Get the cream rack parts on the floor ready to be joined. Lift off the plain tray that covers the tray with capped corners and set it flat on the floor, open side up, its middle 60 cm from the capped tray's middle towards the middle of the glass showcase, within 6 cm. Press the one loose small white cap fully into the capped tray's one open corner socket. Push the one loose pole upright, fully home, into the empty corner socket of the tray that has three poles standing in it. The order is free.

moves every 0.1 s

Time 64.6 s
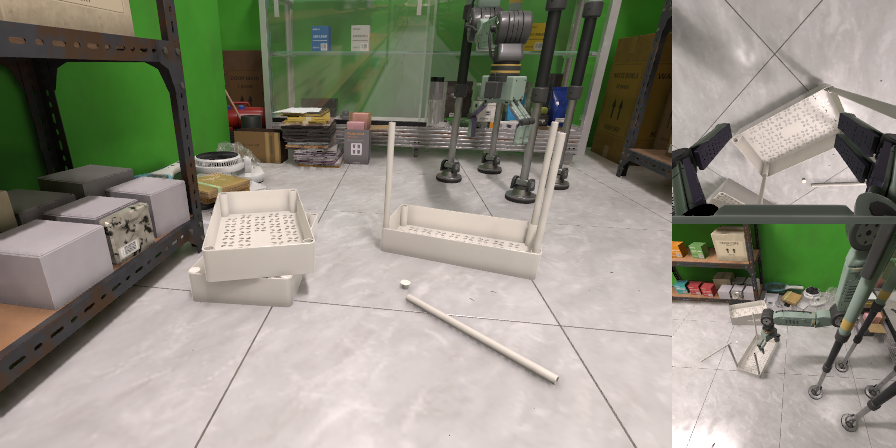C522 R599542488500600500558500419120e614471576

R500500500500500500460
R500493500500500500460
R500483500500500500460
R500470500
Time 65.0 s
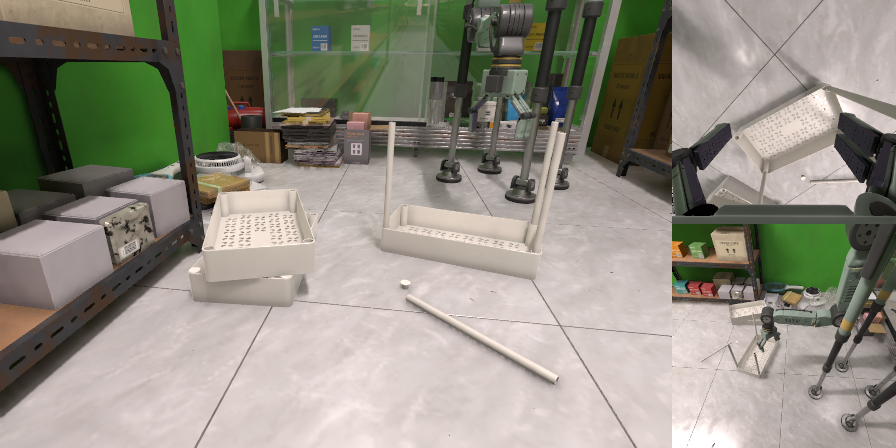C522 R599538488500600500558500419120e615471577

R500459500
R500454500501500500460
R500457500501500500460
R500468500501500500460
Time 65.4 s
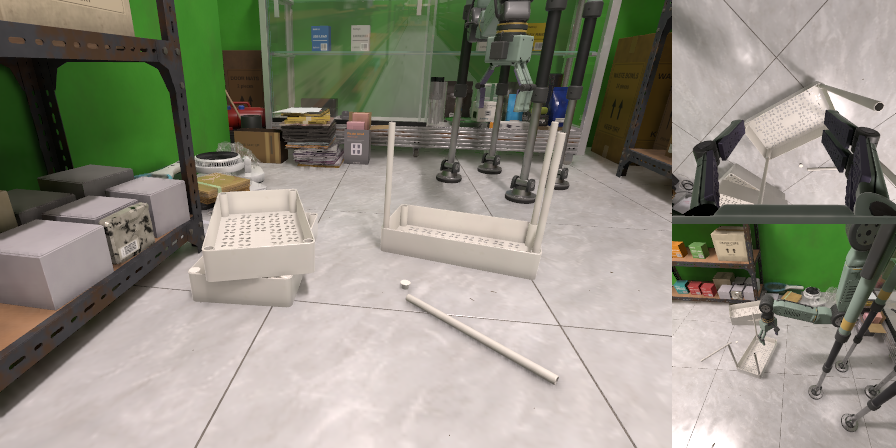C522 R599520488500600500558500419091e615471576

R500477500500500500460
R500487500500500500468
hold
hold
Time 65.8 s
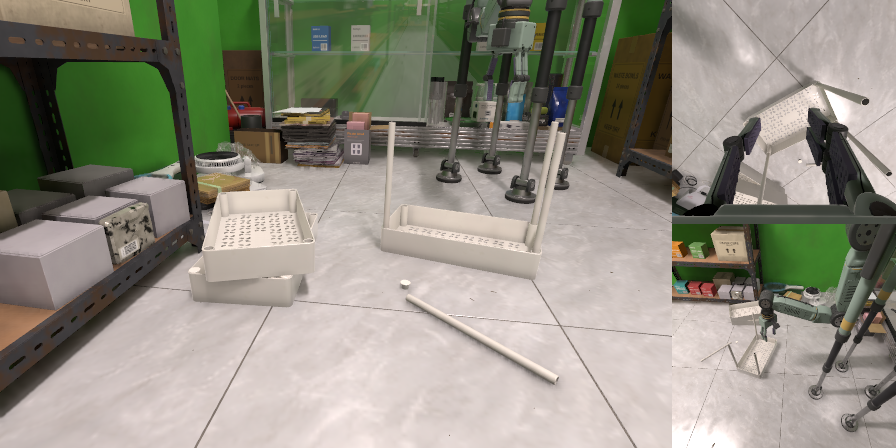C522 R599515488500600499558500419055e615471576

hold
hold
R499500499
R499500496500502499500
R498501490500505499500
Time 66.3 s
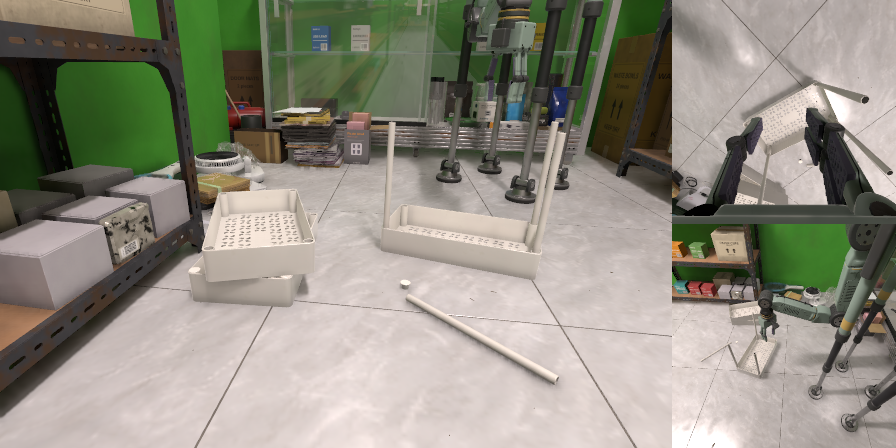C522 R598516487501600500557499418054e614471575

R496502482499507498500
R493503475498510497500
R489502469497513496500
R485501464497516496500
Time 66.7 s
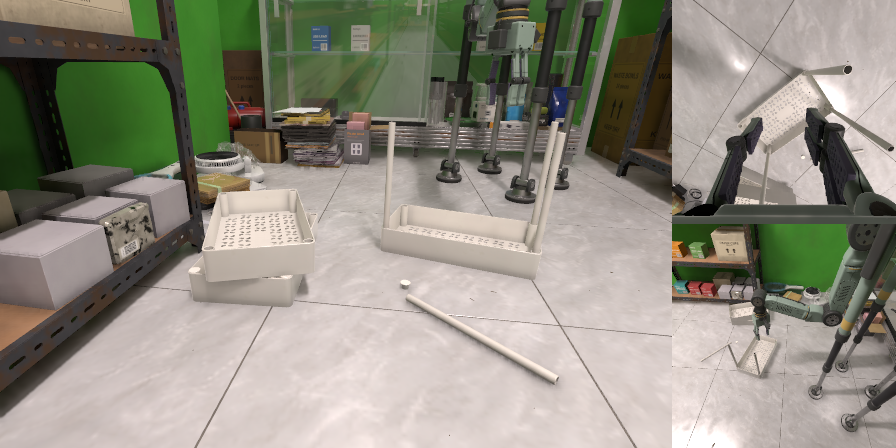C522 R595517476505600497543495410054e612471567

R480499458497519495500
R475498456498521494500
R467495453497524494500e476490459
R461492453497525495500e470487461
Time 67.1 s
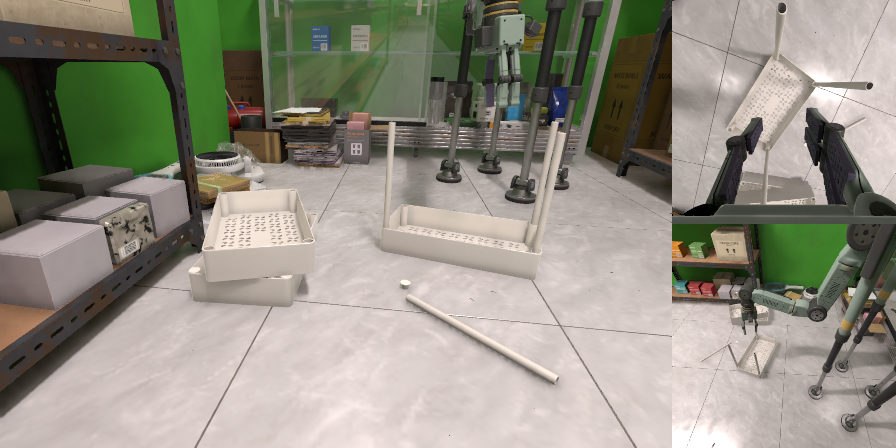C522 R583516458511599491513490401054e605468550

R452489455498527495500e466484462
R445485457498529494500e463480462
R438482462498530494500e460477467
R431479468498532494500e456473471
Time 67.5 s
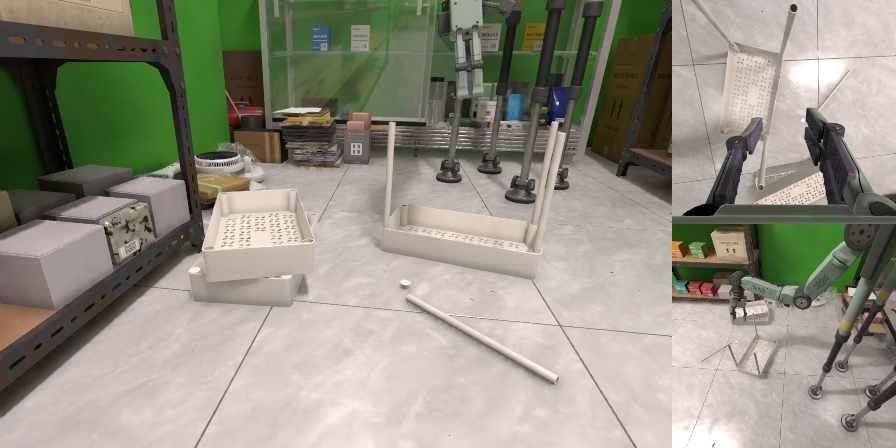C522 R560509441514598485471489405054e589460535

R426477475499532495500e454470476
R422474482499533495500e454467481
R424473491499532495500e456467487
R423472498499531495500e458466492
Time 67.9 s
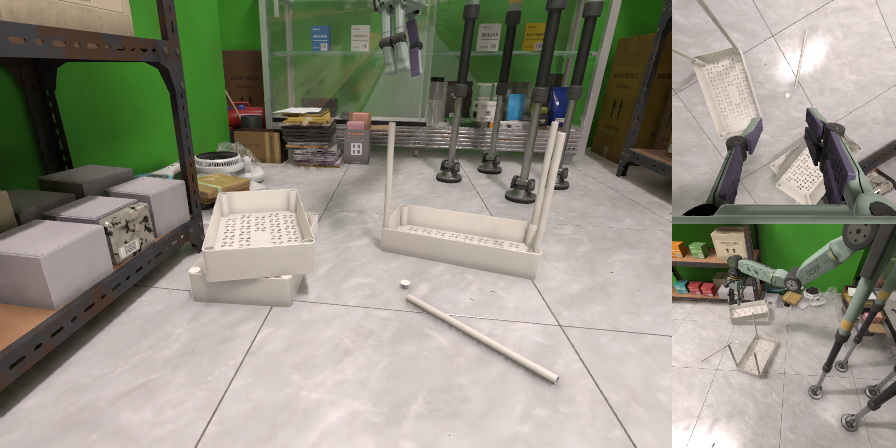C522 R529499435513597478431493428054e570446526

R425472504499530496500e460466496
R431473509500528497500e464468500
R435473514500526497500e467470503
R444477516499522497500e473474504
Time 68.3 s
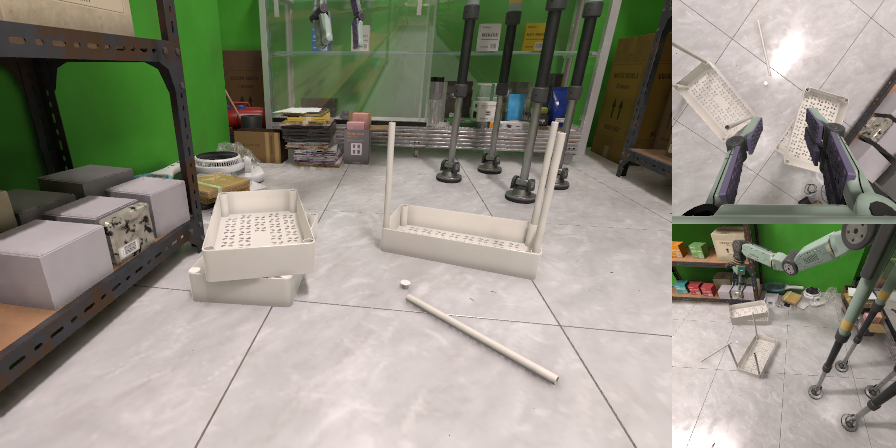C522 R501488439509596474408498460054e555432525

R452479516499520498500e478478505
R462483514499516498500e483481505
R471487511499512499500e487486504
R481491508500508499500e492490503
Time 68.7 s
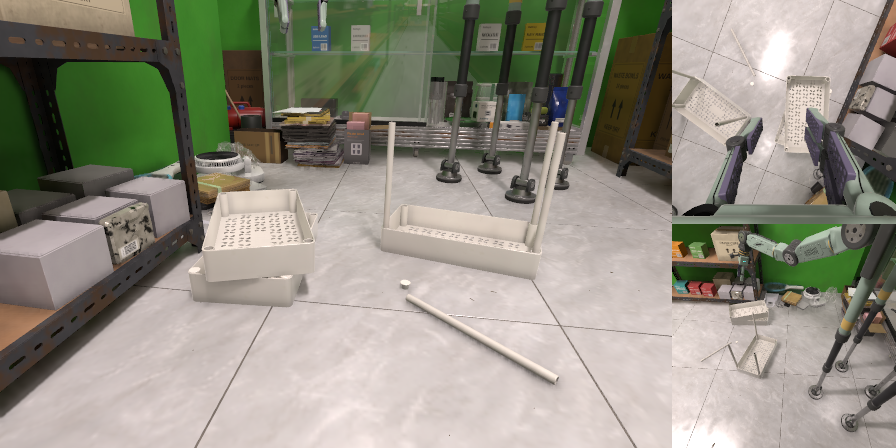C522 R486481445506595471402500480054e547423527

R493496503e497496502
hold
hold
hold
R500500500e498499503
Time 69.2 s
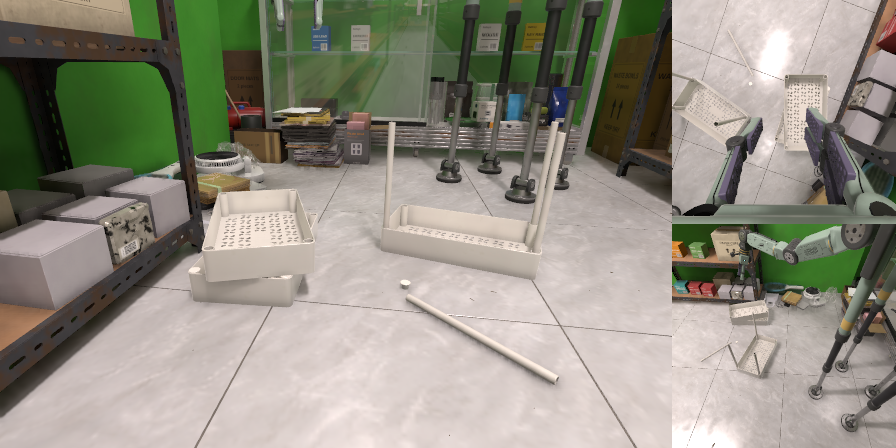C522 R485481445506596471402500482054e546422527

Re494496507
Re490493510
Re489491511
Re489490510
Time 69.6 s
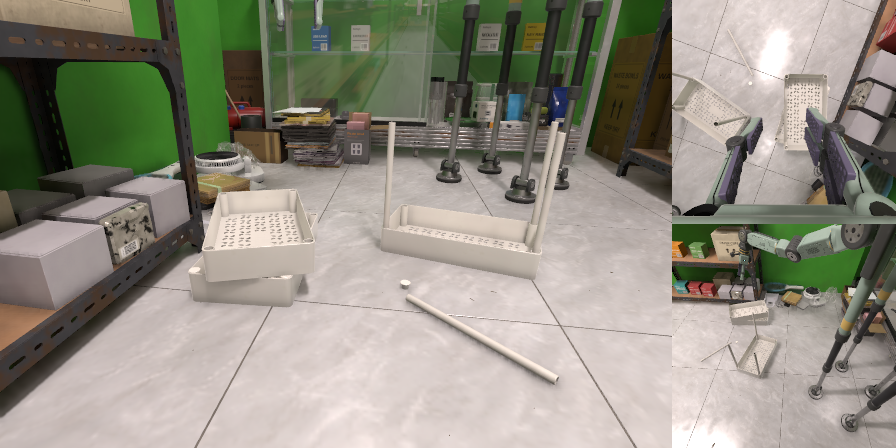C522 R485481445505596471402500482054e542420530

Re490489510
Re490488509
R500500500e490487508
Re491486507
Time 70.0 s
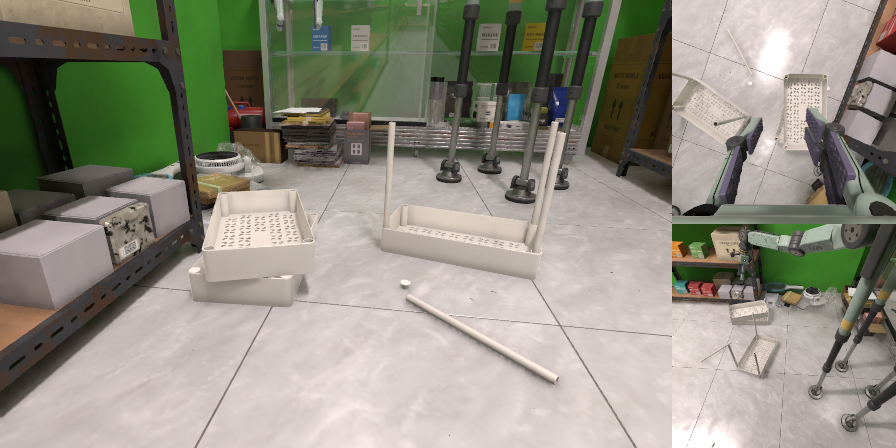C522 R485481445505596471402500482054e538415533

Re491484506
Re492483505
Re493484503
Re494484502
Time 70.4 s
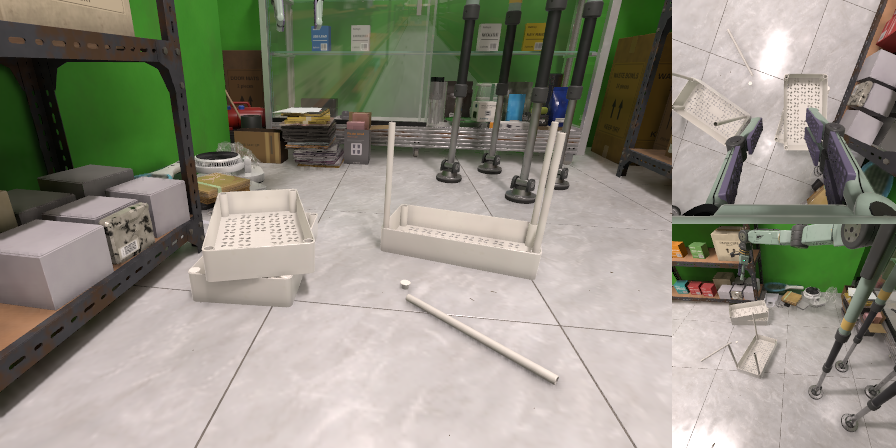C522 R485481445505596471402500482054e535409535

Re494482501
Re495482500
Re496482499
Re497483497
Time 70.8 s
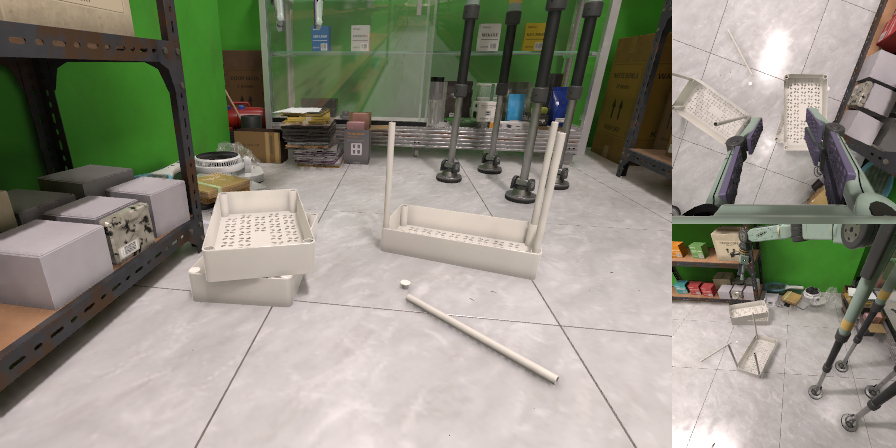C522 R485481445506596471402500482054e532401535

R500500500e498482496
Re499482495
Re500483494
Re501485494
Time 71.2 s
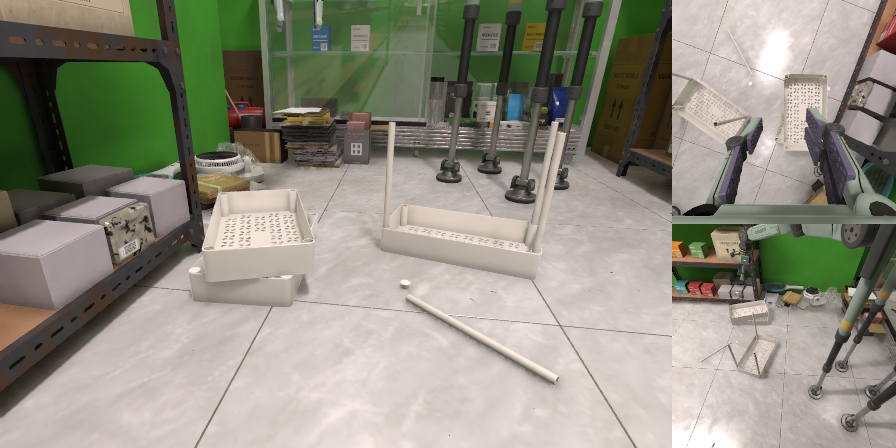C522 R485481445506596471402500482054e532394533

R500500501e501486494
Re501490496
hold
hold
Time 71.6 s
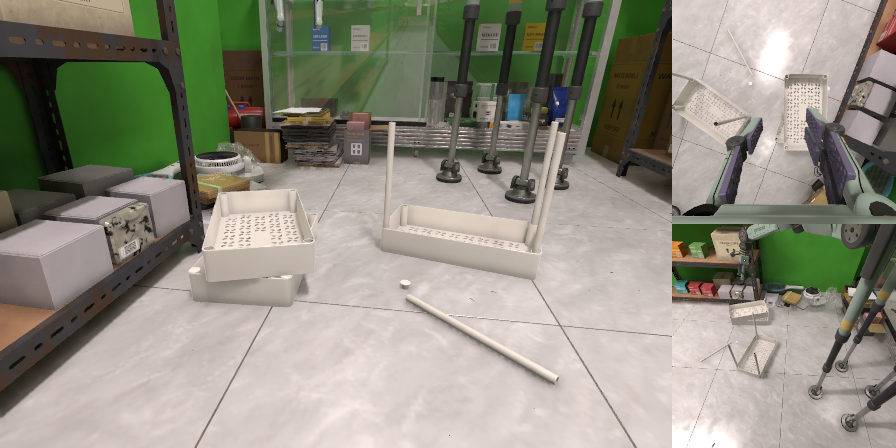C522 R485481446506596471402500482054e532390531

hold
hold
R500501500
R500504500e500504500
R500509500e500508500
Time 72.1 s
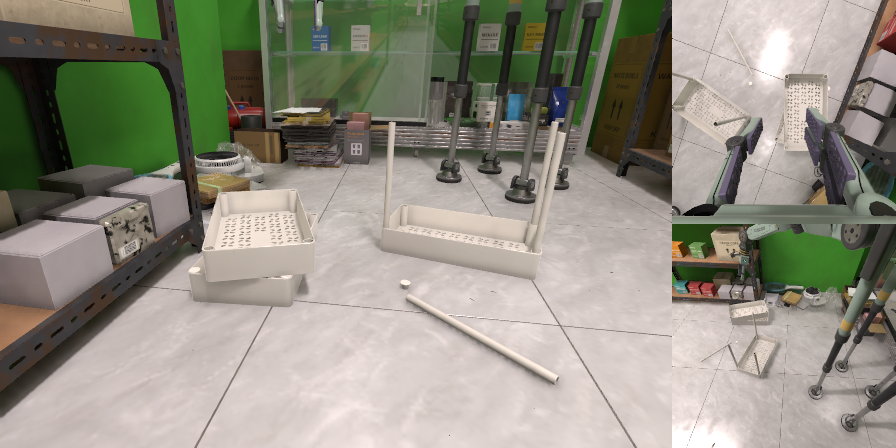C522 R485482446506596471402500482054e532391531

R500513500e500513501
R500516500e500516501
R500519500e500520500
R500524500e500523500
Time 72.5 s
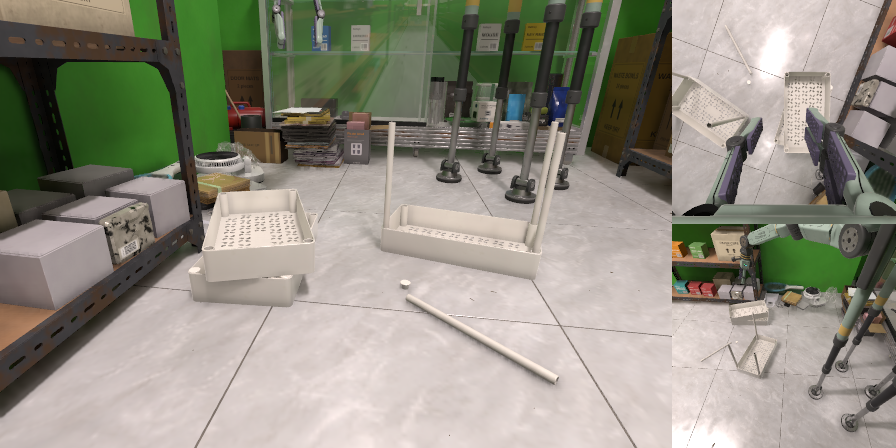C522 R485489446506596471402500482054e532397531

R500527500e501526499
R500528500e501527499
R500525500e500525500
R500524500e500523500
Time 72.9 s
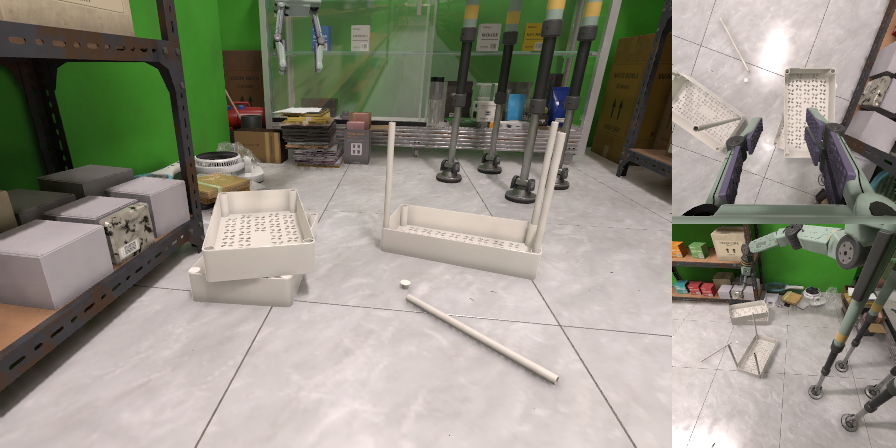C522 R485500446506596471402500482054e532408531

R500525500e500524500
R500525499e500524500
R500523500e500524501
R500521500e499521501
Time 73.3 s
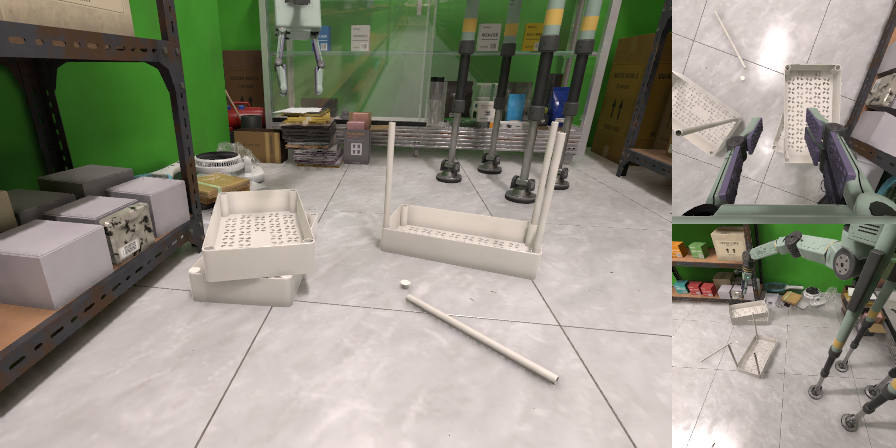C522 R485510446506596471402500482054e532418531

R500522500e500522501
R500523500e500523500
R500525500e500524500
R500524500e500523500
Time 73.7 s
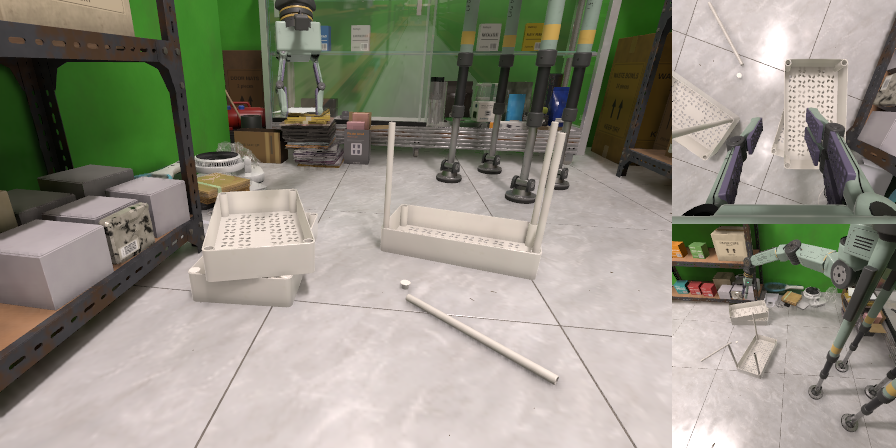C522 R485520446506596471402500482054e532428531

R500522500e500522500
R500523500e500523500
R500523500e500523500
R500525500e500525500
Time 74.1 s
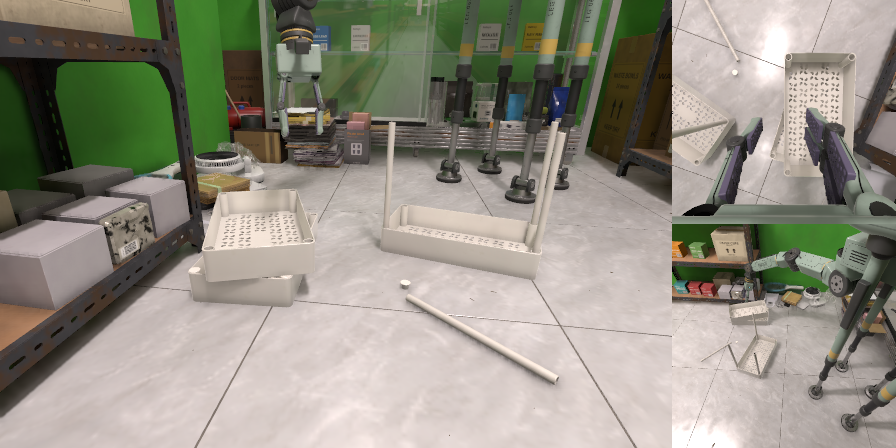C522 R485530446506596471402500482054e533437531

R500524500e500524501
R500523500e500524501
R500521500e500521501
R499520500e500520500
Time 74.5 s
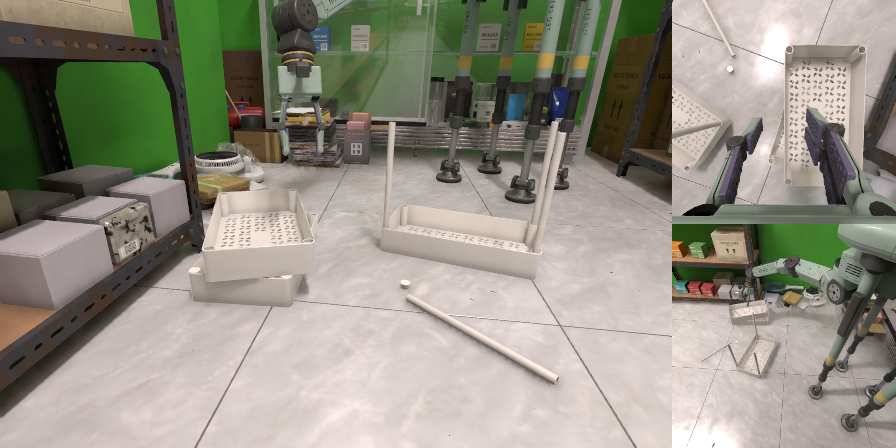C522 R485538446506596471402500482054e532447531

R499522500e500521500
R500524500e500524500
R501525500e500524501
R500523500e500523501
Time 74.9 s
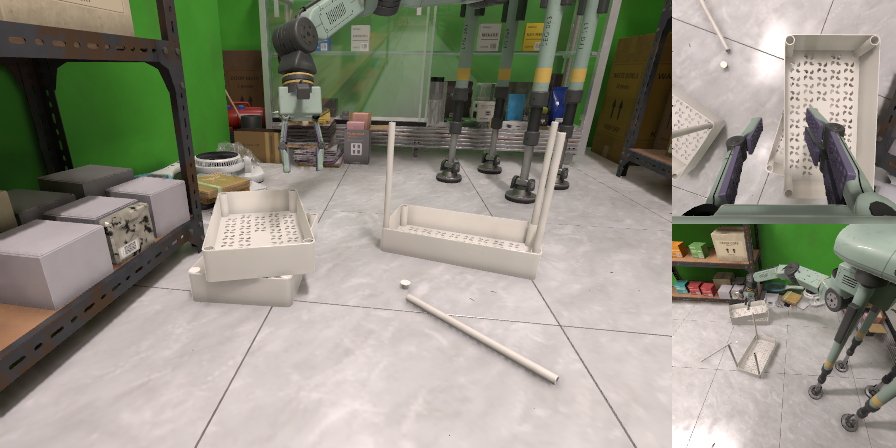C522 R485547446506596471402500482054e532456531

R500525500e500524500
R500524500e500524500
R500521500e499522501
R500517500e498519502
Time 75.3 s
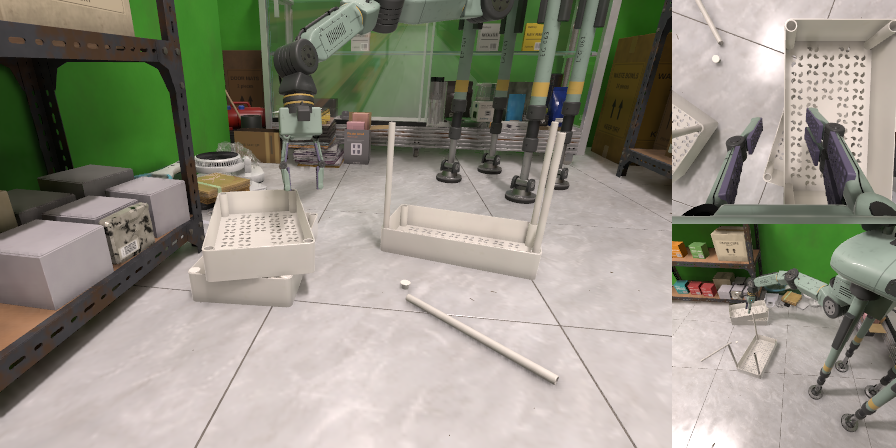C522 R485558446506596471402500482054e532466531

R500513500e499514502
R500510500e500510501
hold
R500503500
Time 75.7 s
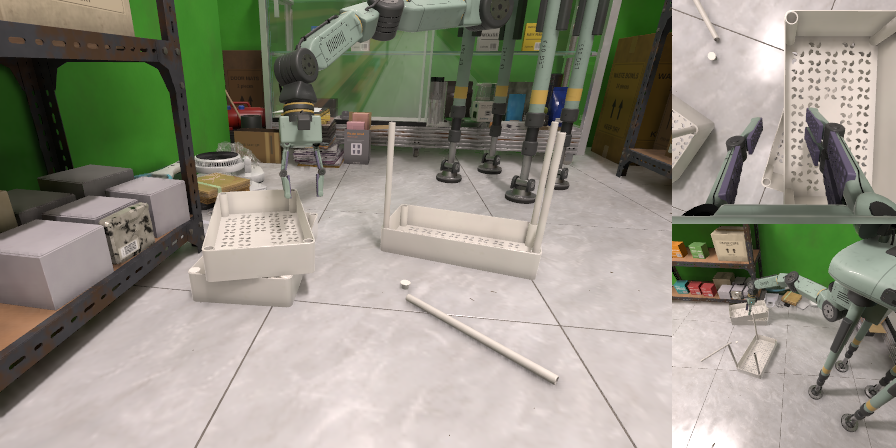C522 R485561446506596471402500482054e532470531

hold
hold
hold
hold
R500511498500500501480
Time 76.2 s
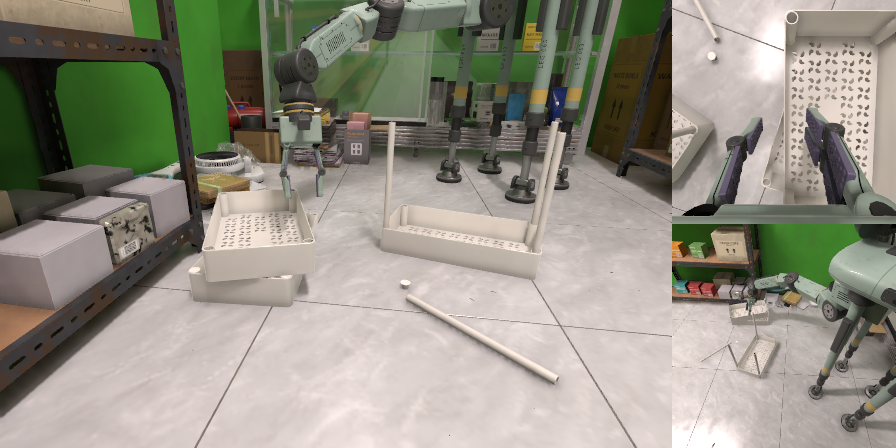C522 R485561446506596471402500482054e532471531

R500523496
R501534497
R500536498
R500531499
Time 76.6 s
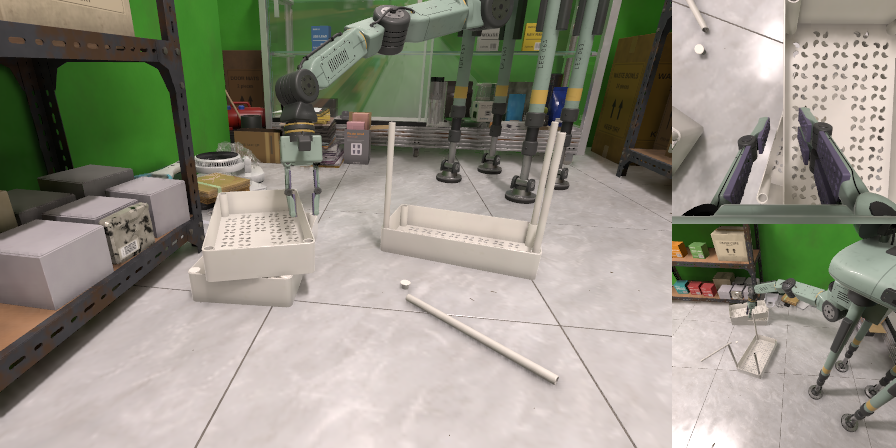C522 R485571445505596471402500482036e537481526

R501525500
R499512500
hold
hold
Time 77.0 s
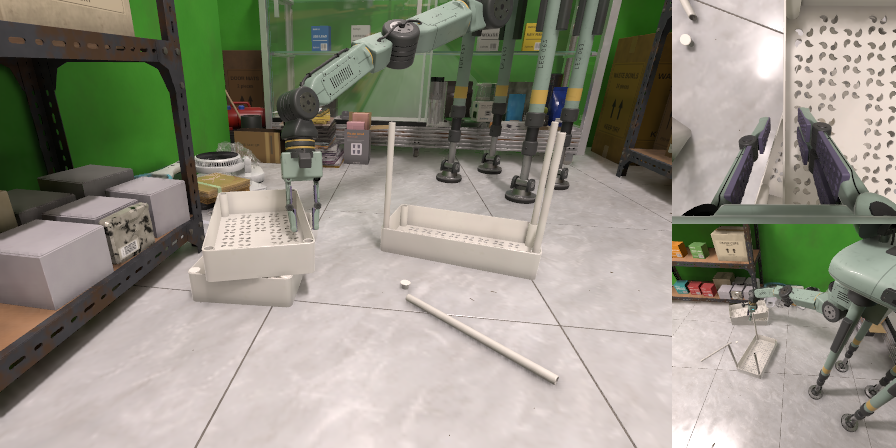C522 R485579445505596471402500481034e542488521

R500500499500500500466
hold
hold
hold
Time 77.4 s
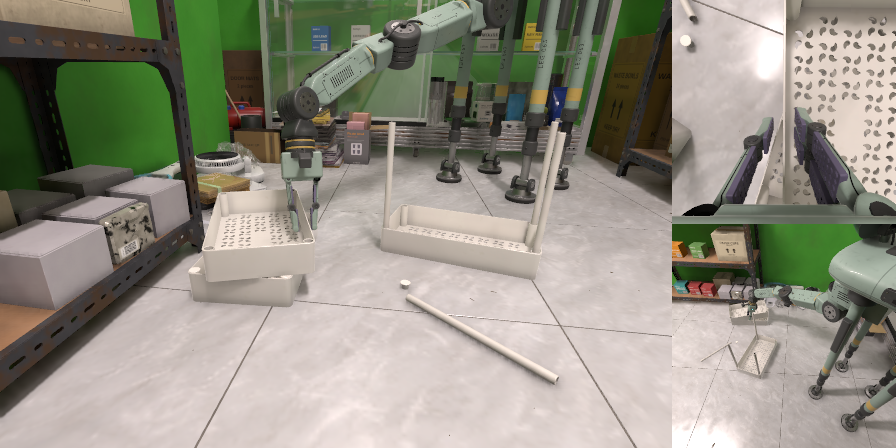C522 R485579444505596471402500481023e543488521

hold
hold
hold
hold
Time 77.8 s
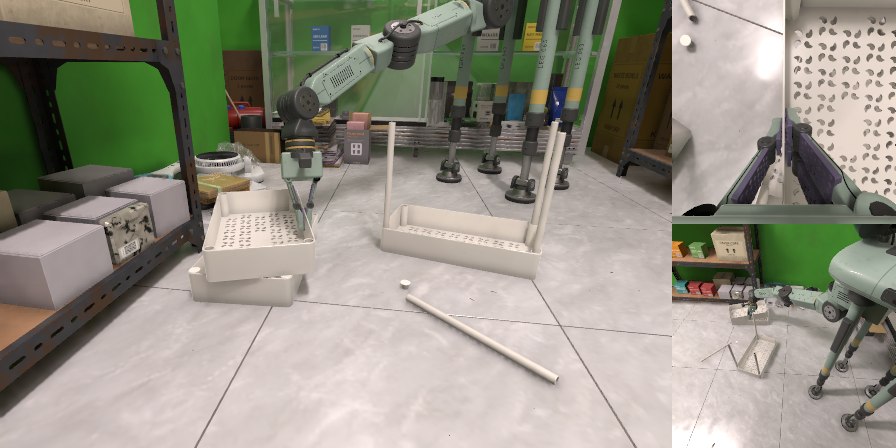C522 R485579444505596471402500481003e543488521

hold
hold
hold
hold
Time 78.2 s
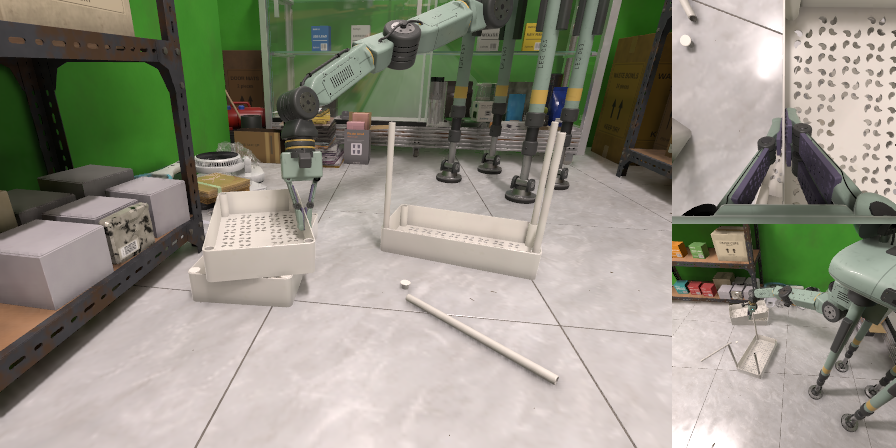C522 R485579444505596471402500481002e543488521

R500487500
R500474503
R499468516499497500500e466458538
R502474532500495500500e466459546
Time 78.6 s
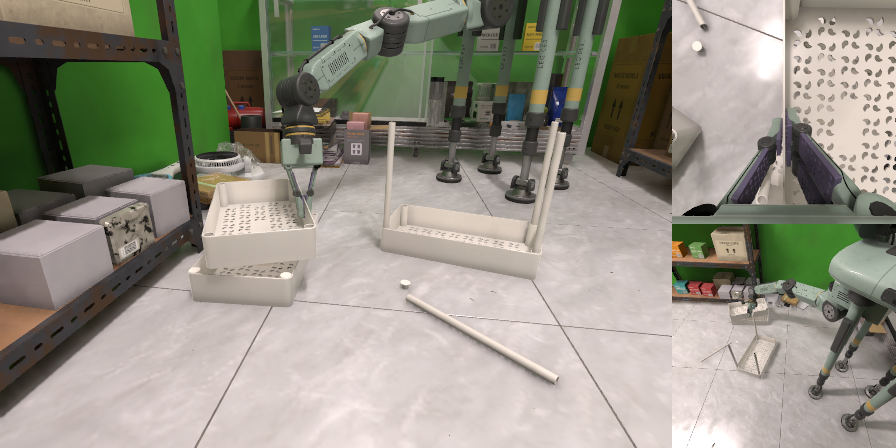C522 R485571447505596471402499480002e534478530

R503485546500492500500e471467554
R505493555500490499500e477475557
R505500559500489499500
R505501559500489499500
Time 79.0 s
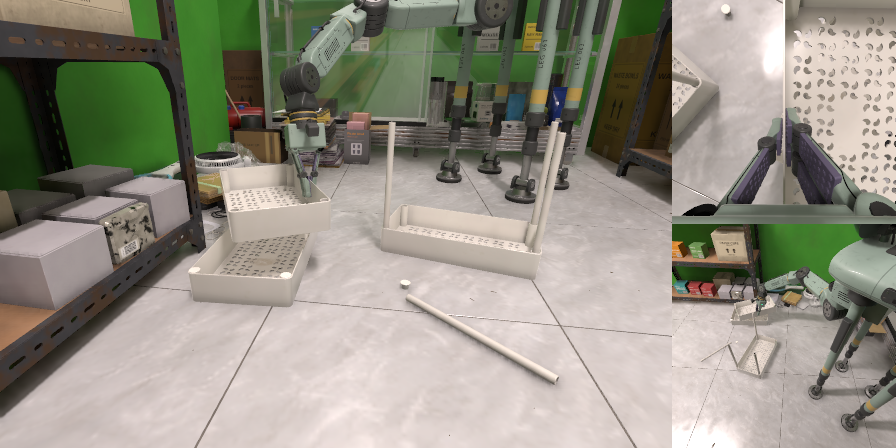C522 R487567467509596472405499468002e524466552

R504501559500489500500
R505500559500489500500
R506500558501489500500e498489546
R506501559501489499500e501489545
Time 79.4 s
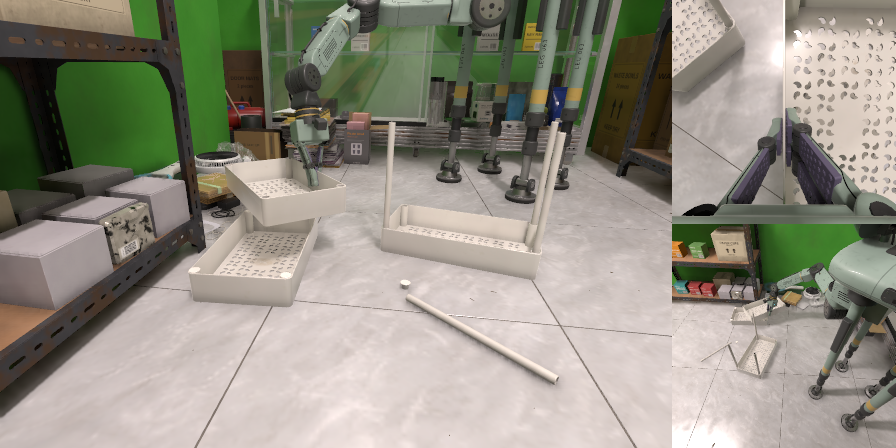C522 R490568491513596473411499454002e522462574

R508502558500489499500
R509502558500489500500
R512503557500489500500e508493543
R513503557500490500500e510493542
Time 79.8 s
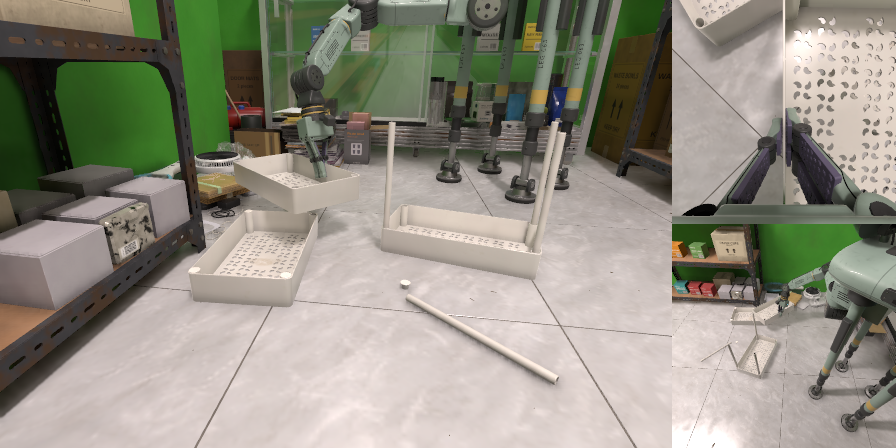C522 R494569515517596476420499440002e525459592

R515504557500490500500e512493541
R516504556500489500500e514494540
R519506555500489499500e516497539
R520505556500489500500e517495537
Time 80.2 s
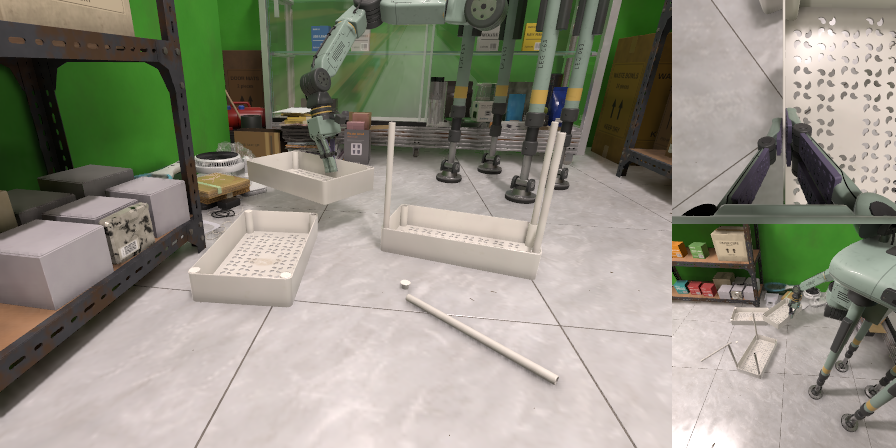C522 R501570538521595479430499429002e530457609

R522506555500490500500e520496538
R523506552500490500500e525505542
R525507552500490499500e527507541
R527508551500489500500e526503535
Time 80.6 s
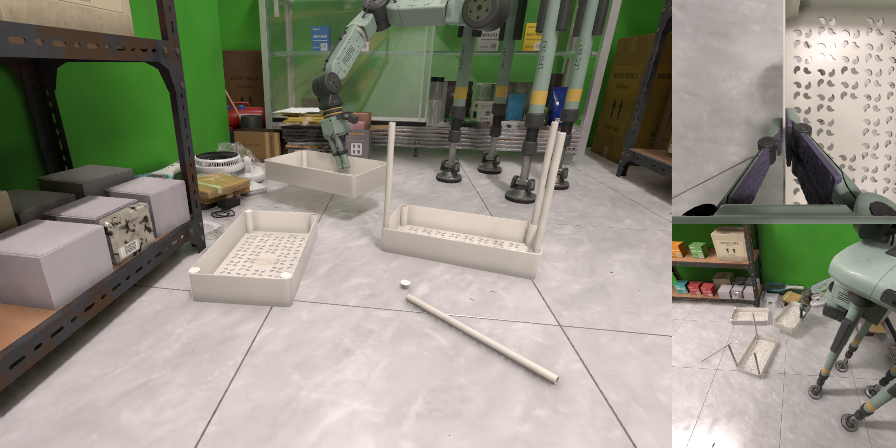C522 R510573558523595482440499420002e540457626

R527507552500489500500e530506536
R527508550500490500500e533508536
R528508552500490500500e536509534
R528508551500489500500e537509532
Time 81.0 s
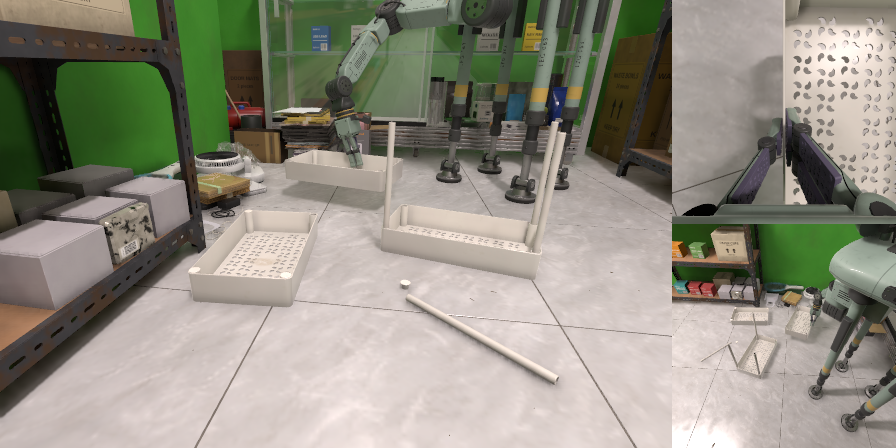C522 R522576581526596486455499411002e554459640

R527510548500490500500e535508527
R523509544500491500500
R518519533500494500500e528519517
R511525521500497500500e523531512
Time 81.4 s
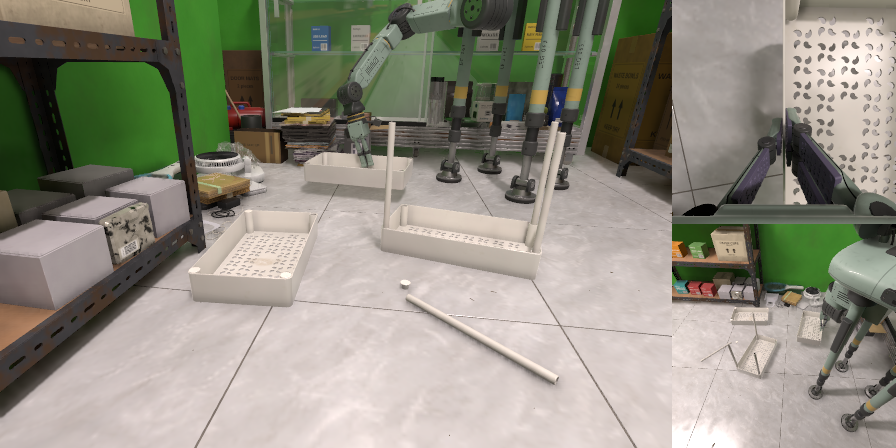C522 R532582599528596490467499406002e567464650

R504527508e515536505
R501525503e505528499
R500520500e500519497
R500515500e499512497
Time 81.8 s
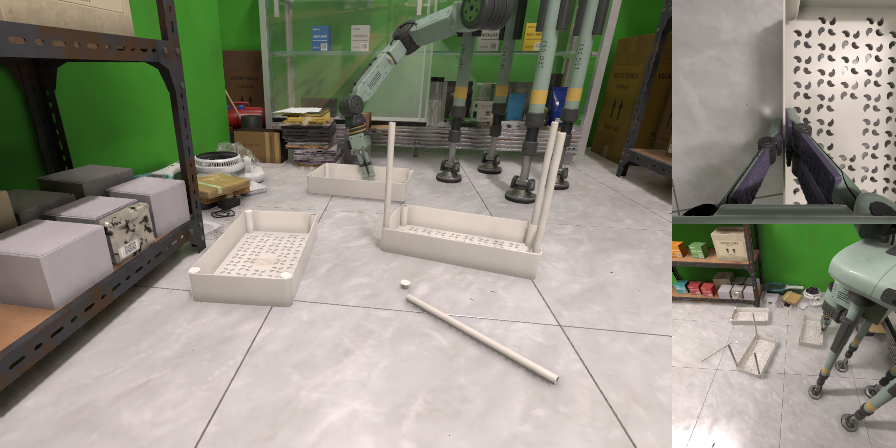C522 R534592602528595490467500406002e571475650

R500509500
R500503500500500500500
hold
hold
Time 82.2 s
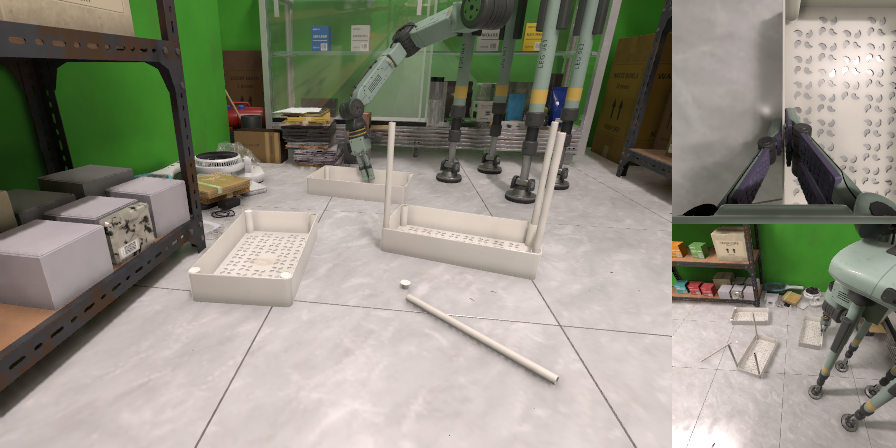C522 R534594601527596490467500406002e571477650

R500500500500500500500
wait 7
R500500500500500500520
hold
hold
hold
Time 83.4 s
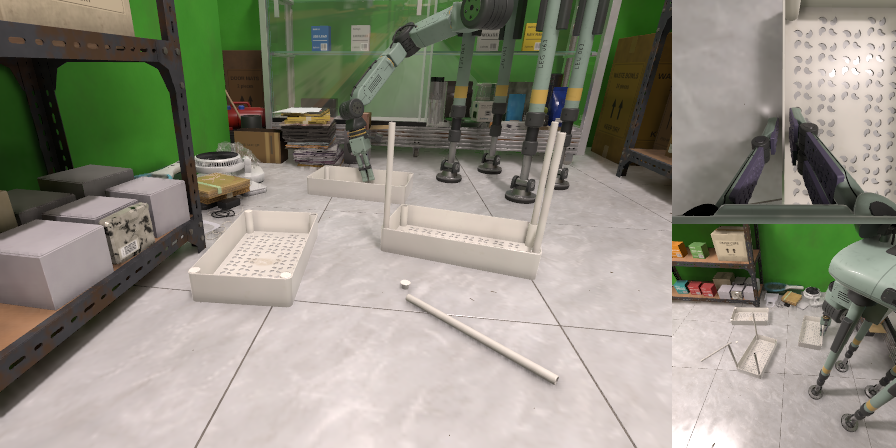C522 R534594601527596490467500406017e571477650

hold
hold
R500498500
R500487500
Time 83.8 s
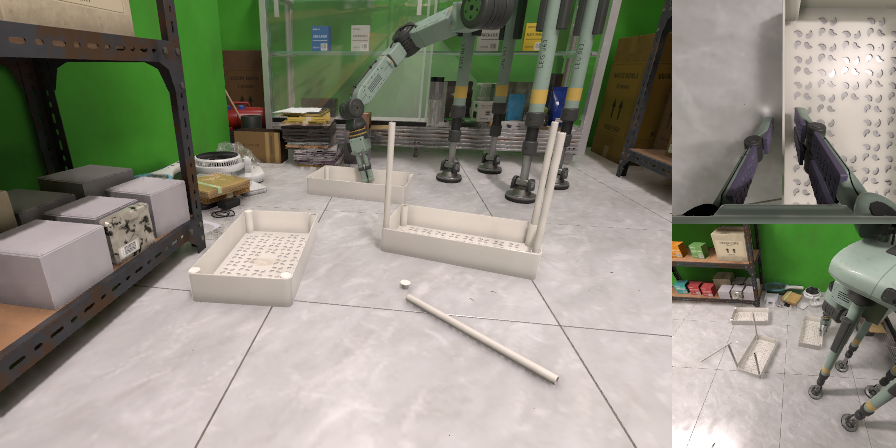C522 R534594601527596490467500406026e571477650

R500474500
R500460500
R500450500e507465507
R500444500e509461507
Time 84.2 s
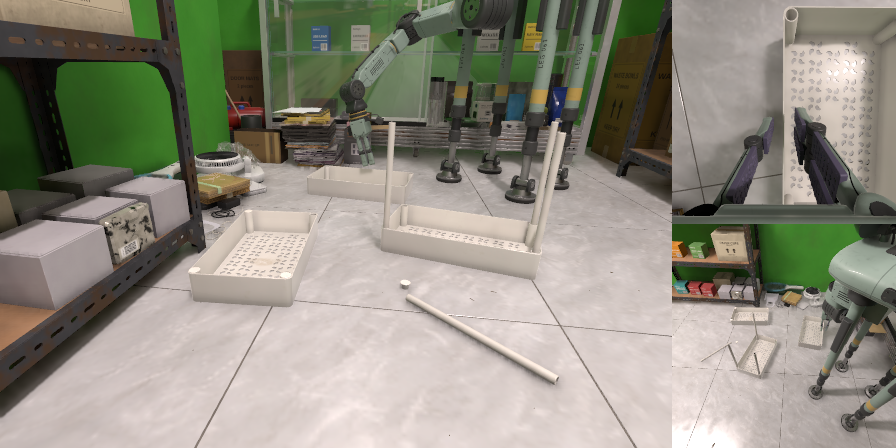C522 R534576602527596490467500406026e574466653

R500442500
R500442499
R500446499e511466502
R500465499e506476500
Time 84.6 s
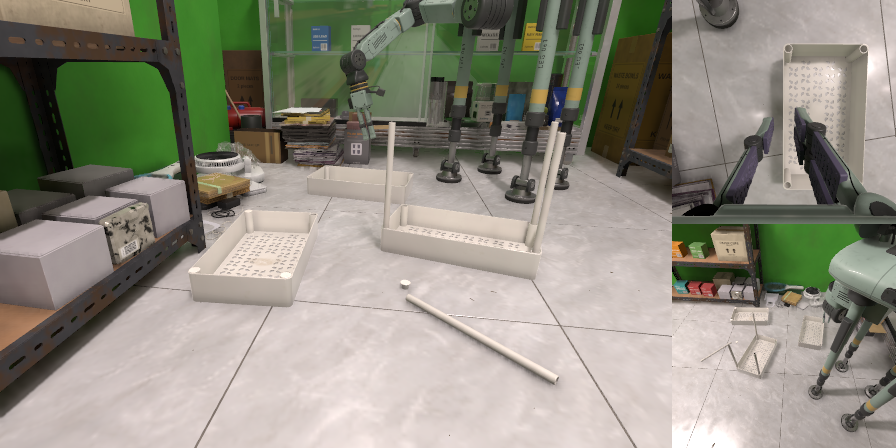C522 R534553601527596491467500405026e579451655

R500486500
hold
R500500500
R500497499
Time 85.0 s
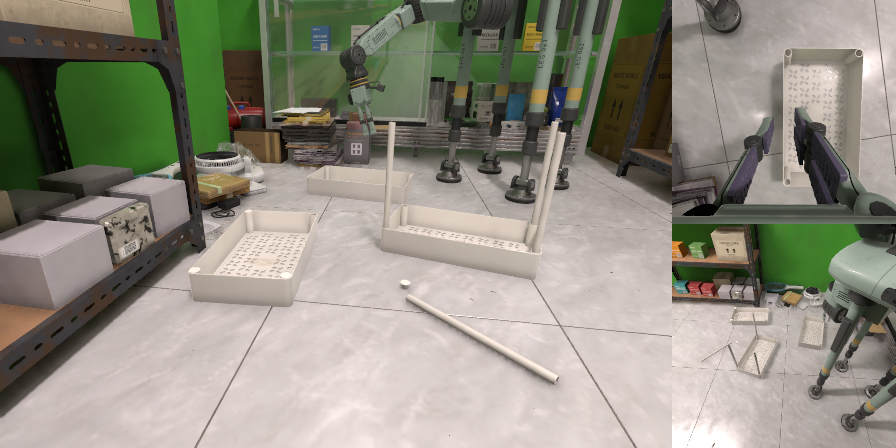C522 R534552601527596490467500406026e579448654

R500478496
R500456491500500499518
R501447484e506468496
R501448475500500500500e500468492
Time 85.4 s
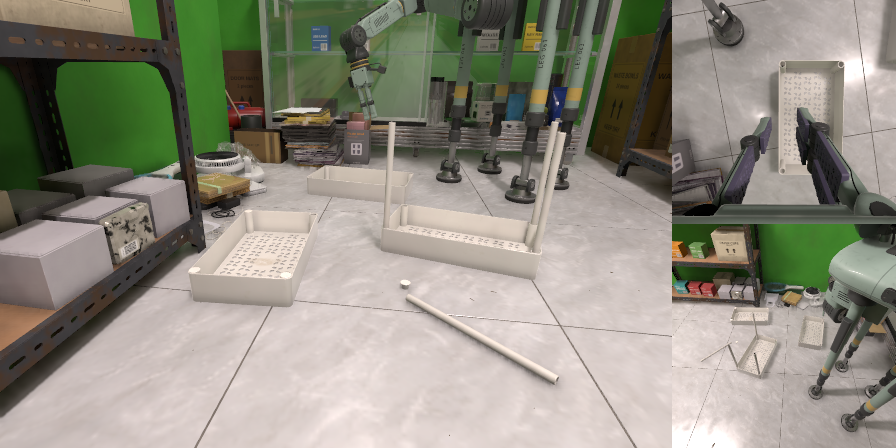C522 R534535596527596490467500406035e581440654

R501454465499497501500e494476491
R501462458499492503500e489495494
R502470451499490504500e480502491
R502476447499490504500e472499486
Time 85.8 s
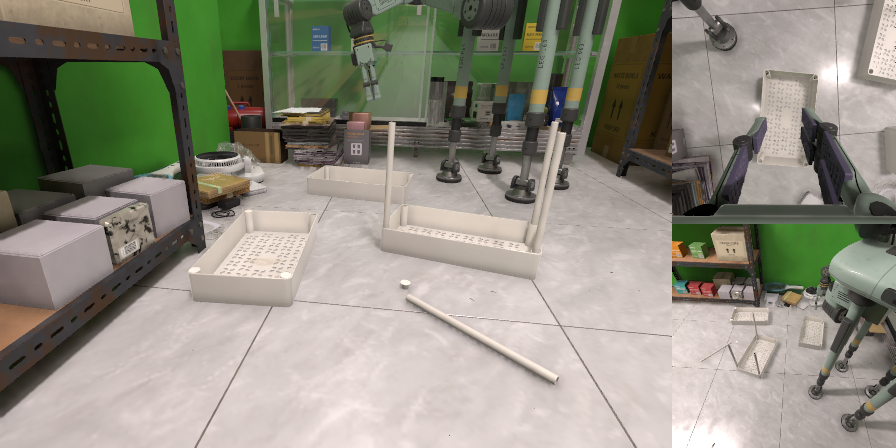C522 R534520579524597492477498403044e577435650

R502483445499490504500e465494479
R502487442498490504500e461494474
R502489443498491504500e461498472
R501489442498491504500e458511471
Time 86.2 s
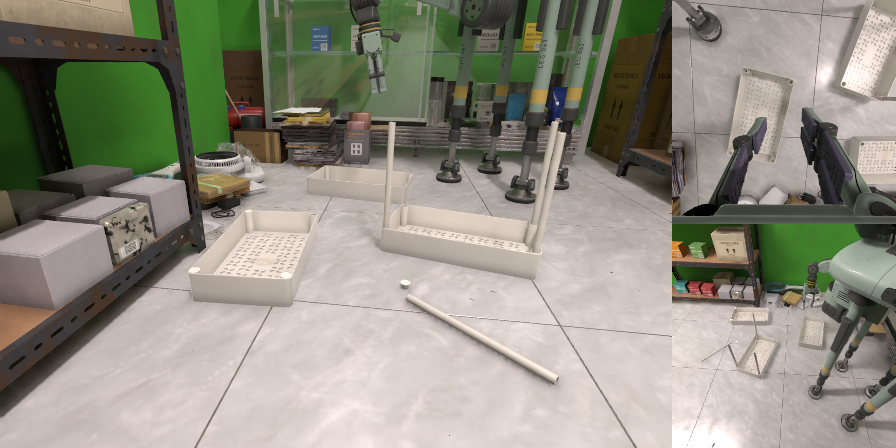C522 R534514555519598494491496400044e562432640

R502491442499490504500e456515467
R502492443499490504500e459506461
R501493442499490505500e462497455
R501494441498490505500e466494451
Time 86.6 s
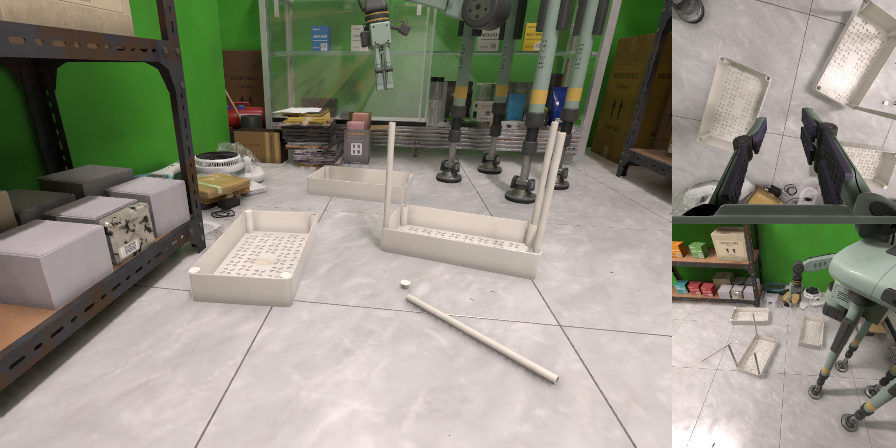C522 R535511531513599496506495400044e544435624

R502496441498490505500
R502498443498491504500
R501499443498491504500
R501500443499490505500e480500444
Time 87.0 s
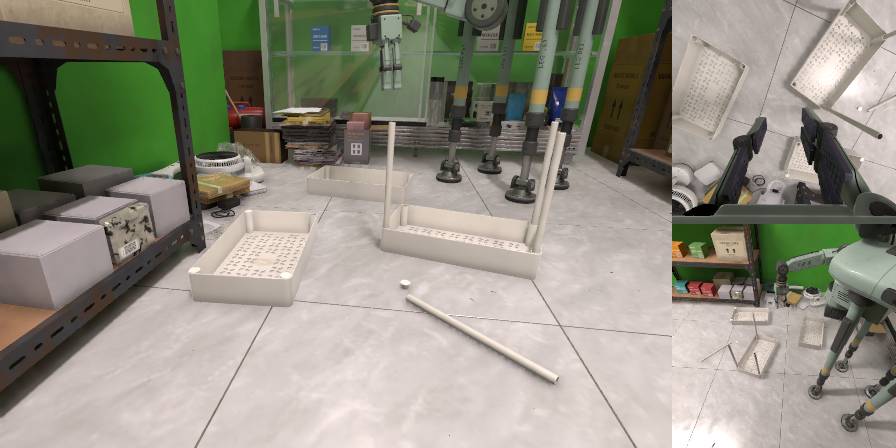C522 R535510507508600496520494402044e532435602

R501502442499490505500e485497442
R501503442498490505500
R501505442498491505500
R501506442498491505500
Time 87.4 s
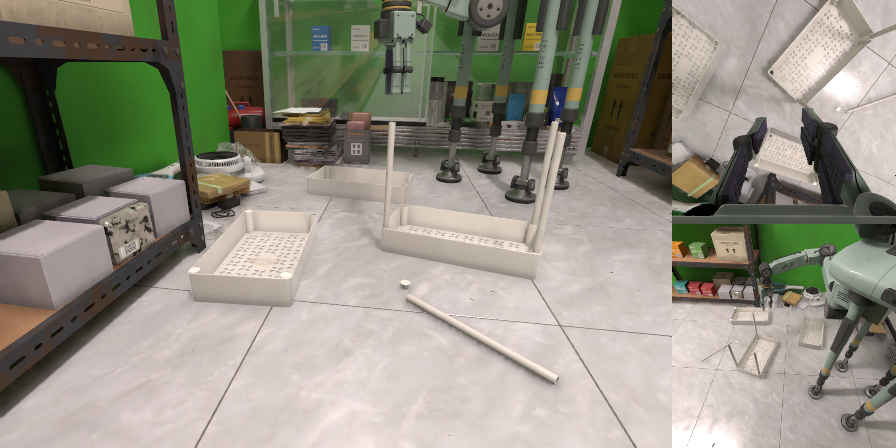C522 R536512483502600495533495406044e526435577

R501507443498490505500e499507445
R501509444499490505500e503507445
R501510444499490505500e506509447
R501511443498490505500e509511446
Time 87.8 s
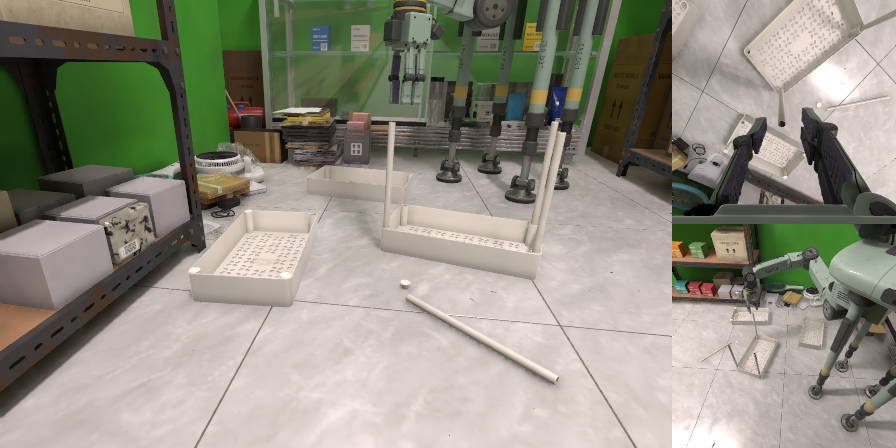C522 R536515459497600495547497412044e527439554

R500511444498491505500e512512449
R500514444498491505500e515515449
R500519445498490505500e517519452
R500524449498490505500e519521455
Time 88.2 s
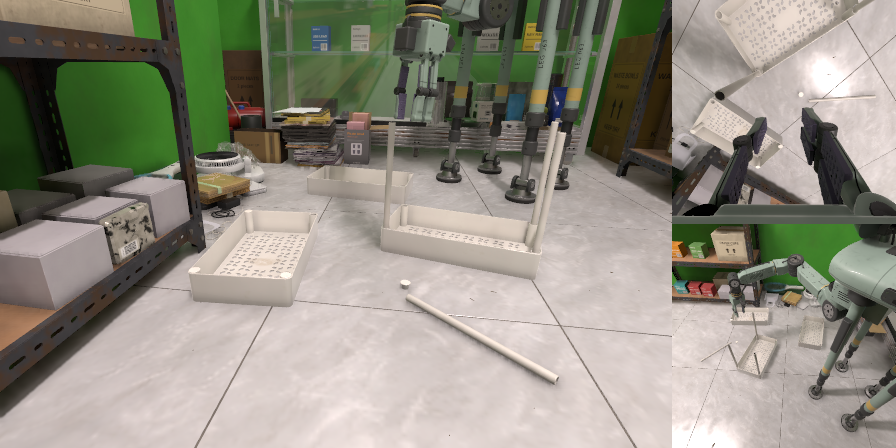C522 R537522436492599492559498419044e532445532

R500533453498491505500e521524457
R499540459498493504500e521528462
R499547468e519532470
R498552477
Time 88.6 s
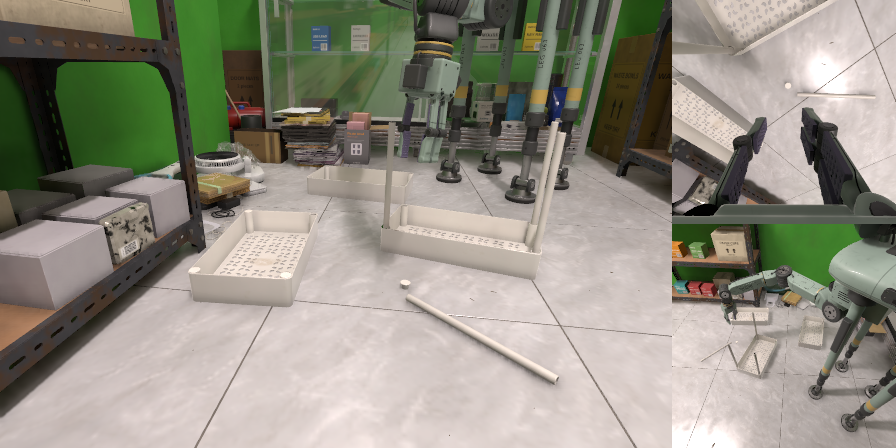C522 R537538420489599491565500424044e541457516

R499558485
R498559492e514533486
R498560497
R497558500499499501500
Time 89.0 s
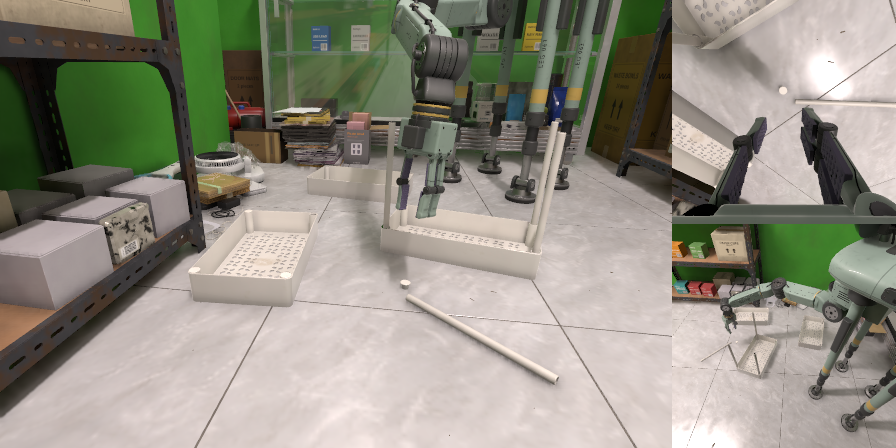C522 R537559416489599490565500424044e548471508

R498556502
R498550501
R498539501
R498526501
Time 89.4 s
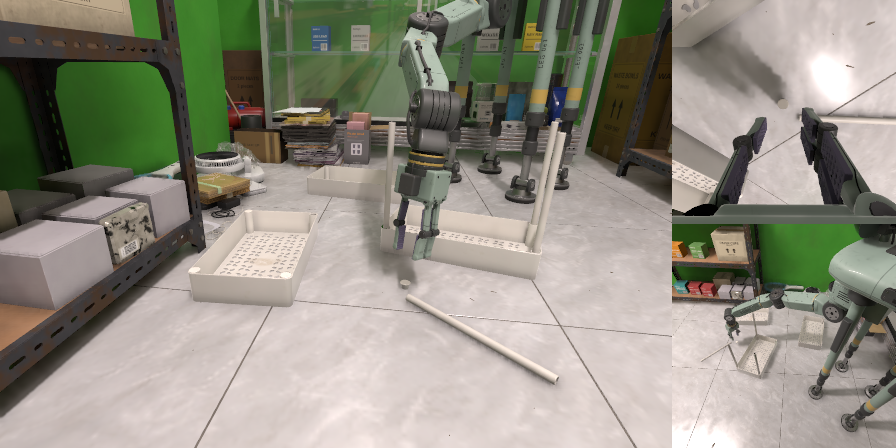C522 R537581417489599490566500424044e555484506

R498513501
R499506501
hold
R499501500
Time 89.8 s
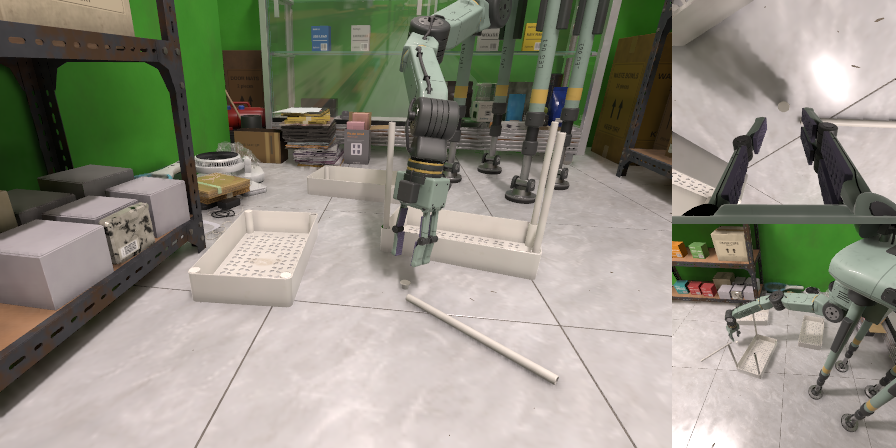C522 R537583417488599490566500424044e556487505

hold
hold
R500508500500504500486
R500517500500508500500
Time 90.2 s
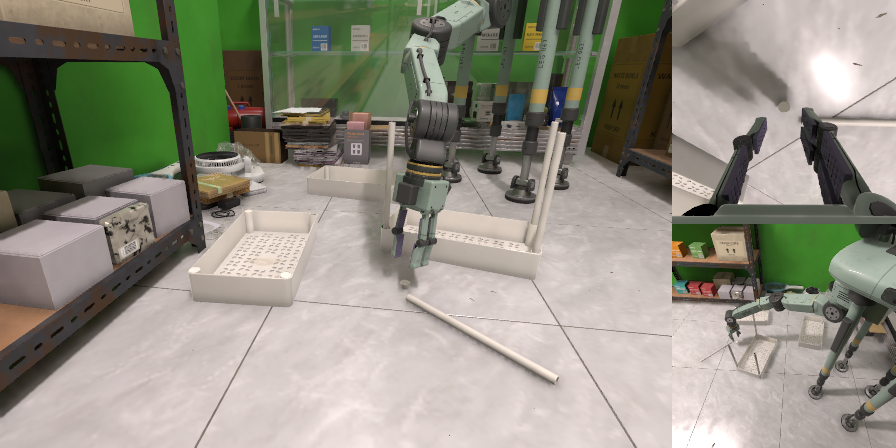C522 R537585417488599490563500422042e557488505

R501526500500509500500
R500527500500507500500
R500523500500504500500
R500516500500502501500
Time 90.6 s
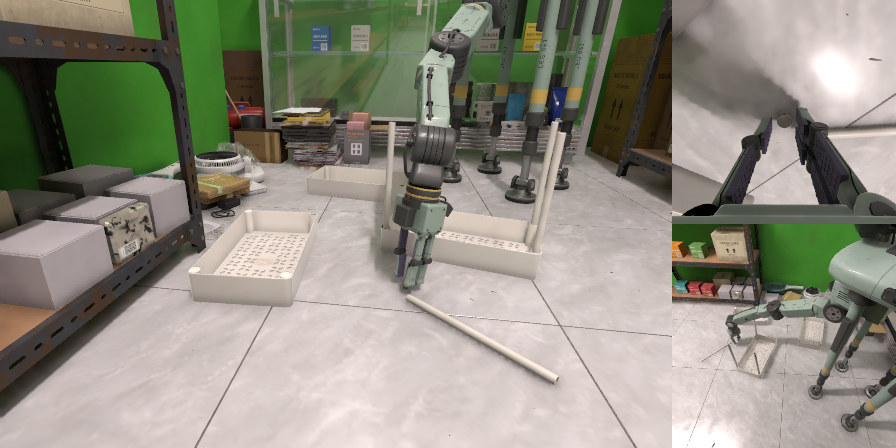C522 R537595417488599492556500417030e568495501

R499509499
hold
hold
R500499500
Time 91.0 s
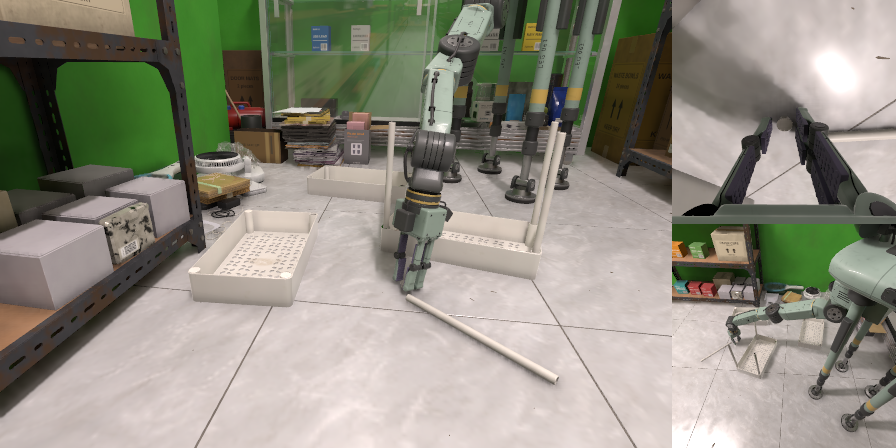C522 R537597417487599492556500417030e573497499

R500500500500500500485
hold
R501500500
hold
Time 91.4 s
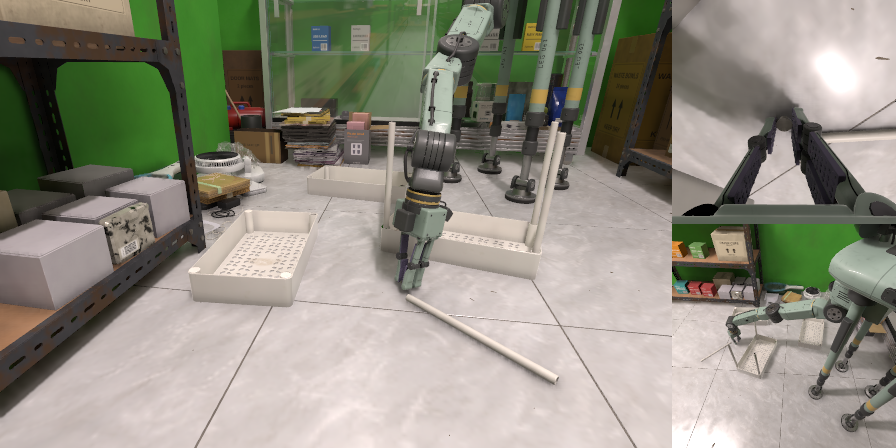C522 R537597417487599492556500417019e573497499

hold
hold
R500500500500500500496
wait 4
R500487499
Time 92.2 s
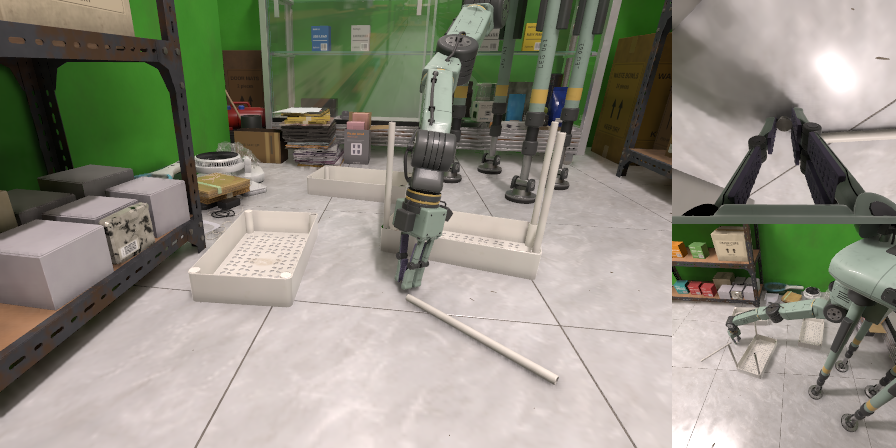C522 R537597417487599492556500417018e572497499

R500474500e463476511
R494459502e456466515
R489457508501502499500e462467515
R475460514501509499500e468473516
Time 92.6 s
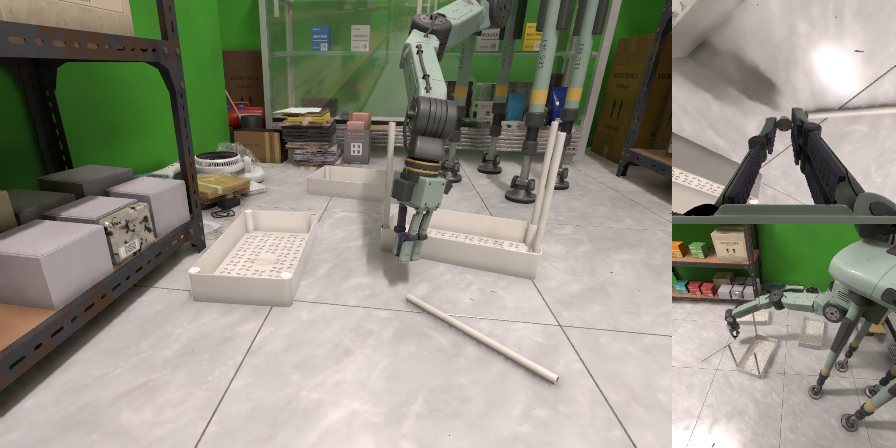C522 R534580418486599491554500416018e557486505

R464471521501516499500e473481519
R457480524500519499500e477487518
R454482526500520500500
R455485528500520500500
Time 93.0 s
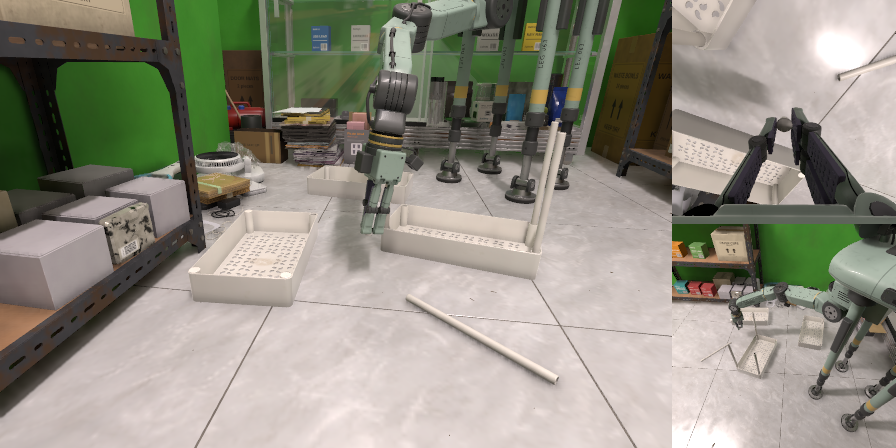C522 R516572429485599495529500404018e546479512

R457487531501520500500
R461490534500519500500e480490522
R463493540500519500500
R469497544500519500500
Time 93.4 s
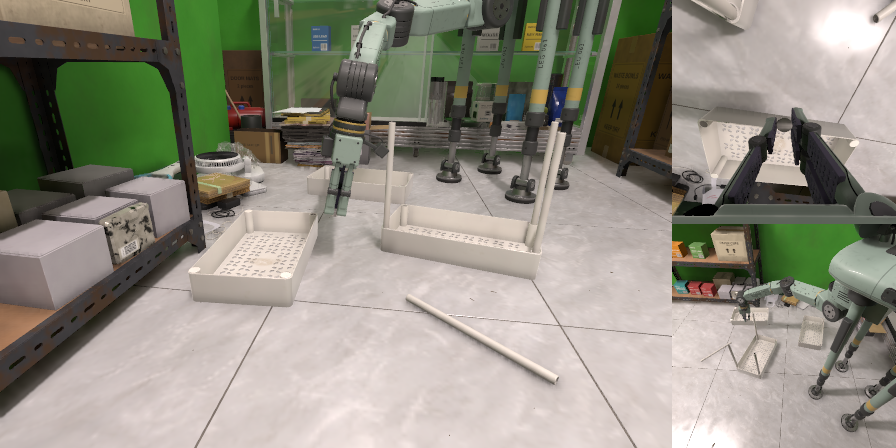C522 R502568442484599499505500400018e538475523

R475500547501520500500
R480504550501520500500e480492538
R483506551500519500500e481492538
R486507550500518499500e484494538
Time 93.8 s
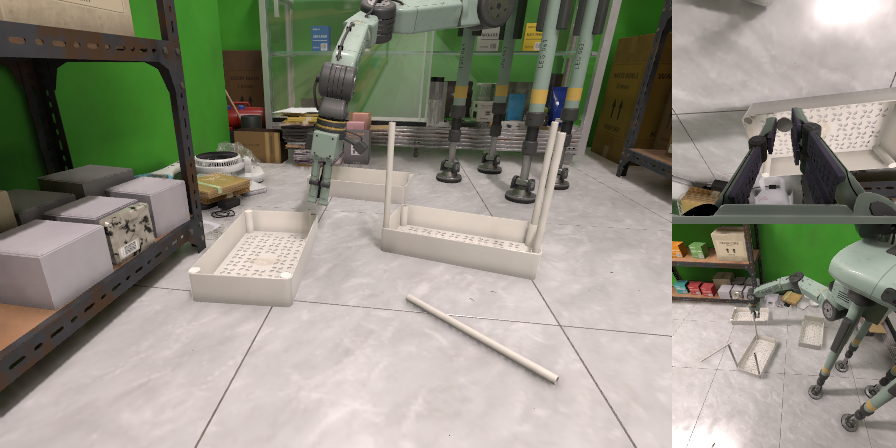C522 R492569464485599504474499403018e529472539

R488508548501518499500e488497535
R490510540501515500500
R493513528501510500500
R497515515500505500500
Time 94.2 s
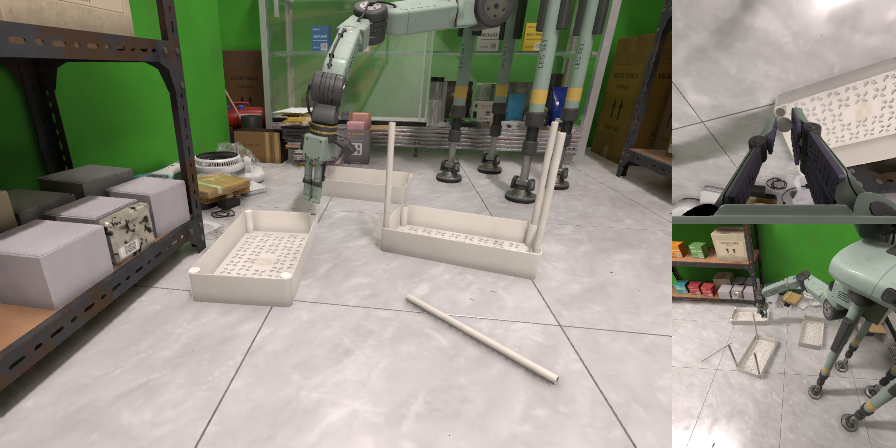C522 R489574479486599507457500410018e525473550

R498516507500502500500
R500512502
R500506500
hold
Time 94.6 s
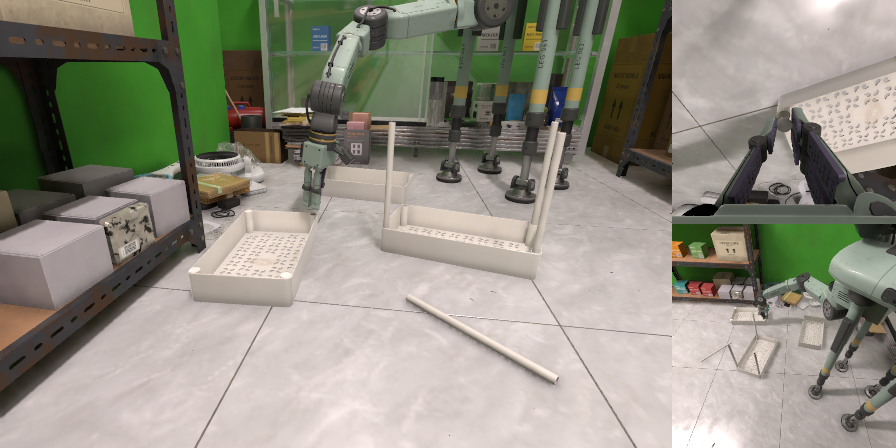C522 R489578480486599507456500410018e526476551

R500500500
hold
R500500500
hold
R500503500
R500505500
R500506501
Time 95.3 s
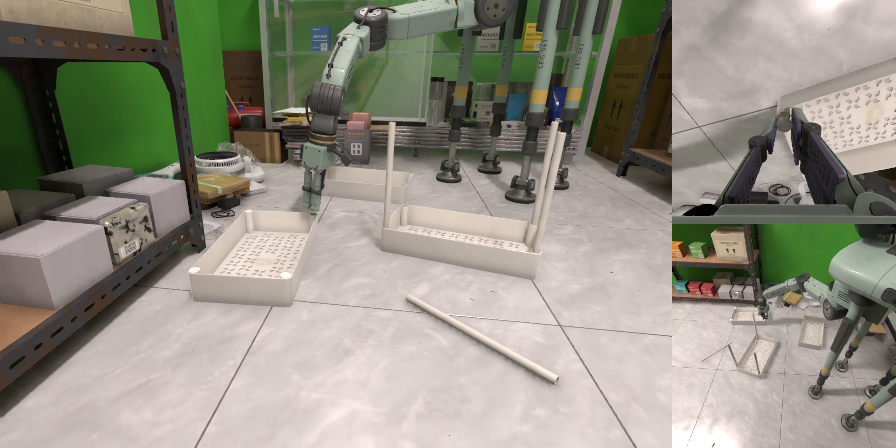C522 R489579480486599507456500410018e526477551

R499506501
R499505501
R500505500
R500505499
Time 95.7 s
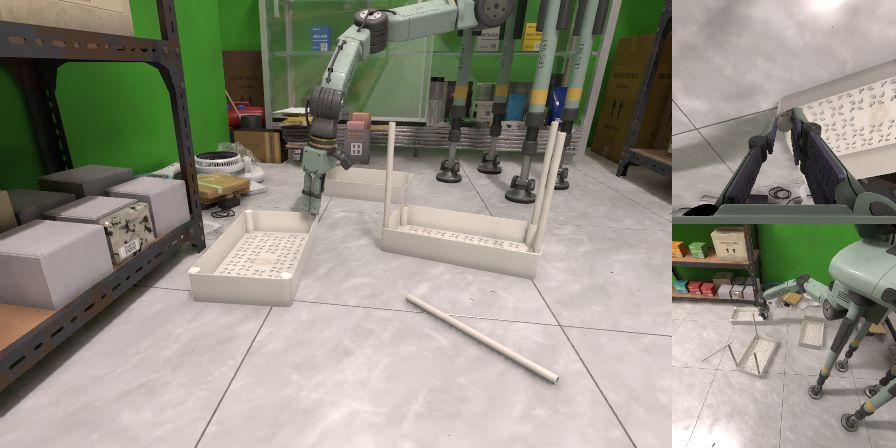C522 R489581480486599507456500410018e526478550

R500505499
R500504500
R500504500e500500496
R500504500
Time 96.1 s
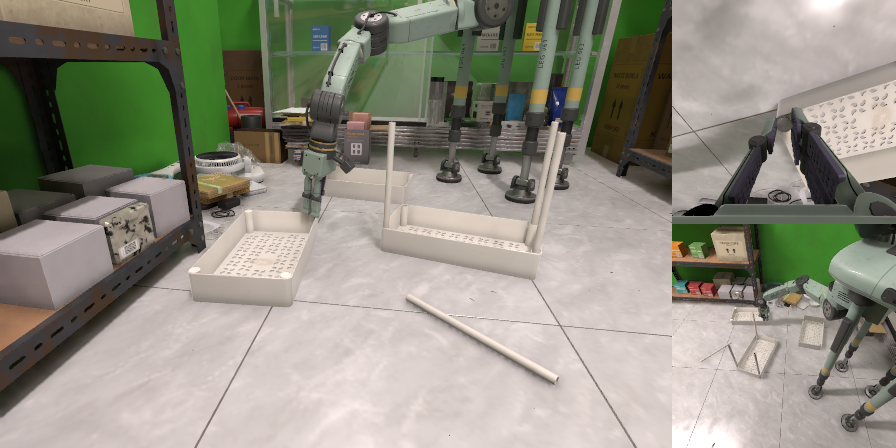C522 R489583480486599507456500410018e527479549

R500500500
hold
hold
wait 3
R500500500500500500510
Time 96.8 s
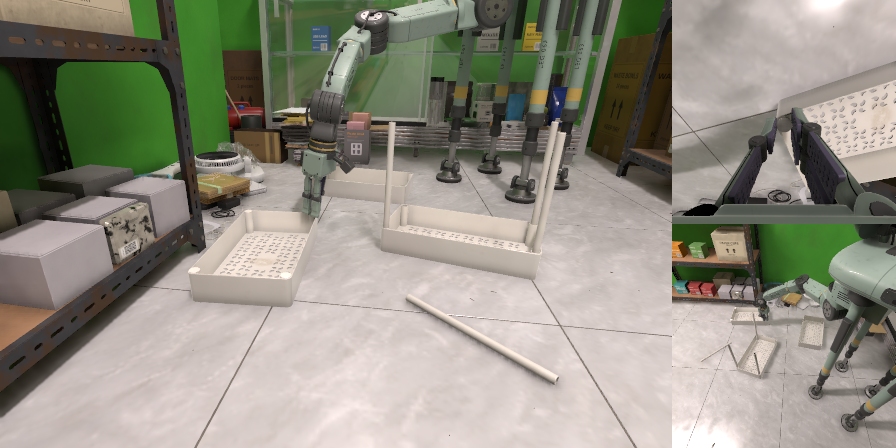C522 R489583480486599507456500410018e527479549

R500500500500500499509
hold
R499501500
hold
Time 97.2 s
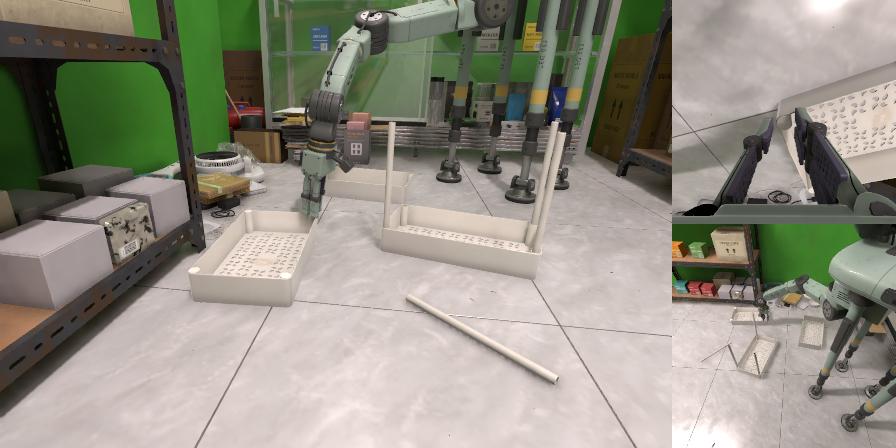C522 R489583480487599507456500410027e527479549

R500498500
R500494500
R499493500499500498500
R499496500497500494500
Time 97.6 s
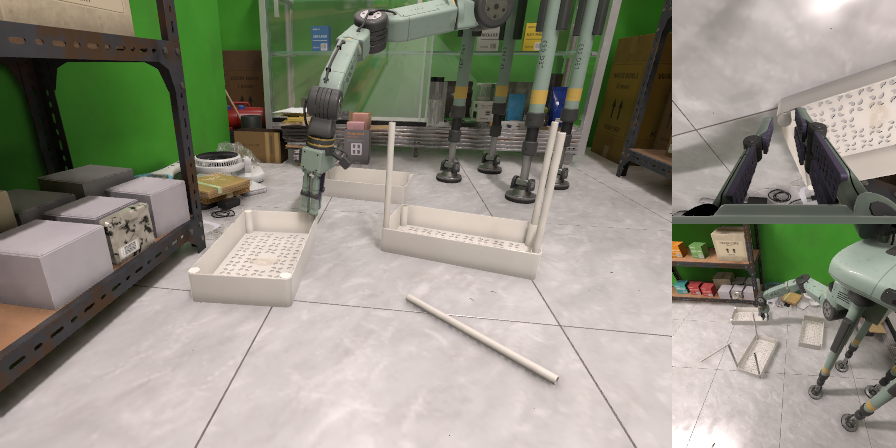C522 R488581480488599506456500410027e526478550

R499499501496500491500
R499500501495500490500
R500500500496500493500
hold
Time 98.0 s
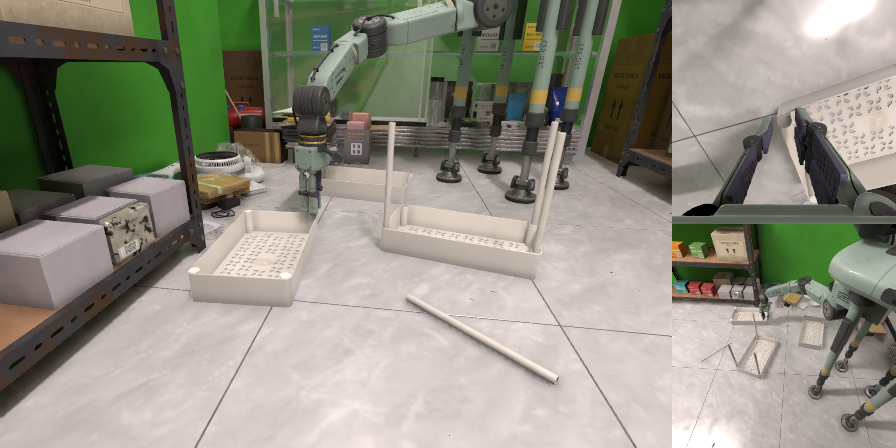C522 R488581480500600500456500410027e526481553

R500500499500500499500
R500501500500500500473
R500500500500500500500
R500500500
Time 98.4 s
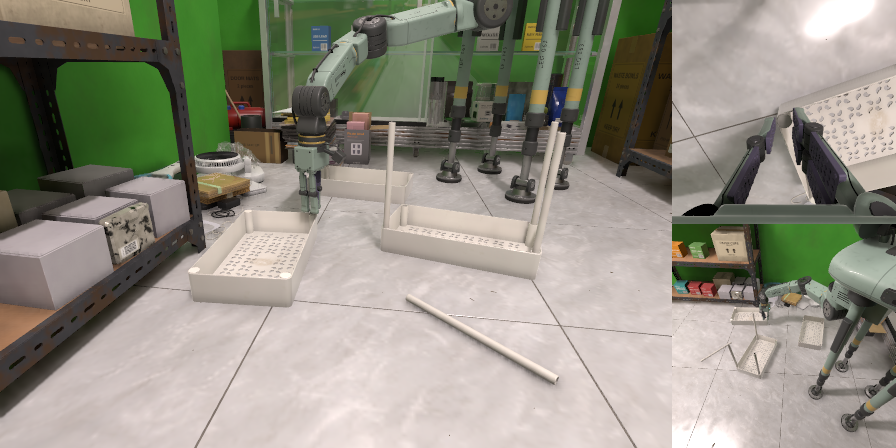C522 R488581481500600500456500410018e526481553

hold
hold
hold
hold
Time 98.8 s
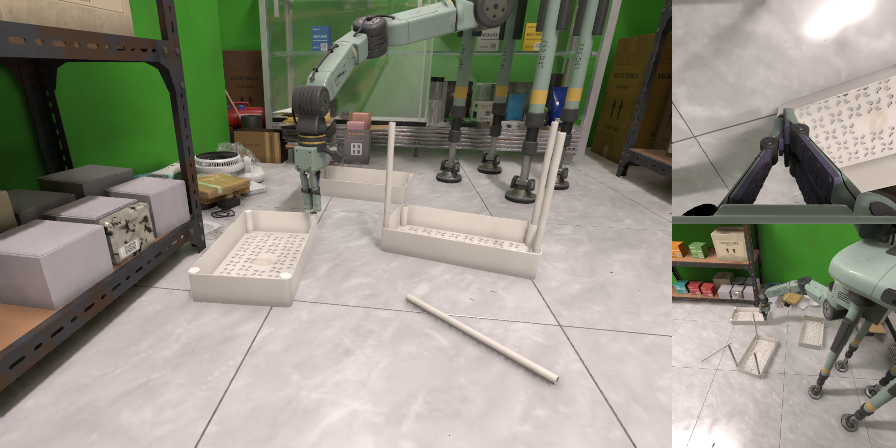C522 R488581480500600500456500410000e526481553

R500503500
R500507500
R500510500
R500510500
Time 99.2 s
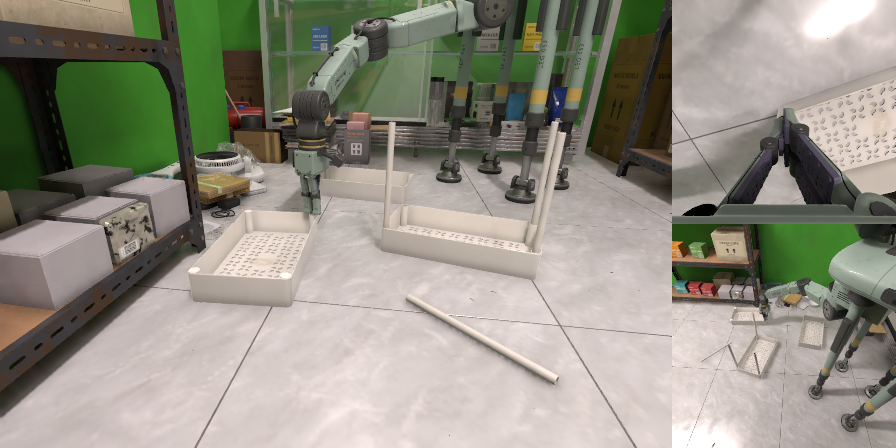C522 R488583480500600500456500410000e527483552

R500509500
R501510501
R501511501
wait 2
R501506501
R501499500500500500532
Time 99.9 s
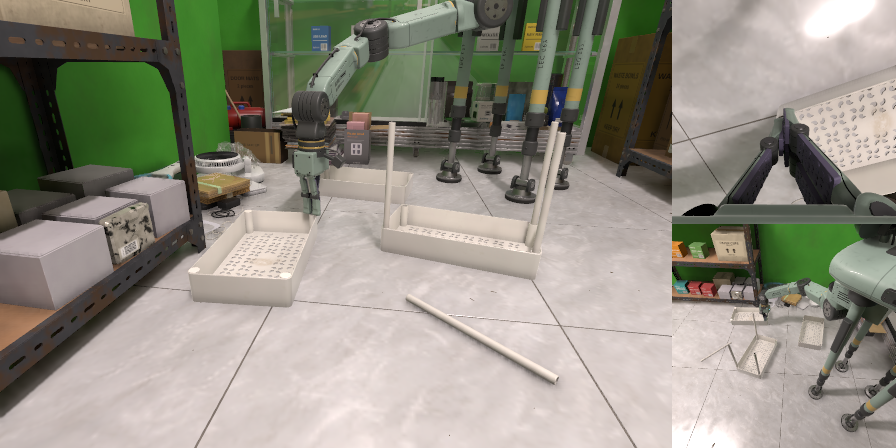C522 R488584480500600500456500410000e527484552

R502488499499502500500
R503476494497503500500e494483508
R508472478496505501500
R515477461495506501500
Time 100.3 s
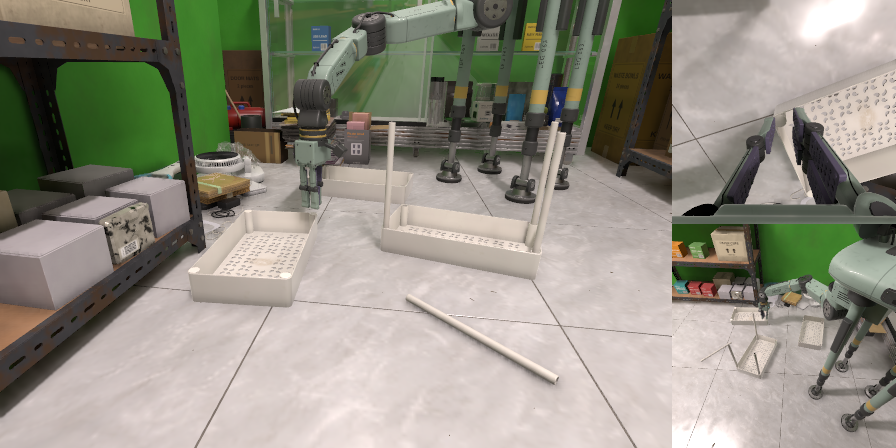C522 R489576477500600497452497412027e526479553

R521482450495507501500
R520483449495507501500e508494472
R523486448494507501500e509494470
R524487448494507502500e510495469
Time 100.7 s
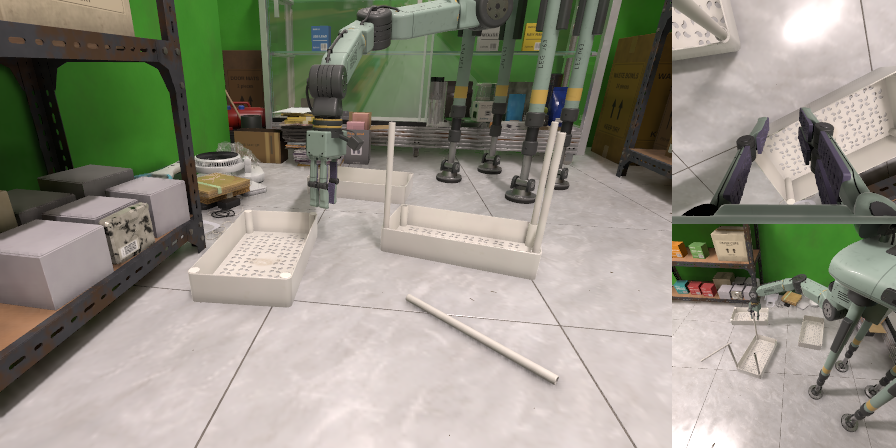C522 R498569456497599490444490418038e528477542

R527492449494507502500e512498469
R531496451494507502500e514501470
R535501454494507501500e515503473
R537505457494507501500e516504474
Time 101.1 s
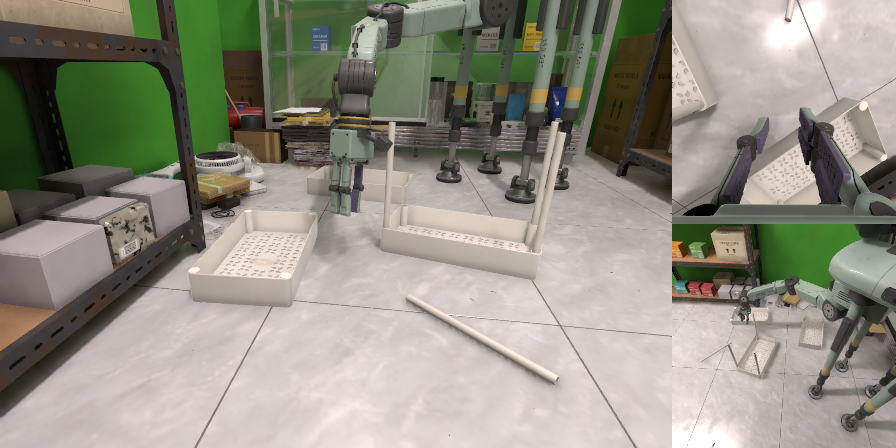C522 R510567436494598482436482425038e534477529

R540511460494507502500e517506474
R542513463494507502500e518507475
R544517465494507502500e520510476
R544517466493507501500e521511475
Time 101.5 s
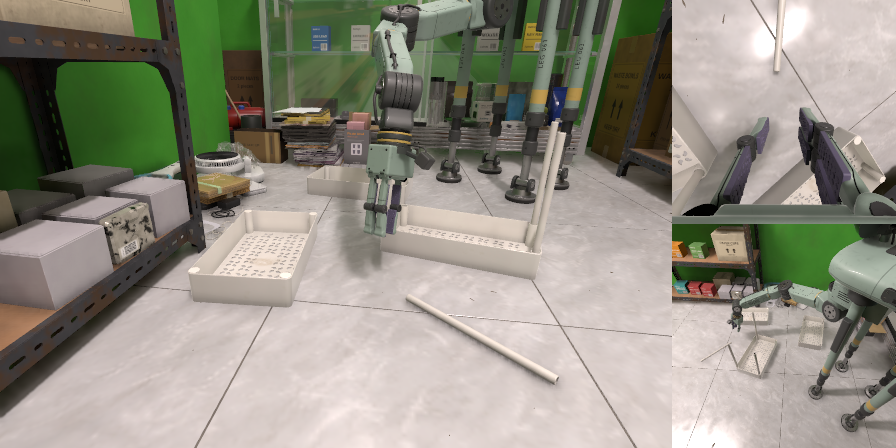C522 R527572420489596476429475434038e542480518

R540518470494506501500
R534520475495505501500
R521521484497503501500
R510521492
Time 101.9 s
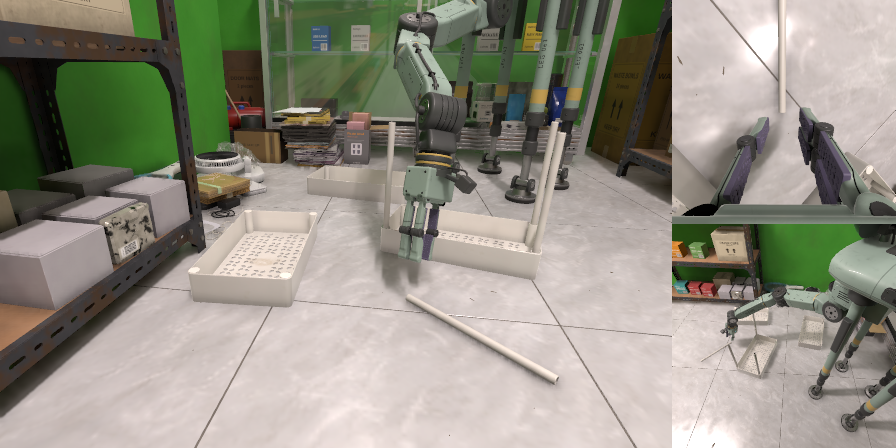C522 R541580409486594470425471441038e551485510

R502515498
hold
hold
R499500500
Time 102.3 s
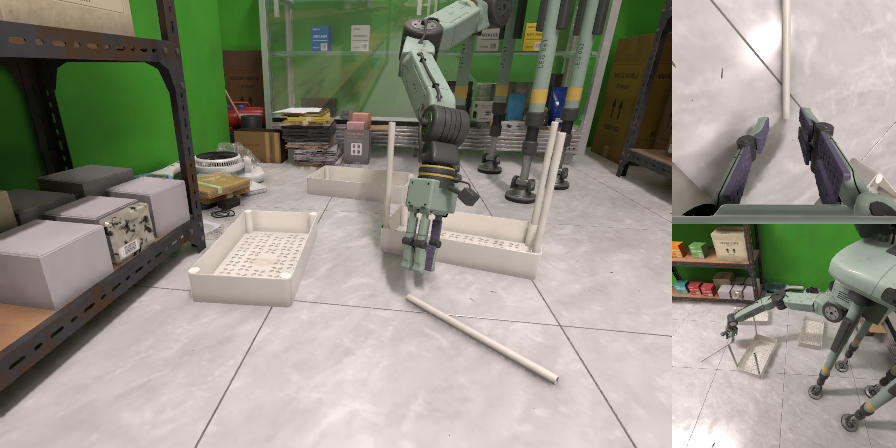C522 R541584408486594470425470441038e553488509

R500501500
hold
hold
hold
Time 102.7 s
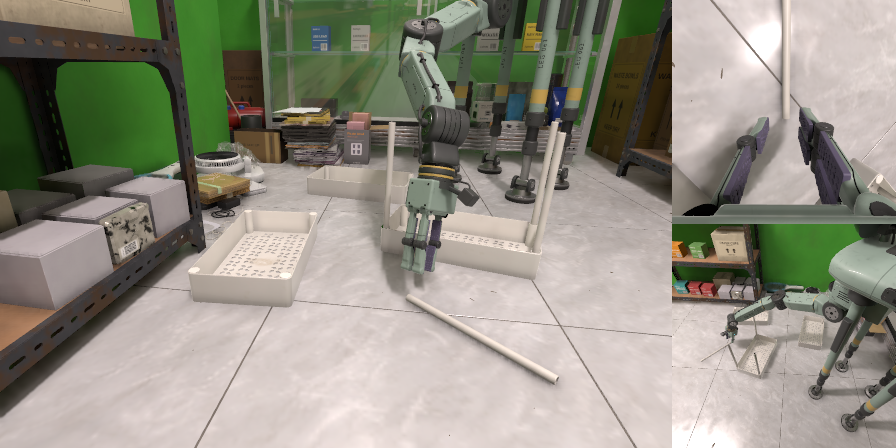C522 R541584408486594470425470441038e553488509

R498511495500500500486
R496522491499500501500
R496527491
R495523491
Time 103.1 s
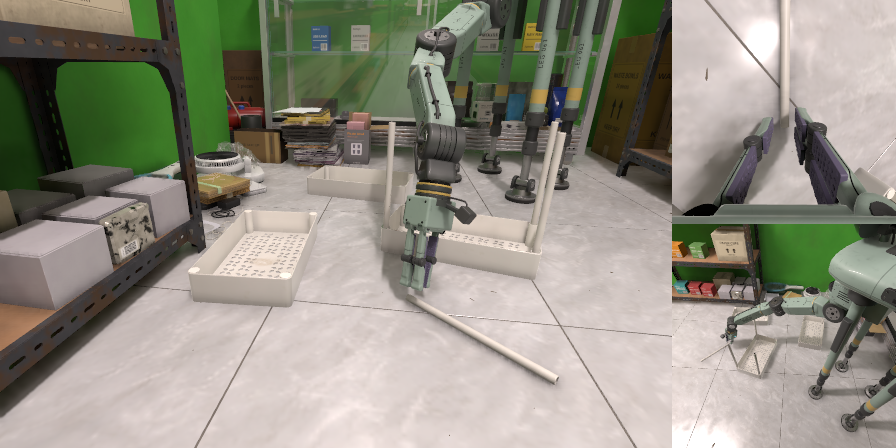C522 R540592405486594469425469441024e561494505

R497517493
R498512496
R498506498
R499503500500500500476
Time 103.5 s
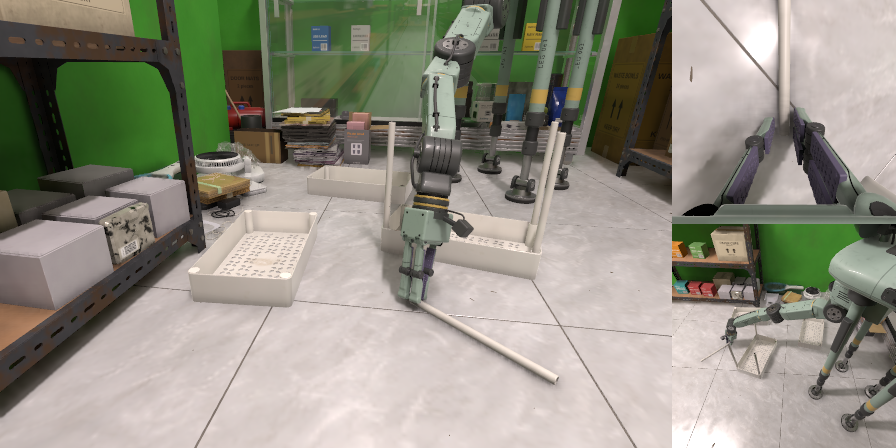C522 R539597404486594469425469441024e572499500

R500501499
R500501500
hold
hold
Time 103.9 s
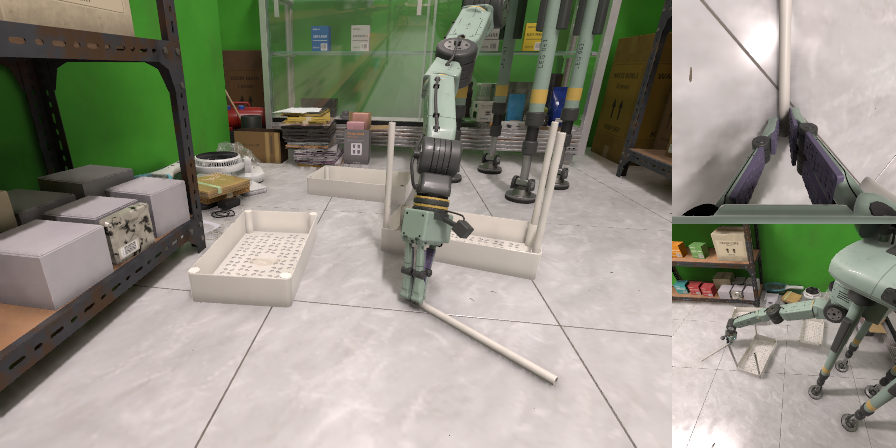C522 R539597404486594469425469441012e573499500

R500501500
hold
hold
R502498502501499500500
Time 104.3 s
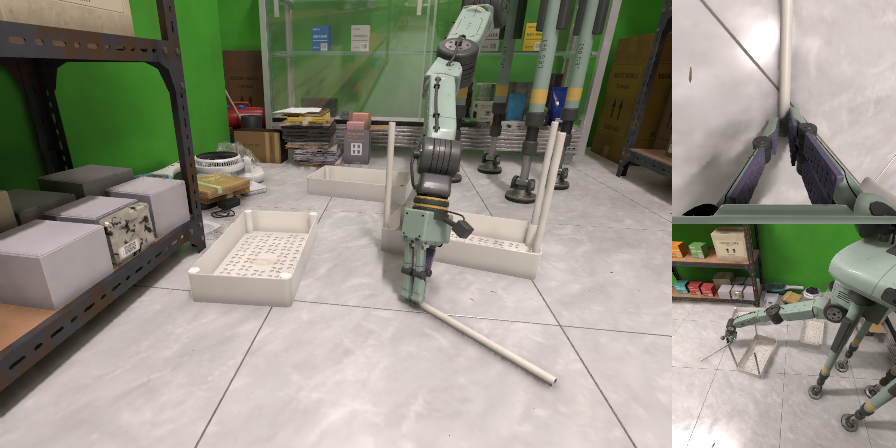C522 R539597404486594469425469441011e573499500

R505496506502496499500
R507496510503491498500
R509498512505487496500
R511500514507484495500
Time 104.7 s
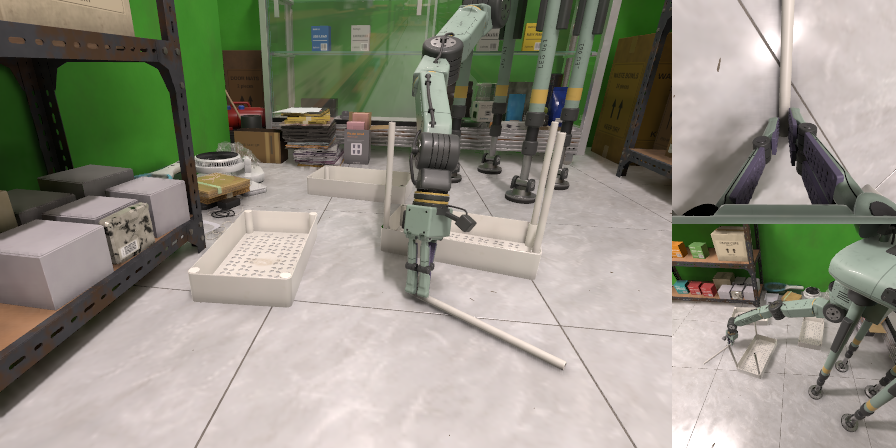C522 R542596408493596473434475429011e566498503

R513500514508483495500
R512500515508483495500
R512500515508482495500
R512500516507482495500
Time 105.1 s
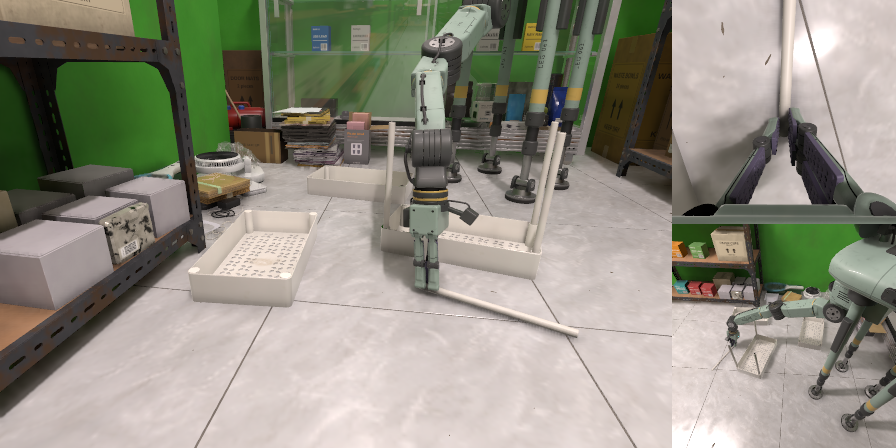C522 R547596414505598483453488413011e566498503

R512500515507483495500
R511500514507484495500
R510500512506486496500
R507502510504490498500
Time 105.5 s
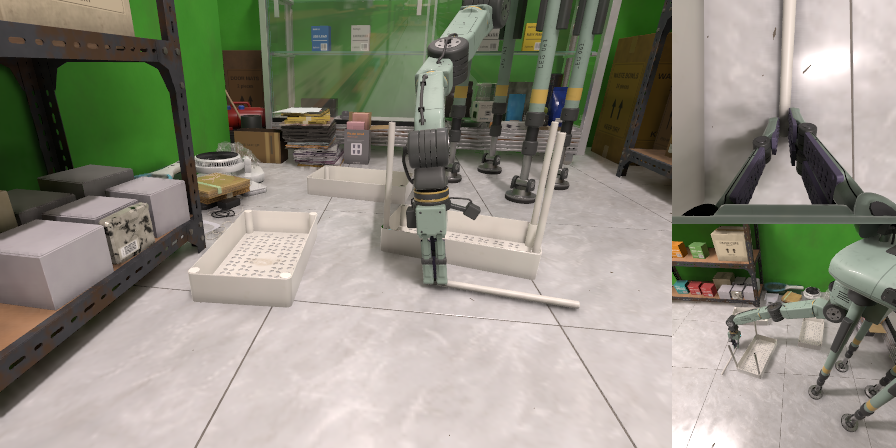C522 R552596419514599494472498404011e569498501

R505503507503494499500
R503503504
hold
hold
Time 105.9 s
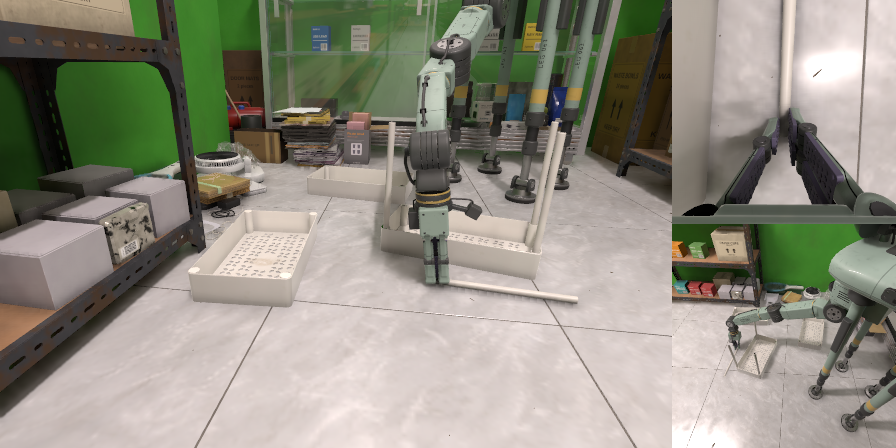C522 R553596420514599496475500403011e570498501

R500501501500500500516
hold
hold
hold
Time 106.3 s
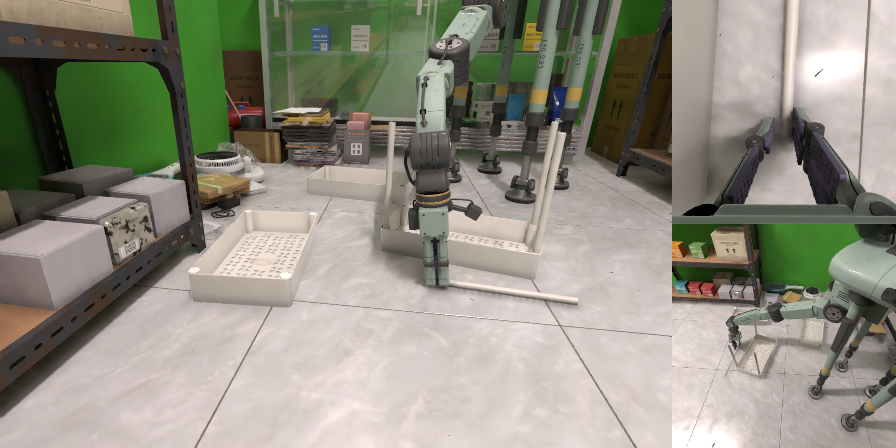C522 R553597421514599496476500403027e570499501

hold
hold
R501498499500500500513
R506490498501501503500e485490503
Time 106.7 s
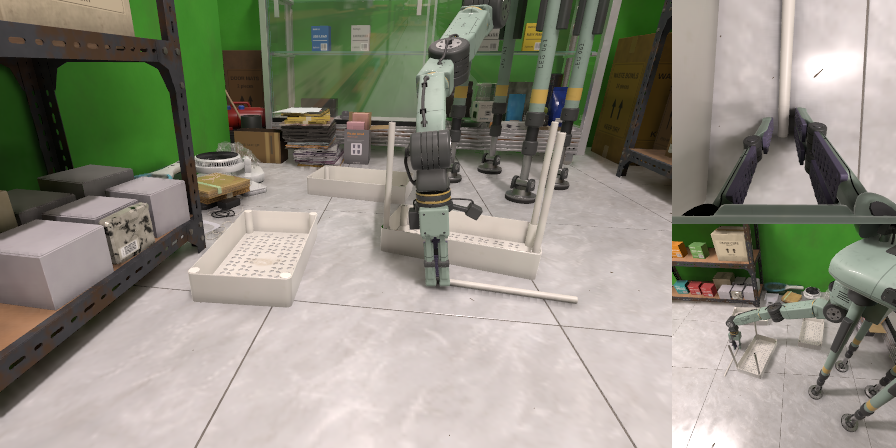C522 R553596420514599496475500403029e570498501

R512482496502501508500
R524481494503502512500
R535487491504502513500
R538491489504502513500
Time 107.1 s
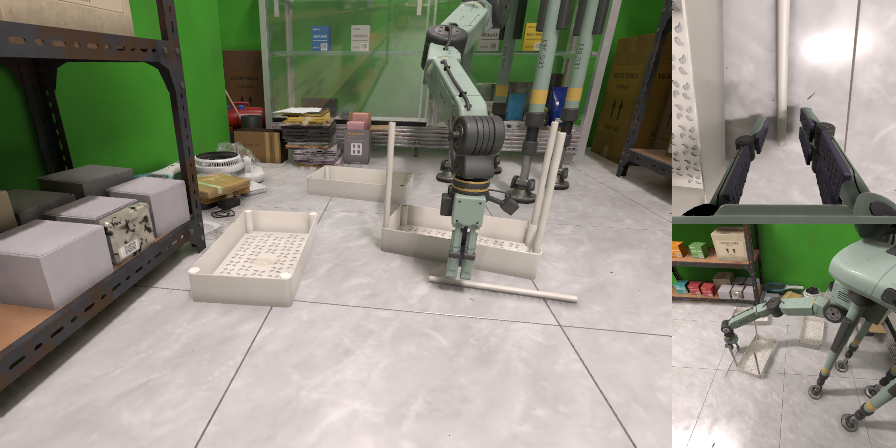C522 R564590417497600501473500404040e566492500

R533495490503501511500
R526497493502501509500
R516499496502501506500
R508499497
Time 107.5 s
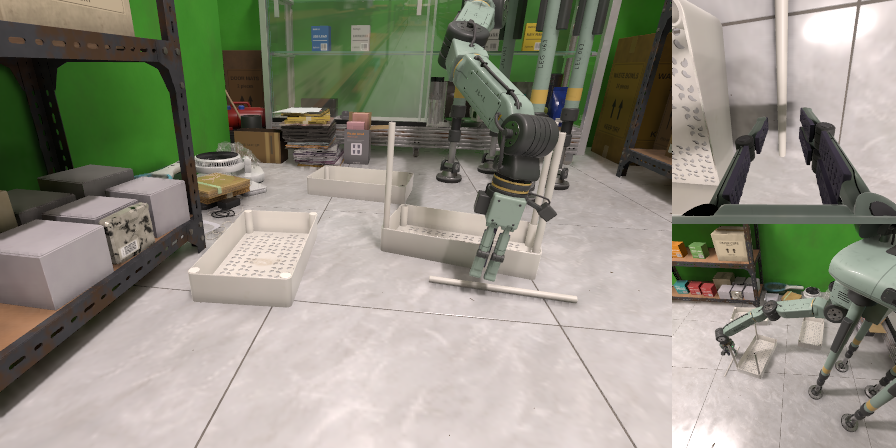C522 R573588414486599504471500404040e575490495

R504499499
R501500500
hold
hold
R500500500
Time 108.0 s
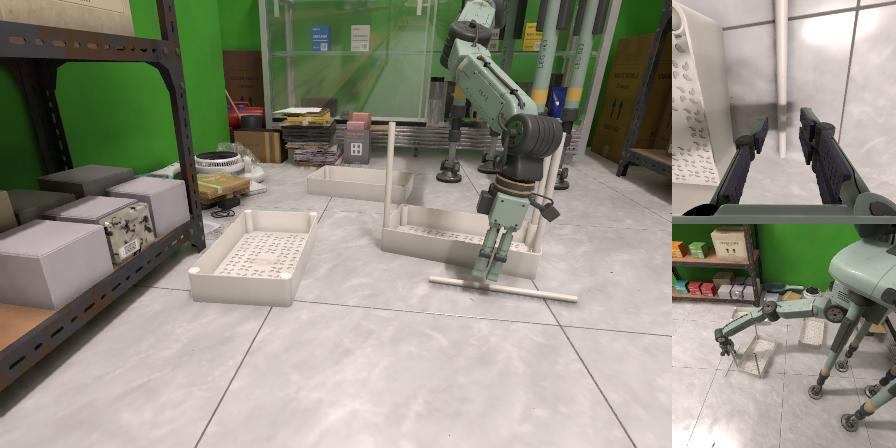C522 R574588414486599504471500404040e576490494

R500501500500500500492
R500508501501499501500
R500516502
R500519502
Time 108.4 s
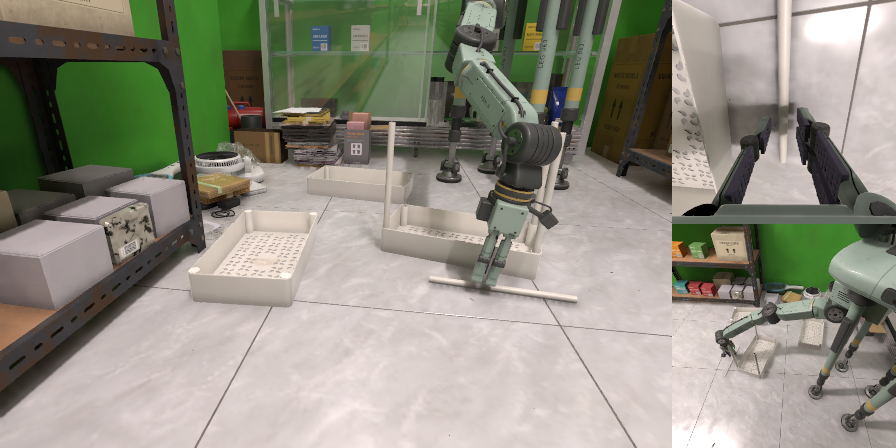C522 R574593415485599505472501404032e579493494

R499516500
R500513500
R501510501
R500505500
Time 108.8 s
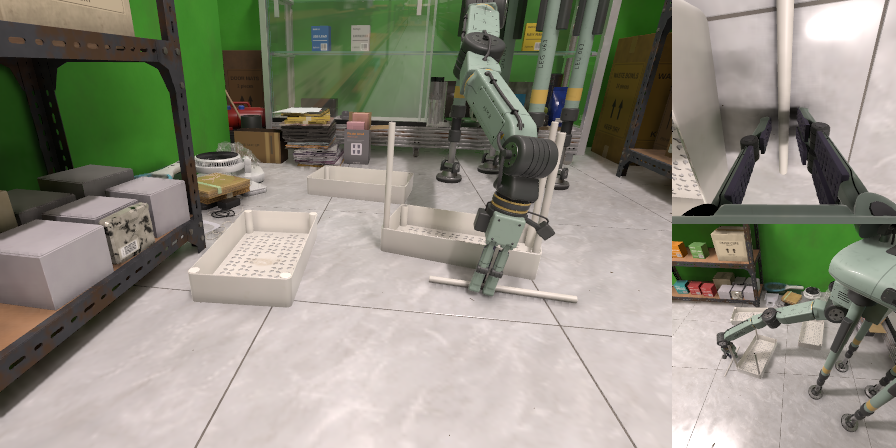C522 R574597415485599505472501404032e584497493

hold
hold
hold
R500500500500500500468
hold
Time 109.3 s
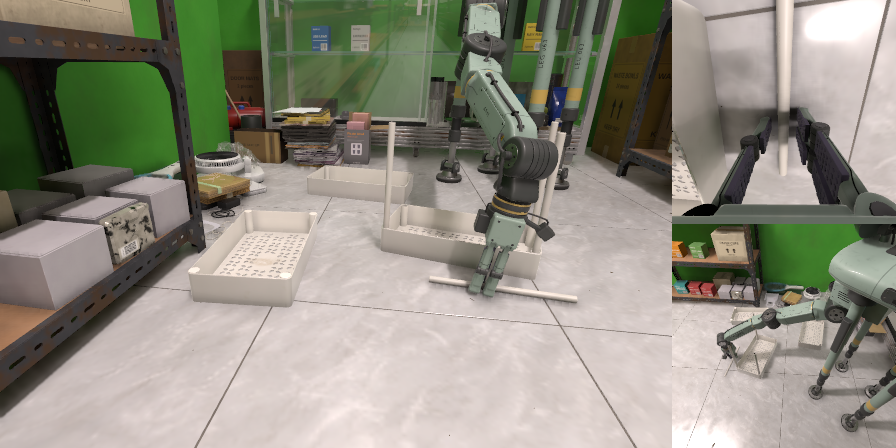C522 R574598415485599505472500404031e585497493

hold
hold
hold
hold
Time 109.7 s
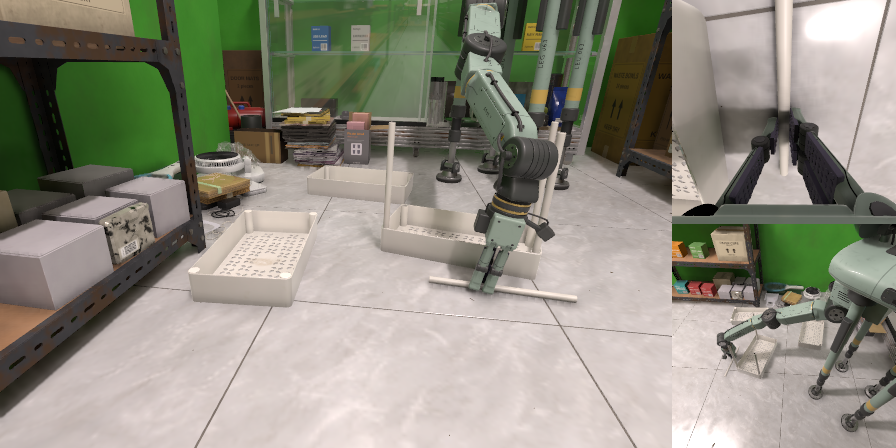C522 R574598415485599505472501404013e585497493

hold
hold
hold
hold
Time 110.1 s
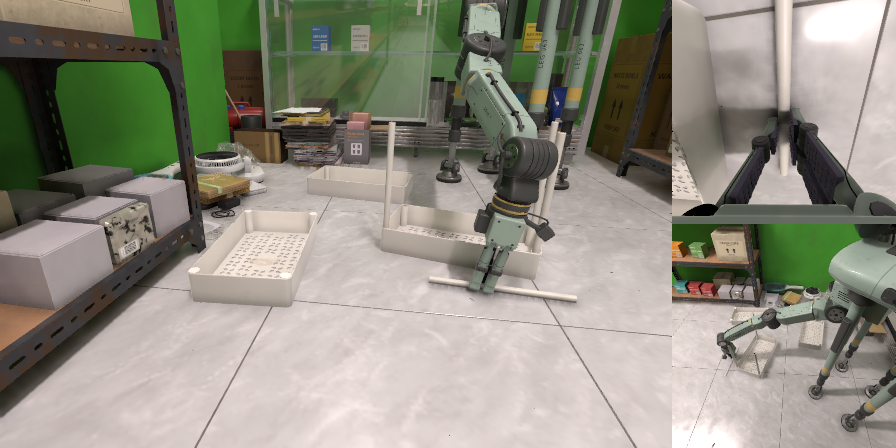C522 R574598415485599505472501404013e585497493

hold
hold
R500497500e497495500
R500491500e497488500
R499483500e497482500
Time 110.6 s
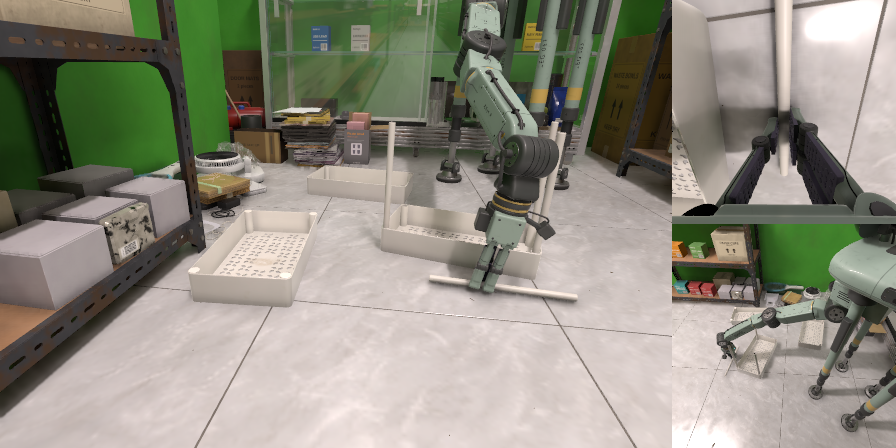C522 R574596415485599505472500404013e584495493

R500476500e493477501
R500477500e493478501
R500481500e497481501
R500484501e500483501
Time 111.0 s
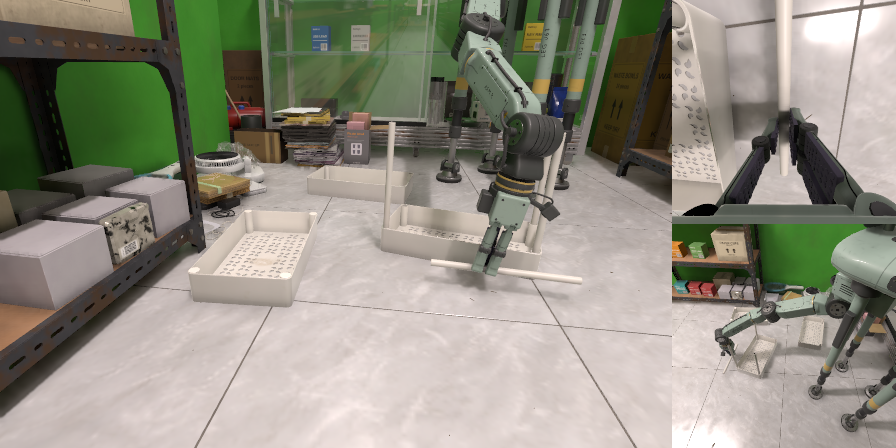C522 R574587415485599505472500404013e582486493

R500483501e500483501
R500482500e501481501
R500483500e503482500
R500488500e509487499
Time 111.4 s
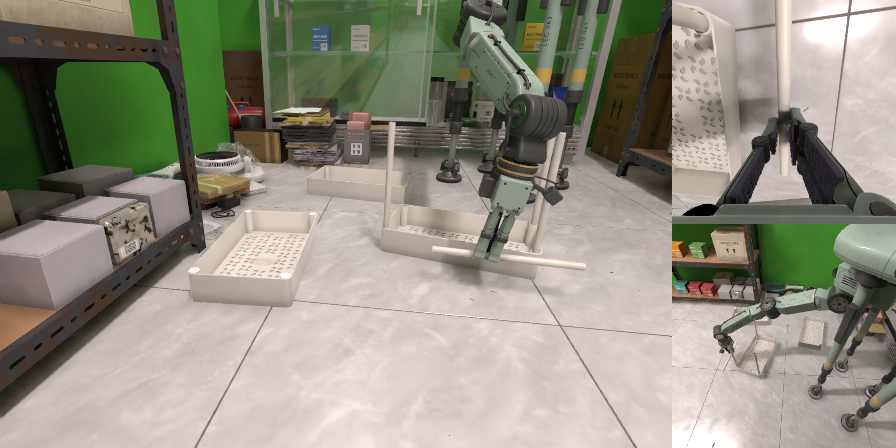C522 R573580415485599505472500404013e583479493

R500496500e508495501
Re504499501
hold
hold
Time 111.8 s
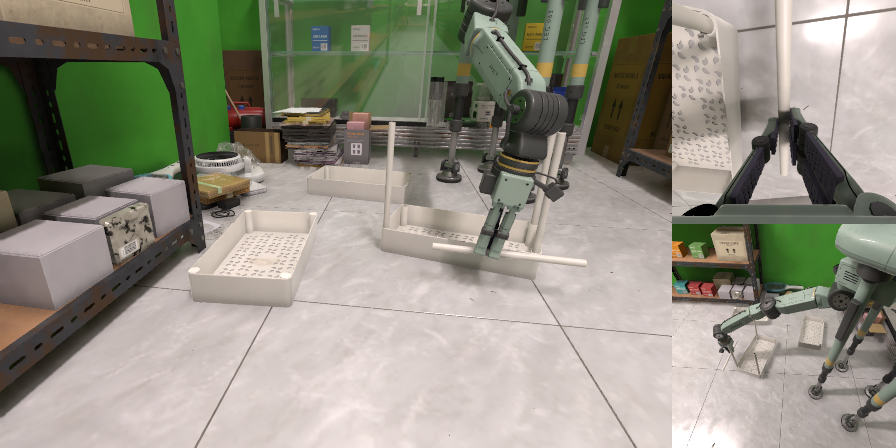C522 R574579415485599505472500404013e585478493

hold
R501487500499500496500
R501472500497501492500
R499455499495501488500
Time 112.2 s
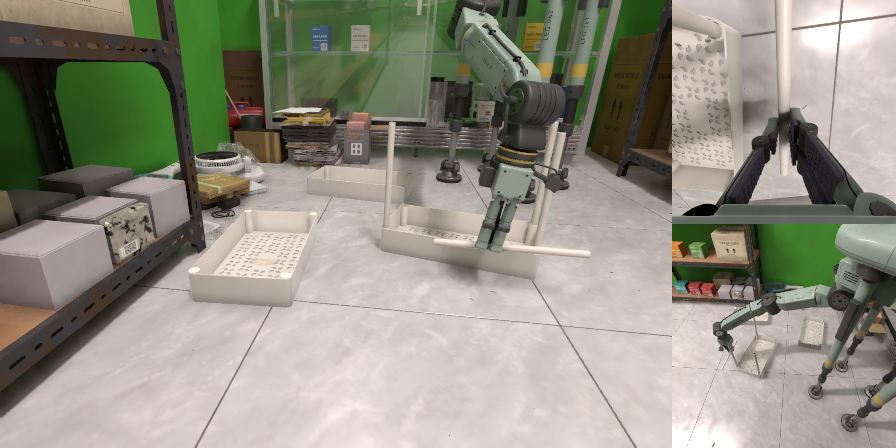C522 R574574415490599502472499404013e576474495

R500448501495501485500e446472520
R499441504495501483500e448472524
R499442509495501483500e452477529
R496443514495501483500e454482536
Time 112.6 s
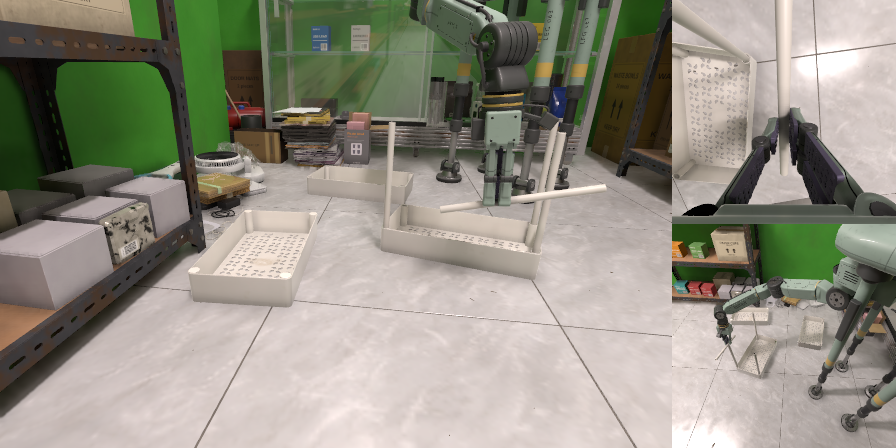C522 R574551417511599494470498405013e554463505

R494445520495501483500e457487540
R491448526495501482500e459491546
R490451531495501482500e462495551
R488455536495501482500e467501553
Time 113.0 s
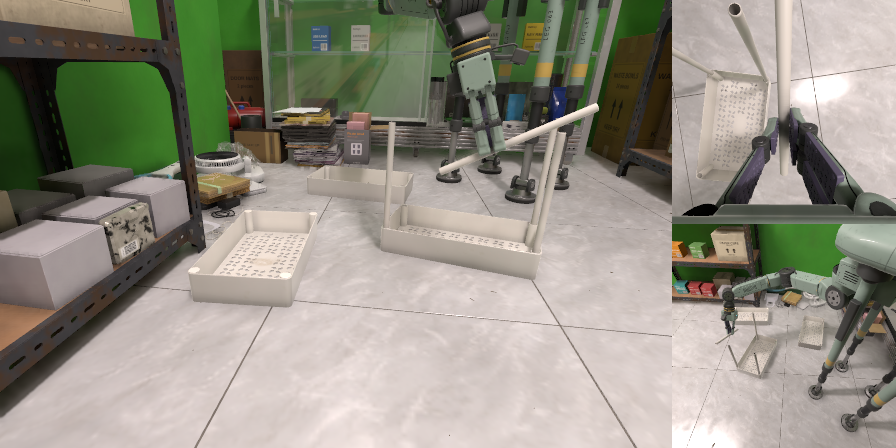C522 R571530427533593486468497405013e537459524

R486458540495501482500e471505558
R485462543494501482500
R485467545494501483500
R483472549495501483500
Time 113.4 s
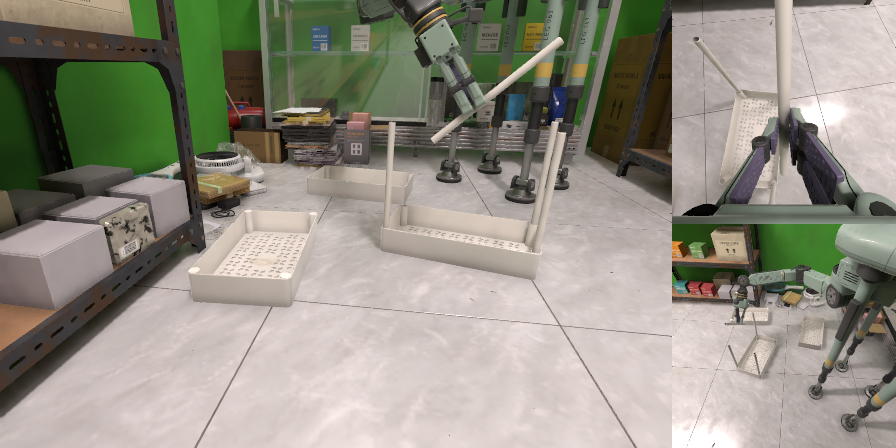C522 R566516442551583478465496406013e527462549

R483478551495500482500e494520559
R482484551494500481500
R483492549494501480500
R484500548494501480500
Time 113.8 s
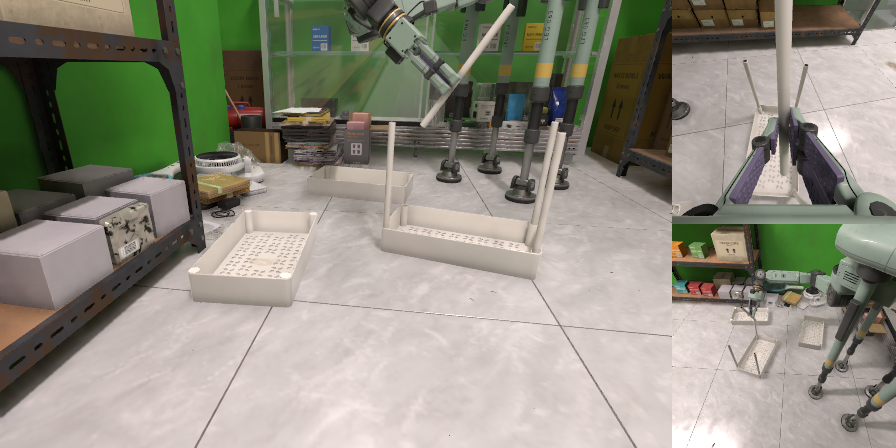C522 R558508464571563469462497407013e527473573

R483506548493501480500e518535544
R484513545493500480500e521533537
R485519543494500480500
R486528540494501480500
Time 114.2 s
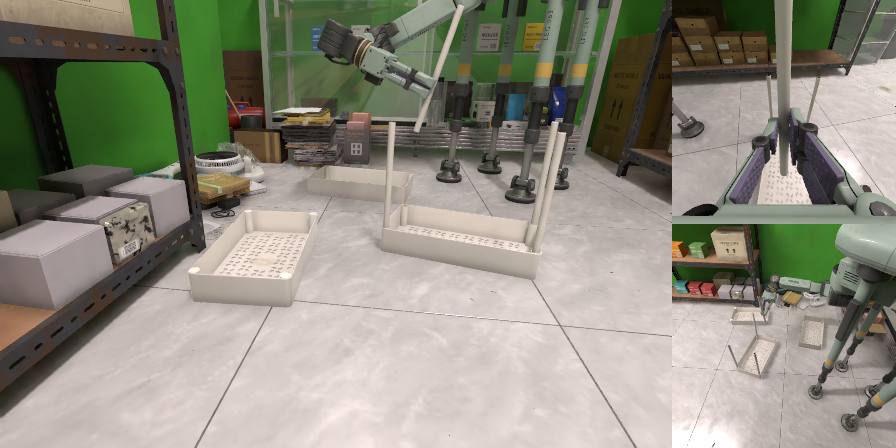C522 R551512483585538462460498408013e536487589

R488533535494501482500
R490541530495500486500
R492548525497500491500e514519497
R494554518e510515491
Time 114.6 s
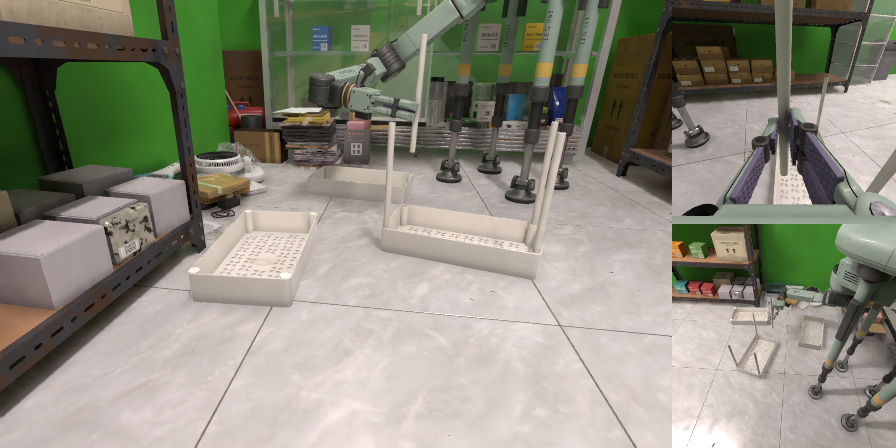C522 R547528496590516459458500409013e545499592

R495556513500500499500e506512485
R498556507e504511479
R499554504e503509475
R501542501e502507478
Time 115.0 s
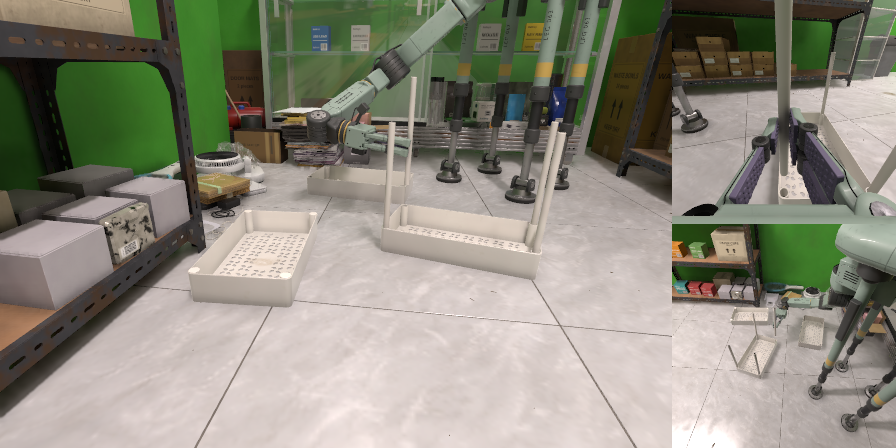C522 R546548500590515459458500409012e547503584

R500528500
R500515500
R500507500
hold
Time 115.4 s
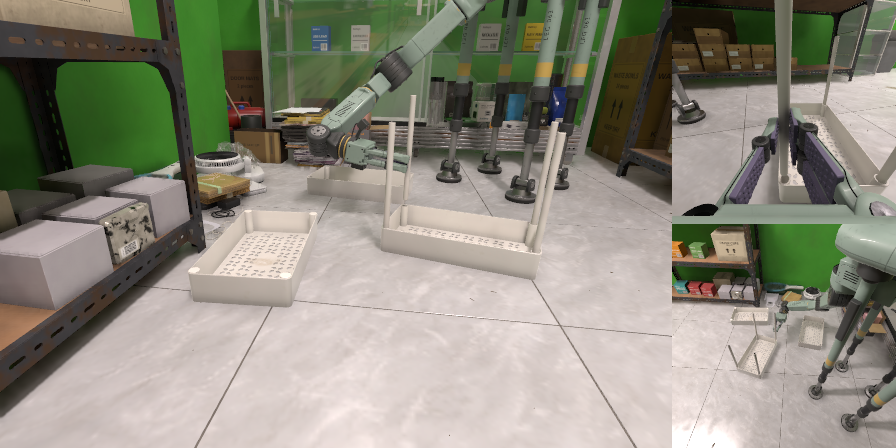C522 R546559500590516459459500409013e548505579

hold
hold
R499501500
R499503499
R499505499499500500500
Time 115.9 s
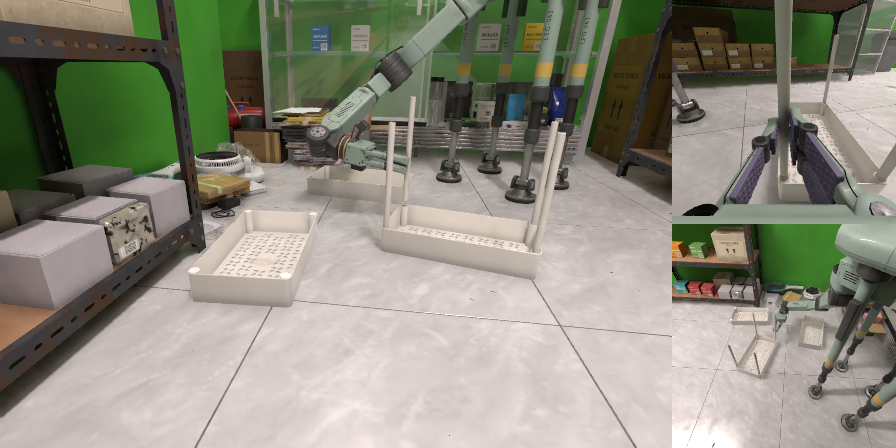C522 R546560500590516459459500409013e548505578

R499506499
R499506500
R500505500
R500506500
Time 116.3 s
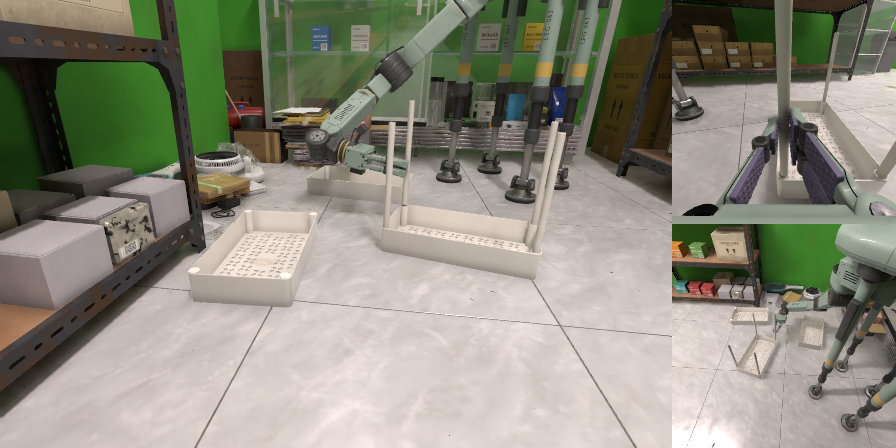C522 R545562500590515459458500409013e548505576

R500506500
R500506500
R500507500
R501509500
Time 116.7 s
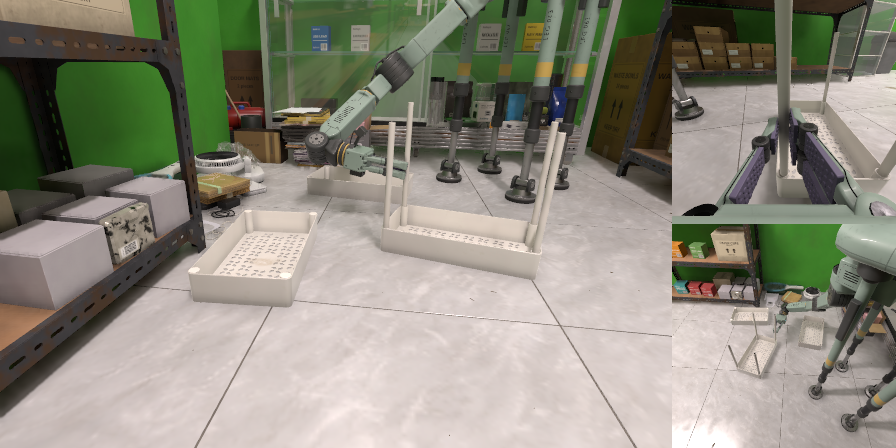C522 R545563500590514459459499409013e548505573

R501500500
hold
hold
hold
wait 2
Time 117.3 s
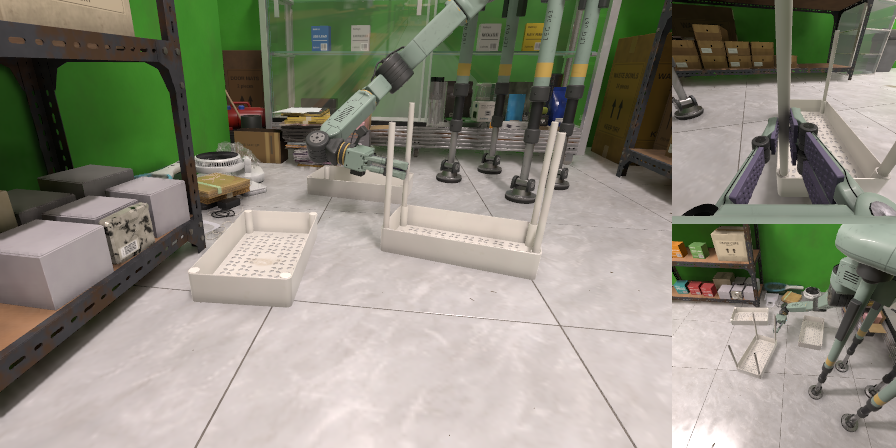C522 R545563500590515459458500409013e548505575

R500503500
R500505500
R500505500
hold
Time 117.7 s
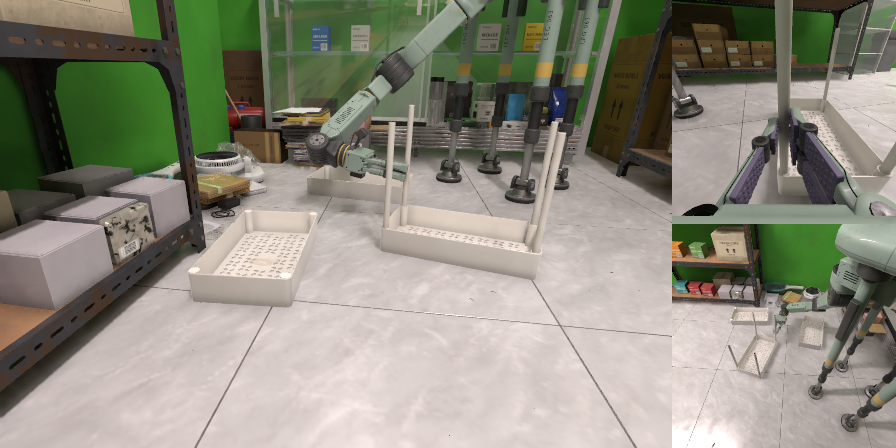C522 R545564500590515459458500409013e548505573

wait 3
R500501500
R500504500
R500506500
R500506500
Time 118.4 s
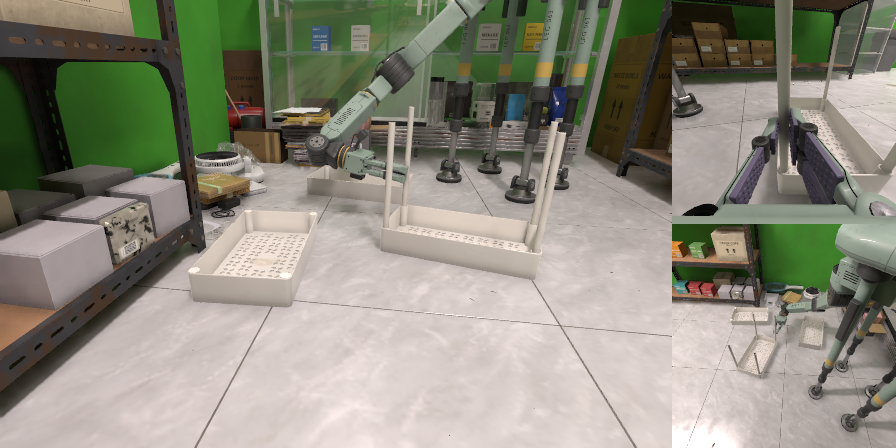C522 R545566500590515459458499409013e548506572

R500506500
R500506500
R500506499
R500506500
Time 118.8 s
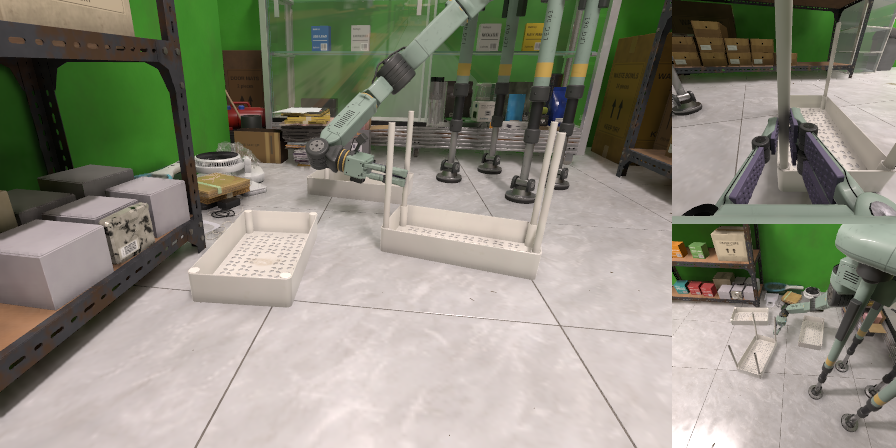C522 R545568500590515459458500409013e549506569

R500506500
R500506500
R500506500
R501508500
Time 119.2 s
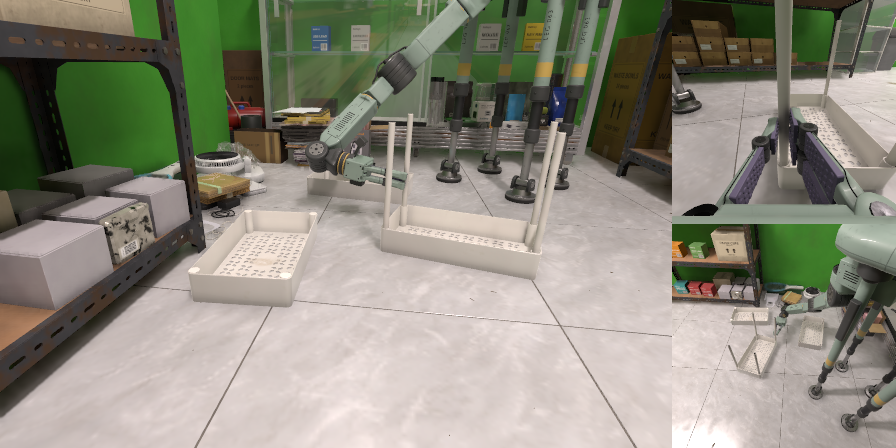C522 R545570500590515459459500409013e549506566

R501509500
R500500500500500500500
R501500500501500501500
hold
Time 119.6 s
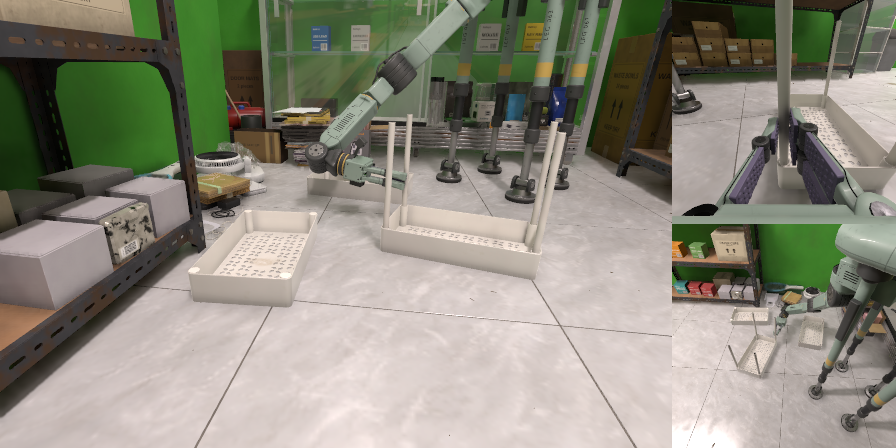C522 R545570500590515459459500409013e549506566

hold
hold
hold
R500503500
R501505500
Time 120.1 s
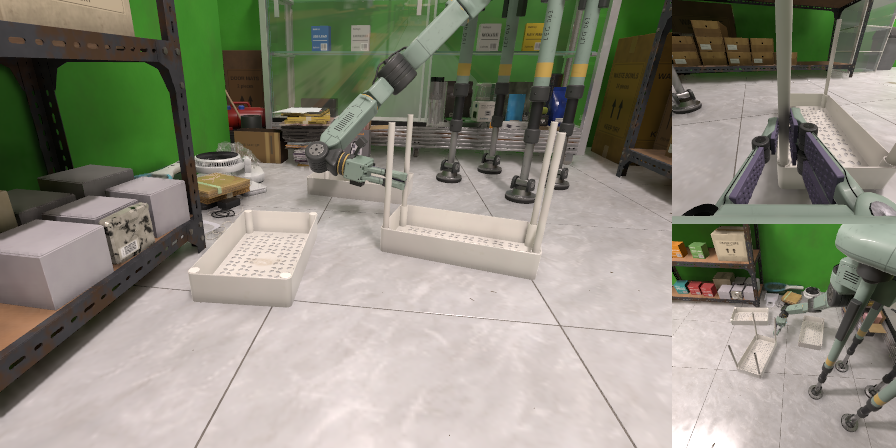C522 R545570500590515459459500409013e549506565

R501506500500500501500
hold
hold
R501504499
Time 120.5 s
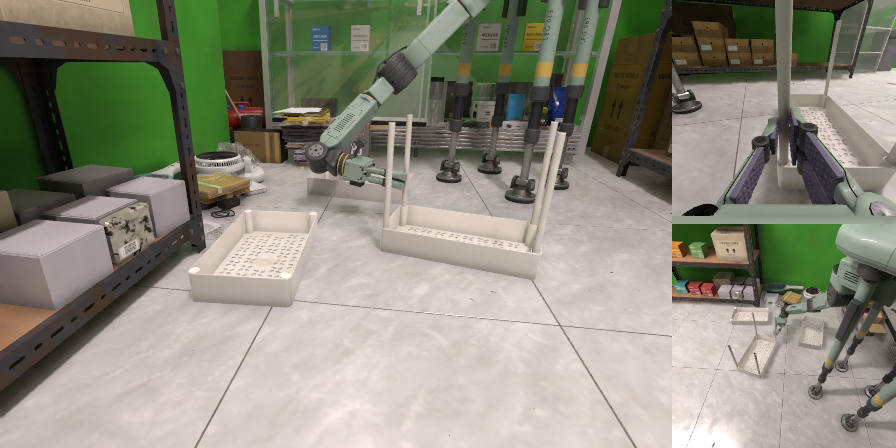C522 R545570500590514459459500409013e549506564

R501502499501500501519
hold
R501501500
hold
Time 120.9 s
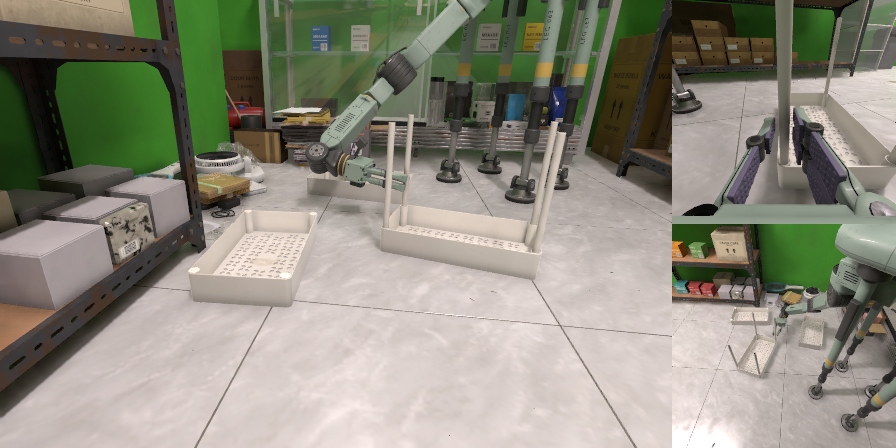C522 R546571500590515459459500409026e549506565

hold
hold
R498499501500500501538
R490497504501500503500
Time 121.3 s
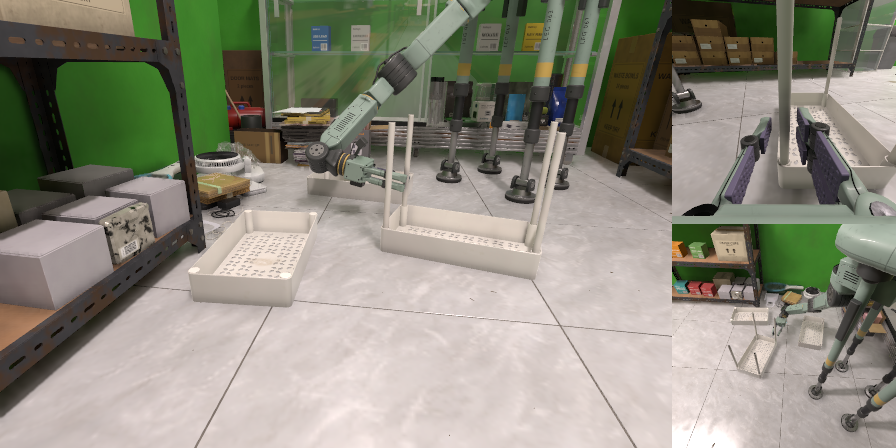C522 R545571500590516459459500409033e549506566

R480493508502500506500
R473487512504500510500
R472483513506500513500
R474480512506500514500e486481537
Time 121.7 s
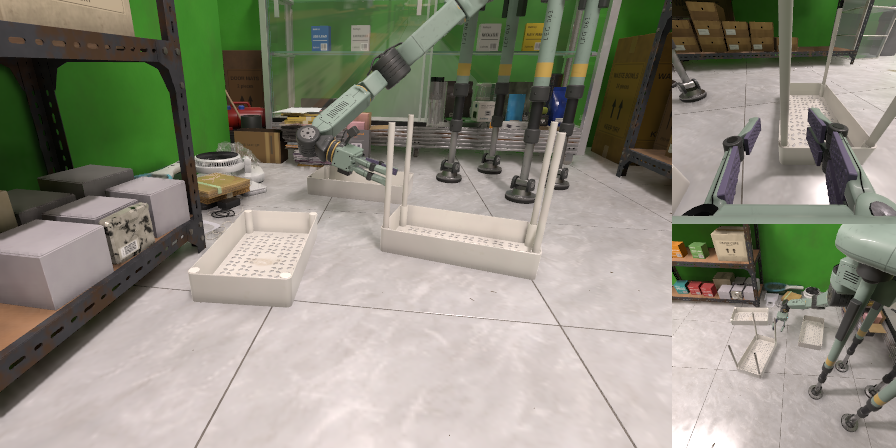C522 R536566504587530460459500409063e545501575

R478479510506500515500
R482480508506500514500
R485482506506500512500
R489487505504500508500
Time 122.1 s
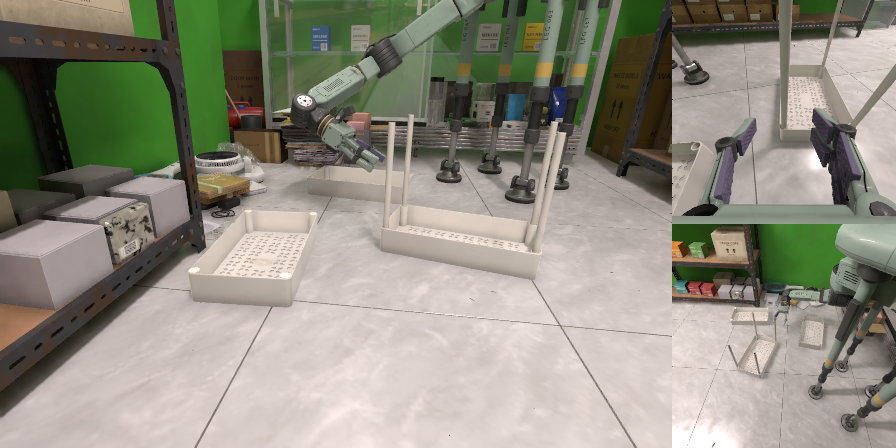C522 R528558508579549464459500409070e540494587

R492491504502500506500
hold
R499498500
hold
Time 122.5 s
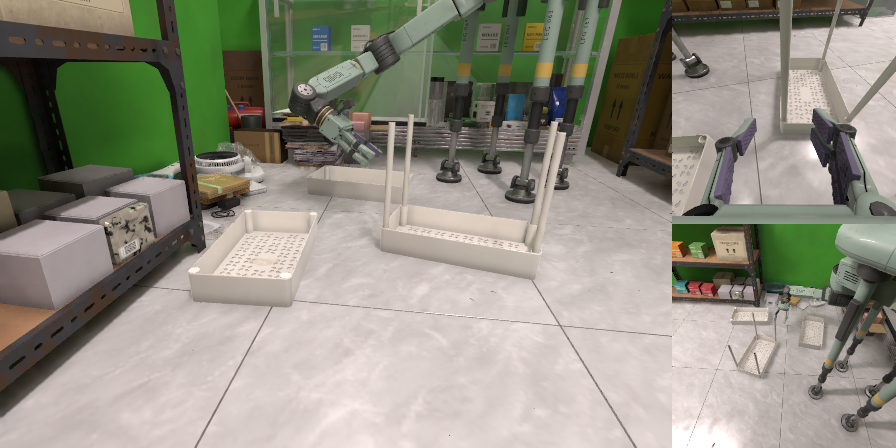C522 R526555509576554465459499409070e540492590

hold
hold
hold
hold
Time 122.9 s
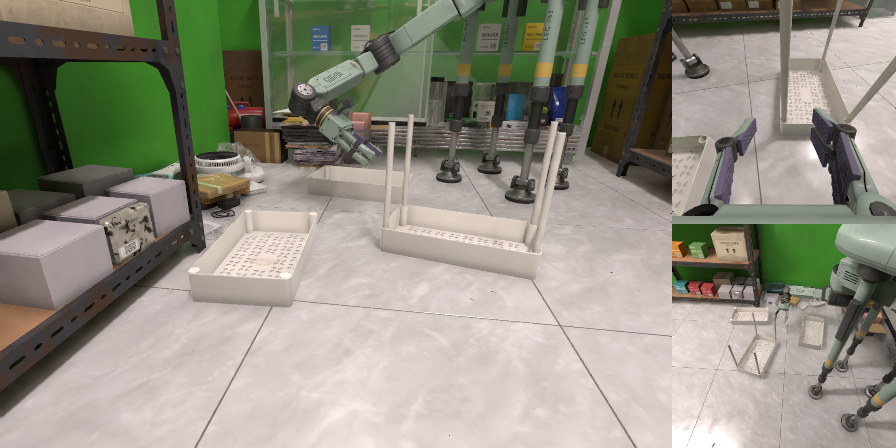C522 R526555509576554465459499409070e539492590

hold
hold
hold
hold
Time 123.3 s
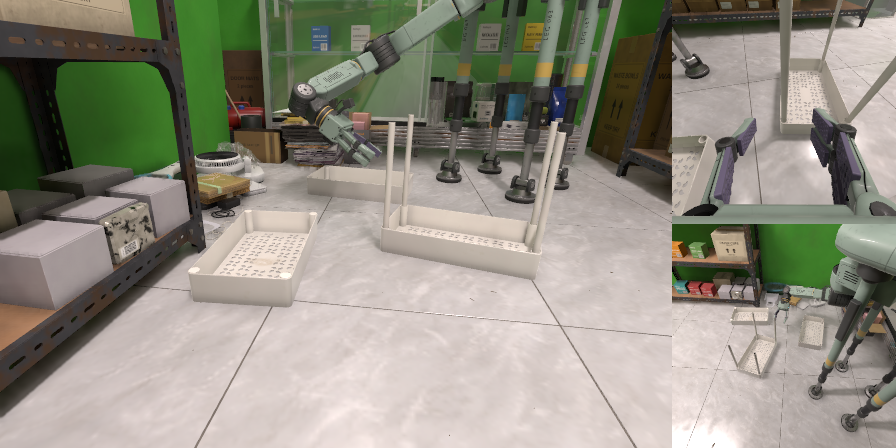C522 R526555509577554465459499409070e540492590

done
